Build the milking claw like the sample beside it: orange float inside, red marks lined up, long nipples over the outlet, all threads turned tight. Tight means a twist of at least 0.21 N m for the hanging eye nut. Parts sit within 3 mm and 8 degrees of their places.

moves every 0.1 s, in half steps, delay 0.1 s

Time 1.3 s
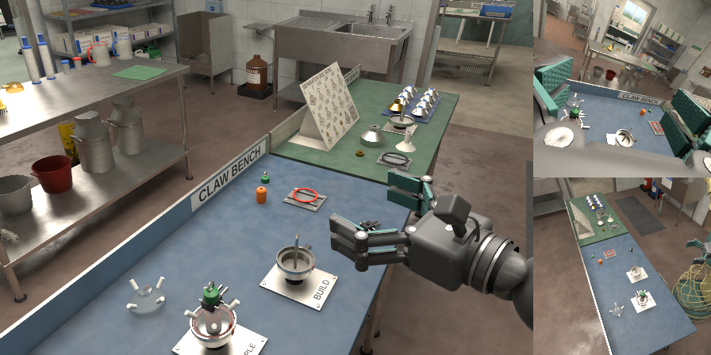C530 R529574362432507573572486568112e628499395

hold
B502500504
B507500516
B514500532
R494502501 B521501546
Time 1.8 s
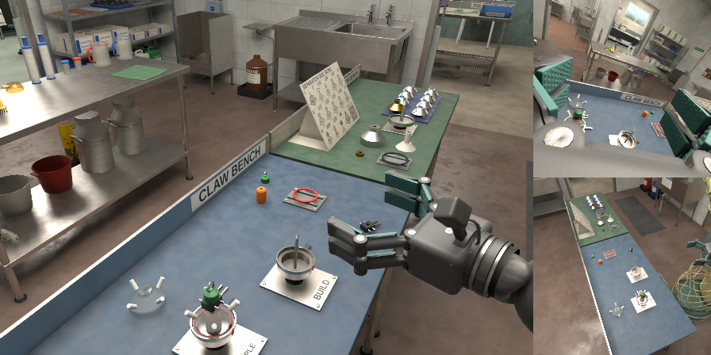C530 R526574357429507570569486571112e622499396

R494502499 B526501557
B529502564
B531502570
R500500498 B532502569
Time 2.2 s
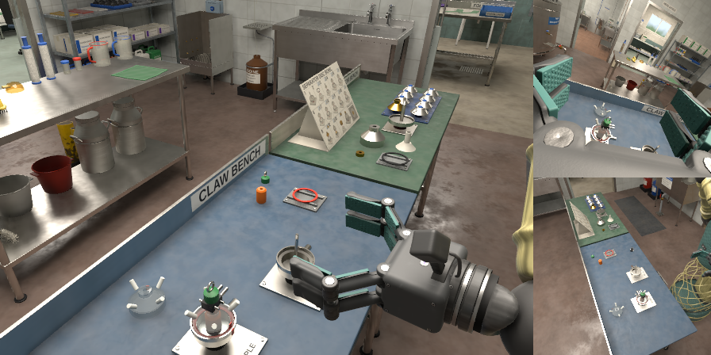C530 R511574339417507555554486583112e599499395

B531502567
B527502559
B523501549
B517501535
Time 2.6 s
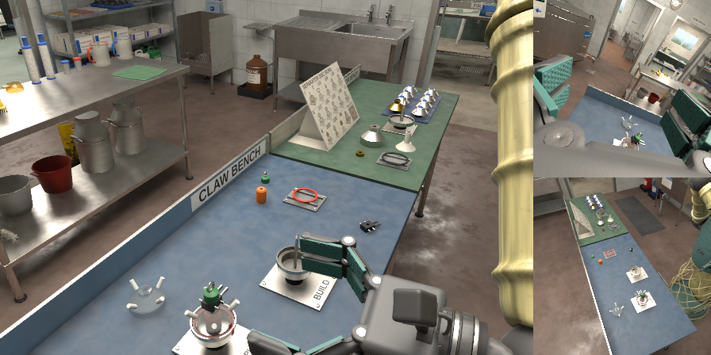C530 R499574319408507539538486591112e576499390

R504498501 B510500522
R503498504
hold
hold
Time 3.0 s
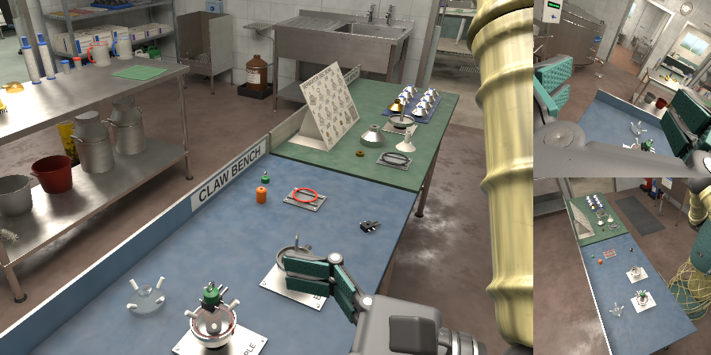C530 R498574315407507536535486593112e572499389

hold
hold
hold
R500498502
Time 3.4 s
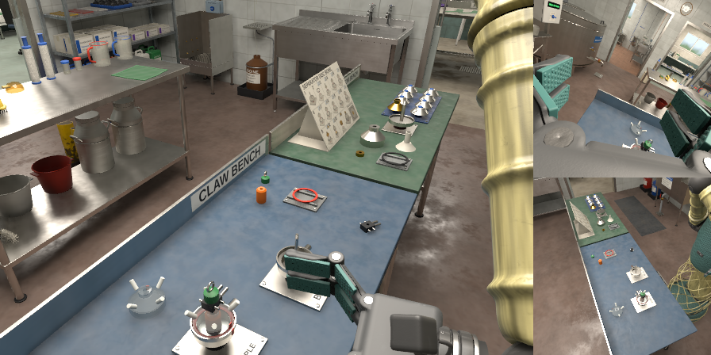C530 R498574315407507536535486593112e572499389

R497498507500502498500
R490496514
R485494519499502496500
R482494525499504494500
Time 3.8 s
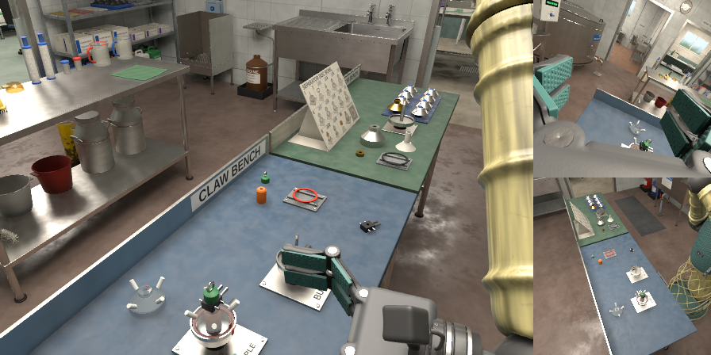C530 R496573317407509537536486592112e572499392

R479492532499504494500
R474492537497506492500
R471494544497506492500e494510548
R468492552498506490500e495512556
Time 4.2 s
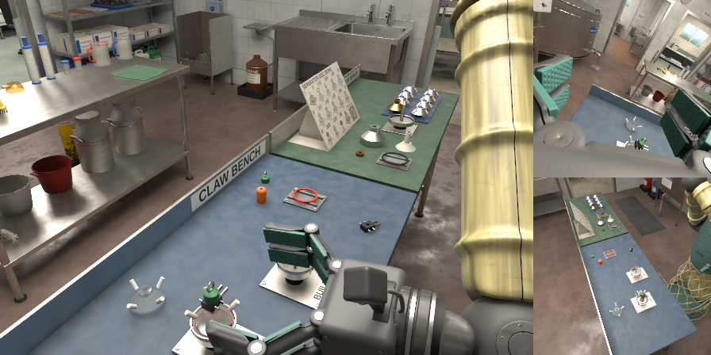C530 R491572325410514541539485591112e571501400

R465492559498506488500
R463494565496508489500
R462496572496508489500
R461498578495508485500
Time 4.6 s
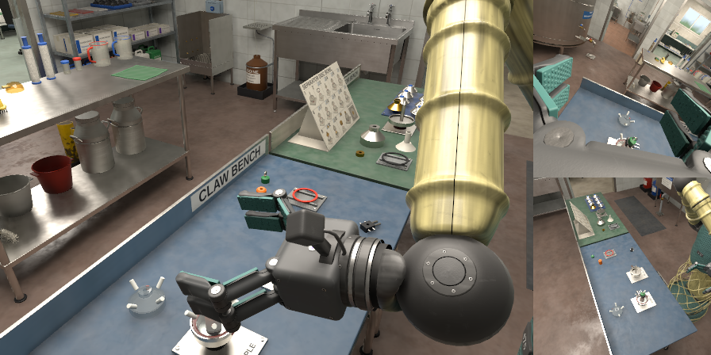C530 R482571340414523545542484589112e572503413

R460500586493508485500e502524581
R459504594493506485500
R459510602493506483500
R459512606493508483500
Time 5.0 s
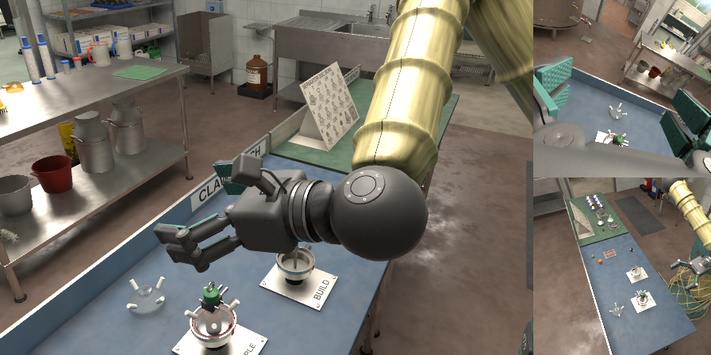C530 R473572360420536548545483588112e573508431

R462518610491508483500e513538585
R464524618491506483500e516544591
R466530623491506483500e520544590
R471534629489506482500e523544587
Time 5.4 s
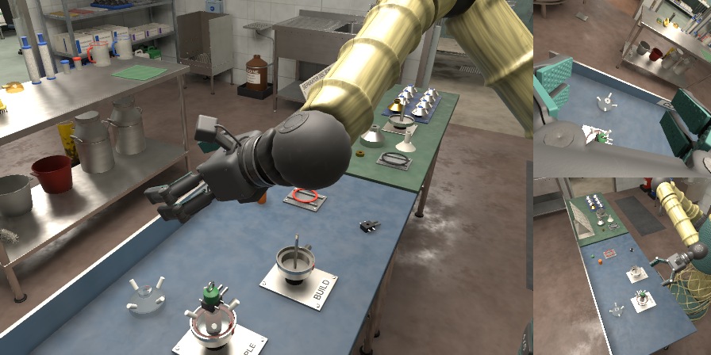C530 R465577386428549549547482587112e576517450

R476540630489506482500e527548587
R480546631489504484500e531550584
R485552635489504484500e535554583
R489556638487504484500
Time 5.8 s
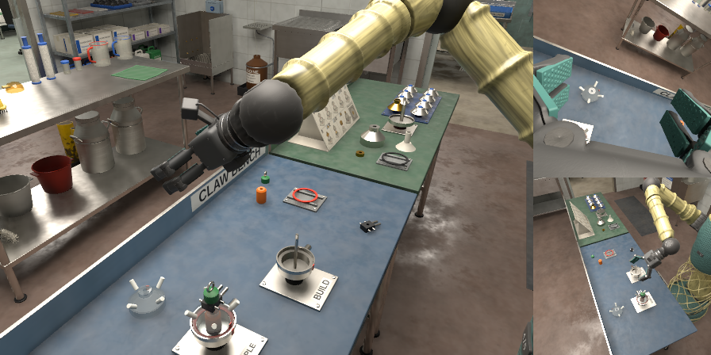C530 R461588415438563546548484586112e583528469

R496560639487504486500
R504566639487504486500
R511570634487504486500
R515574633488504488500
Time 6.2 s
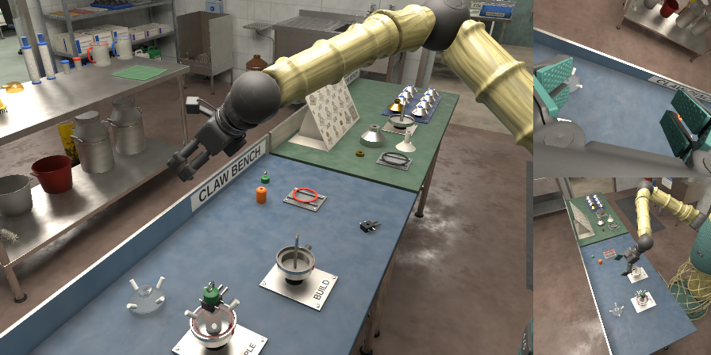C530 R461602446447574541548487586112e592541485

R520576630488502490500e550564564
R528578627488502490500e553564560
R533578622488504492500e554558552
R538580615490504492500e553556546
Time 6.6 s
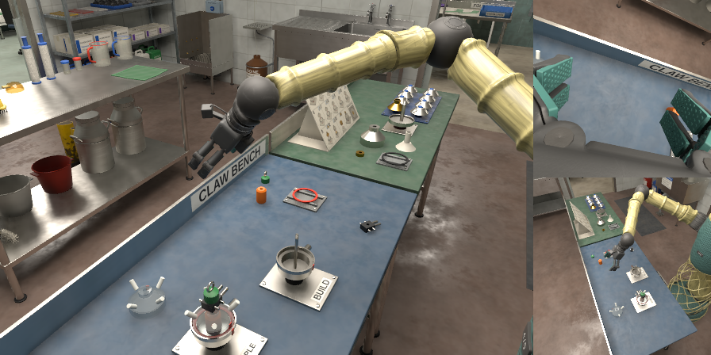C530 R467620475453581535549491587112e604554498

R541576609490504492500
R547578606491502493500
R548574599491502493500
R550572593491504495500
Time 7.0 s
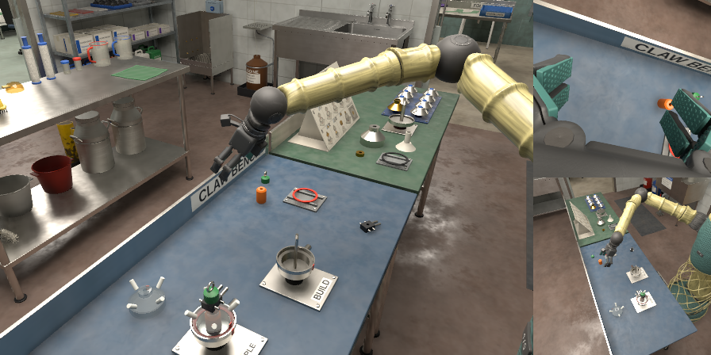C530 R477637498459586529551495586112e615565506

R549568583493504495500
R550564577495504495500
R548558569495502497500
R549556563495502497500
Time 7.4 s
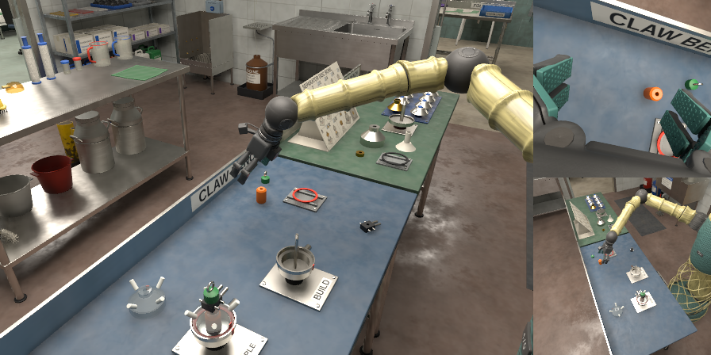C530 R488652516462589526552498585112e626573511

R544548555495504497500
R538542546495504497500
R535536539
R532530531498500498500
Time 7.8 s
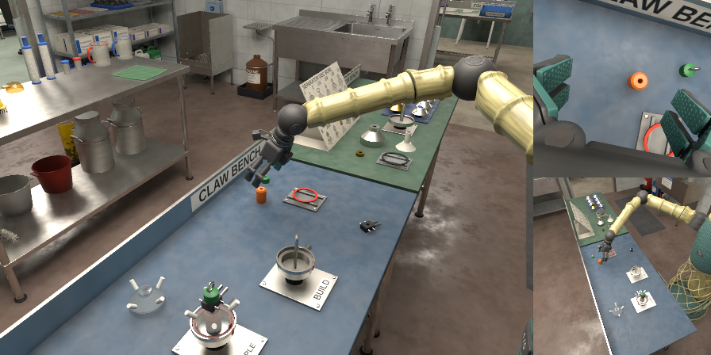C530 R496662527464590524554499584112e633578513

R524522524
R518516519498502500500
R510510510
hold
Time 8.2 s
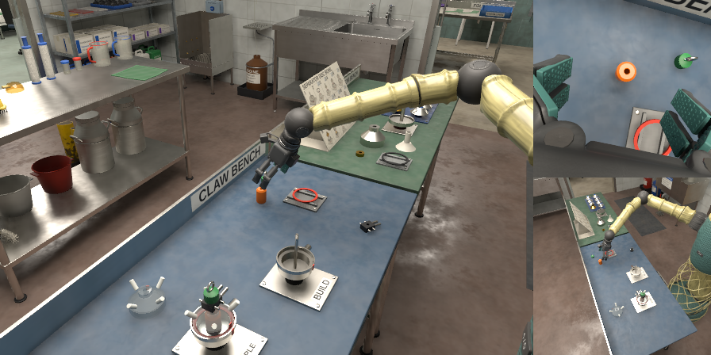C530 R501666531465591522555501584112e636580514

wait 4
R500498498
hold
hold
R485506509502500498460
R471516519502500498460e467514498
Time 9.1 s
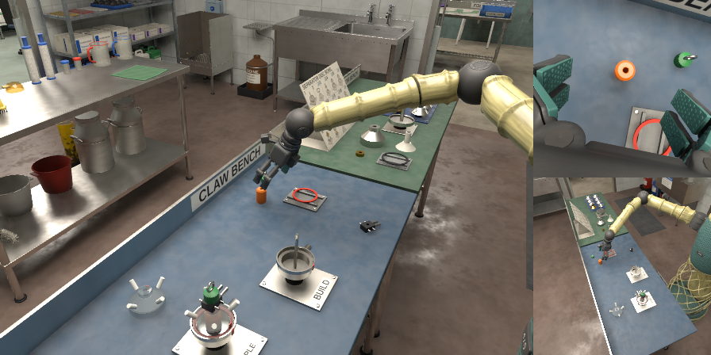C530 R501666531465591523555500584112e635580514

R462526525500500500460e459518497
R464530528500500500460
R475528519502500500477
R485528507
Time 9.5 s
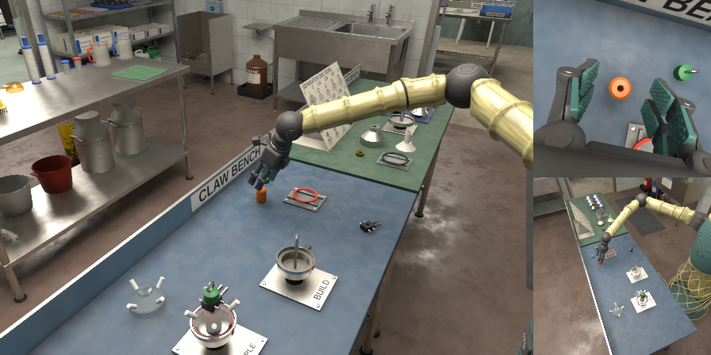C530 R493672537466591523555500584051e626584513

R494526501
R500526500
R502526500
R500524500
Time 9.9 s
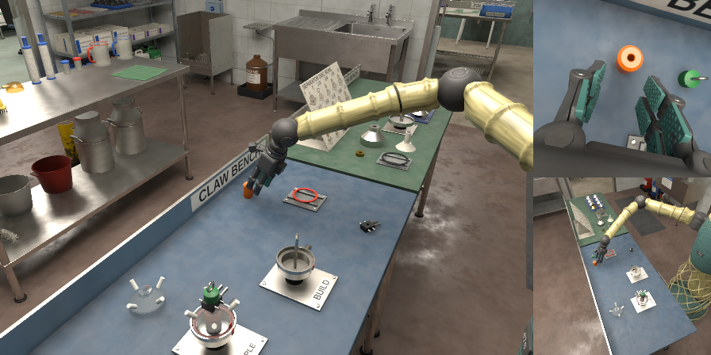C530 R492678538466591523555499584050e624586513

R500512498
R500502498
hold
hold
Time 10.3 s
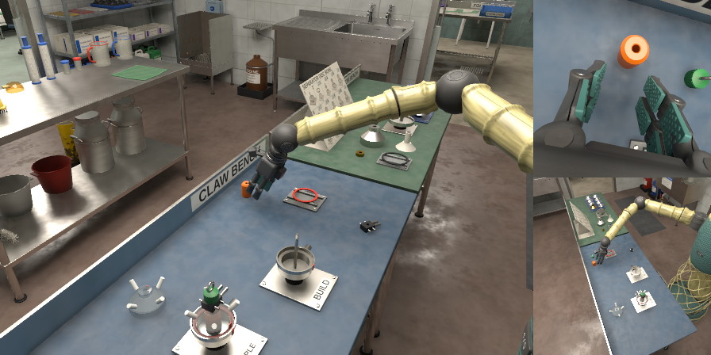C530 R492681538466591523555499584050e623587513

R500482498
R502464498
R505452495
R512454490498500500500
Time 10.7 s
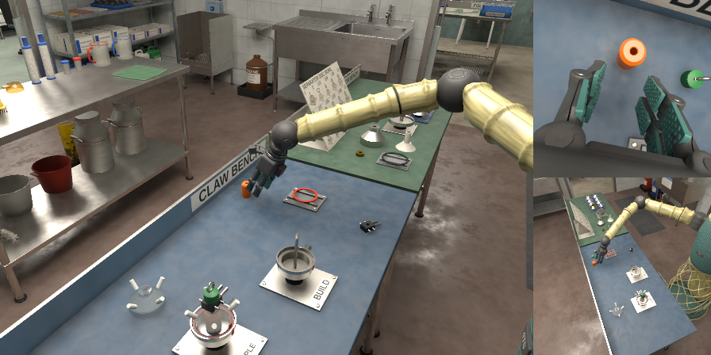C530 R492676538466591524555499584050e625584513

R525456479
R539464469
R538474471
R527484477
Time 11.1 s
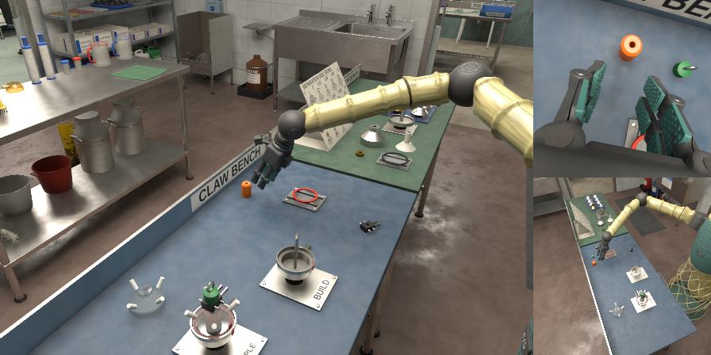C530 R498667533465591523555500584050e634581514

R512492488
R503498495498500500500
hold
R500498498500500500500
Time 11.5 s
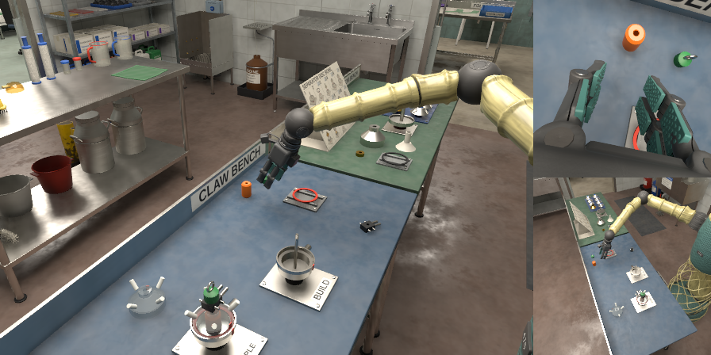C530 R501666531465591522555501584050e636580514

R496498501
R482500511
R465502522
R449504533
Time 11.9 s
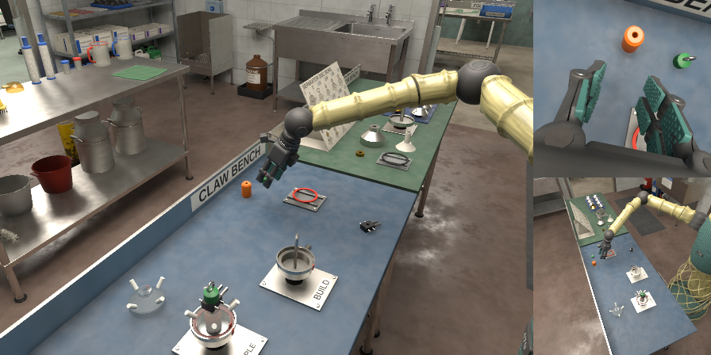C530 R498666533465591522555501584050e632580514

R438504541e437514490
R434504544502500500500
R436508543
R449518533
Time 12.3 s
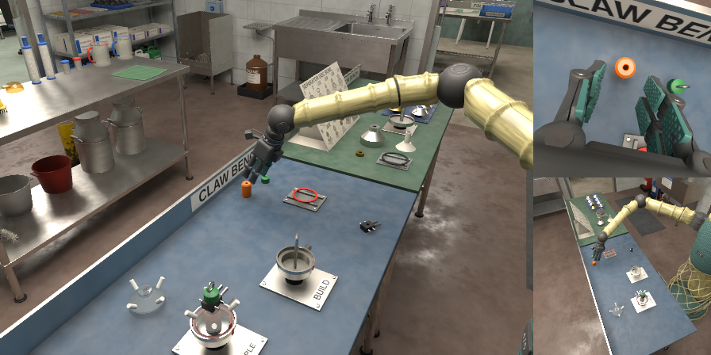C530 R485667542466591522555500584050e617583511

R465530522
R484532513
R496530503
R502528498
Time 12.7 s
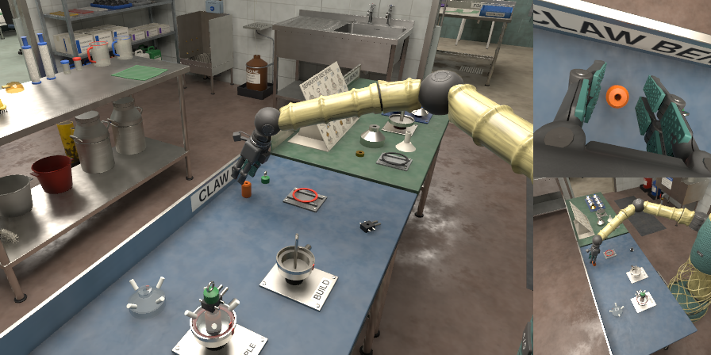C530 R479674547466591522555500584050e611587510

R500526498
R500526500
R500524500
hold
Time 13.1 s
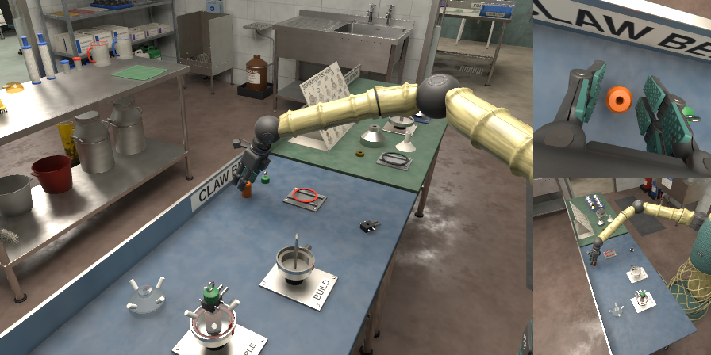C530 R479680547466591523555500584050e610590509

R500502498
hold
hold
R500498498500500500477
hold
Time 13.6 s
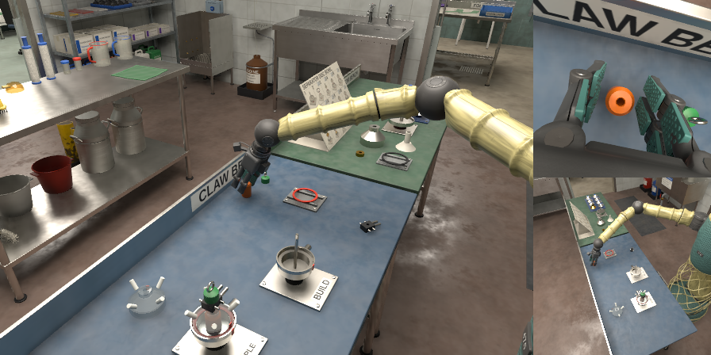C530 R479681547465591523555500584050e610590509

hold
hold
hold
hold
hold
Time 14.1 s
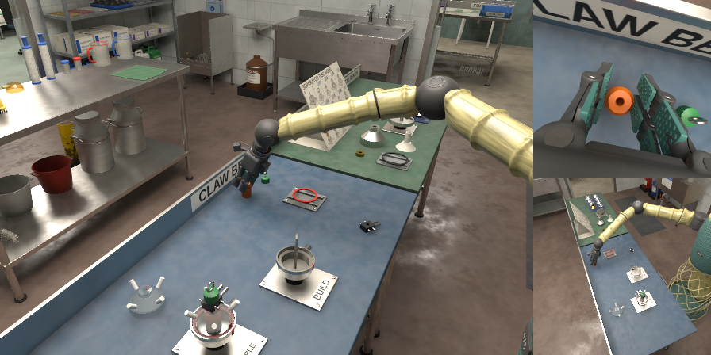C530 R479681547465591523555500584033e610590509

hold
R502496500
R502478500
R500458498500500500490
R499440496
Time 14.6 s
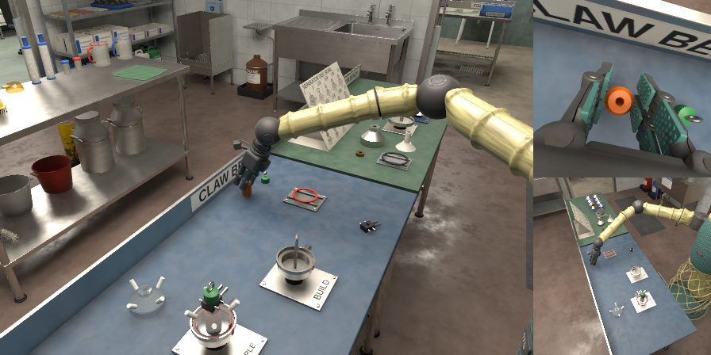C530 R479677547465591523555500584033e611588510

R504432489
R515432467
R527440445
R534448425
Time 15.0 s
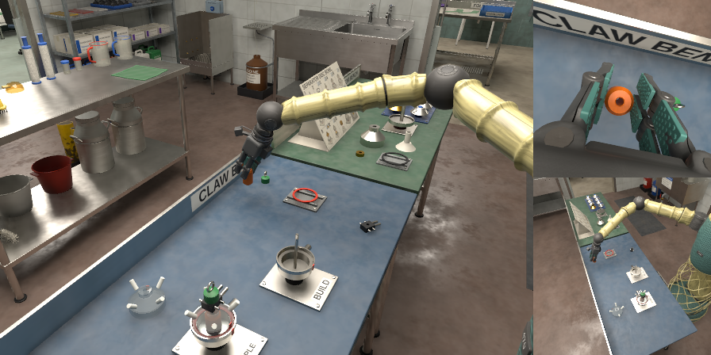C530 R482663541465591523555500584032e617580510

R540458414
R543464407500500498500e546478506
R543468409
R543468407
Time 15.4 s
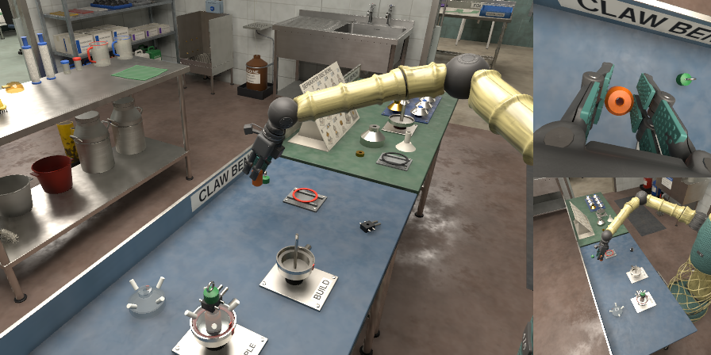C530 R491654522465591524555499583032e628575512

R543470407
R545472407
R543474407
R543474407
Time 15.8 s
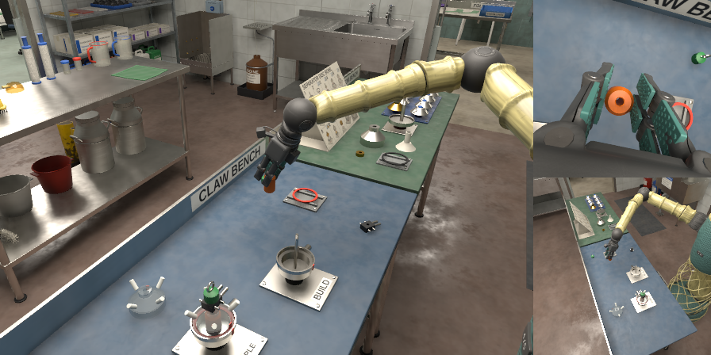C530 R501648502465591523555500584032e635570512

R545474405e522490500
R545476405
R545476405
R543472405
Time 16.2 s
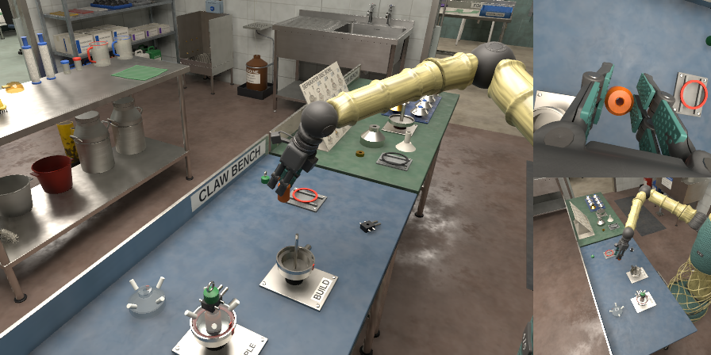C530 R510642482465591523555500584032e640567512

R543472405
R545476405
R545480405
R545488405e487484494
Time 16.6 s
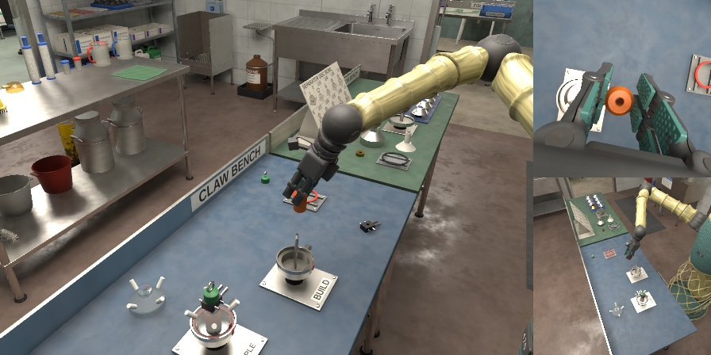C530 R520637461465591523555500584032e640562510

R543496405e479486494
R543500405
R542500412
R533500431
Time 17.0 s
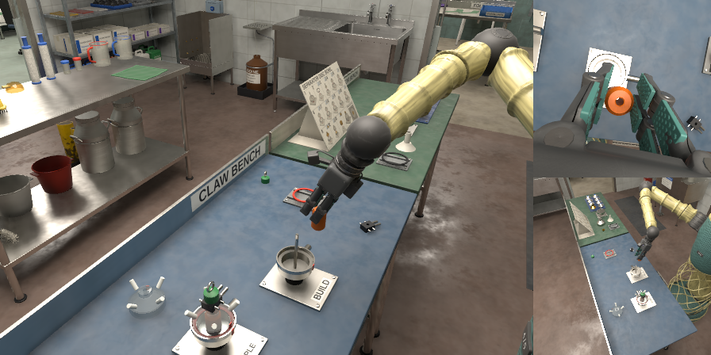C530 R529636442465591523555500583032e635558508

R520502452
R510502476
hold
hold
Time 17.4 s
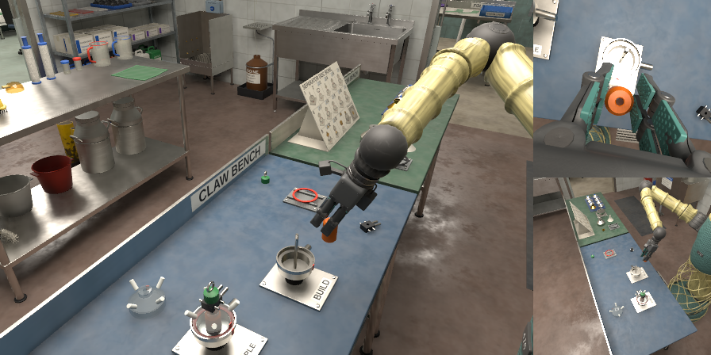C530 R532636436466591523555500584032e632556507

hold
R483500507
R465500518
R452502529
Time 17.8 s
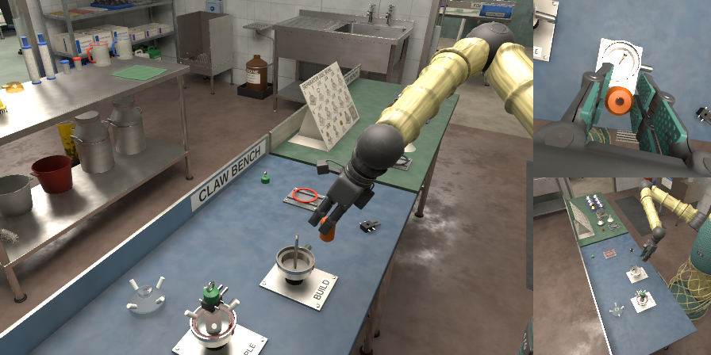C530 R529636438466591523555500584032e631556507

R447502532500500502500e484510501
R447502534e482512501
R449504531
R463512521
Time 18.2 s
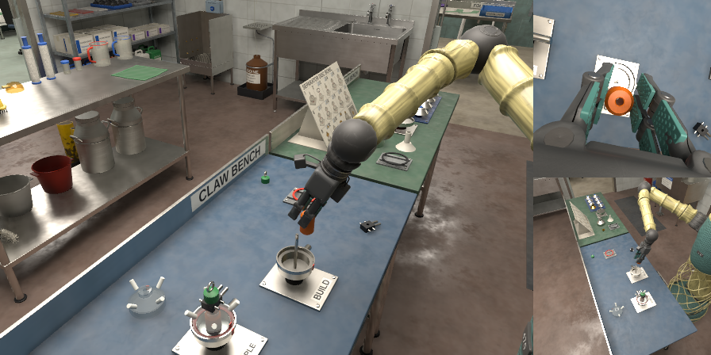C530 R517637445466591523555500584032e627557507

R481520509
R494514503
hold
hold
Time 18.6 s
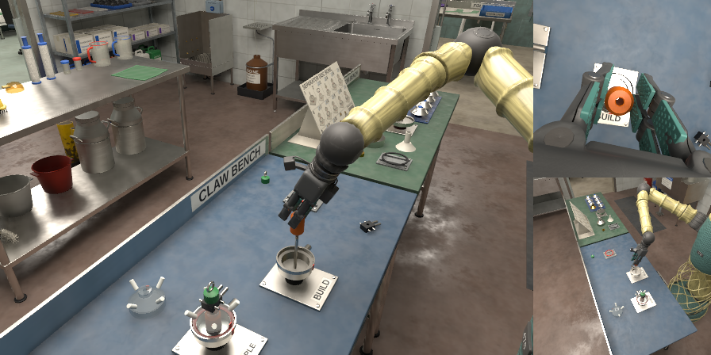C530 R515640447465591523555500584032e625559507

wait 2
R500502500
R502504500
R502506500
R500508498
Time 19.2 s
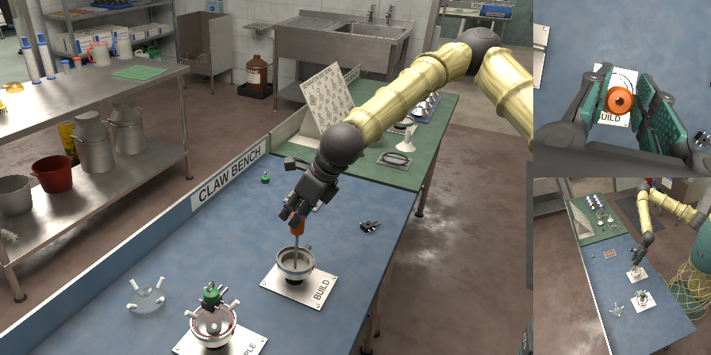C530 R515641447465591523555500584032e625559507

R500510498
R500510498
R500510500
R500508500
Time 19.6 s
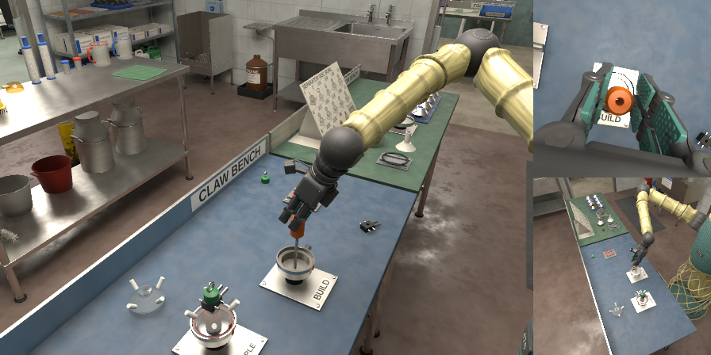C530 R515643447465591523555500584032e624560507

R500508498
R500508498
R500508498
R500508500
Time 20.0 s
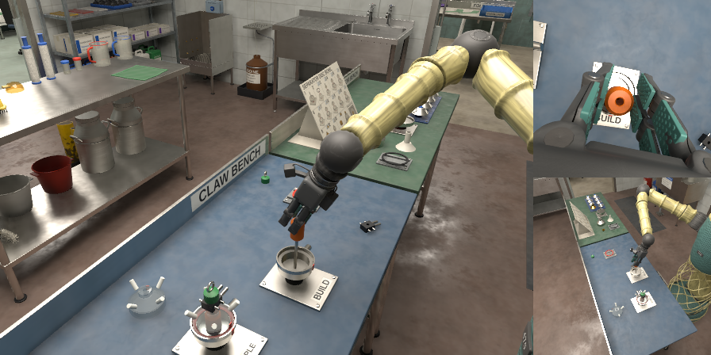C530 R515645447465591523555500584032e624561507

hold
hold
hold
R502518498
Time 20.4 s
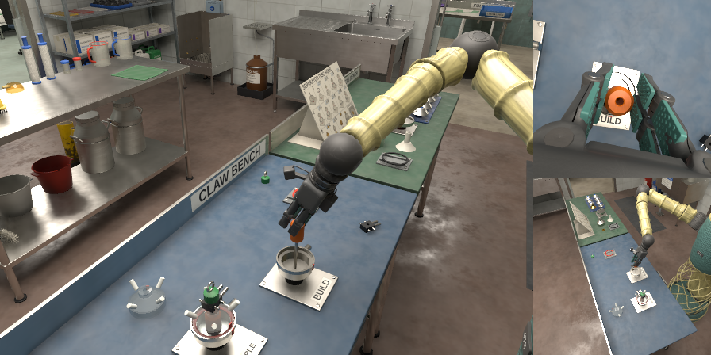C530 R515646447465591523555500584032e624561507

R502538498
R500550500
R500554500
R500554498e487532506
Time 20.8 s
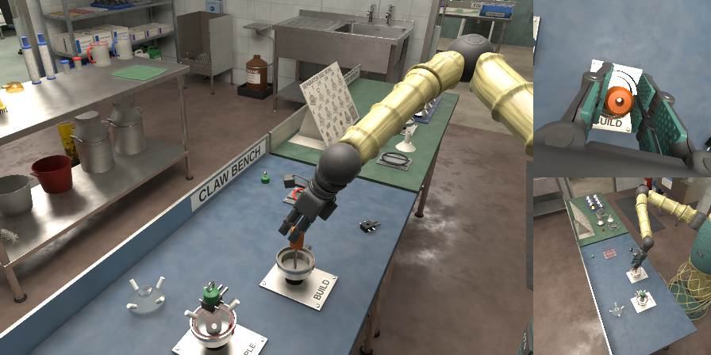C530 R515654447465591523555500584032e621565508

R500554498500500502500
R500546498
R502538498
R502528498
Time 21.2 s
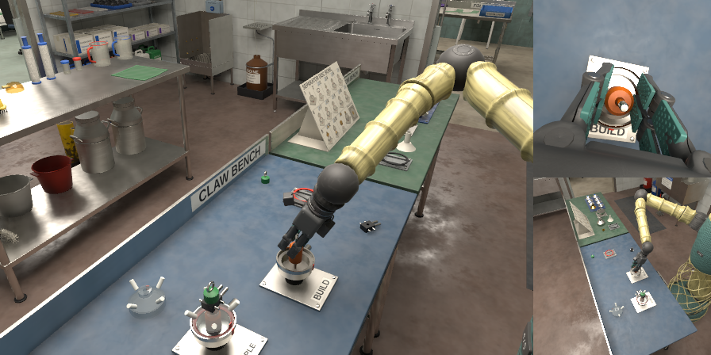C530 R515665447465591523555500583032e618571509

R500520498
R500510498
hold
hold
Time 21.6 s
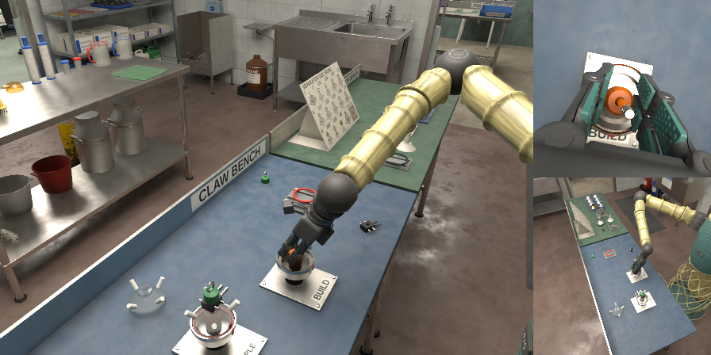C530 R515669447465591523555500584032e617572509

R500498498500500500514
hold
hold
R500500500
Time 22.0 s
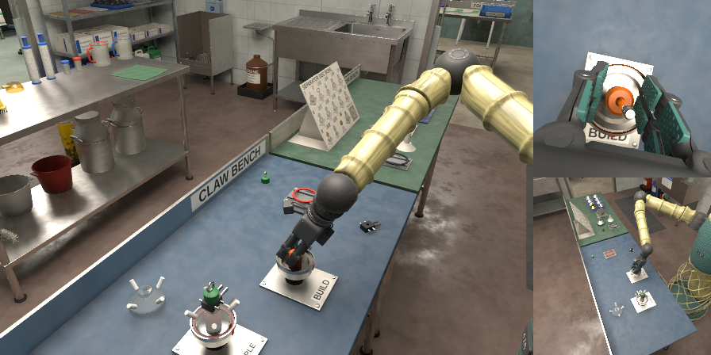C530 R515669447465591523555500584046e617572509

R500496500
R500476500
R500454500
R502438498
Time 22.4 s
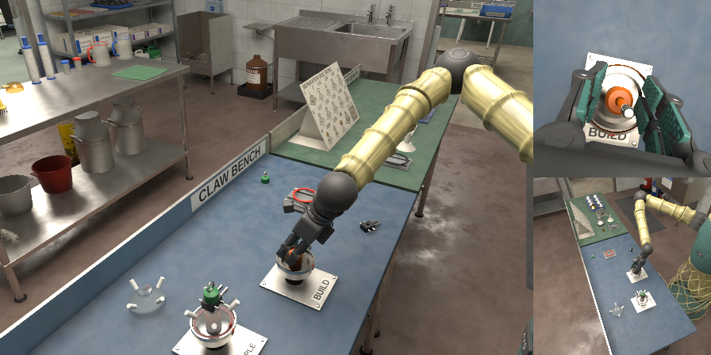C530 R515666447465591523555500584046e619569508

R502432498
R500428502
R502430510e528476499
R511446539e548492506
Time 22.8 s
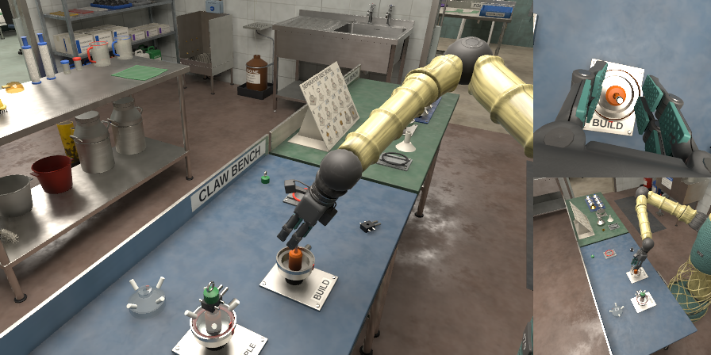C530 R515651447464591523555500584046e624563508

R518466570500502498500e570508516
R526488593e583524520
R528506601500502500500e582532518
R527516599500504500500e580536517
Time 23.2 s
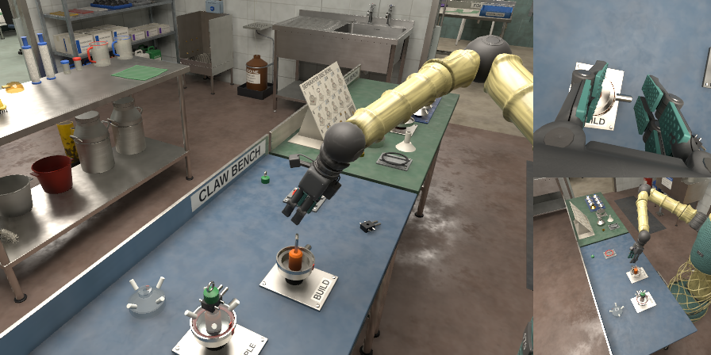C530 R520645463465591523556500583046e641567512

R527518599e575540513
R527520599
R529522598502502498500
R527520599502504498500
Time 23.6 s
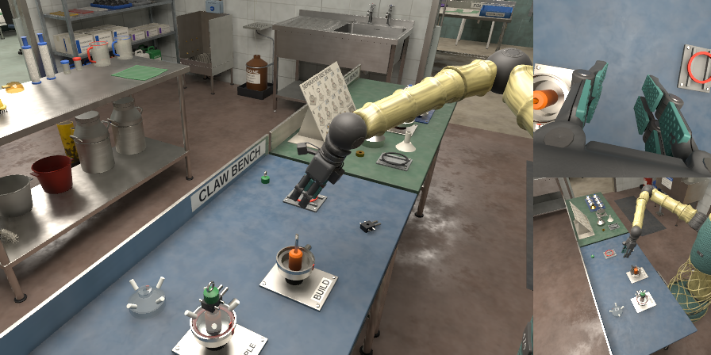C530 R526649485466591523557501582046e657575514

R527522599
R527524595500502500500
R527528597500504500500
R527530597
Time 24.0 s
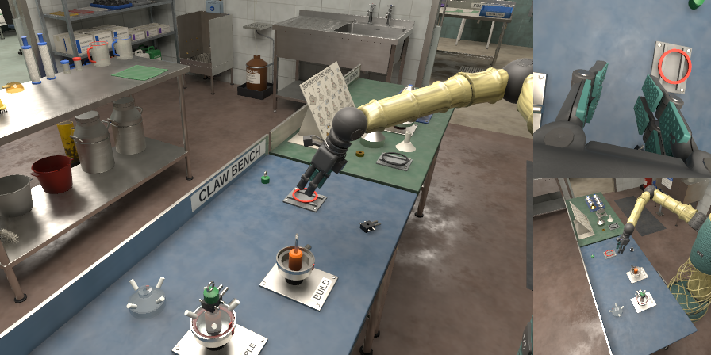C530 R532655507467592523559500581046e668581515

R527532597502502500500
R527534595502502500500
R525534587
R520528570500502500500
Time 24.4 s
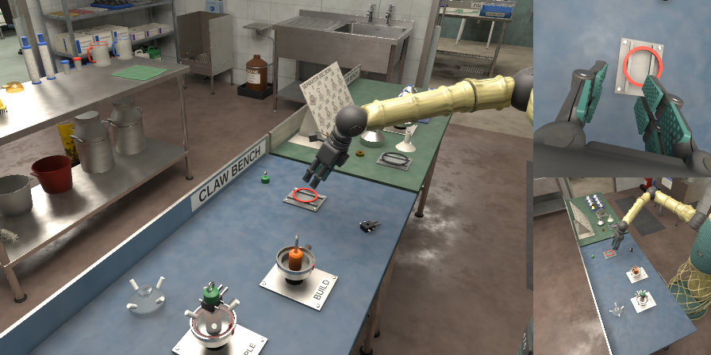C530 R538663529468592524560500580046e674586514

R514520548e512518500
R506508523502502500500
R501502506
hold
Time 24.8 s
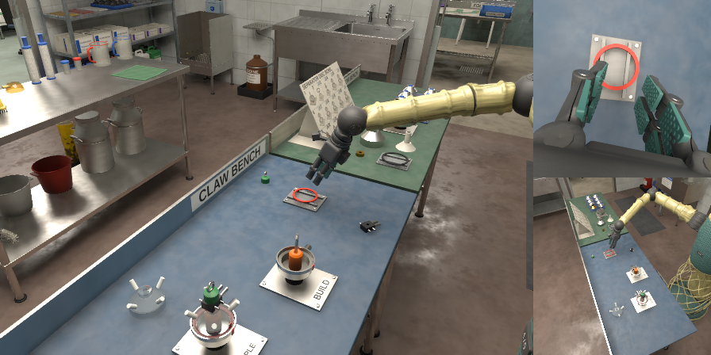C530 R541667538468592524561500579046e676588514

hold
R494510511500500500473
R487522529
R480532538
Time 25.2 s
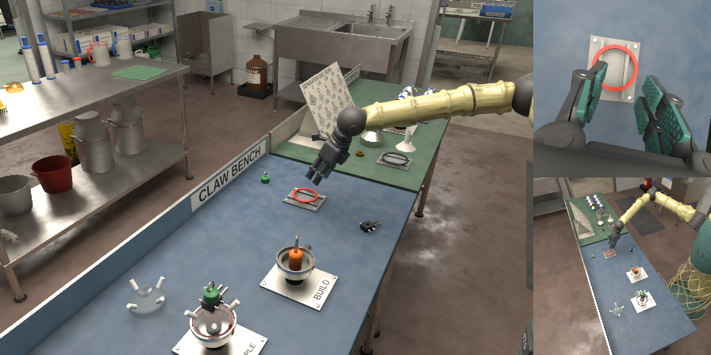C530 R540668540468592524561500579046e673588515

R479536542
R482536540
R487536533
R491532520
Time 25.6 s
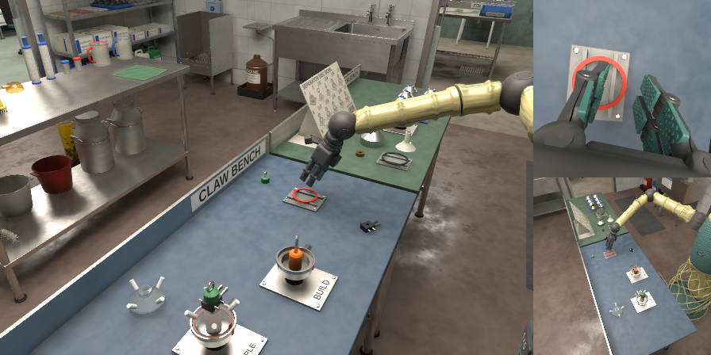C530 R536676549469592524561500579023e666588516

R495530507
R498526500
R500522498
R502514498
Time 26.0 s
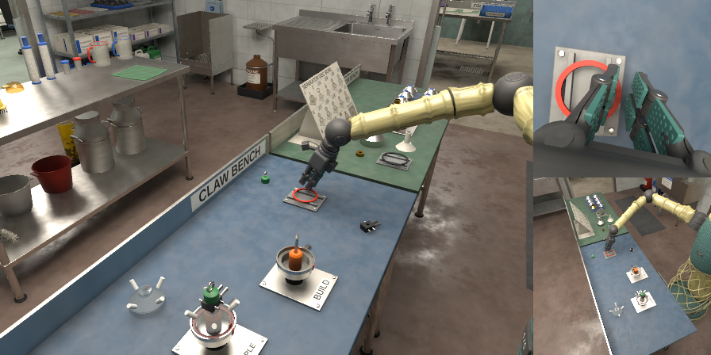C530 R535683551468592524561500579019e663589516

hold
hold
R500498498500500500481
hold
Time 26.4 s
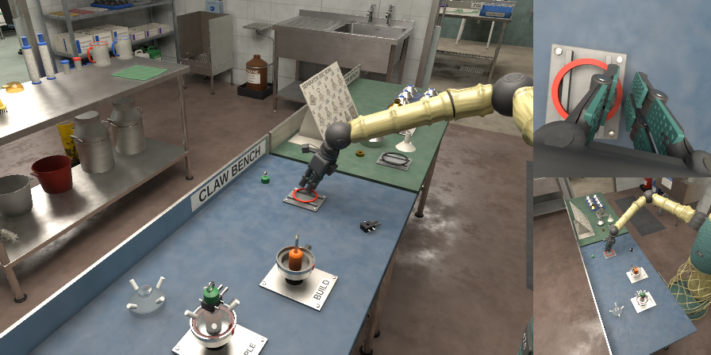C530 R535684551468592524561500579019e664589516

hold
hold
hold
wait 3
R500480498
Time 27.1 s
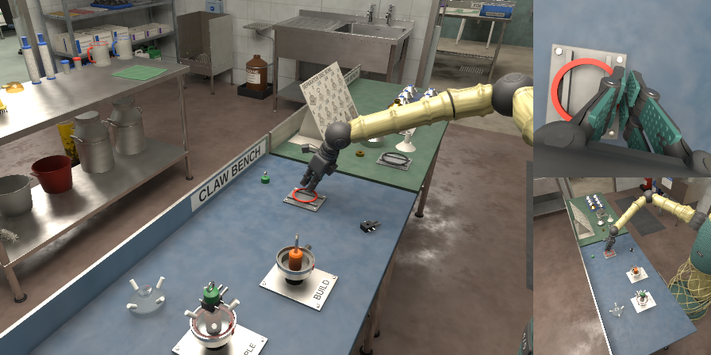C530 R535684551468592524561500579005e664589516

R499458496
R497442480
R496438462502500500500
R491442439
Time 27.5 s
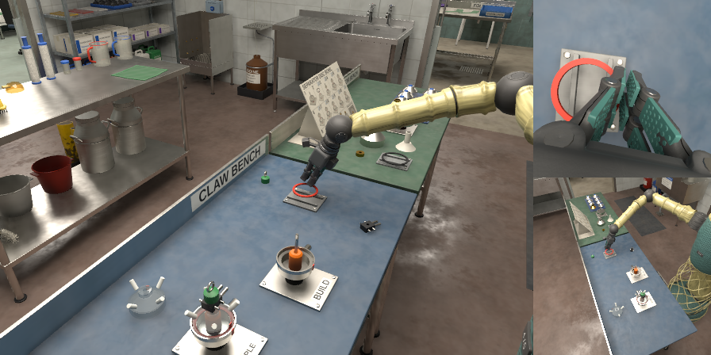C530 R534675548468591525561500579005e667587515

R488448417502500498500
R486454407
R485458403
R485460403502500498500e488488500
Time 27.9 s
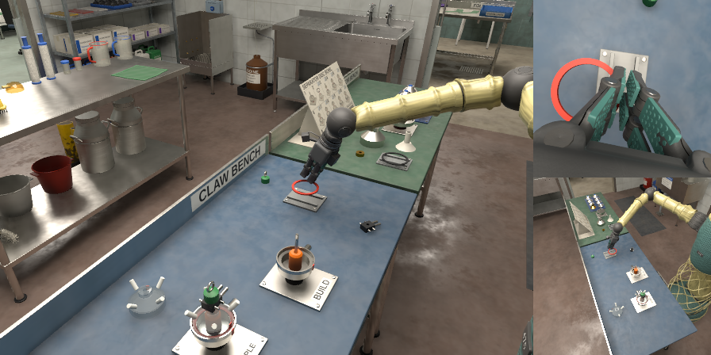C530 R532664531469591526561498579005e666583515

R485462403e480484499
R486464405e475476498
R483464403502500498500e465472498
R485466401
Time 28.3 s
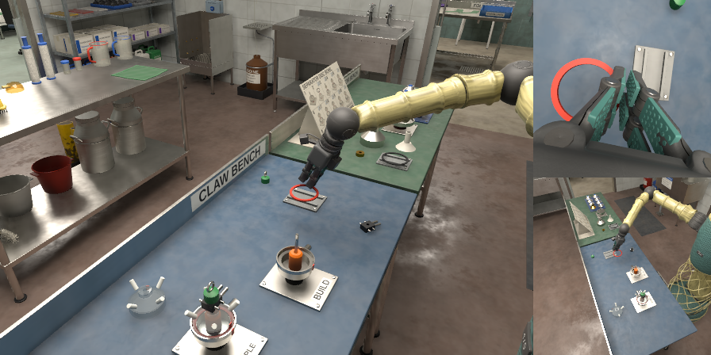C530 R529656510470591527561497579005e661578515

R485470401
R485470403500500498500
R485468403502500498500
R485468403
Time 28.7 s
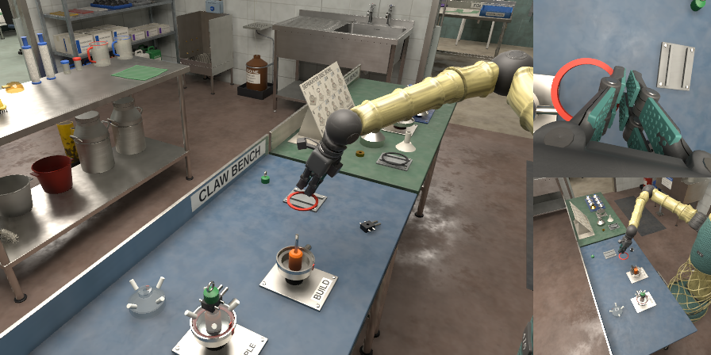C530 R526649489471591528561495579005e651570513

R485472401502500500500
R485478403e437470487
R486486407500500498500
R488500417
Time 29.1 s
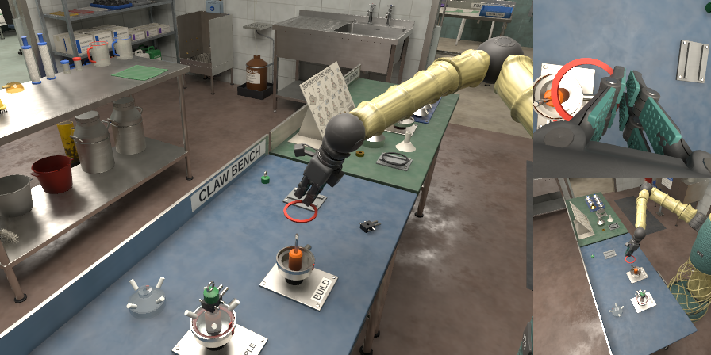C530 R523643467471591530561493579005e637563510

R489514427502498498500
R494532454
R497546482500500500500
R500552498
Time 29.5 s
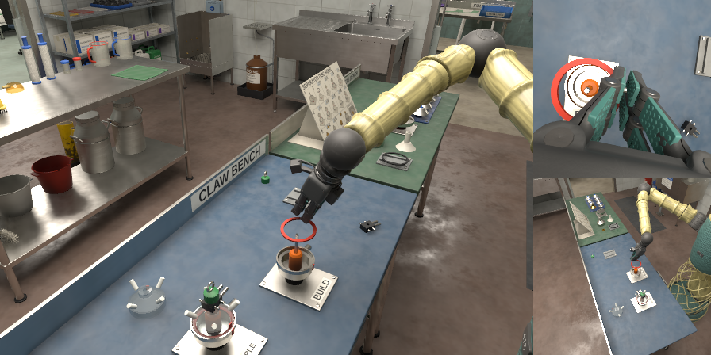C530 R521648454472591531561491579005e627561508

R500552502
R500550500e489530508
R500548498
R500542500
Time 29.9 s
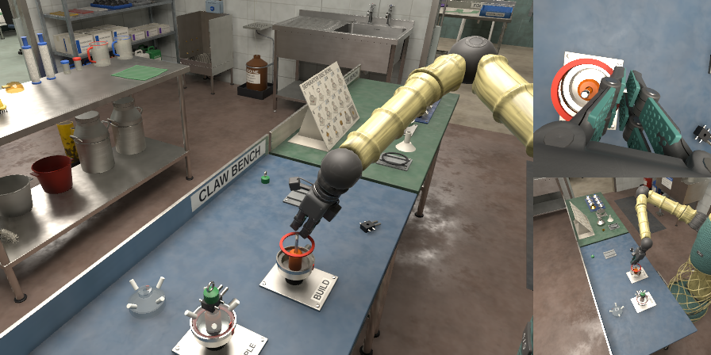C530 R521659454472591531561492579005e623567509

R502536500
R502520498
hold
hold
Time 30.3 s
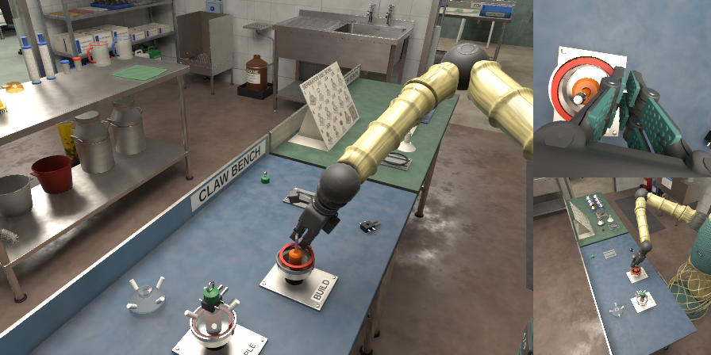C530 R521666455472591531561492579005e622569509

hold
R500500500
R498502500
R496504501
R496506501
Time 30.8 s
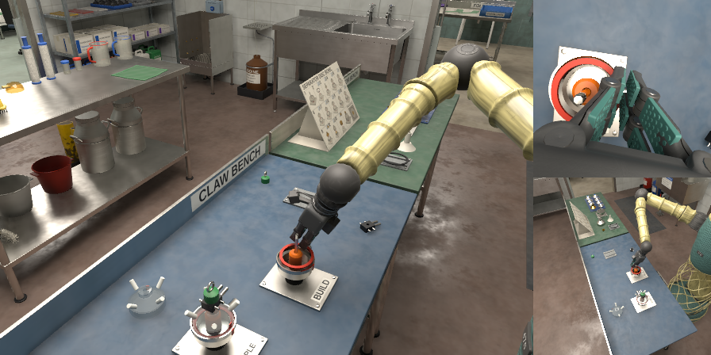C530 R521666455472591531561492579005e622569509

R498508498
R500508498
R502506500
R502504500
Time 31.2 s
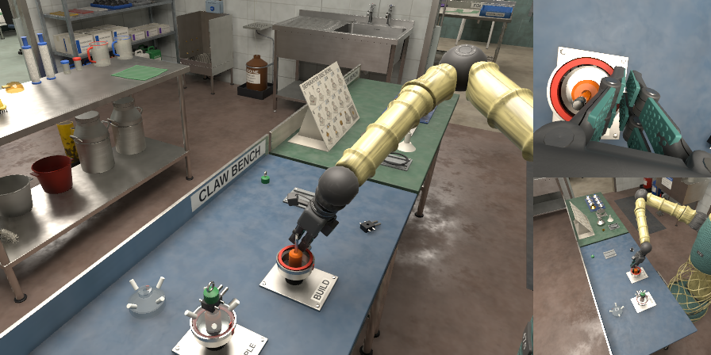C530 R520668455472591531561492579005e621570509

hold
hold
hold
R500498498500500500510
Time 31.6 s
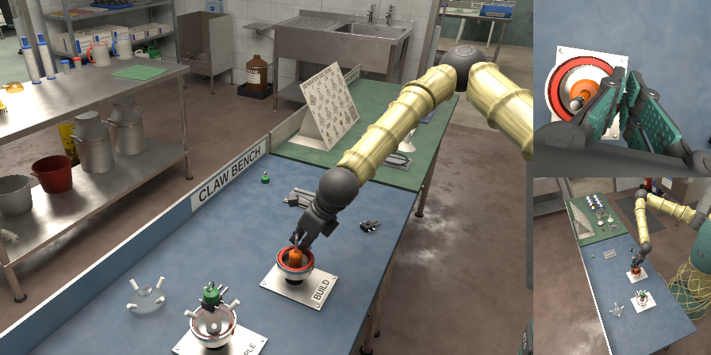C530 R521668455472591531561492579005e621570509

R500498498500500500508
hold
hold
R500488500
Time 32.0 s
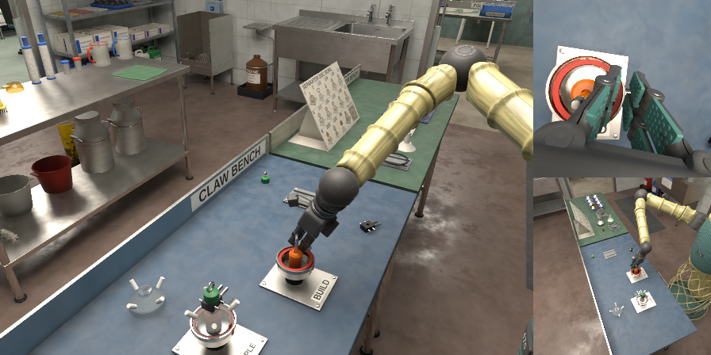C530 R521668455472591531561492579014e621570509

R500466500
R500440498
R500424498
R500420498
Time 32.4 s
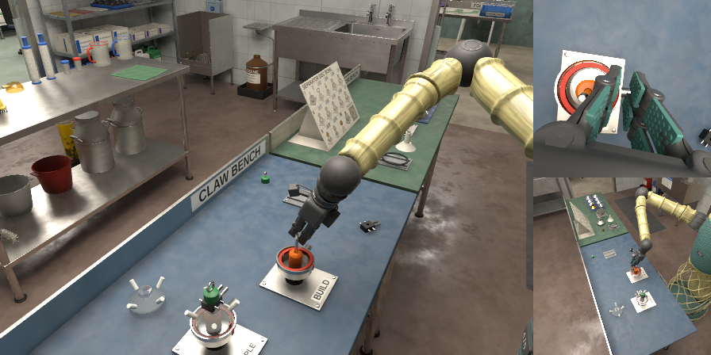C530 R521656455472591530561492579014e625564509

R500428498
R500450500e514486498
R500478500
hold
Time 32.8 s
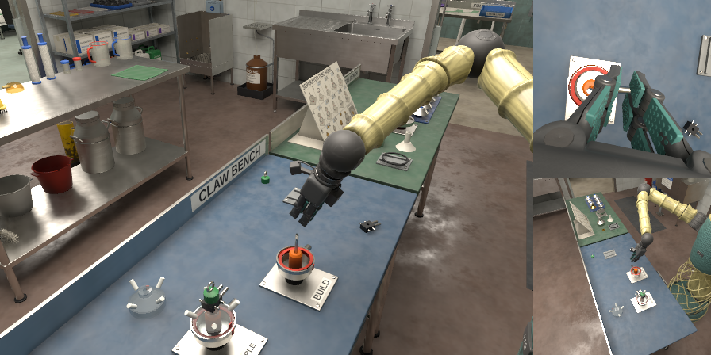C530 R521645454472591530561492579014e628560508

hold
hold
R485504484494500501540
R471510471490498502540
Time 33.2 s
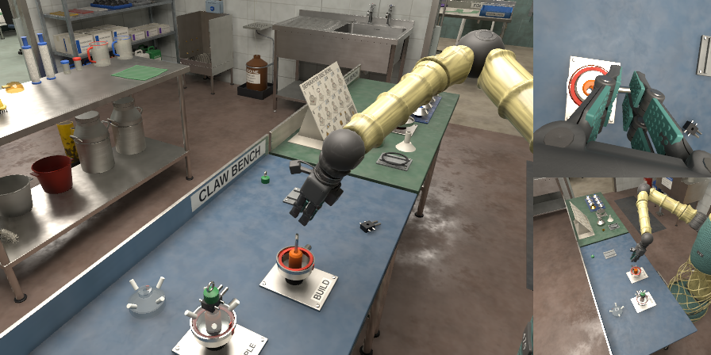C530 R520646453472592529561494579016e627560508

R468526467490498504540
R473544470490498504531
R485558482
R497566494
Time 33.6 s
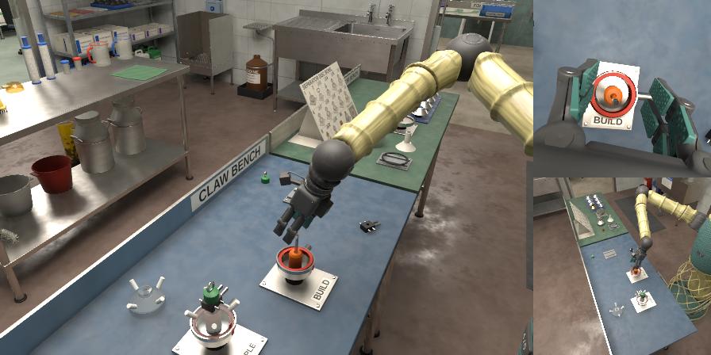C530 R514654448470593523560500580066e619564507

R502562500
R500548500
R500526500
R500508498
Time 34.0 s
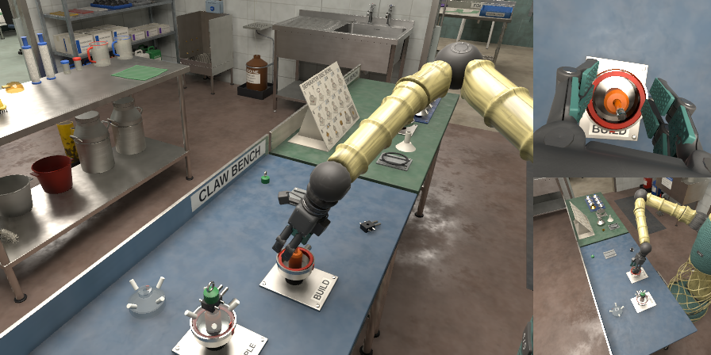C530 R514665448470593523560500580066e616568507

hold
hold
R500512500e501512504
R500524500
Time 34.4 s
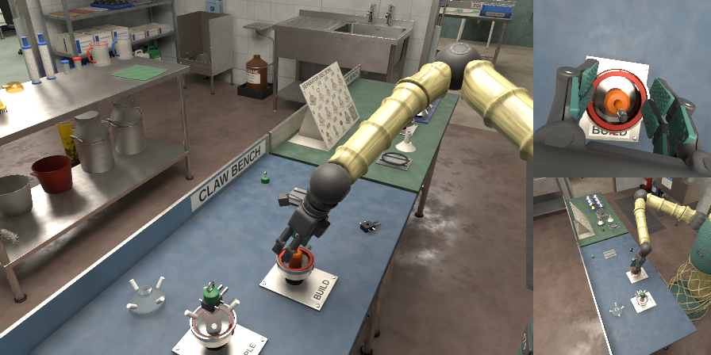C530 R514666448470592523560500580066e616569508

R500524500
R500516500
R502514498
R500518498
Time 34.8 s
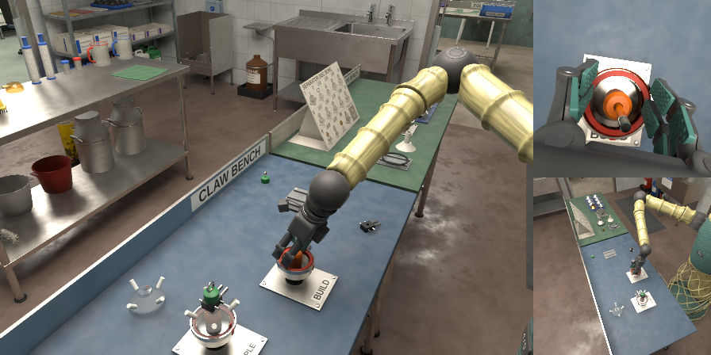C530 R514670448470592523560500580066e615571508

R500522500
R500526500
R500526502
R500524502500500500497
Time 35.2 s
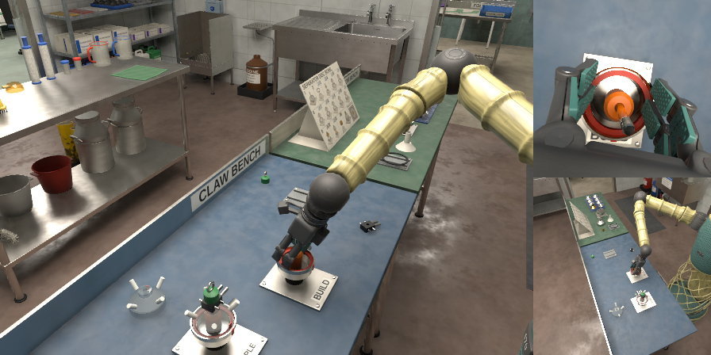C530 R514671448470592523560500580068e614571508

R500522502500500500506
hold
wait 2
R500500502498500500510
R500476502498500500503
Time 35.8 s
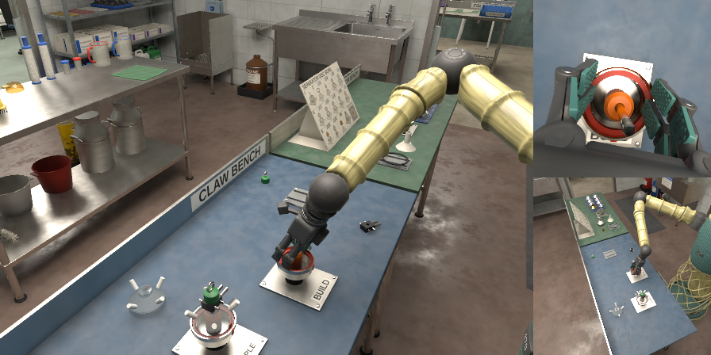C530 R514670448470593522560500580065e615571508

R500450500500500502500
R502430498
R501426496e520472499
R498430498
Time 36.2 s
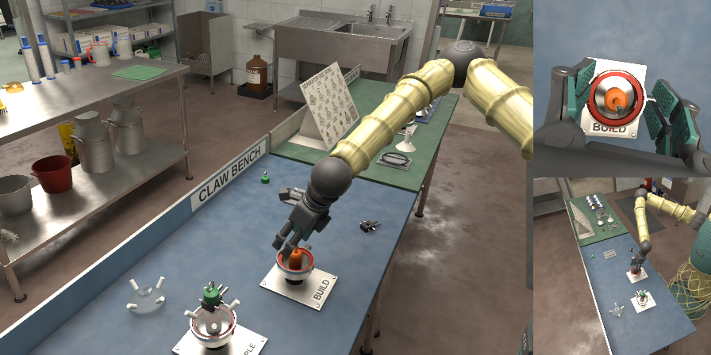C530 R514657448469593523560500580072e619565507

R487434498500494498500
R475438494499486496500
R445460485499472494500
R415488478499456494500
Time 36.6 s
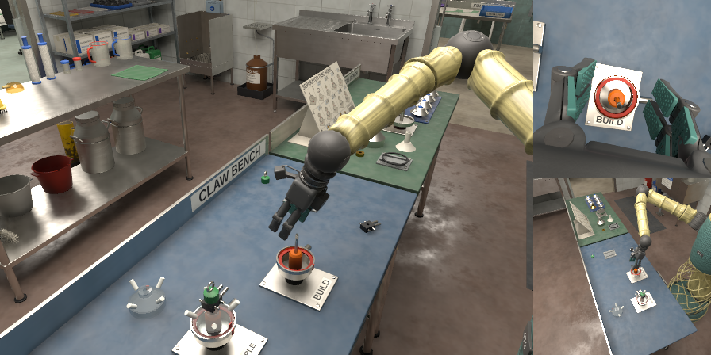C530 R508645446469593518550499587072e618560505

R399510479501450494500e432510481
R399518479502450498500e428520480
R401522479504448499500e427524478
R401526479506448501500
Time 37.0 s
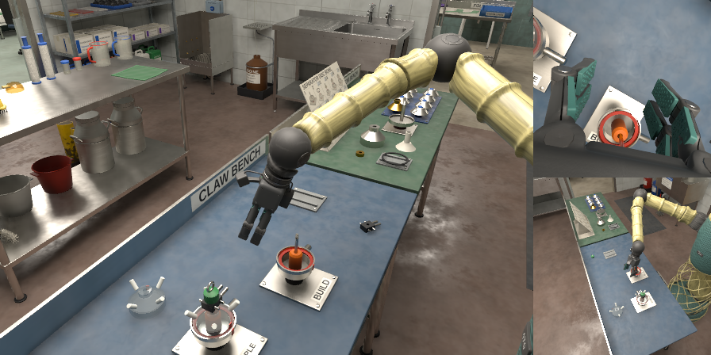C530 R486648442468594508514497599072e602563500

R399528477504448501500
R399528477502448502500
R403530478498448502500
R403530478494448501500
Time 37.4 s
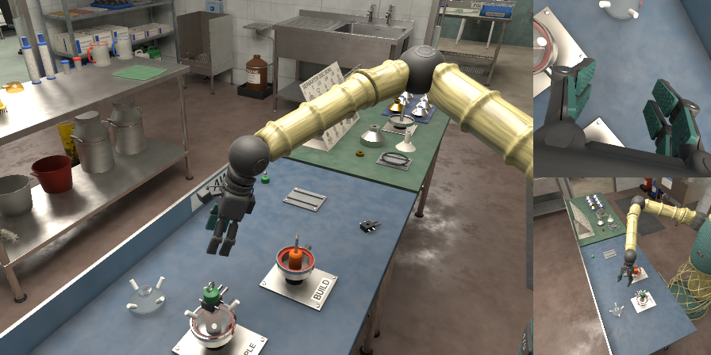C530 R464654437468594496474495597072e585570494

R403534478490448502500
R405538478489448504500
R407540479489450506500
R414538482491454508500
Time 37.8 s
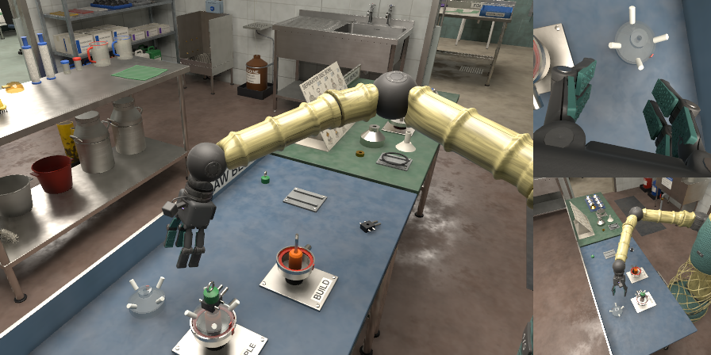C530 R443661432472593476439502580072e570586486

R430534484493464509500
R451526488497474509500
R475514494499488506500
hold
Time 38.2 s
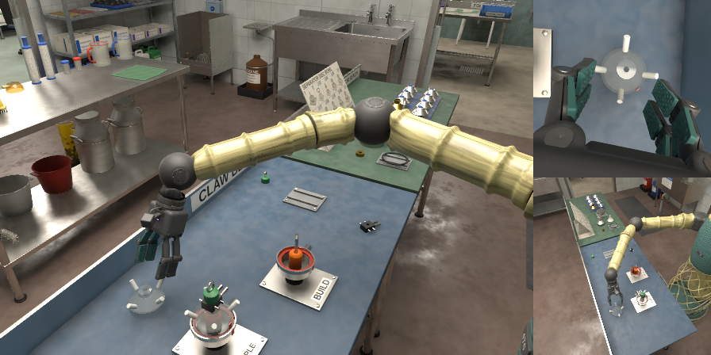C530 R432667430474591468424501566072e561596480

R500502500500500502500
hold
R500502498500500500472
R487506486
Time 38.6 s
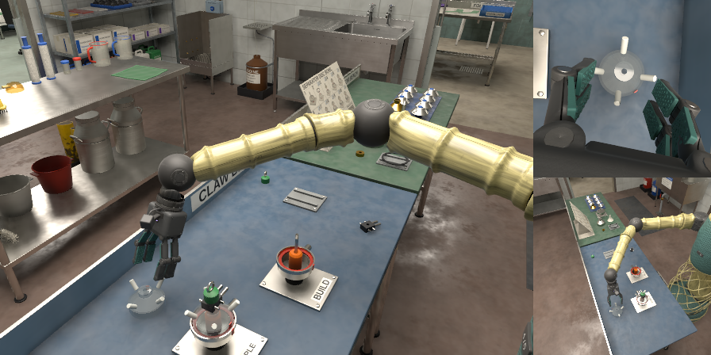C530 R432667430473591468424501565069e562596480

R475512474
R470520465502500502500
R472524466
R482528479
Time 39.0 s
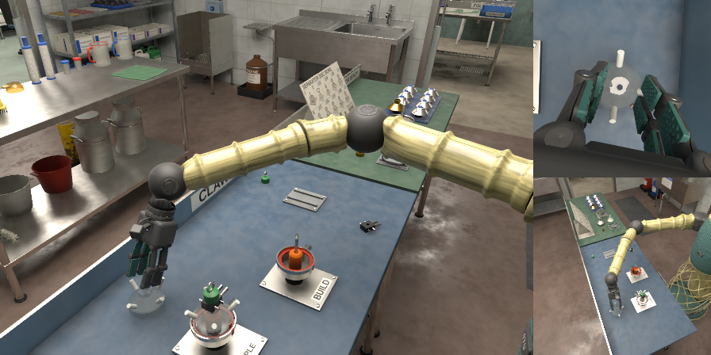C530 R426671423473591468424500565044e556598474

R492530491
R498528498
R500522498
R500512498
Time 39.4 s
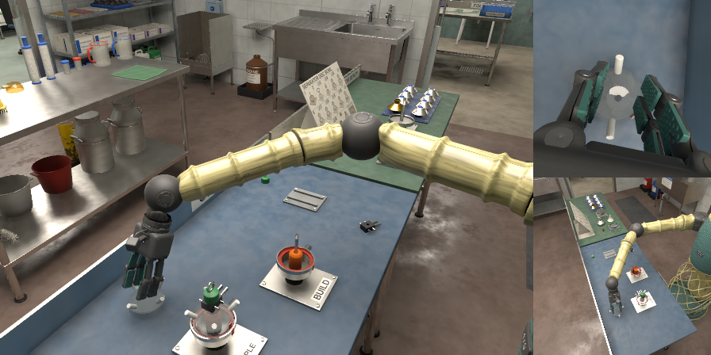C530 R425677422472591468424500565044e554602472

R500504500
hold
R502500500
R502500498500500500478
hold
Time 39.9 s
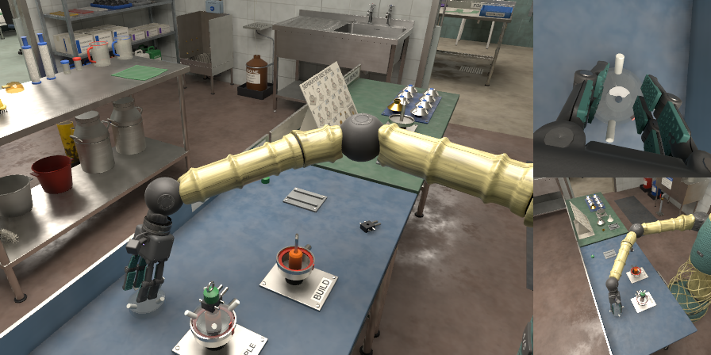C530 R425678422472591468424500565043e554602472

hold
hold
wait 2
R500478500
R502456502500502500500
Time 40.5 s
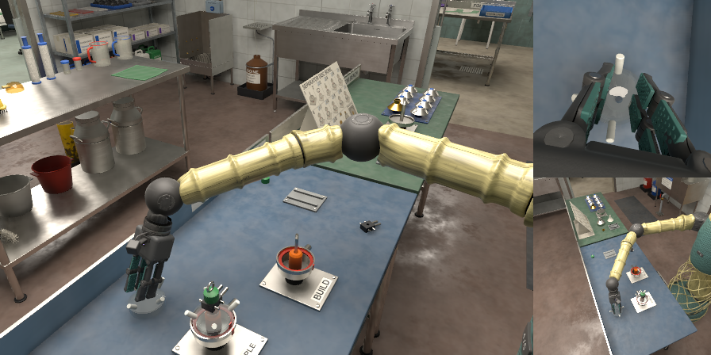C530 R425678422472591468424500565031e554601472

R519436505501514496500
R540430509505528491500
R562430520506544489500
R579434523508556488500e553406538
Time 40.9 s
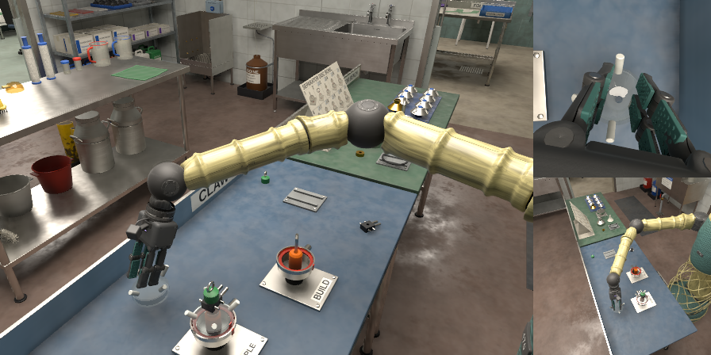C530 R431664424471592475435501576031e560587478

R588436525511562494500e561398534
R588438525514564500500e563394526
R588442525509564507500e567404525
R587446524504564513500e571416524
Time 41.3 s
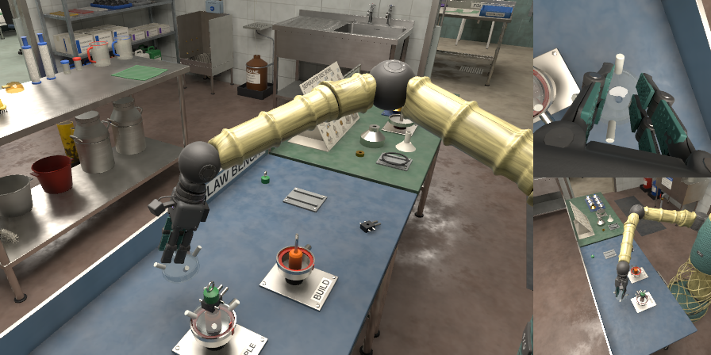C530 R449651429466594497477495597031e575565485

R590456525496564511500e572438528
R594466526487566508500e574458532
R596470528482566503500
R596472526480566499500
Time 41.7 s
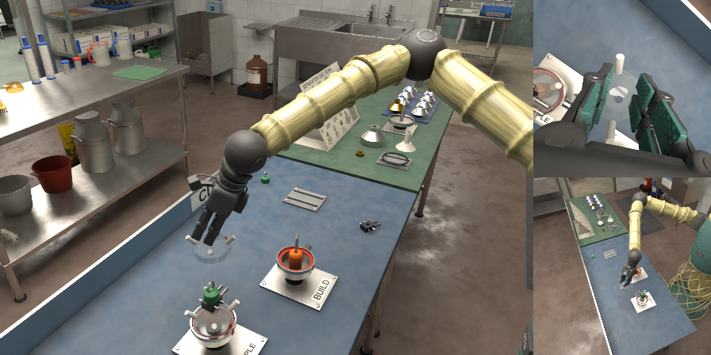C530 R469642435460591511526500597031e591555492

R594468524485566493500
R594468524489566486500
R592474525499566482500
R590482525505568483500
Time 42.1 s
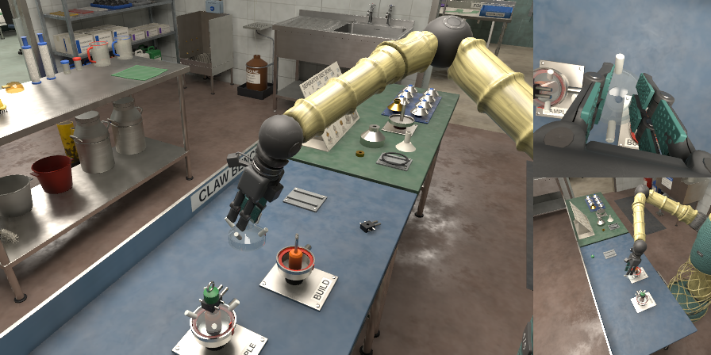C530 R490635441472594518569507572031e603547494

R590488525512568490500e516462487
R590494525517566495500e517468491
R581504523516558501500
R566514517513546504500
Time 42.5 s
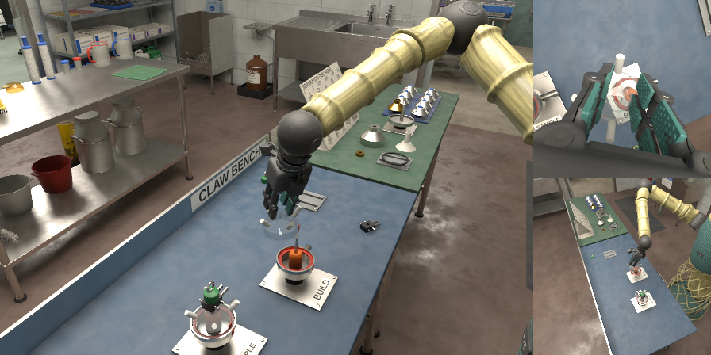C530 R510633446490593536595498531031e607540493

R538524510509528503500
R513534502504512501500
R502538500
R500536500
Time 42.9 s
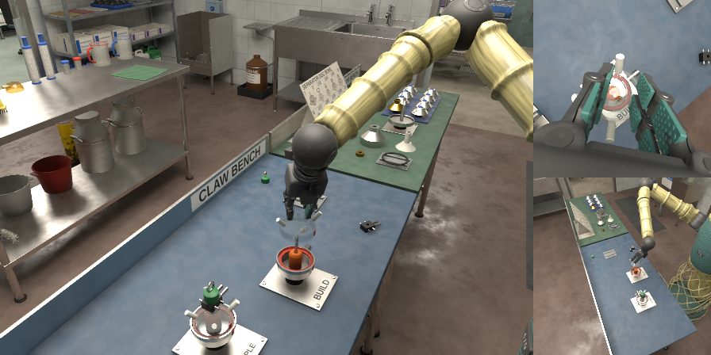C530 R517639448495591542599499514031e606541492

R500532500
R500528498
R500518498
hold
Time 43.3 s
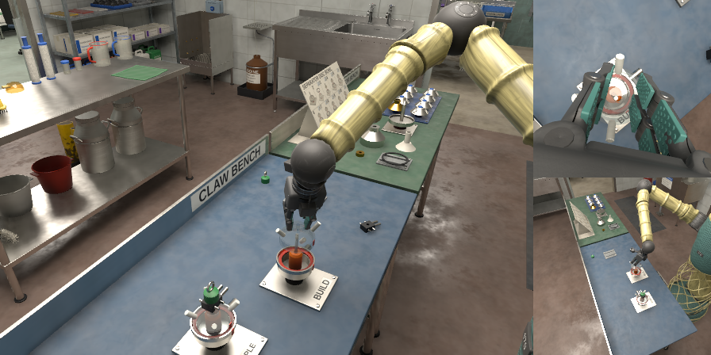C530 R517646448495591542599499514031e604543493

hold
hold
hold
R500502498
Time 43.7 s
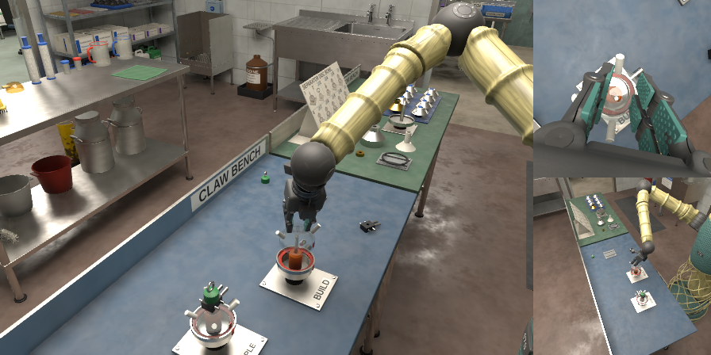C530 R517646448495591542599499514031e604543493

R499504496
R499506496
R500508498
R500510500498500500500
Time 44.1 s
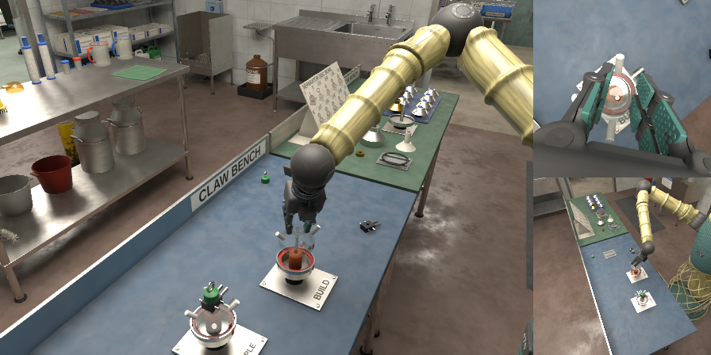C530 R517647448495591542599499514031e603544493

R500510500
R500510500
R500510498
R500510498
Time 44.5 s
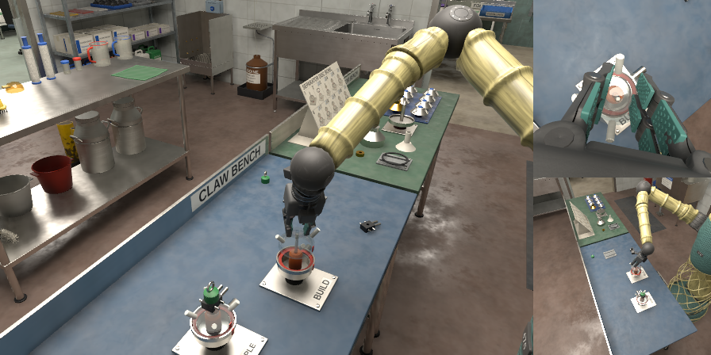C530 R517650448494591541599500514031e603545493

R500510498
R500510500
R500510500
R500508498
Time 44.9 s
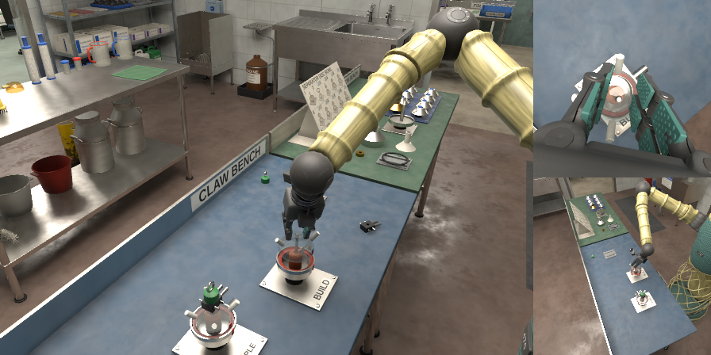C530 R517652448495591541599500514031e601546493

R500508498
R500508500
R500510500
R500510498
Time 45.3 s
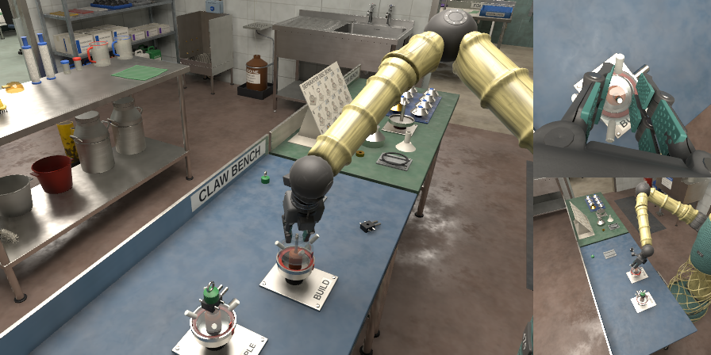C530 R517654448495591541599500514031e601547493

R502510498
R502510498
R500510500
R500510500e496512503
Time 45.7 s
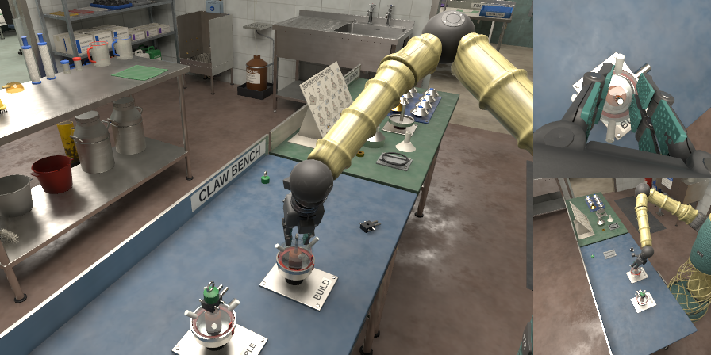C530 R517657448495591541599500514031e600548493

R500510498
R500510500
R500508500
hold
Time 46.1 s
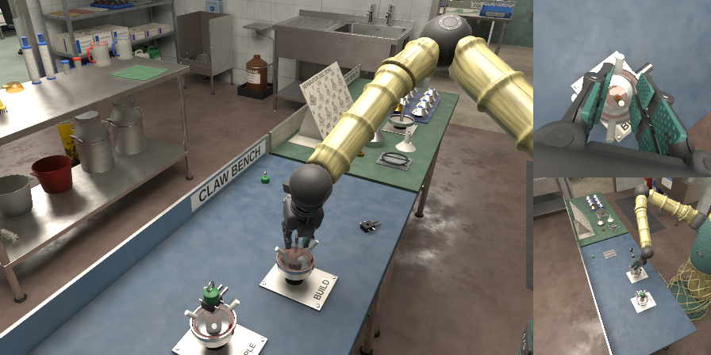C530 R517659448495591541599500514031e599550494

hold
R500500498
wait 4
R500502500
hold
hold
R500502500500500500511
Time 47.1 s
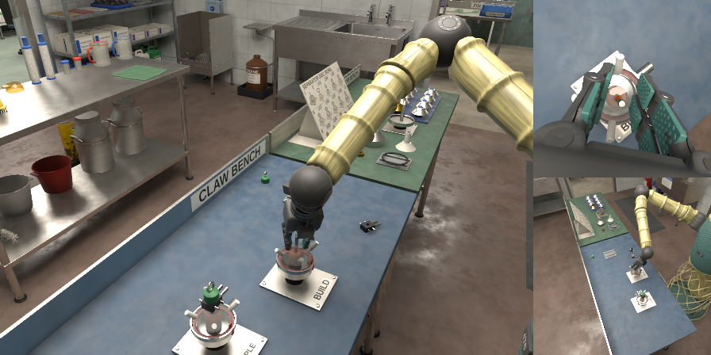C530 R517659448495591541599500514031e599550494

hold
hold
hold
R500488500
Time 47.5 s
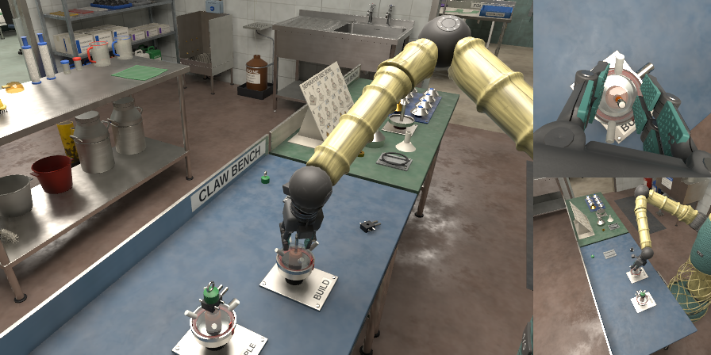C530 R517660448495591541599499514042e599550494

R500466500
R502446500500498500500
R506434501500496498500
R522442512501484494500
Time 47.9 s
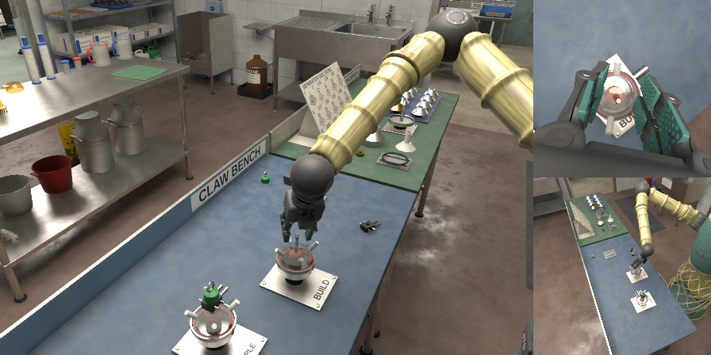C530 R517650448494591541599499516042e604545493

R549462534502462486500
R570484551501446480500e603512543
R579502557503440479500e612528548
R579514557503438479500
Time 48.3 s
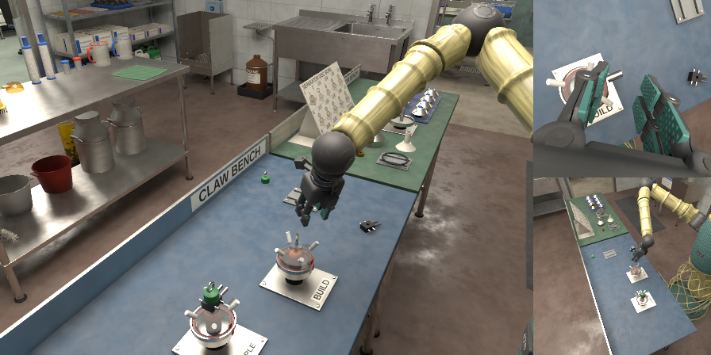C530 R531645458491591539586487550042e624547502

R578520553504436477500
R578524553504436477500
R579526555504436479500
R579526557505438481500
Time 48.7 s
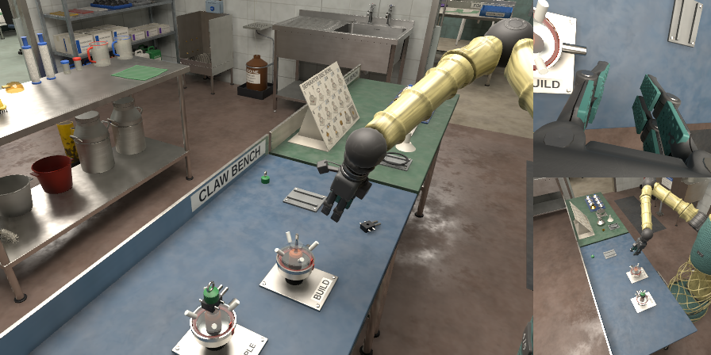C530 R548650470487592536550475583042e651556509

R581528557507436481500
R578528553509438480500
R572530551509444482500e624600503
R565530546507448483500
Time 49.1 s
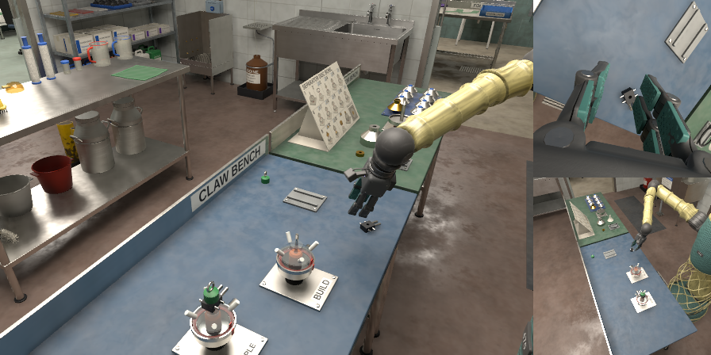C530 R565657482483593534504466594042e681576511

R560530542507452485500
R553528539508456488500
R549528534506460489500
R544526531506464489500
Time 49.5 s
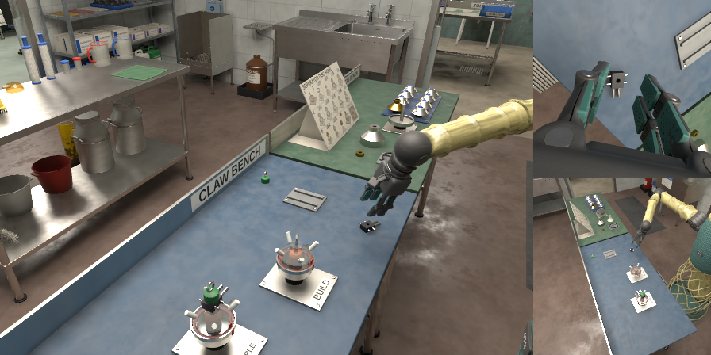C530 R577663491480593531468464588042e703602507

R537520526507472491500
R520512513503484495500
hold
hold
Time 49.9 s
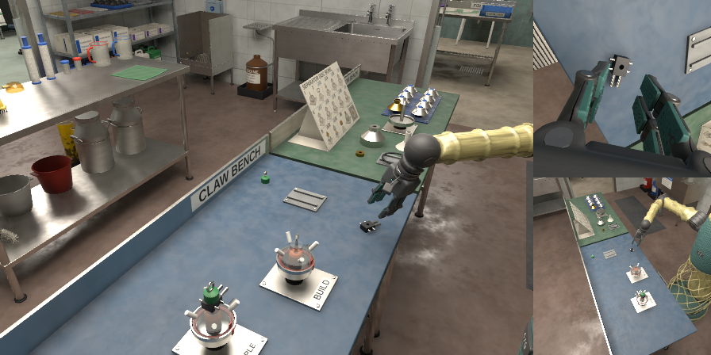C530 R582667494479593530455463582042e711616502

hold
R500498500
R500498500500500500522
R498506502497500496500
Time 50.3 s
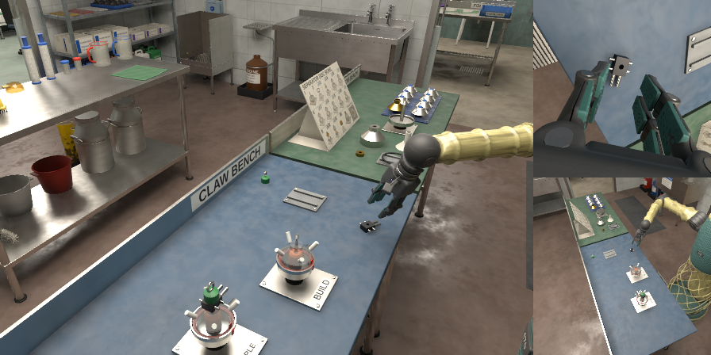C530 R582666494479593530455463582043e711615502

R493516505493500493500
R488526512484500489500
R487538517477500486500
R485544519475500484500
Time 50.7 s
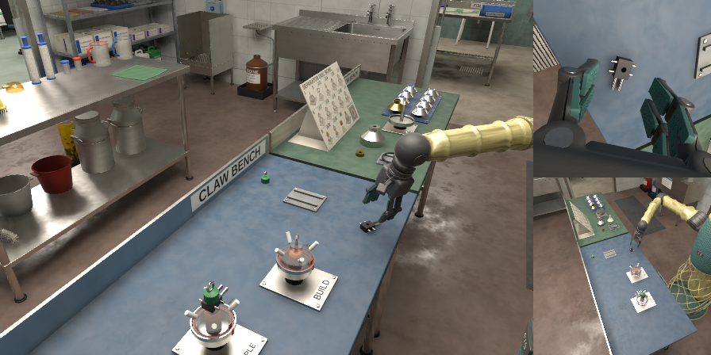C530 R580672497487597520453476585064e705606506

R485544521475500482500
R487542518477500484500
R488540514480500489500
R493534509487500494500
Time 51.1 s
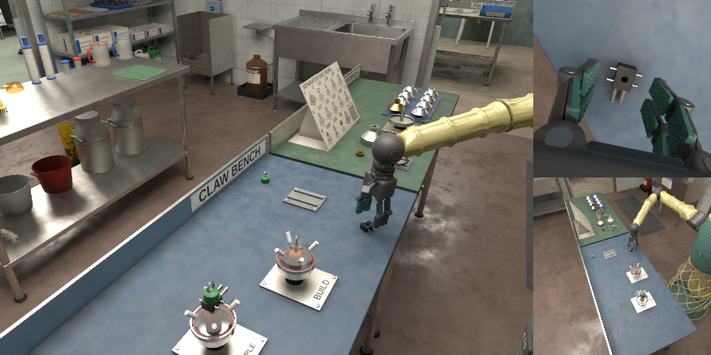C530 R577682501499600503451497587064e693591510

R497532505493500497500
R498528500
R500524498
R502516498
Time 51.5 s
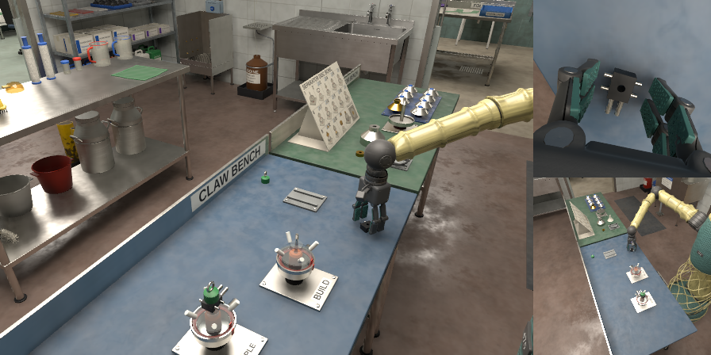C530 R577689502500600500451500587064e688588511

R502506498
hold
hold
hold
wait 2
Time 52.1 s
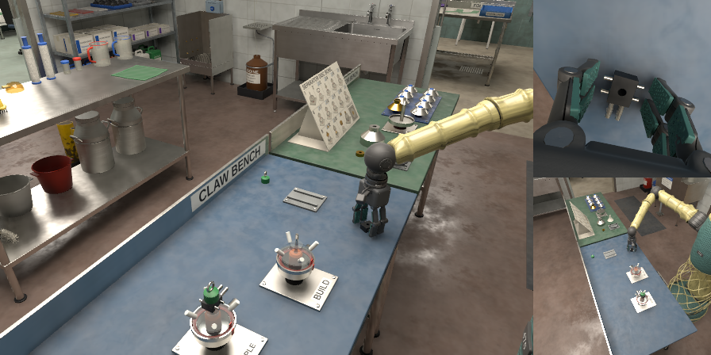C530 R577690502500600500451500587064e688588511

R498498500
hold
hold
R500500498500500498475
hold
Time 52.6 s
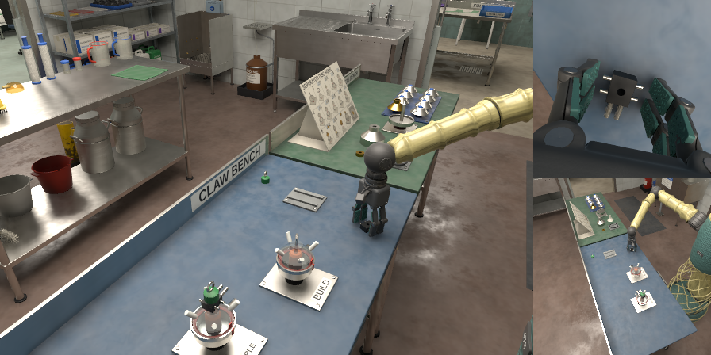C530 R577689502501600500451501587058e688588512

R500498498
hold
hold
R500486500
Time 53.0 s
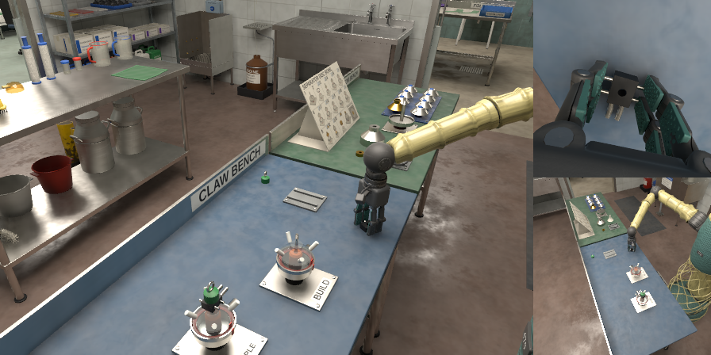C530 R577689502501600500451501587047e688587512

R500466498
R492448489503496504500
R480434479507494505500
R461430464514490508500
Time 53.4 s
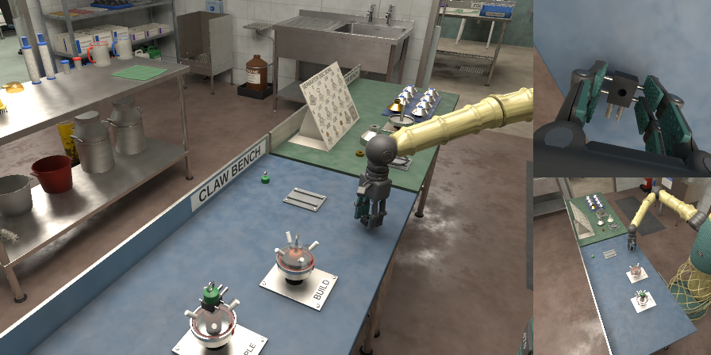C530 R575679500498600502449498586047e690588511

R443436449520486513500
R435442438523482518500
R432444435522482521500
R432446435520482519500
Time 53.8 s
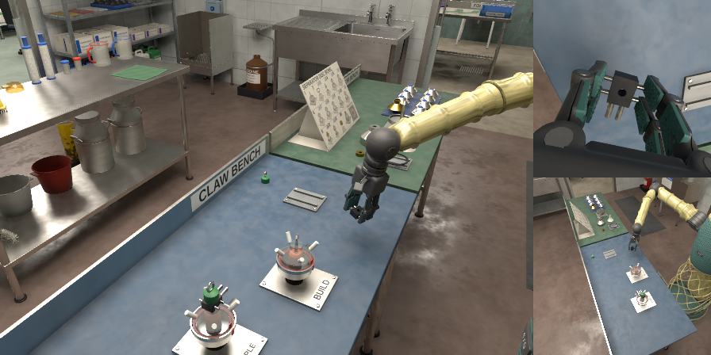C530 R561666488485597517441477577047e680575511

R432450435515480518500
R430452435508480513500e432444495
R432454433503482508500e421442491
R429456431498480500500e410436485
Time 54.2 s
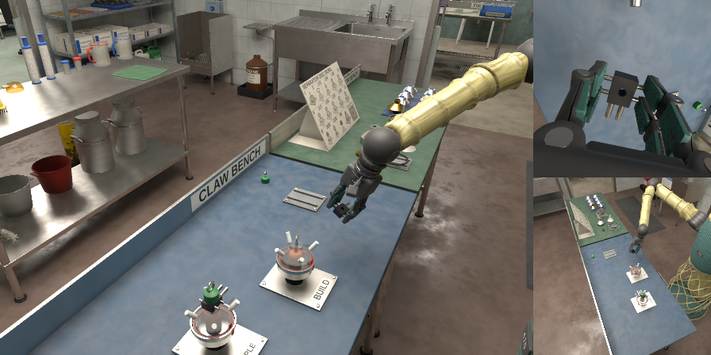C530 R546655474474594522433465566047e663561510

R429458429492480491500e403434480
R429462431487480484500
R431464431484480478500
R432468433483482474500
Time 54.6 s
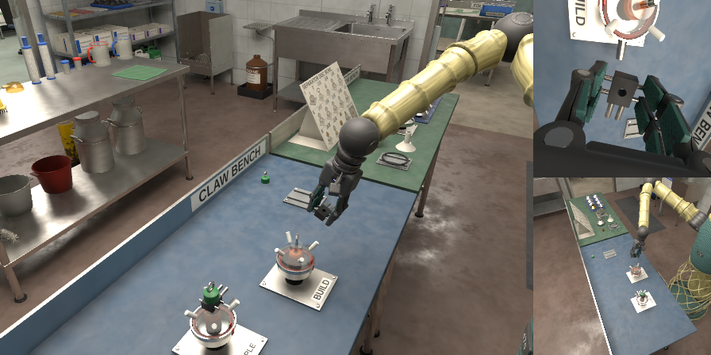C530 R531647458482598512421478557047e640547504

R434474434485482472500
R441484441486484476500
R456500455489488484500
R473512474494492491500
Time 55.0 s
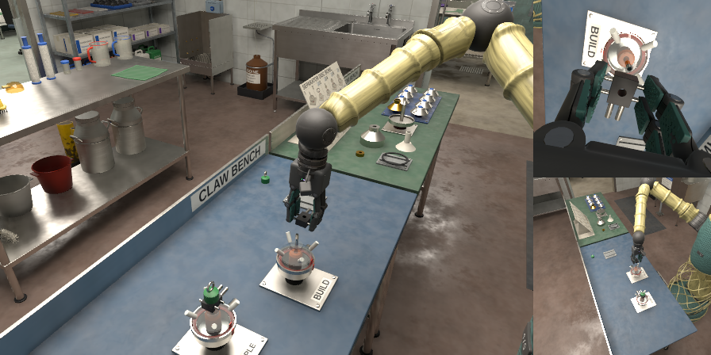C530 R519643446499600501413498549047e619542498

R490518490497496496500
R498522498
R500520500
R500514500
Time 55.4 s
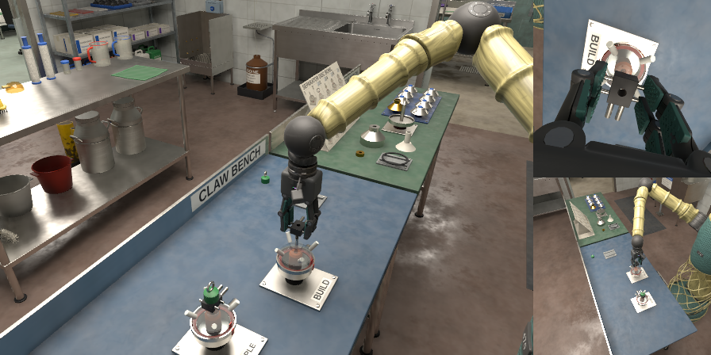C530 R517648445500600500412500547047e614543497

hold
hold
hold
R500502500
R498504502
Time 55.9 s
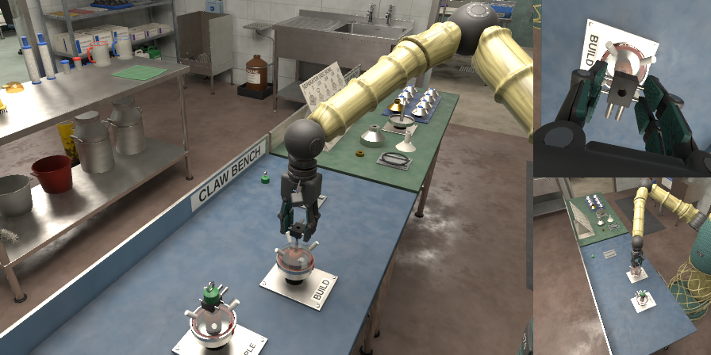C530 R517649445500600500412500547047e614544497

R499506504
R498508502
R500508498
R500510498
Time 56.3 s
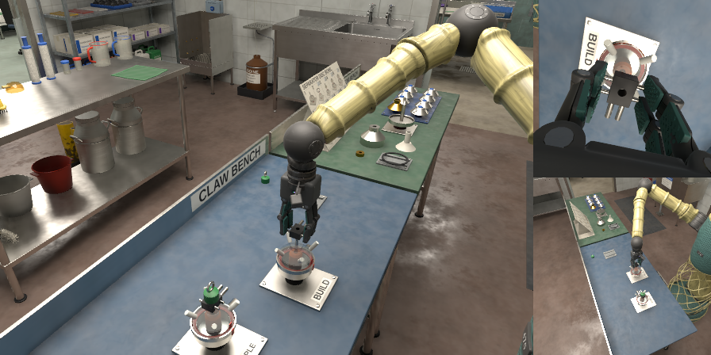C530 R517651445500600500412500547047e614545497

R500510500
R500510500
R500508500
R500508498
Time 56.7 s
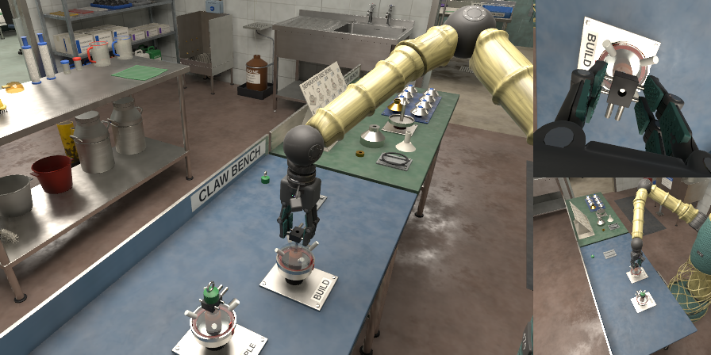C530 R517653445500600500412500547047e613546498

R500510498
R500510498
R500514500
R500500500
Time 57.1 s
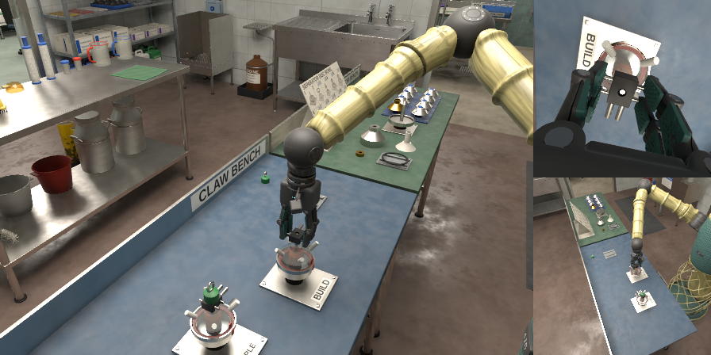C530 R517653445500600500412500547047e612546498

hold
hold
R500500498
hold
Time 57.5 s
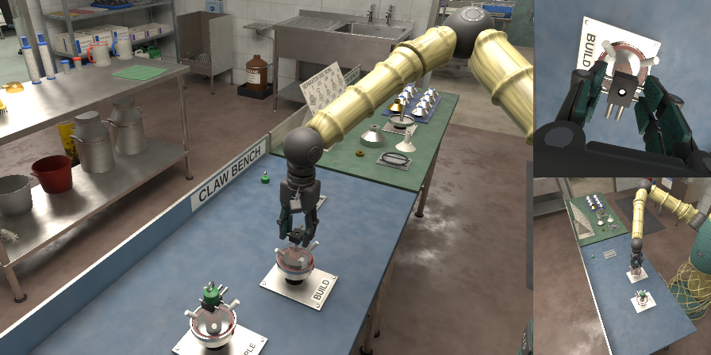C530 R517654445500600500412500547047e613546498

hold
hold
R500496498
hold
R500500500
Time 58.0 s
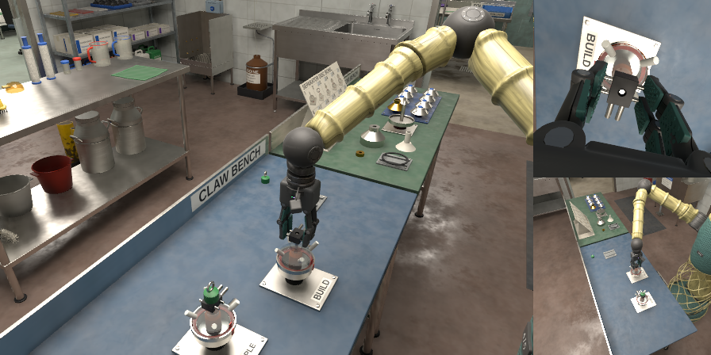C530 R517653445500600500412500547047e613546498

R500506500
R500508500
R500510498
R500510498
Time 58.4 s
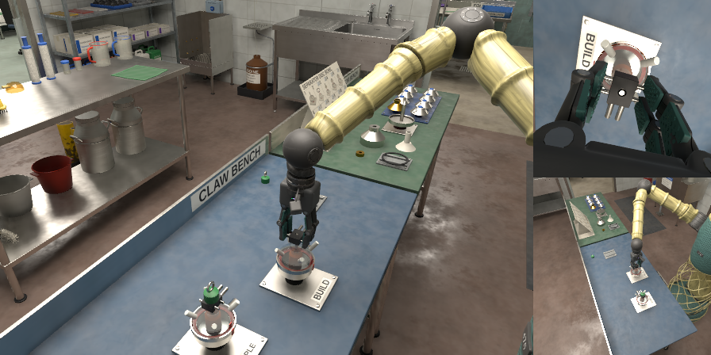C530 R517655445500600500412500547047e612546498

R500510498
R500508500
R500508500
R500508498
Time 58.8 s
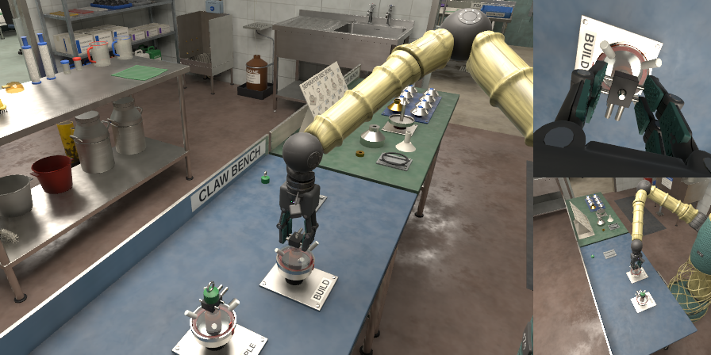C530 R517657446500600500412500547047e611547498

R500508498
hold
hold
R500500498
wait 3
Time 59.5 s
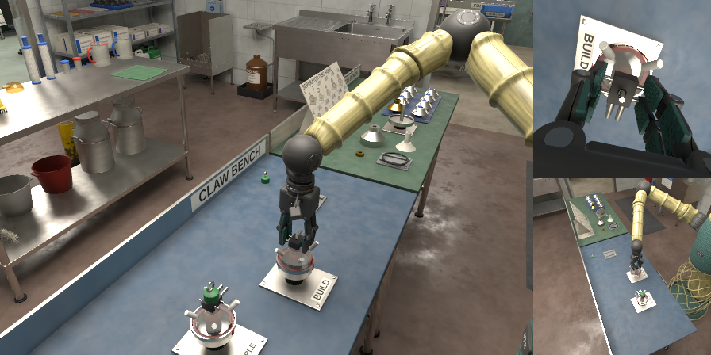C530 R517658445500600500412500547047e611547498

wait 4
R500500498500500500513
hold
hold
hold
R500496500
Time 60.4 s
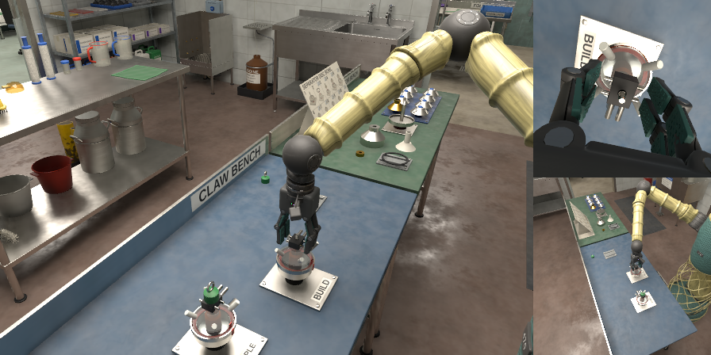C530 R517658445500600500412500547060e611547498

R500478500
R500458502
R500444510503498504500
R498442523505494507500
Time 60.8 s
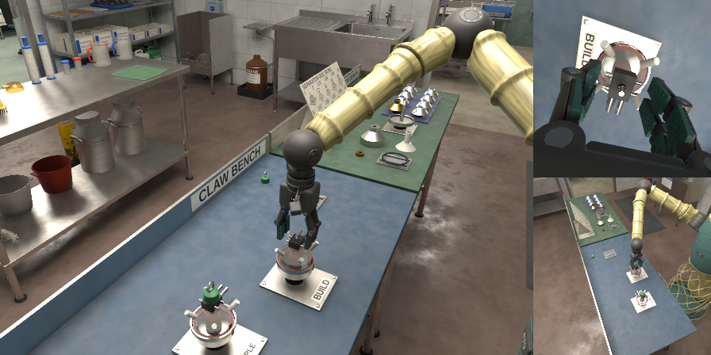C530 R517652446500600500412500547060e614544498

R493458552510488512500
R491482579513482518500
R489500591518480519500
R490508595520478521500
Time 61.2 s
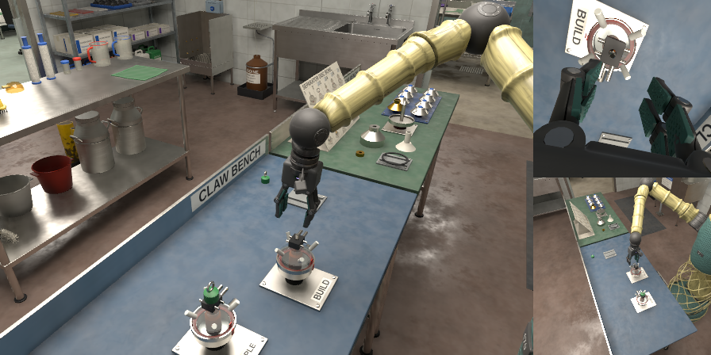C530 R515645459488599507408486537060e625545501

R486512594521478519500
R488514597521478517500
R489516599520478511500
R489518601519478505500
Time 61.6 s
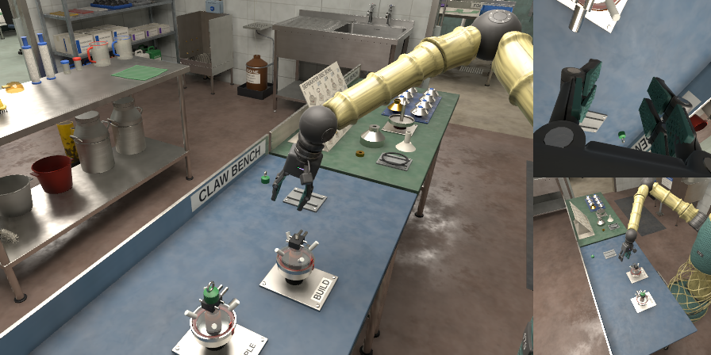C530 R513647480474595518406470518060e635550505

R489518601516478499500
R488518597513478494500
R488518597510478490500
R490518597508480488500e493522507
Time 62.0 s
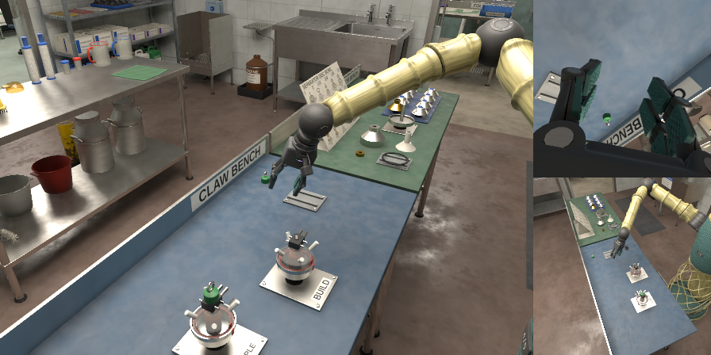C530 R510651503472593524404472498060e636554507

R491520599510480488500e489524508
R490520597510480490500
R488522597511480492500
R488524597513478494500
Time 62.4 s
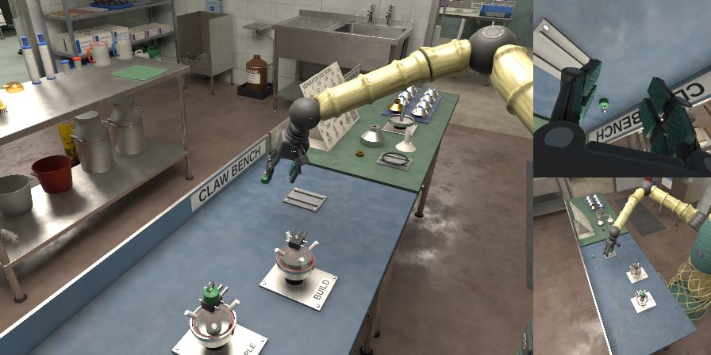C530 R508656525476594525404480482060e634559509

R490524595514478498500
R490526597516480499500
R490526593516480501500
R489528587516480501500
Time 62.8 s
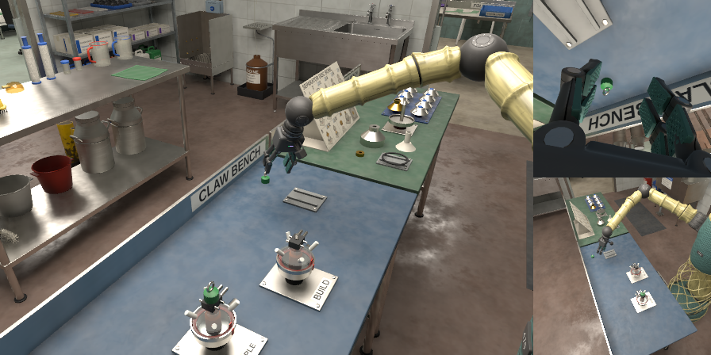C530 R506662546474591531408485465060e631565510

R492522568513486502500
R494514550510490500500
R496506525506494501500
R497500505
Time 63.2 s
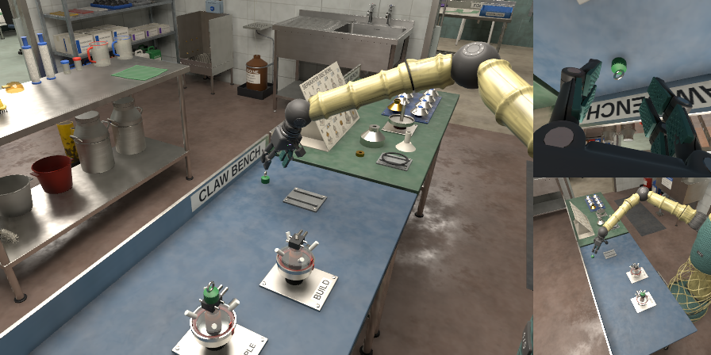C530 R505666560470589535412489454060e629569511

hold
hold
hold
hold
R497504505495500495488
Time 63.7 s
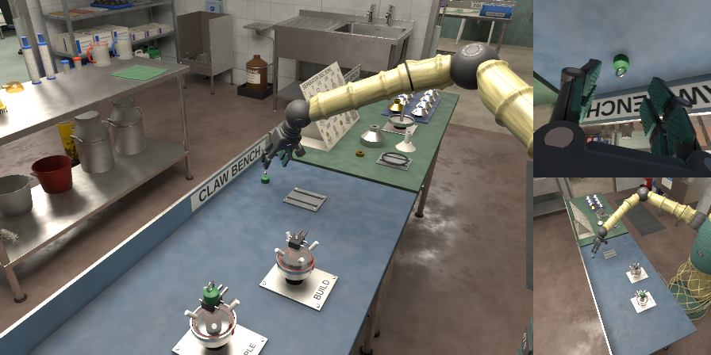C530 R504666560470589535412488454060e629569511

R492510510488500488500
R485518517481500483500
R481522521476500480500
R482524523474500478500
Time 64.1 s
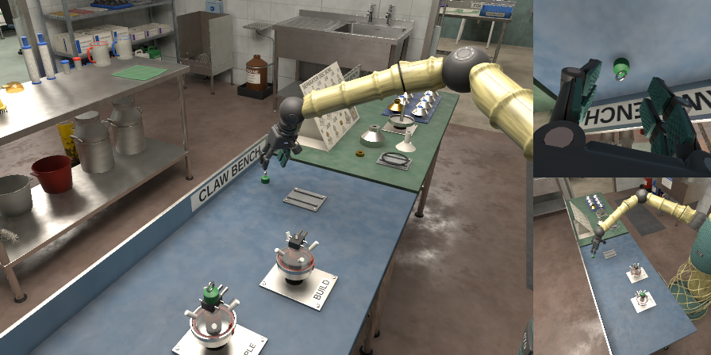C530 R502669563479594525411492455060e618574509

R481522521476500478500
R481524520476500478500
R483526517479500481500
R488528512485500486500
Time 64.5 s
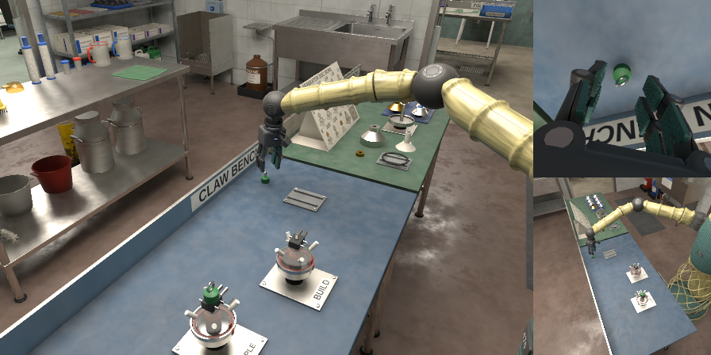C530 R498675568495600506410498456048e598586504

R495530507492500491500
R498528502
R500528500
R500526500
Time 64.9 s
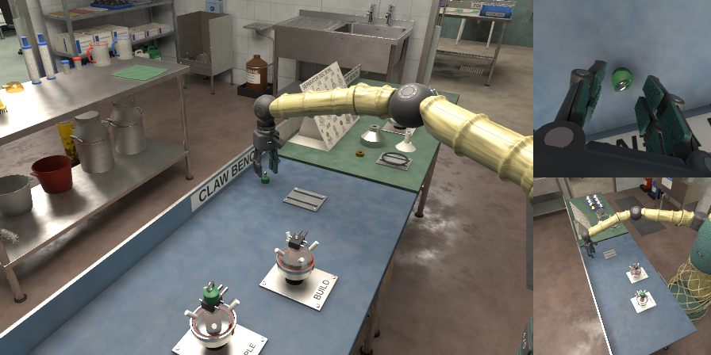C530 R497681570500600500410500456048e591594501

R500528498500500500500
R500526498
R500524498
R500514500
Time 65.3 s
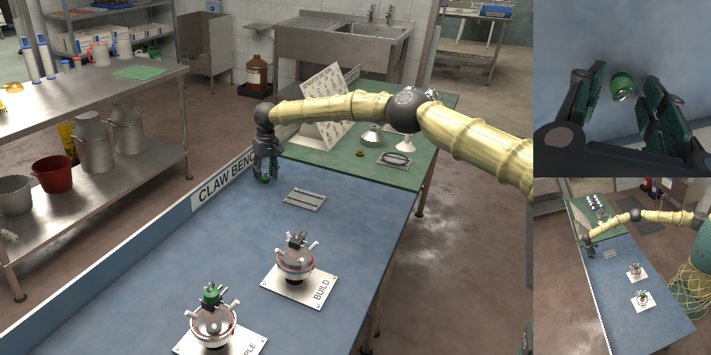C530 R497688570500600500410500456048e590598501

hold
hold
hold
hold
R500498498500500500473
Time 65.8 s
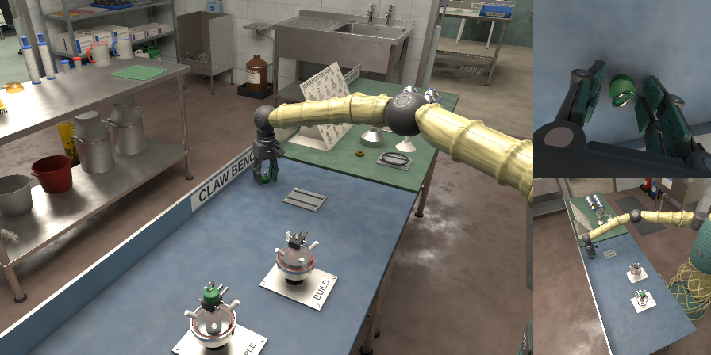C530 R497689570500600500410500456048e590598501

hold
hold
hold
R500496498
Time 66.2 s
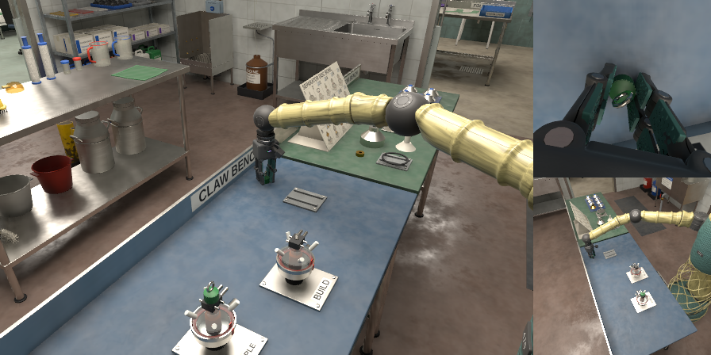C530 R497689570500600500410500456027e590598501

R500478498500500500491
R501456496
R504440479505496503500
R507436456509490507500
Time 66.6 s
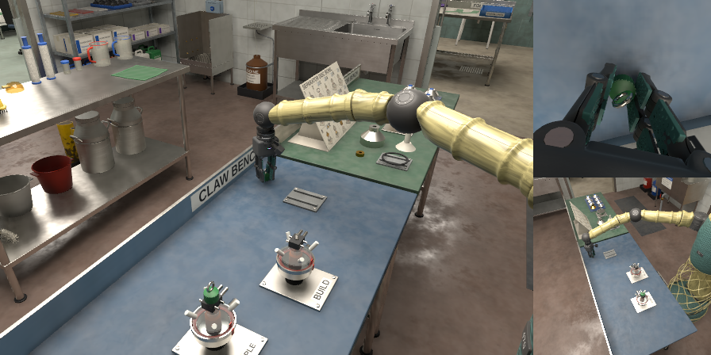C530 R497683569500600500411500455027e594591503

R511444435514486510500
R515456420514484512500
R515460410517482515500e588426517
R514460406519480517500e583430510
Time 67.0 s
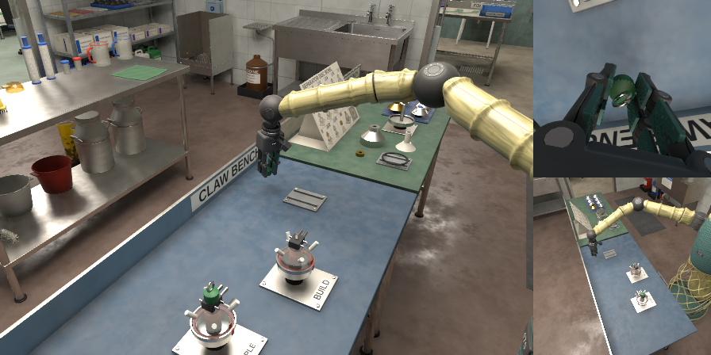C530 R499672555491599511416499446027e613574508

R515458400521478515500e576444507
R515460400518478513500e568458505
R516464402516478511500e555462501
R516466402514478510500
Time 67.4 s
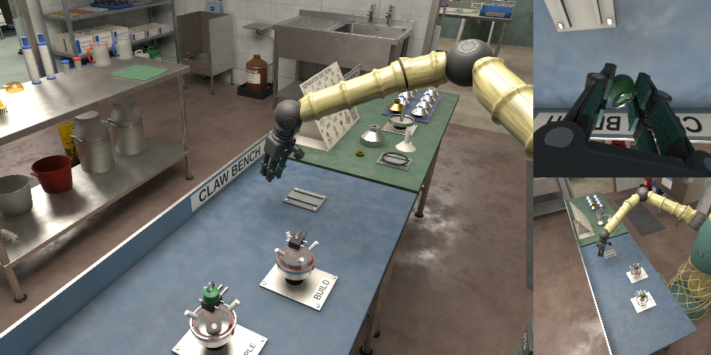C530 R503664533476594524426499433027e628563509

R515468400511478506500
R515468398508480501500
R517470398506480497500
R517472398501478494500
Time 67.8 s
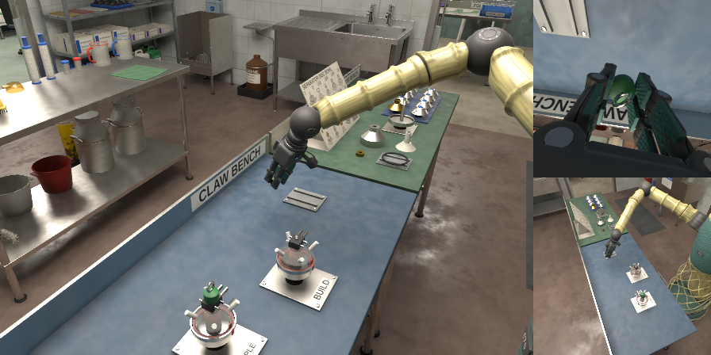C530 R506656511469591527438502422027e634556508

R517474398496478489500
R517474398493478485500
R515474396493478481500
R517478396490478479500e473480486
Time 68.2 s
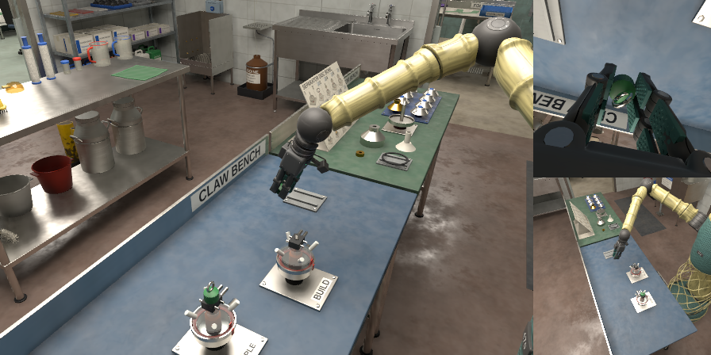C530 R510651489472594520452505412027e633550505

R517476396488478476500e469482487
R519476397485478474500
R515478400486480476500
R514484402488480478500
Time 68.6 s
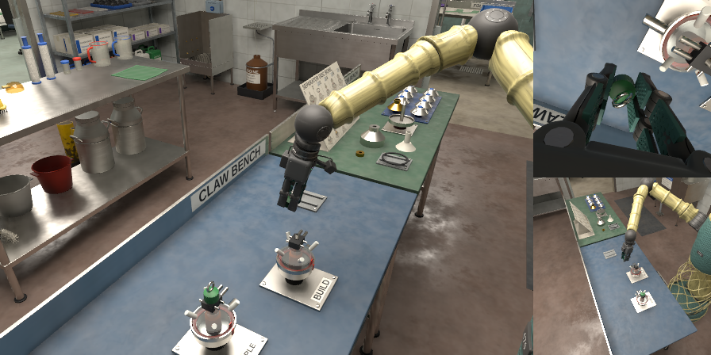C530 R515646466486599509468504405027e626546502

R515492408488480480500
R514500418491482481500
R508514442494488487500
R501526473495494493500
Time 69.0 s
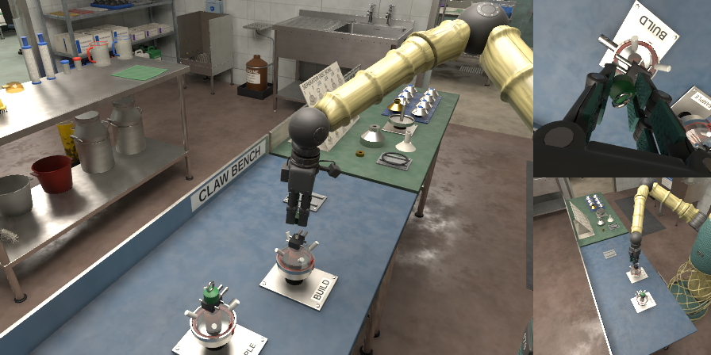C530 R518644448499600502482501402027e617543498

R499522492
hold
hold
hold
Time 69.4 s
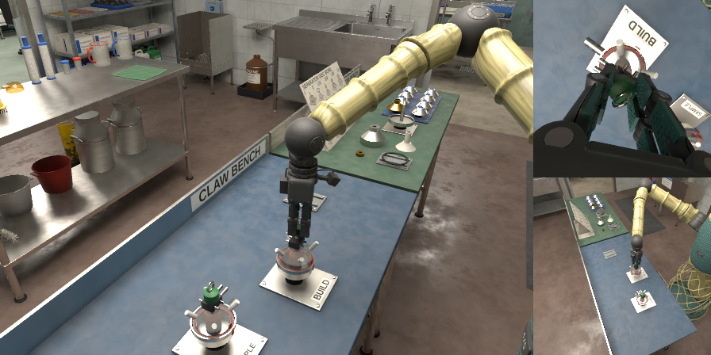C530 R518648446501600500483500401027e616545498

R500500498
R498502498
R494504499
R493506497
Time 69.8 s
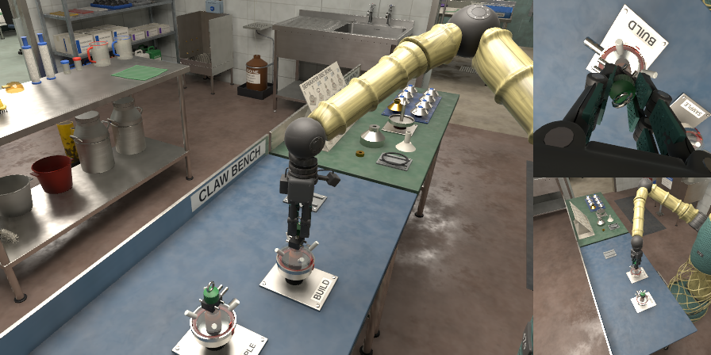C530 R518648446501600500483500401027e615545498

R497508496
R500510498500500502500
R500512500
R500512500
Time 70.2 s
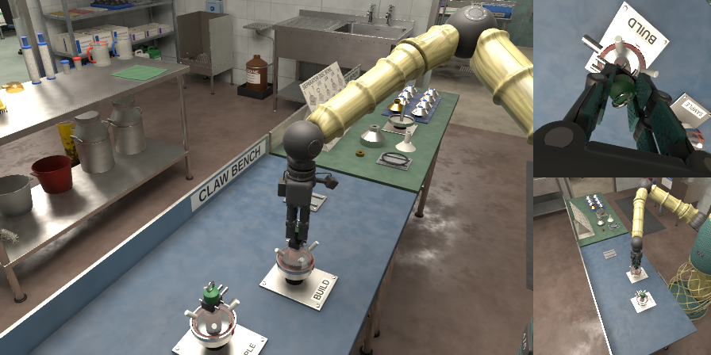C530 R517650445500600500483500401027e614546498

R500512498
R500506498
hold
hold
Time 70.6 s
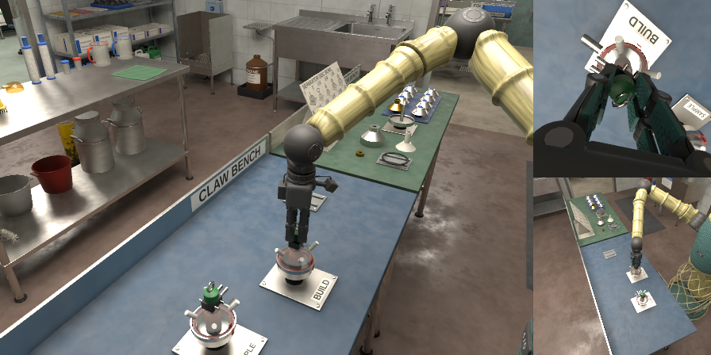C530 R517652446500600500483500401027e613546498

R502502498500544500500
R502504498500588500500
R502504498500604498500
R502504498500604498500
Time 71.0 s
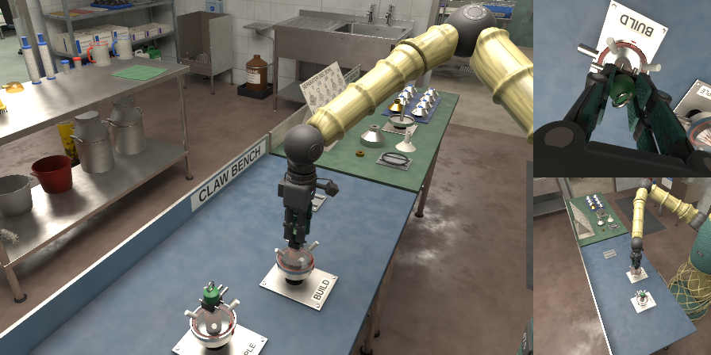C530 R517652446500600500444500417027e613542496

R502504498500604500500e492462475
R502504498500604500500
R502504498500608500500
R502504498500608500500
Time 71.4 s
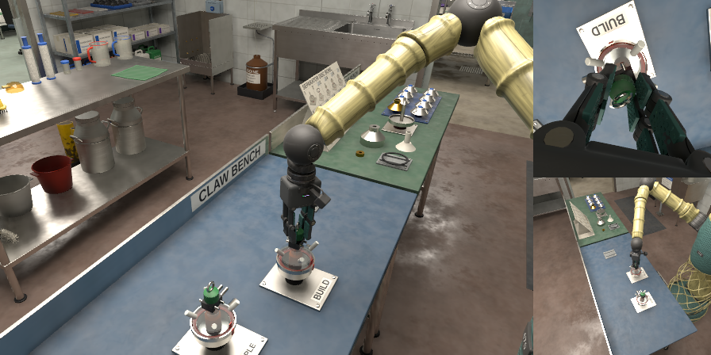C530 R517652446500600500402500481027e611535491

R502504498500610500500e484456464
R500504498500612498500
R500504498500610498500e480452455
R500504498500610500500
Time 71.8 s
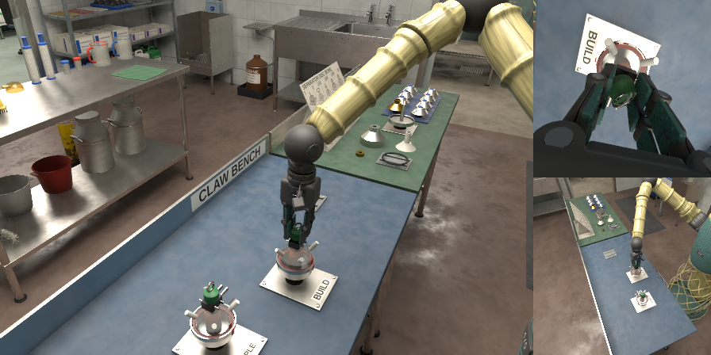C530 R517652446500600499419500559027e608525483

R500504498500610500500
R500504498500610498500e473450440
R500504498502612498500
R500504498502612498500
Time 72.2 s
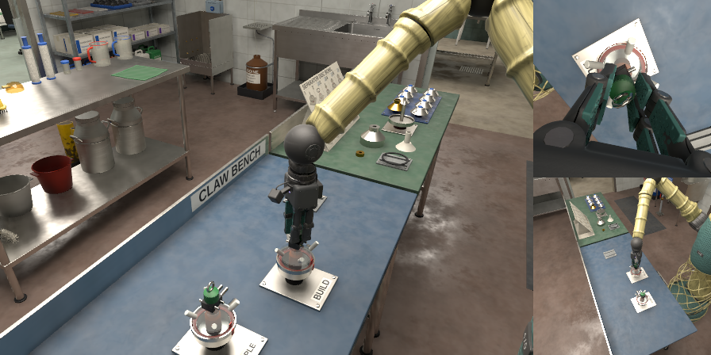C530 R517652446499600499489501599026e603514470

R500504498500612498500e467452425
R500504498500610498500
R500504498502588498500
R500504500502560500500
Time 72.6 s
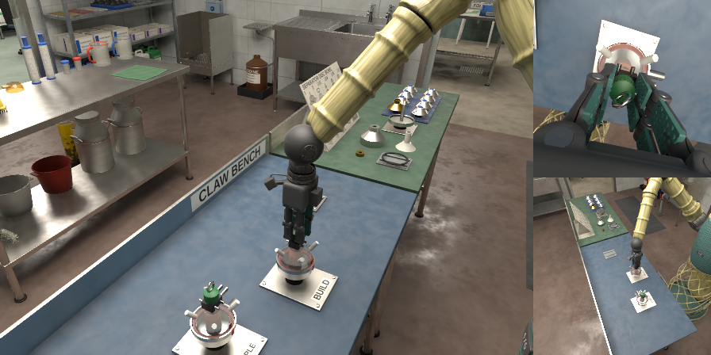C530 R517652446500600499564501576026e597506456

R500504500502542500500
R502504500502536498500
R500504500500536498500
R500504500500538498500
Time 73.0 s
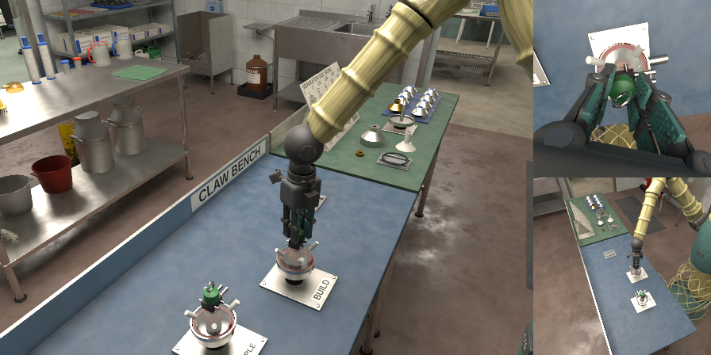C530 R517652446500600499586501552026e595503450

R502504498502558498500e472484446
R502504498502588498500
R502504498502602498500
R502504500502602498500
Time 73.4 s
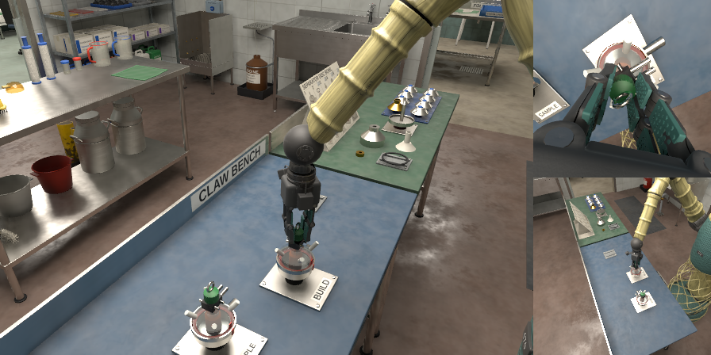C530 R517652446499600499600501502026e590499437

R502504500500578498500e476494453
R502504500500538498500e489500484
hold
hold
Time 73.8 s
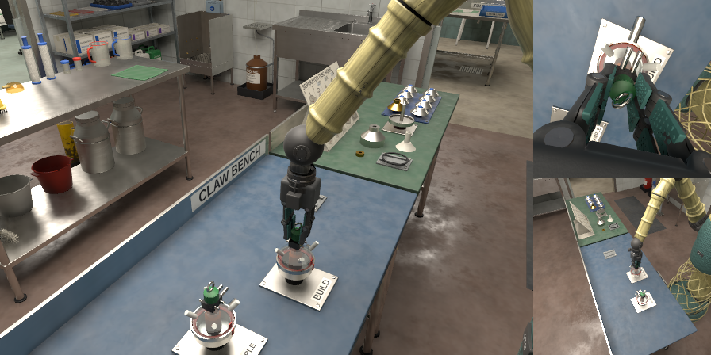C530 R517652446499600499591500458026e587498431

R500500500500500500500
hold
hold
hold
R500500500500500500517
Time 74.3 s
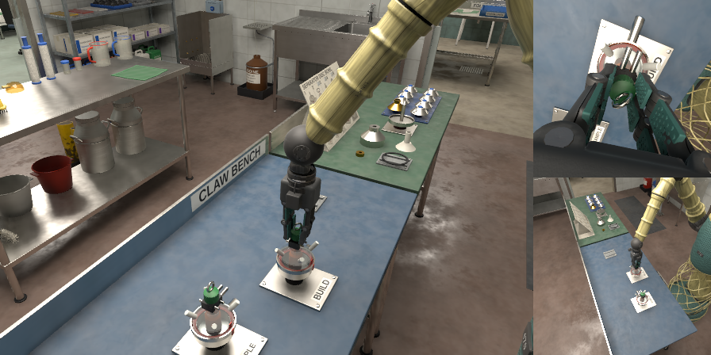C530 R517652446499600499591501458026e587498431

hold
hold
hold
R500500498500496500500
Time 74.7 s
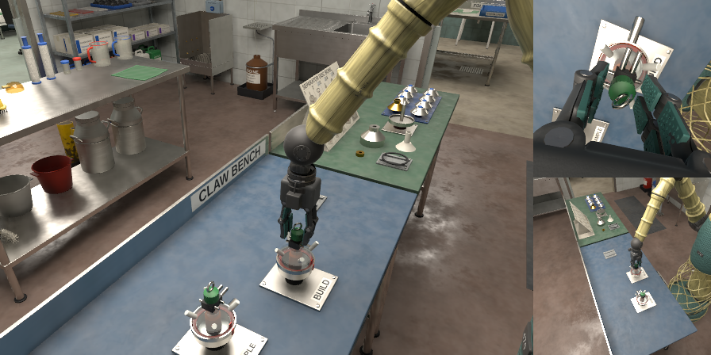C530 R517652446499600499591501458044e587498431

R500502498500462498500
R502504500502420498500
R502504502500396500500
R502502500500390500500e535526583
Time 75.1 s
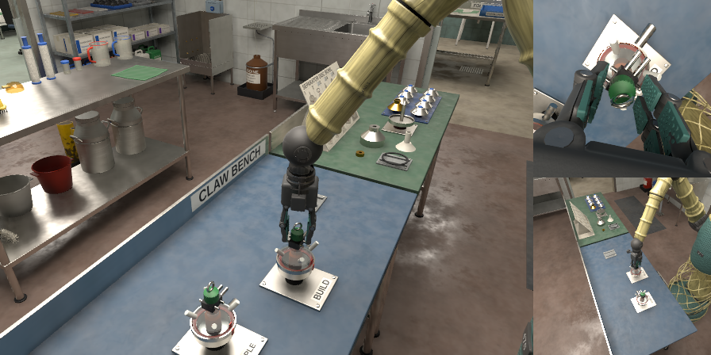C530 R517653446500600500600500507044e591501442

R500498500500392500500
R500498498500392500500e534534579
R500500498498390500500
R500502500498390500500e532544578
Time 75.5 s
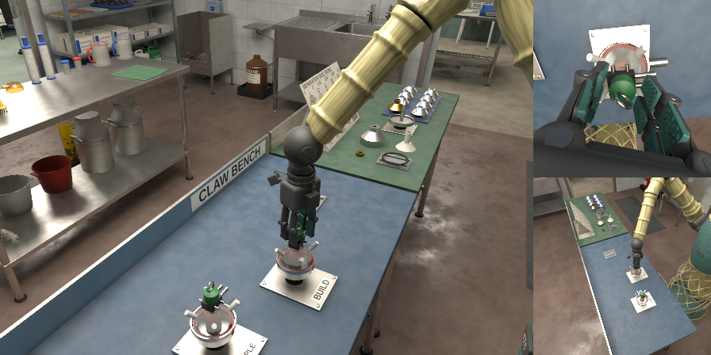C530 R517653445500600500561500579044e599508460

R500500502500394500500
R500500498500392500500
R499498496498392500500e526550567
R500500500498392500500
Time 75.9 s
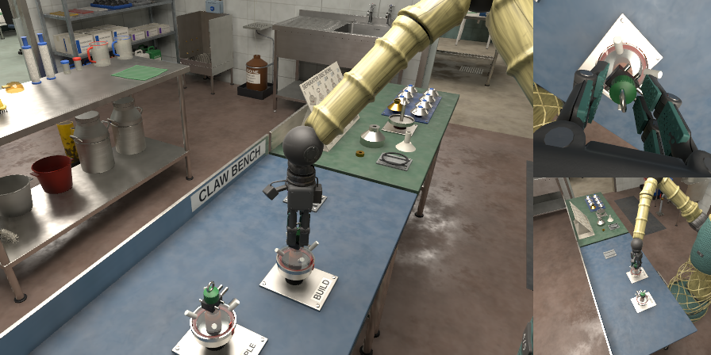C530 R517653445500600500484500599044e605519475

R500500500500392500500
R500500498500390500500
R500500498500392500500e515544540
R500500500500392500500
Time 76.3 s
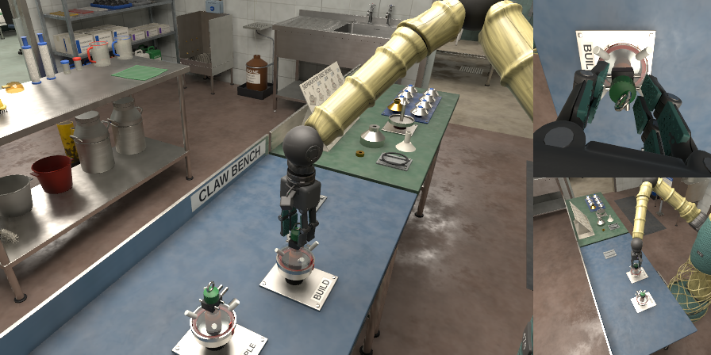C530 R517653446500600500416500555044e609529486

R500500498500392500500
R500500498498394500500
R500500500498396500500e511536527
R500500500500396500500
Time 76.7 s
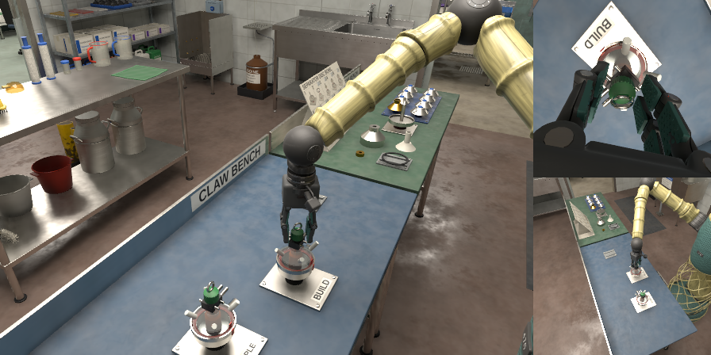C530 R517653446500600499403500478044e612538493

R500498498500396500500
R500500498500398500500
R500500500500396500500
R500502500500396500500
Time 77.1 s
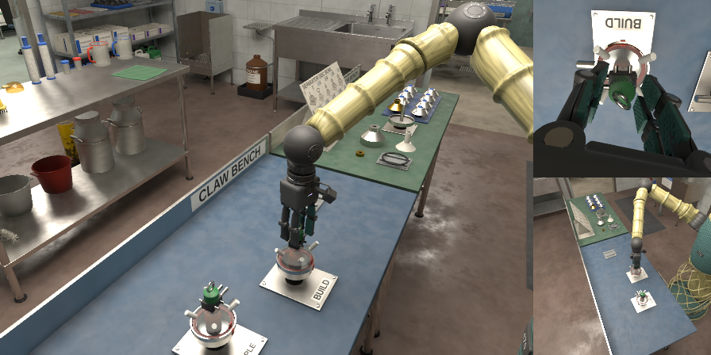C530 R517653446500600500447500415044e613546498

R500500498500416500500
R500500498500458500500
R500498498
hold
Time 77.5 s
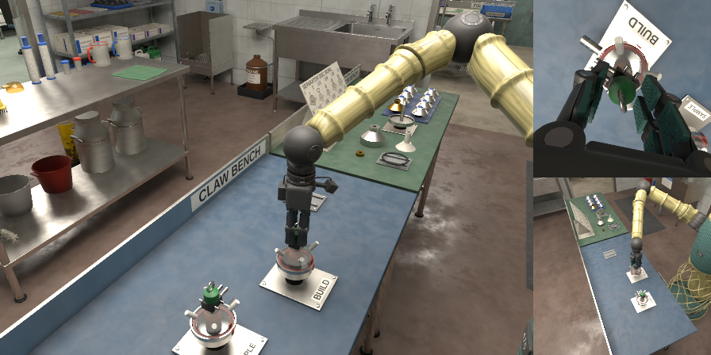C530 R517653446500600500483500401044e613549499

R500500498500500500500
R500500500
hold
R500498500500500500478
hold
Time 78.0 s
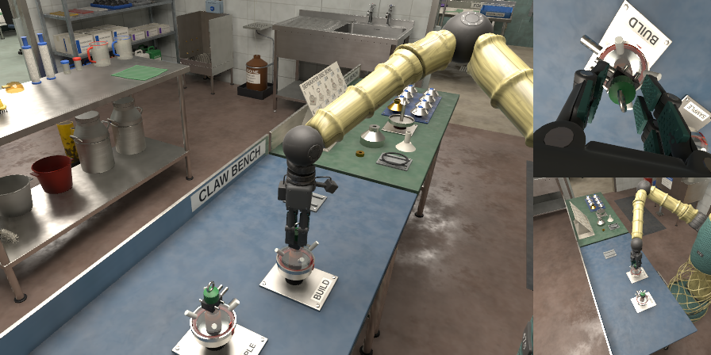C530 R517653446500600500483500401039e614549499

R500500498
hold
R500500498500520500500
R500500498500562500493
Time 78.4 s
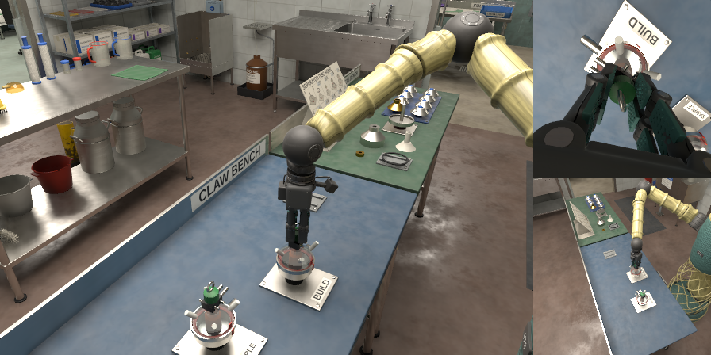C530 R517653446500600500477500403027e613548499

R500500498500592500504
R500500498500602500500
R500500498500604500500e492464477
R500500500500604500500
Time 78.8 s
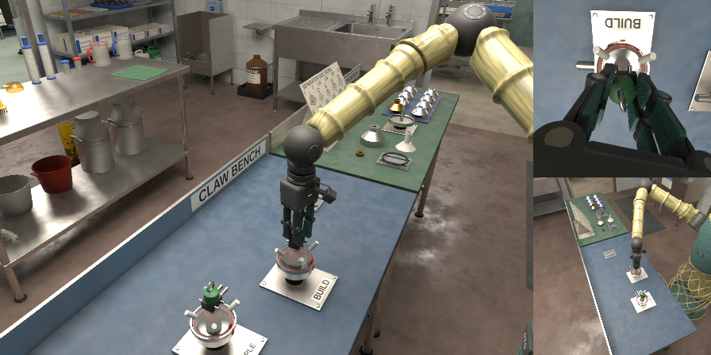C530 R517653446500600499418500443027e612542496

R500500500500604500500
R500500500500606500500
R500500500500604500500
R500502498500606498500e484458466
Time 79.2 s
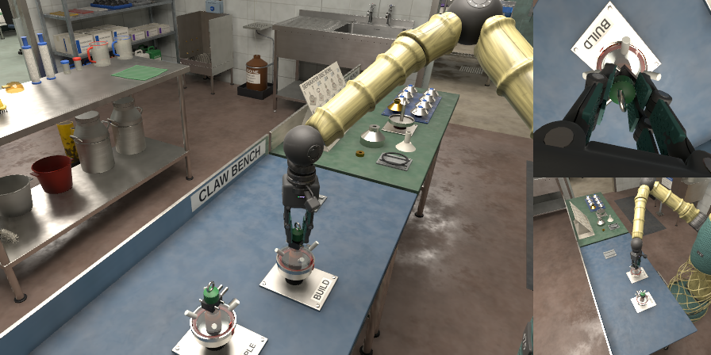C530 R517653446500600499402500518027e611535490

R500502498500608498500
R502502498502610498500
R502502500502610498500
R502502500500610500500e479452451
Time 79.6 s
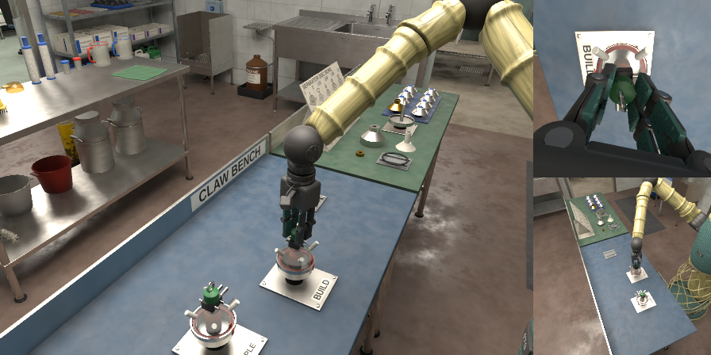C530 R517653446500600500447500585027e607525482

R502502498500610500500
R502502498500610498500
R502502498500610498500e472450434
R502502498502608498500
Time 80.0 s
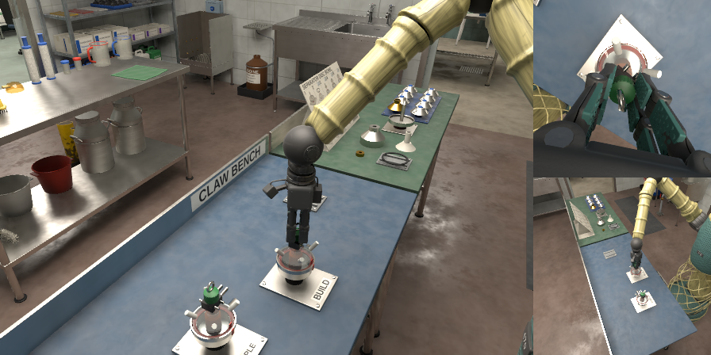C530 R517653446500600499527501596027e603514469

R502502498502610498500
R502502498502608500500e466456421
R502502498502610500500
R502502498502608498500e463464413
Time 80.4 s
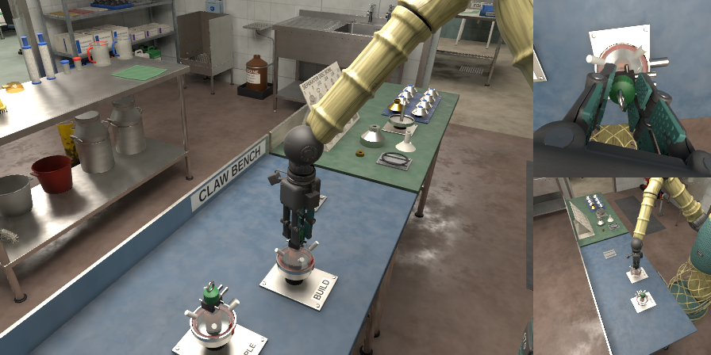C530 R517653446499600499589501545027e596505453

R502502498500608498500
R502502498500608498500e460474411
R502502498502602498500
R502502498502562498500
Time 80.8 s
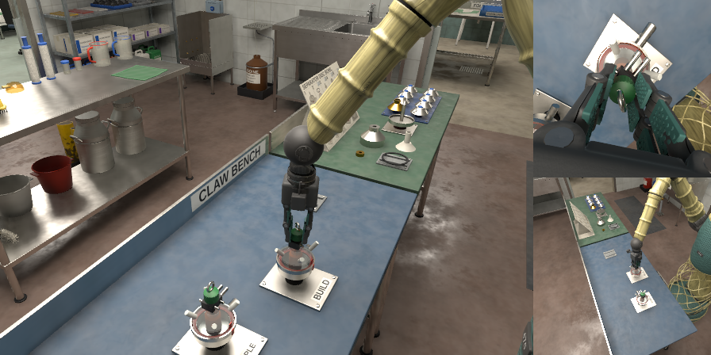C530 R517653446499600499594500466027e589499435

R502502498502522498500
hold
hold
R500500498500500500500
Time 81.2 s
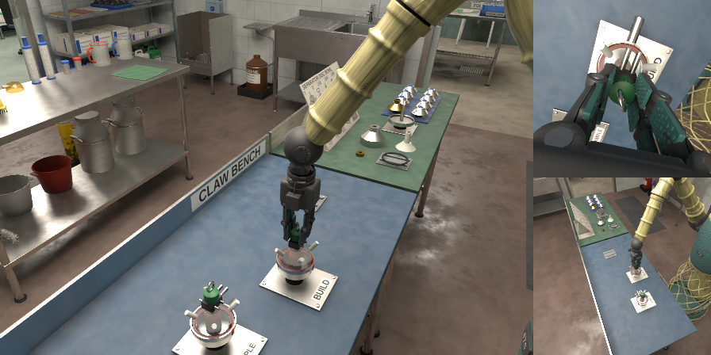C530 R517653446500600500590500457027e587498433

hold
hold
hold
R500500498500500500517
hold
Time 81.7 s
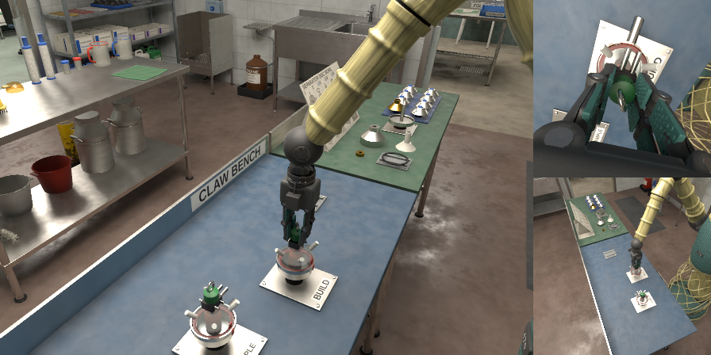C530 R517653446500600500590500457027e587498432

hold
hold
R500500500500496500500
R502500500500460500500
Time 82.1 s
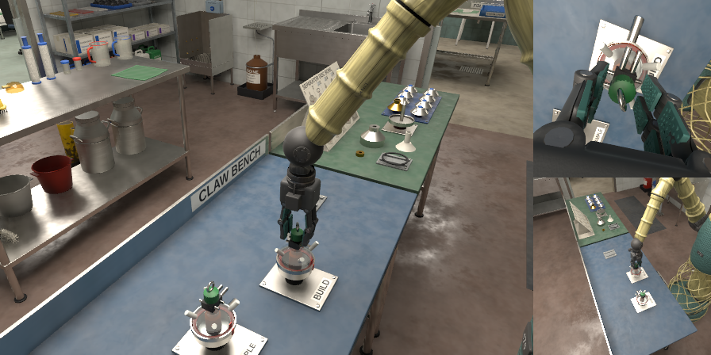C530 R517653445500600500590500457044e587498433

R502502500500418498500
R502502502500396500500e532522580
R500502502500392500500
R500498498500390500500e534532581
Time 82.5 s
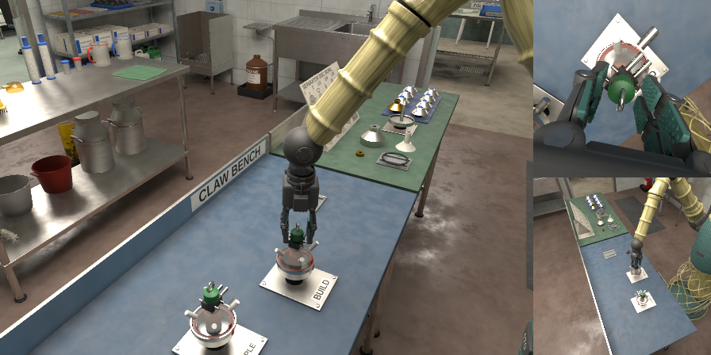C530 R517653446500600500598500517044e594503449

R500498498498392500500
R500500500498392500500e532542582
R500500502500392500500
R500500498500390500500
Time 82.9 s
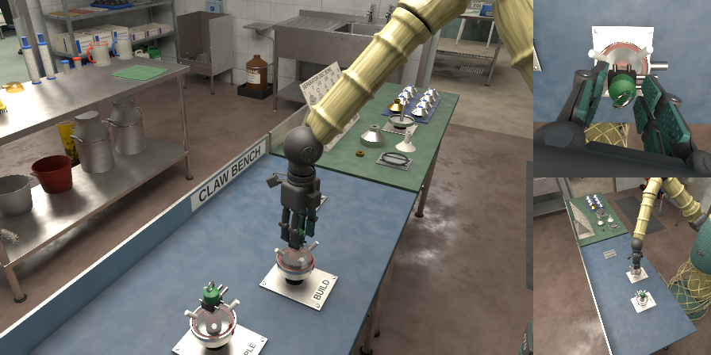C530 R517653446500600500554500584044e601511466

R499500496500390500500e528552568
R500500500498392500500
R500500500498392500500e524548555
R500500500500392500500
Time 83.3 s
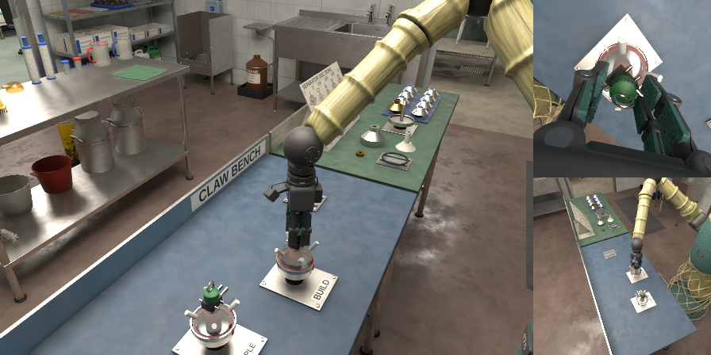C530 R517653446500600500474501596044e606523480

R500500498500392500500
R500500498500392500500
R500500500500392500500
R500500500500392500500e511538531
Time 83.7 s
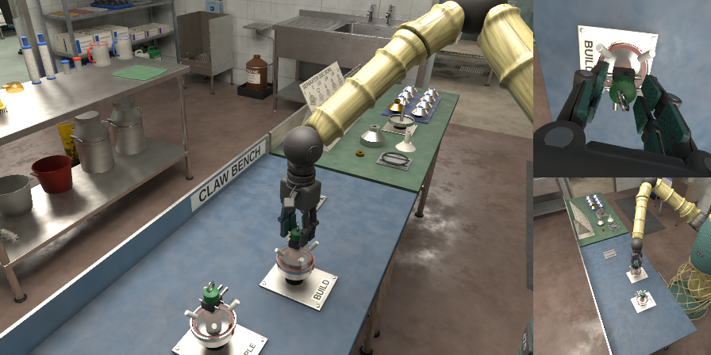C530 R517653446500600500411500546044e610533489

R500500498500394500500
R499498496498396500500
R500500498500398500500
R500500500500396500500
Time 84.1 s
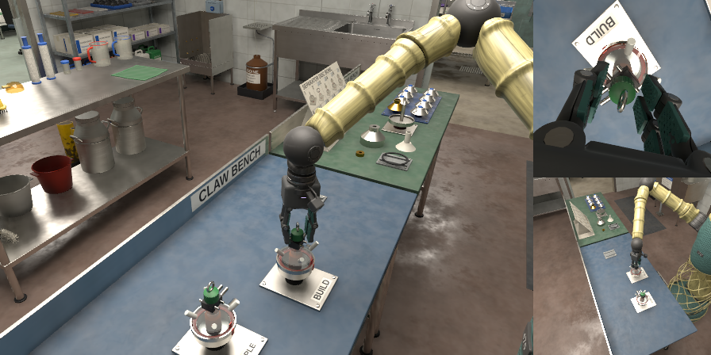C530 R517653445500600500405500468044e612541495

R500500500500396500500
R500500500500396500500
R500500498500396500500
R500500498500416500500
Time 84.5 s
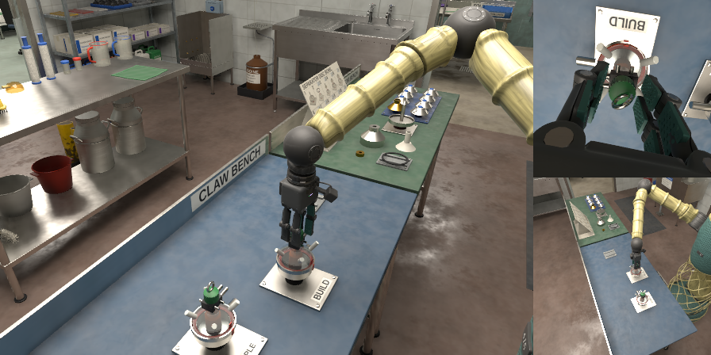C530 R517653446500600500456500410044e613548499

R500500500500456500500
hold
R500500498
hold
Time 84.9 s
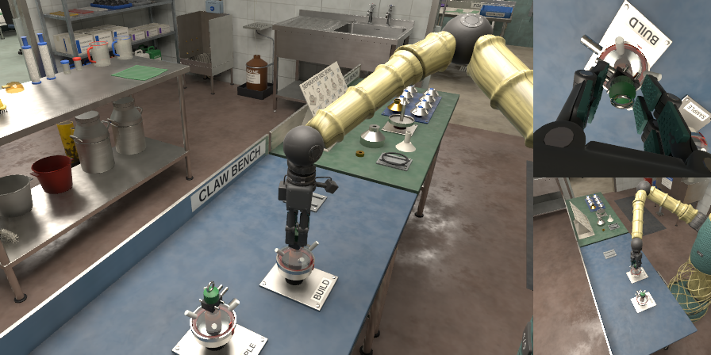C530 R517653446500600500484500401044e614550500

hold
hold
hold
hold
R500500498500500500478
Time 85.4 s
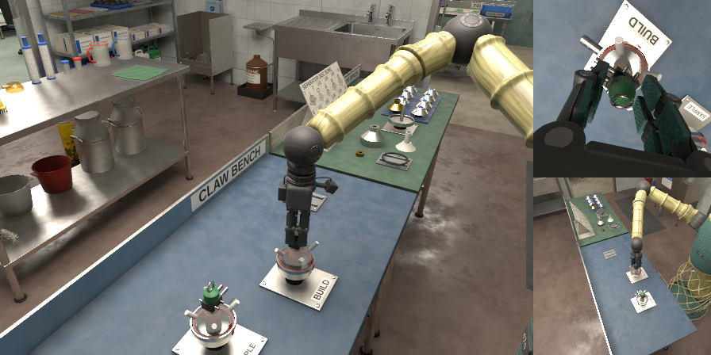C530 R517653446500600500483500401044e614550500

hold
hold
hold
R500500498500520500500
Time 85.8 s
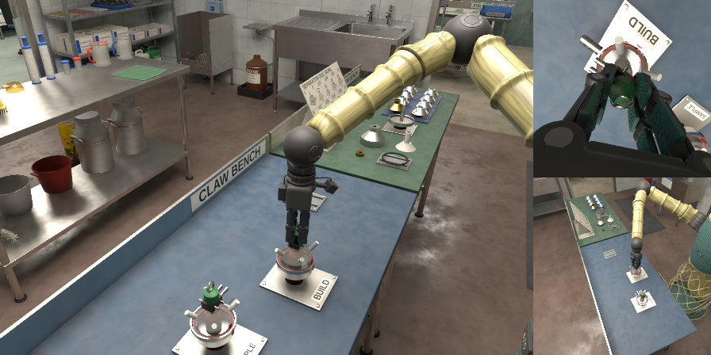C530 R517653446500600500483500401027e614550500

R500500498500562500493e496478489
R500500498500592500500
R500500498500602500500
R502500498500604500500
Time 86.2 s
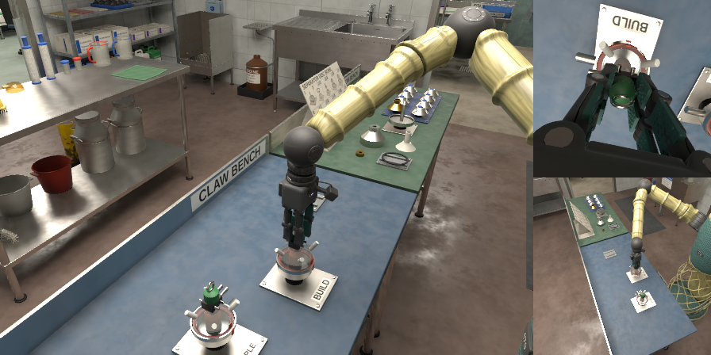C530 R517653446500600500431500428027e613544497

R502500500500604500504
R502500500500602500500
R502500498500604500500
R502500498500604500500e489460471
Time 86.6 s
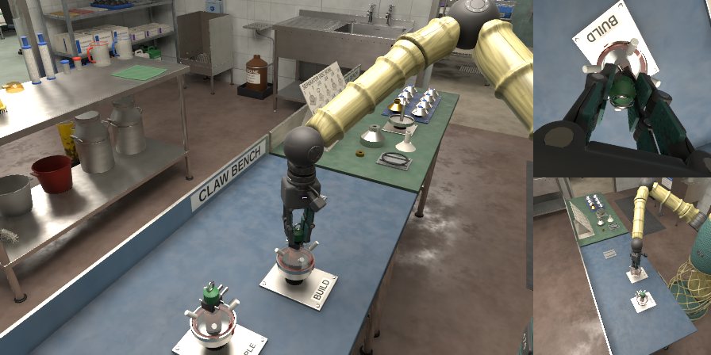C530 R517653446500600500400500498027e611538493

R502500500500608500500
R502502500500608500500
R502502500500610500500e485456462
R502502500500608498500
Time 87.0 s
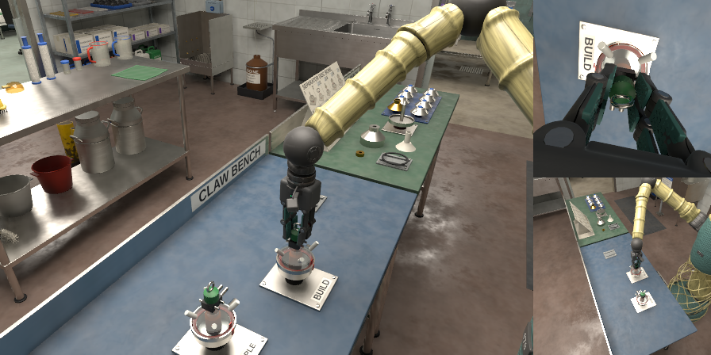C530 R517653446500600500431500572027e608528485

R502502498500608498500
R502502498500610500500e479450447
R502502500500610500500
R502502500500608498500e473450436
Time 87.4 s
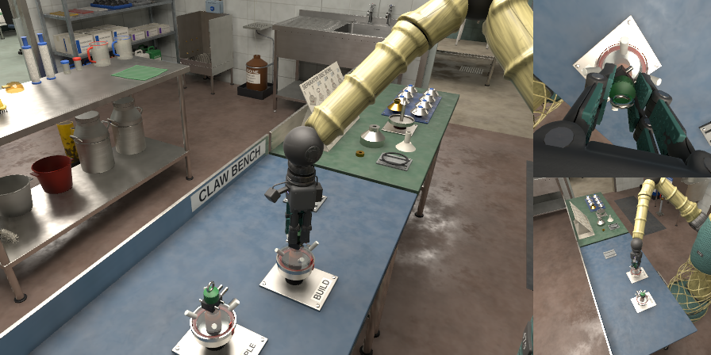C530 R517653446499600499507501600027e604518475

R502502500500608498500
R502502498502604498500
R502502498502578498500
R502502498502552498500
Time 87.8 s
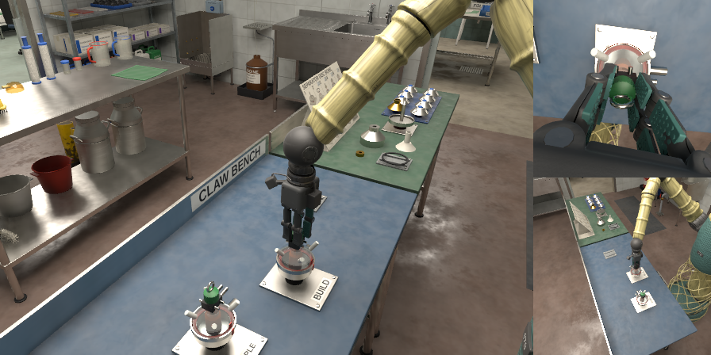C530 R517653446500600499571501570027e599509462

R502502500502540498500
R502502500502536498500
R502502500502536500500
R502502498502540500500
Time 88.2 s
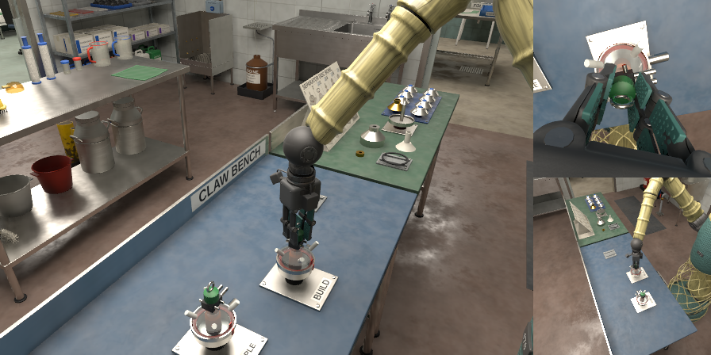C530 R517653446500600499589501546027e597506456

R502502498500566498500e474476444
R502502498500594498500
R502502498502606498500
R502502498502602498500
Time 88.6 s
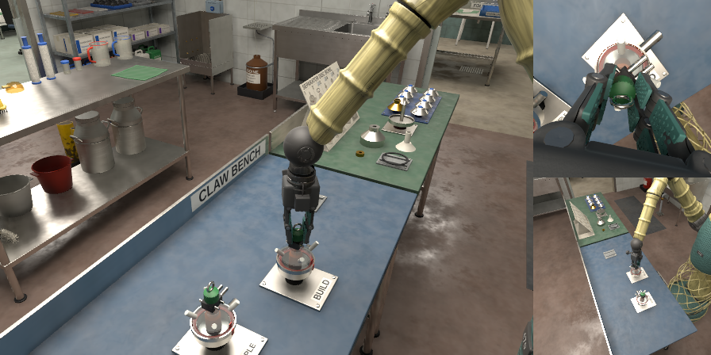C530 R517653446499600499599500485027e591501442

R502502498502564498500
hold
hold
hold
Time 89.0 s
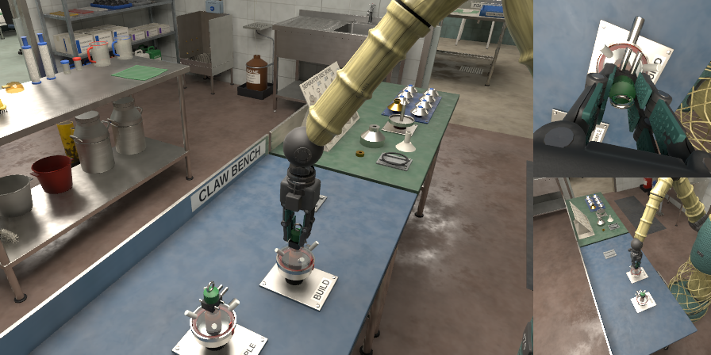C530 R517653446500600500590500457027e588499436

R502502498500500498517
hold
hold
hold
hold
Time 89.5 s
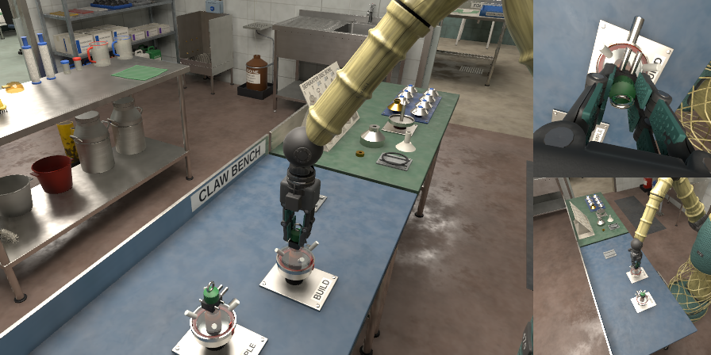C530 R517653446500600500590500457027e588499435

hold
R502502500500498500500
R500500500
R500500498500474500500
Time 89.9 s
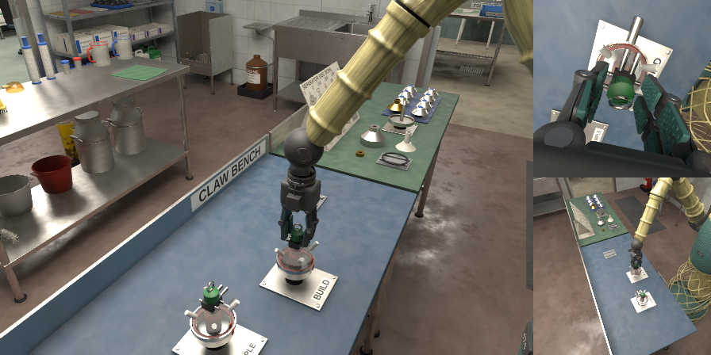C530 R517653446500600500590500457044e588499436

R500500498500430500500e518512548
R500500500500400500500
R500500502500392500500
R500498500500392500500e537534583
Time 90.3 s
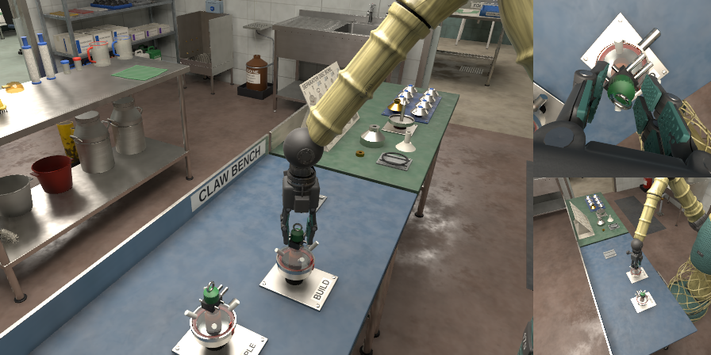C530 R517654446500600500598500521044e594503450

R500498498500392500500e534538579
R500500498498392500500e532542578
R500500500498392500500
R500500500500392500500
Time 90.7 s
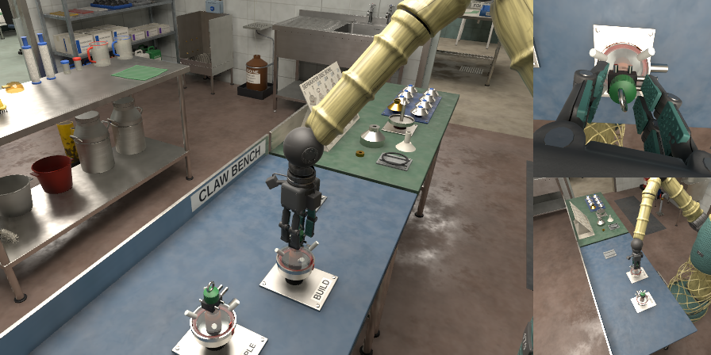C530 R517653445500600500550500586044e601512467

R500500500500390500500
R500500498500390500500e522550559
R500500500500392500500
R500500498500394500500
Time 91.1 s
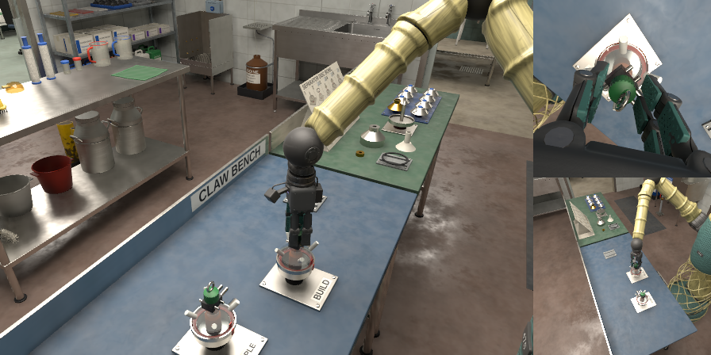C530 R517653446500600500469500595044e606523480

R500500498498394500500e518546544
R500500500498392500500
R500500500500390500500
R500500500500392500500
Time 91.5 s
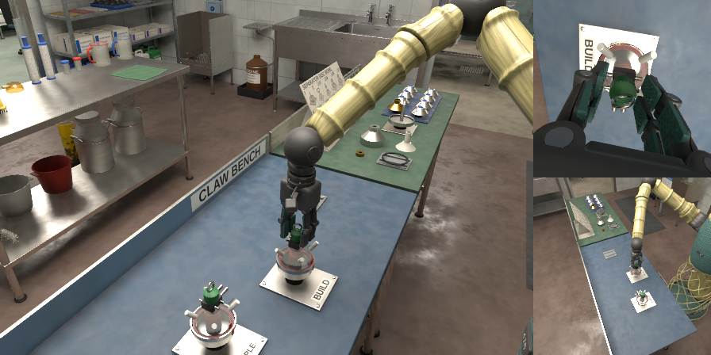C530 R517653446500600500410500543044e610533489

R500500498500394500500
R500500498500396500500
R500500498500396500500e507528519
R500500498500394500500
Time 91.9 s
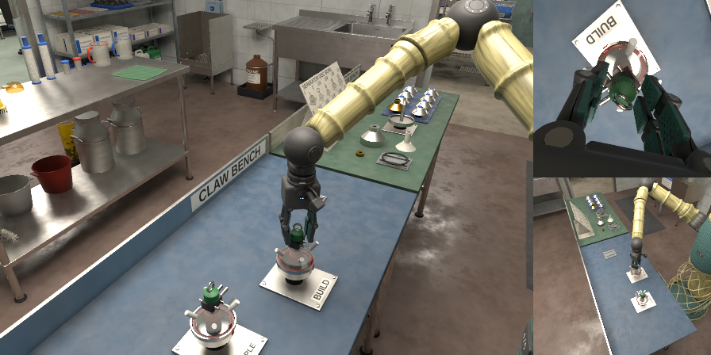C530 R517653446500600500406500465044e612542495

R500498498500396500500
R500500500500398500500
R500500500500396500500
R500500500500406500500
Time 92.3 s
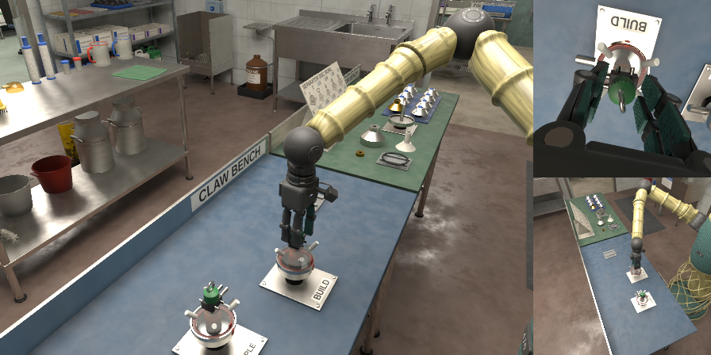C530 R517653446500600500460500409044e613548499

R500500498500444500500
hold
hold
hold
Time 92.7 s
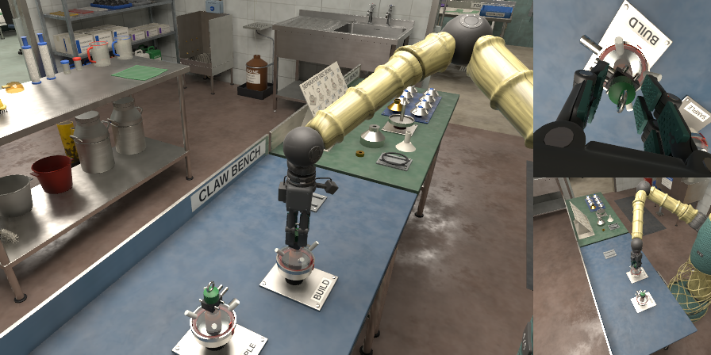C530 R517653446500600500483500401044e614550500

R500500500500500500478
hold
hold
hold
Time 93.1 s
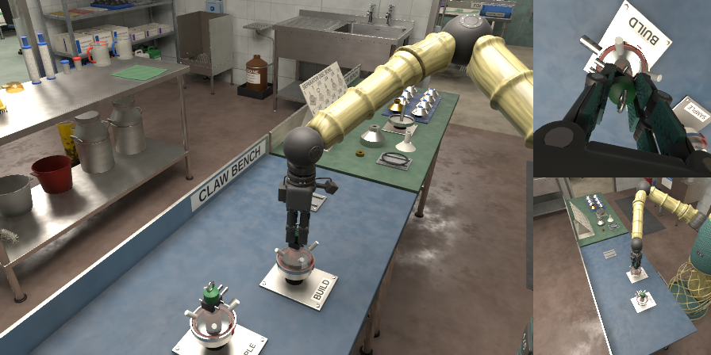C530 R517653446500600500483500401027e614550500

R500500498500510500500
R500500498500548500493
R500500498500586500500
R500500500500600500500
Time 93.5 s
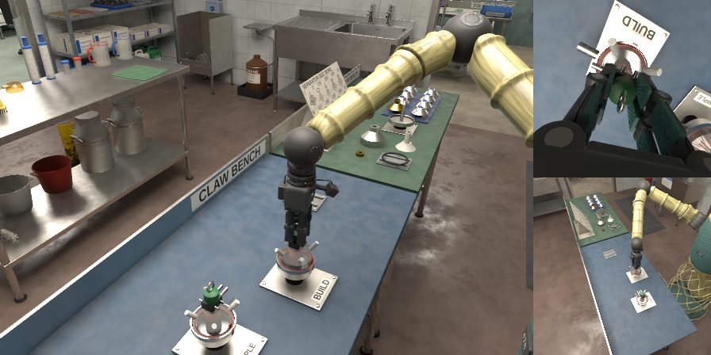C530 R517653446500600500451500413027e613548499

R500500500500604500500
R500500500500604500500
R500500500500604500500e492462477
R500500500500604500500
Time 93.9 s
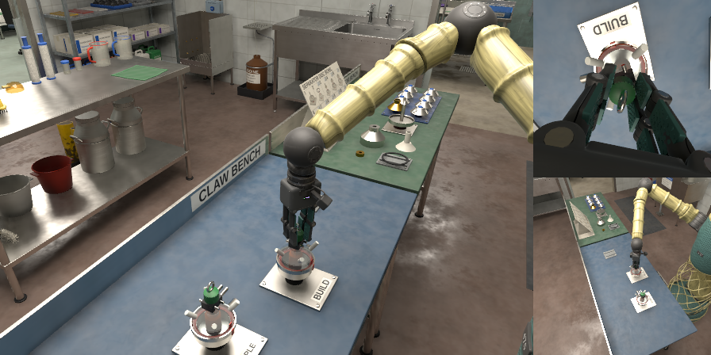C530 R517653445500600499404500474027e612541495

R500500500500604500500
R502500500500606500500
R502500500500608498504
R502500500500610498500
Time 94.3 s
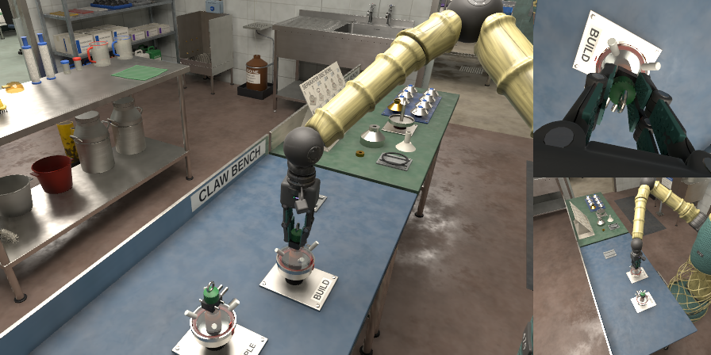C530 R517653445500600499414500551027e610533489

R502500500502610498500e482450456
R502500500502608498500
R502500500502610500500
R502500500500610500500e479448447
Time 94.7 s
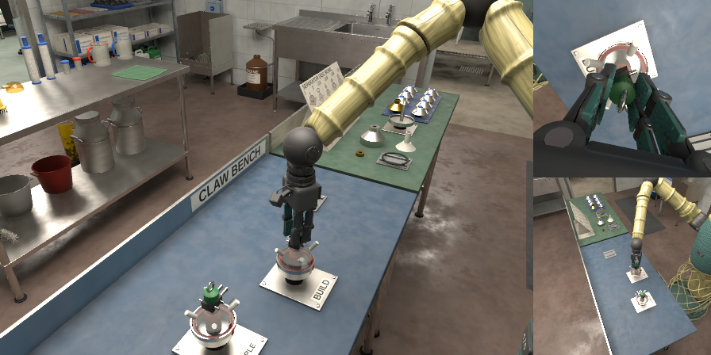C530 R517653446500600499480501598027e606523480

R504500499500608500500
R504500499502586498500
R504500499502556498500
R504500497502540500500
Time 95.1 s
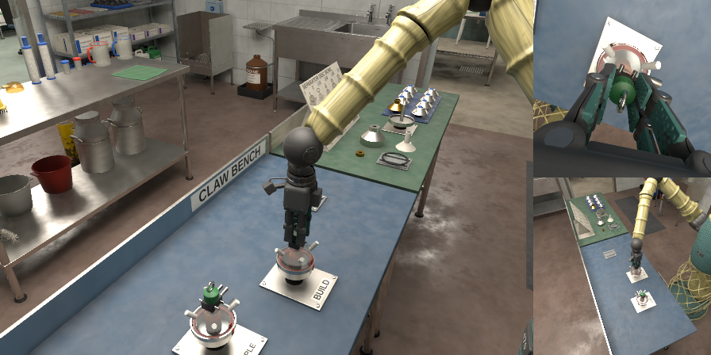C530 R517653446500600499543501590027e602515470

R504500497502536500500
R502500498500536498500
R502500498500536498500
R504500497500558498500e482474452
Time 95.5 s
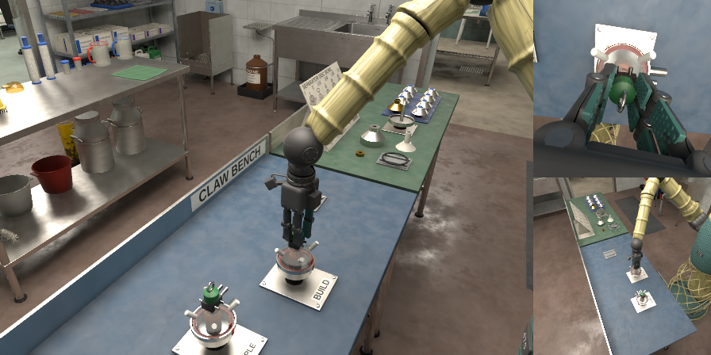C530 R517653446500600499566501575027e600511465

R504502497500588500500
R504502497502604500500
R504502497502608498500
R504502497502608498500e458466412
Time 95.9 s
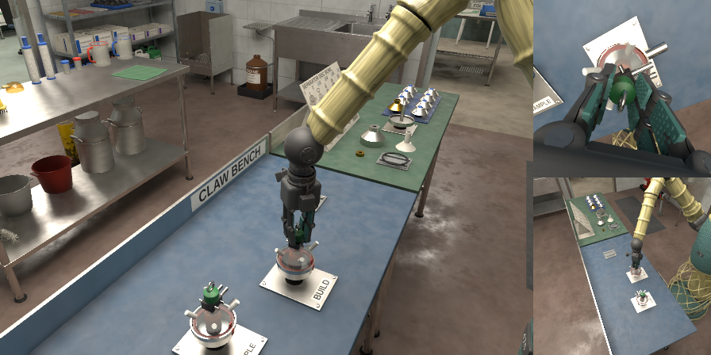C530 R517653446499600499599501511027e595504450

R504502497502608498500
R502502498502576498500
R502502498500532498500
R502502498500506498500
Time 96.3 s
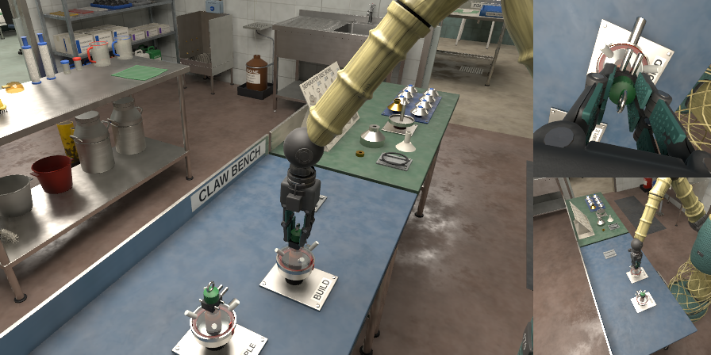C530 R517653446499600500591501458027e589500438

hold
R502502498500500498517
hold
hold
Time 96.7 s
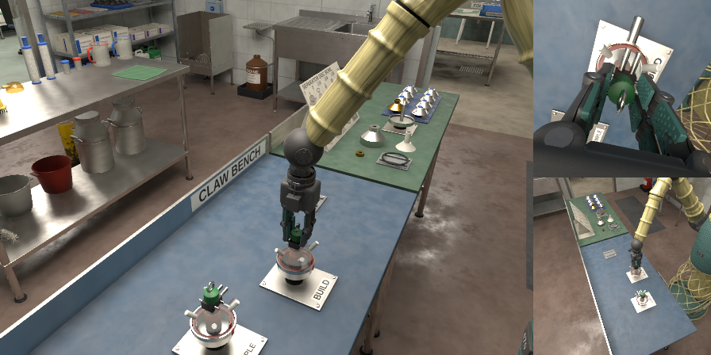C530 R517654445500600500590500457043e589500438

hold
R500498500500498500500
R500498500500466500500e510506523
R500500498500422500500
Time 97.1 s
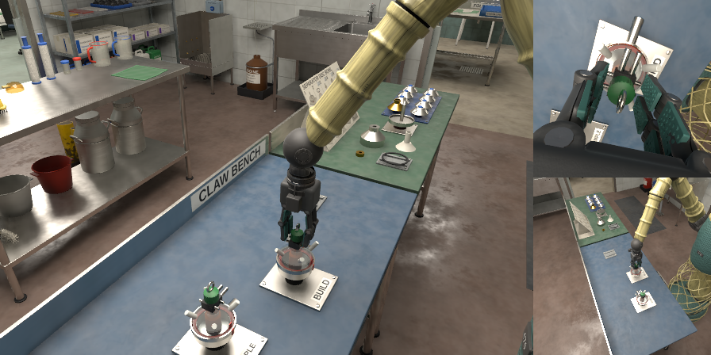C530 R517653445500600500594500467044e590500440

R500500500498398500500e531526576
R500500502498392500500
R500500500500390500500
R500500498500392500500
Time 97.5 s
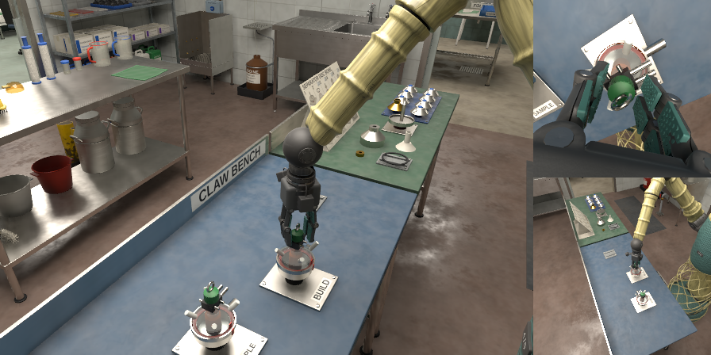C530 R517654446500600500589500545044e597507457

R500498498500392500500e533542575
R500500500500392500500
R500500500498390500500e528548566
R500500500498392500500
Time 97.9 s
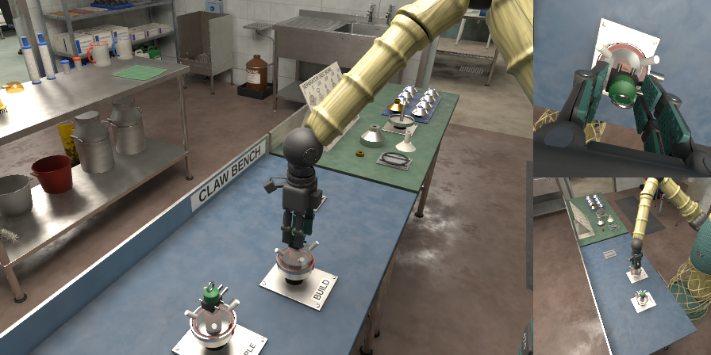C530 R517654446500600500527500596044e603517473

R500500498500392500500
R502500498500390500500
R500500500498392500500
R500500500498390500500e517544542
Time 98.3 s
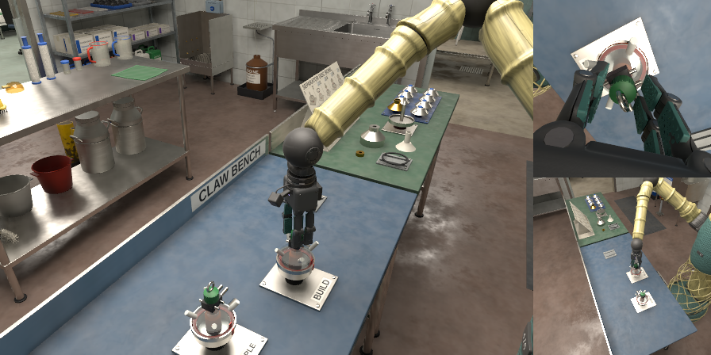C530 R517654446500600500448501585044e608528485

R500500500500390500500
R499498496500392500500
R499500496500392500500
R500500500500394500500
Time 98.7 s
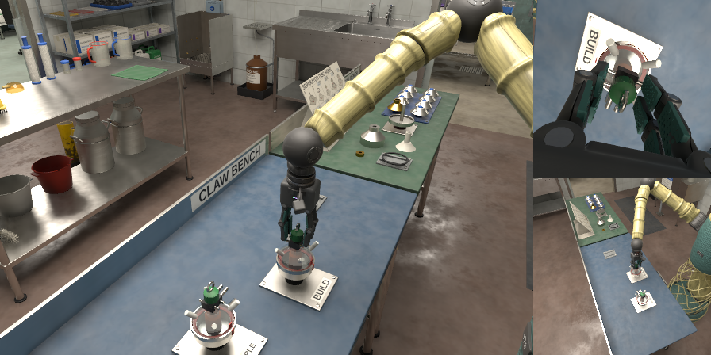C530 R517653445500600500402500519044e611537492

R500500500500396500500
R500500498498398500500
R500500498500396500500
R500500500500396500500
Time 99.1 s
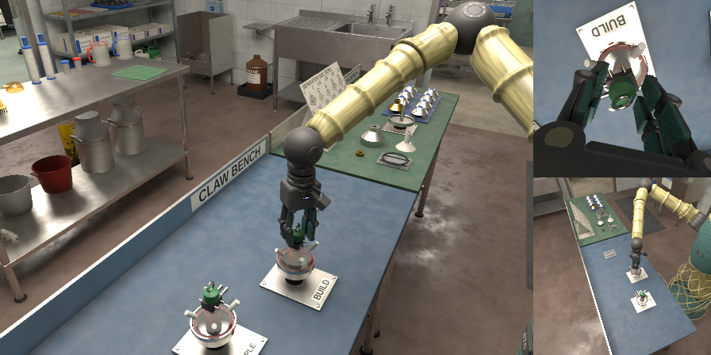C530 R517654446500600500417500444044e612545497

R500500500500396500500
R500500498500396500500
R500500498500412500500
R500500498500452500500
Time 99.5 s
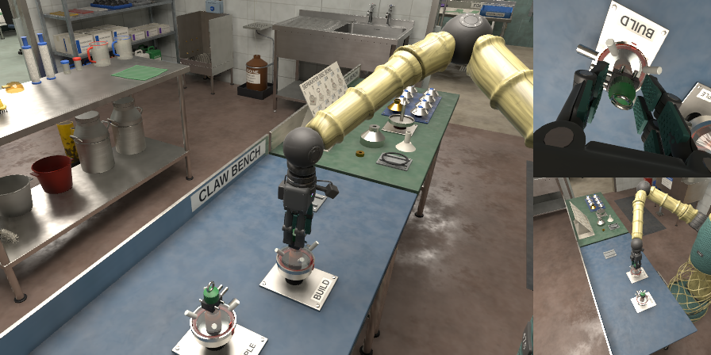C530 R517654446500600500478500403044e614551500

hold
hold
R500498500500500500474
hold
hold
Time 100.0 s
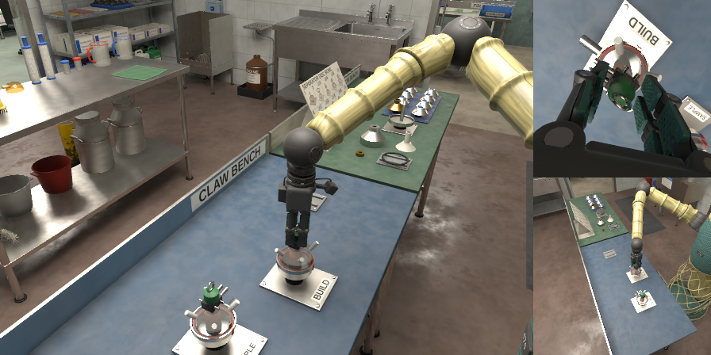C530 R517654446500600500484500401040e614551501

R500500498
R500500500500504500500
R500500500500536500500
R500500498500578500500e496474487
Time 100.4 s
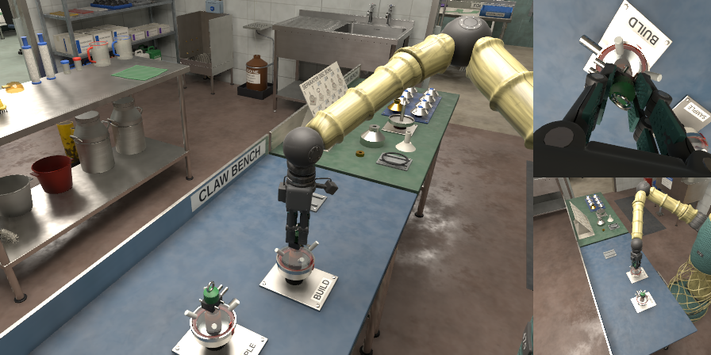C530 R517654446500600499479499402027e614551500

R500500498500600500500
R500500500500604500500
R500500500500604500500
R502500500500604498500
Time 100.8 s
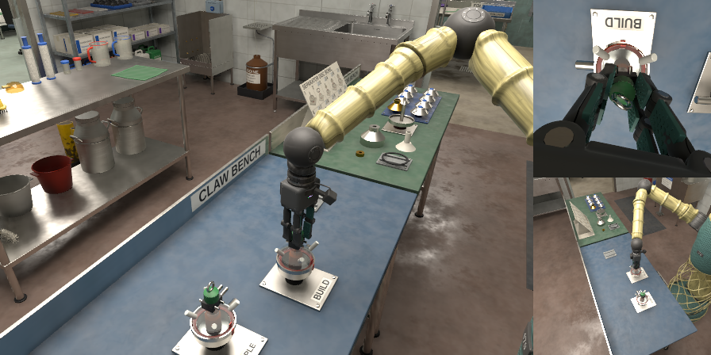C530 R517654446500600499419499442027e613544497

R502500500500604498500
R502500500500604498500
R502500500502602498500
R502500500502604498500
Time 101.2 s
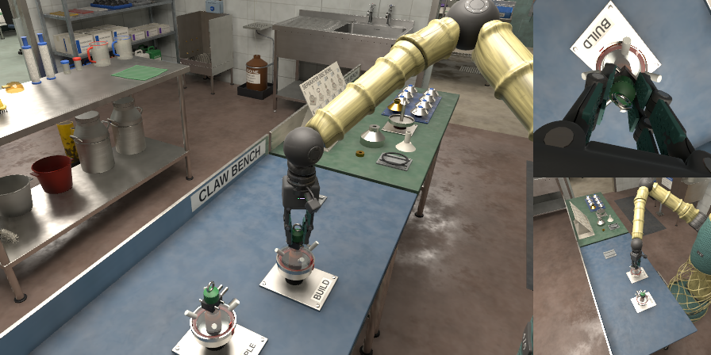C530 R517654446500600499401500516027e611537492

R502502500500606498500e484456466
R502502500500608498500
R502502500500610498500
R502502500500608498500
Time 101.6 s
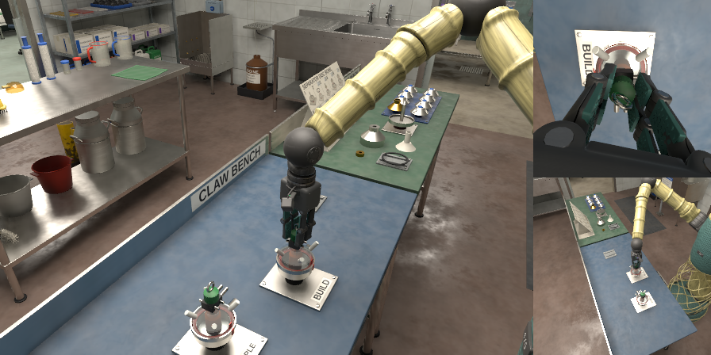C530 R517654446499600500443500582027e608528485

R502502500500610498500e479452451
R502502498500610498500
R502502498500608498500
R502502498500608498500e472450434
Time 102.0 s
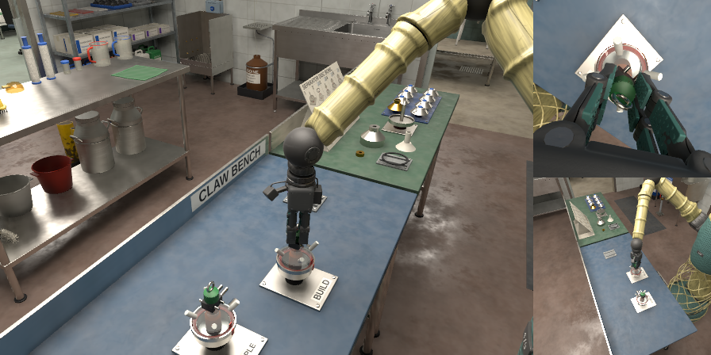C530 R517654446500600499523501597027e604517474

R502502498500610498500
R502502498502608498500
R502502498502610498500
R502502498502610498500
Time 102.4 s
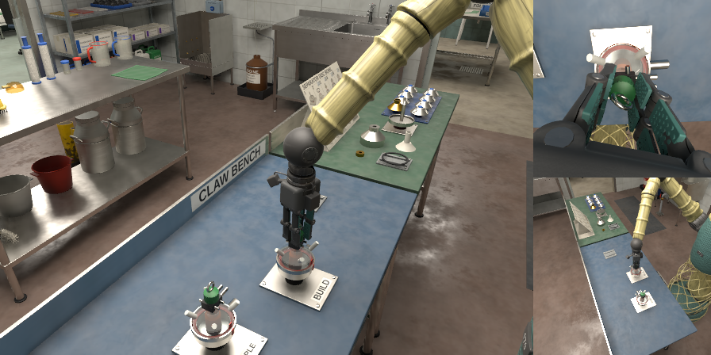C530 R517654446500600499587501550027e598508459

R502502498502604498500
R502502498502584498500e484486464
R502502498502566498500e498502502
R502502500500546498500e503508516
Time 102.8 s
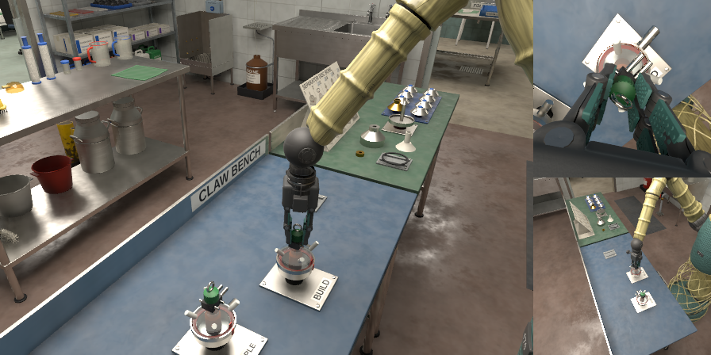C530 R517654446499600500598501481027e595504451

R502502500500532498500e502506512
R502502498500522498500
R502502498500514500500
R502502498500508500500
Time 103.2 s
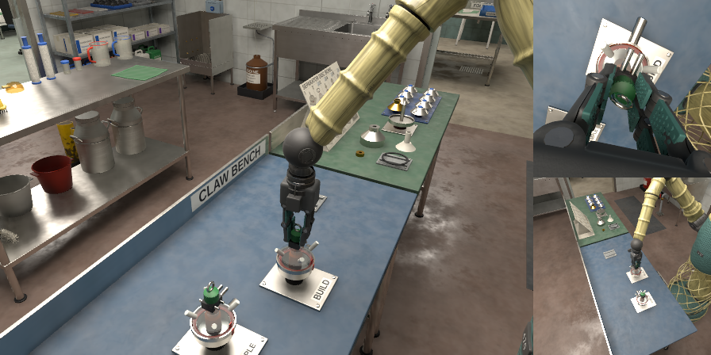C530 R517654446500600500592500460027e595504451

hold
hold
R500500500500500500500
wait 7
R500500500500500500520
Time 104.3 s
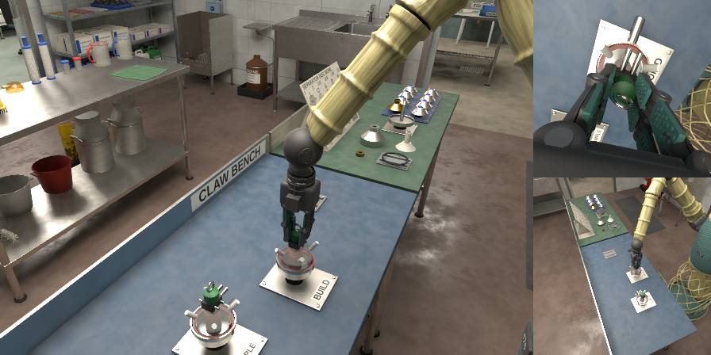C530 R517654446500600500591500458026e594504451

hold
hold
hold
R500496498
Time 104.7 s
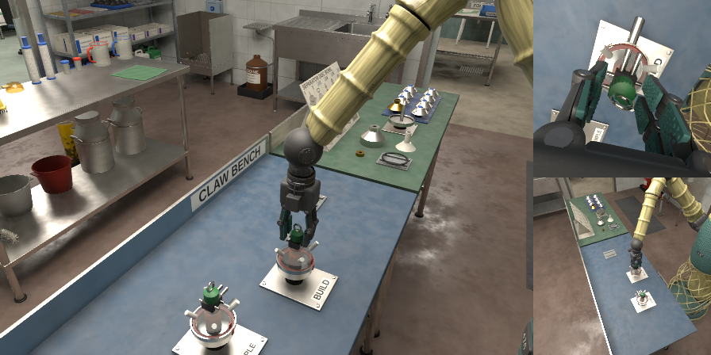C530 R517654446500600500591500458046e594504451

R502482498e518498513
R502462498e537498526
R504446499e544490521
R506436499500498500500
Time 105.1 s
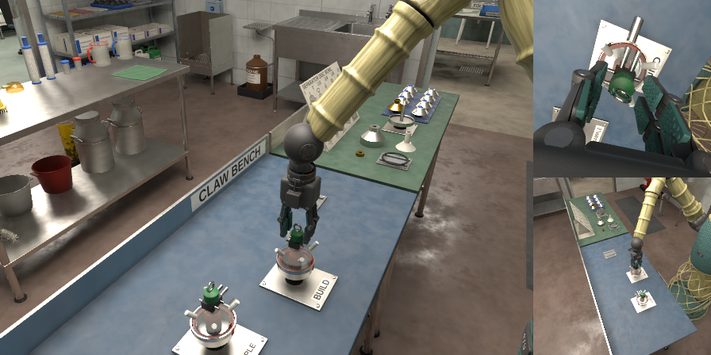C530 R517648445500600500591500458046e601503454

R517438491505492505500
R533444482510484510500
R549454477511478514500
R555464476513476518500
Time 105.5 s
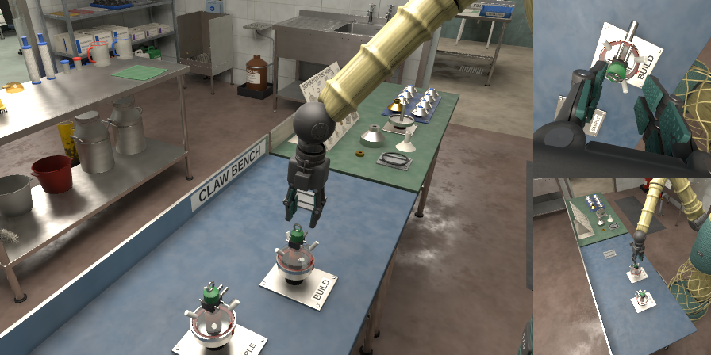C530 R522635443494600504594507466046e615494450

R555470478513476518500
R554470474513474518500
R554472474513474518500
R555474476513476516500
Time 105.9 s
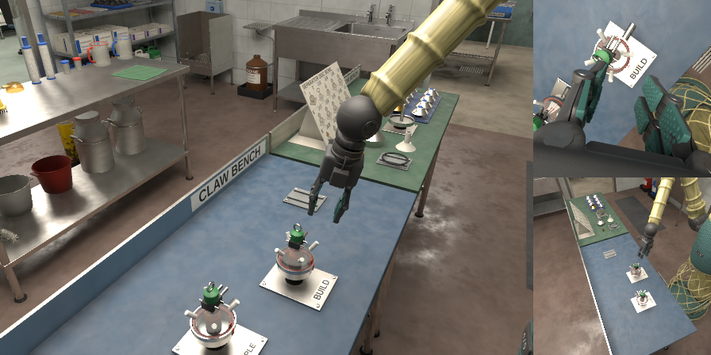C530 R534629438478597511596524486046e631484439

R543476480510480512500
R532484484508486509500e558496508
R521490490505490507500e554518554
Re532518545
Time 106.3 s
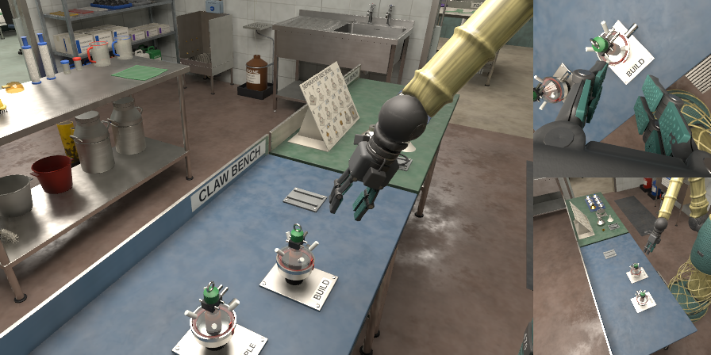C530 R543624434467593515594533501046e644482438

hold
R497500496
hold
hold
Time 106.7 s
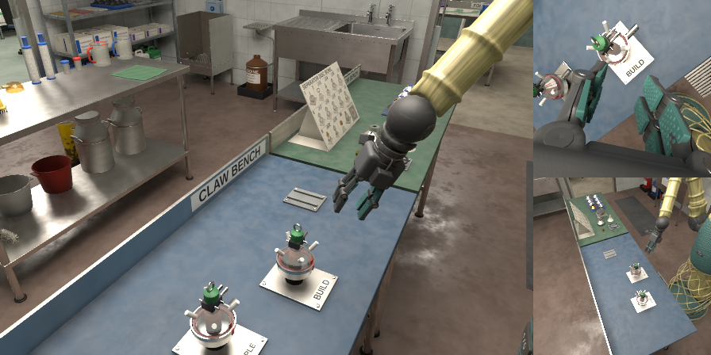C530 R544624434466593515594534502046e645483440

hold
R500500502
R500500500
hold
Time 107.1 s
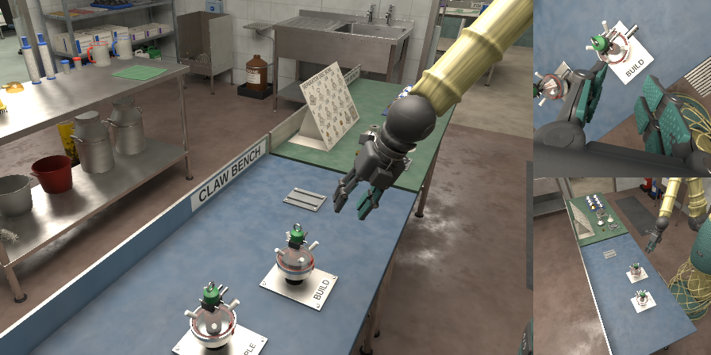C530 R544624434466593515594534502046e645483441

hold
hold
hold
hold
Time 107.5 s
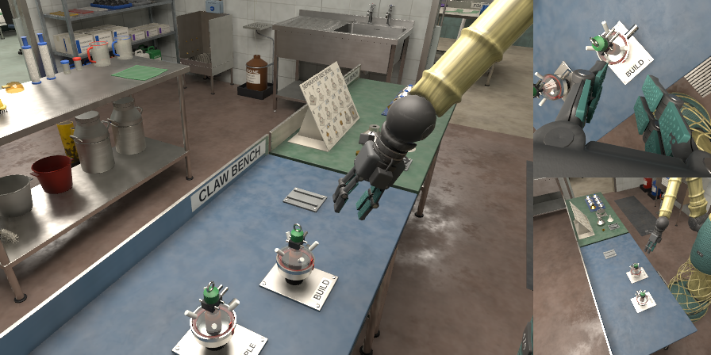C530 R544624434466593515594534502046e645483441

hold
hold
hold
hold
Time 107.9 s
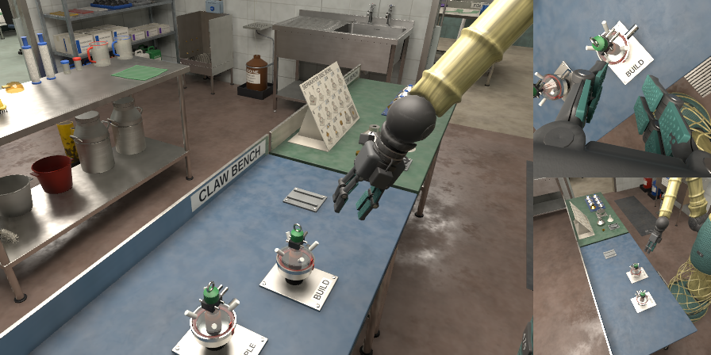C530 R544624434466593515594534502046e645483441

hold
hold
hold
hold
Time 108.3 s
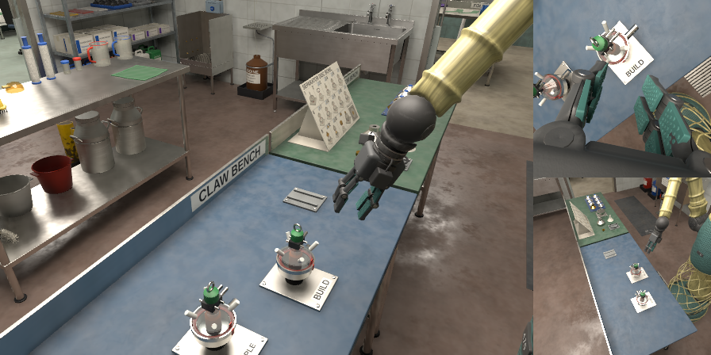C530 R544624434466593515594534502046e645483441

done
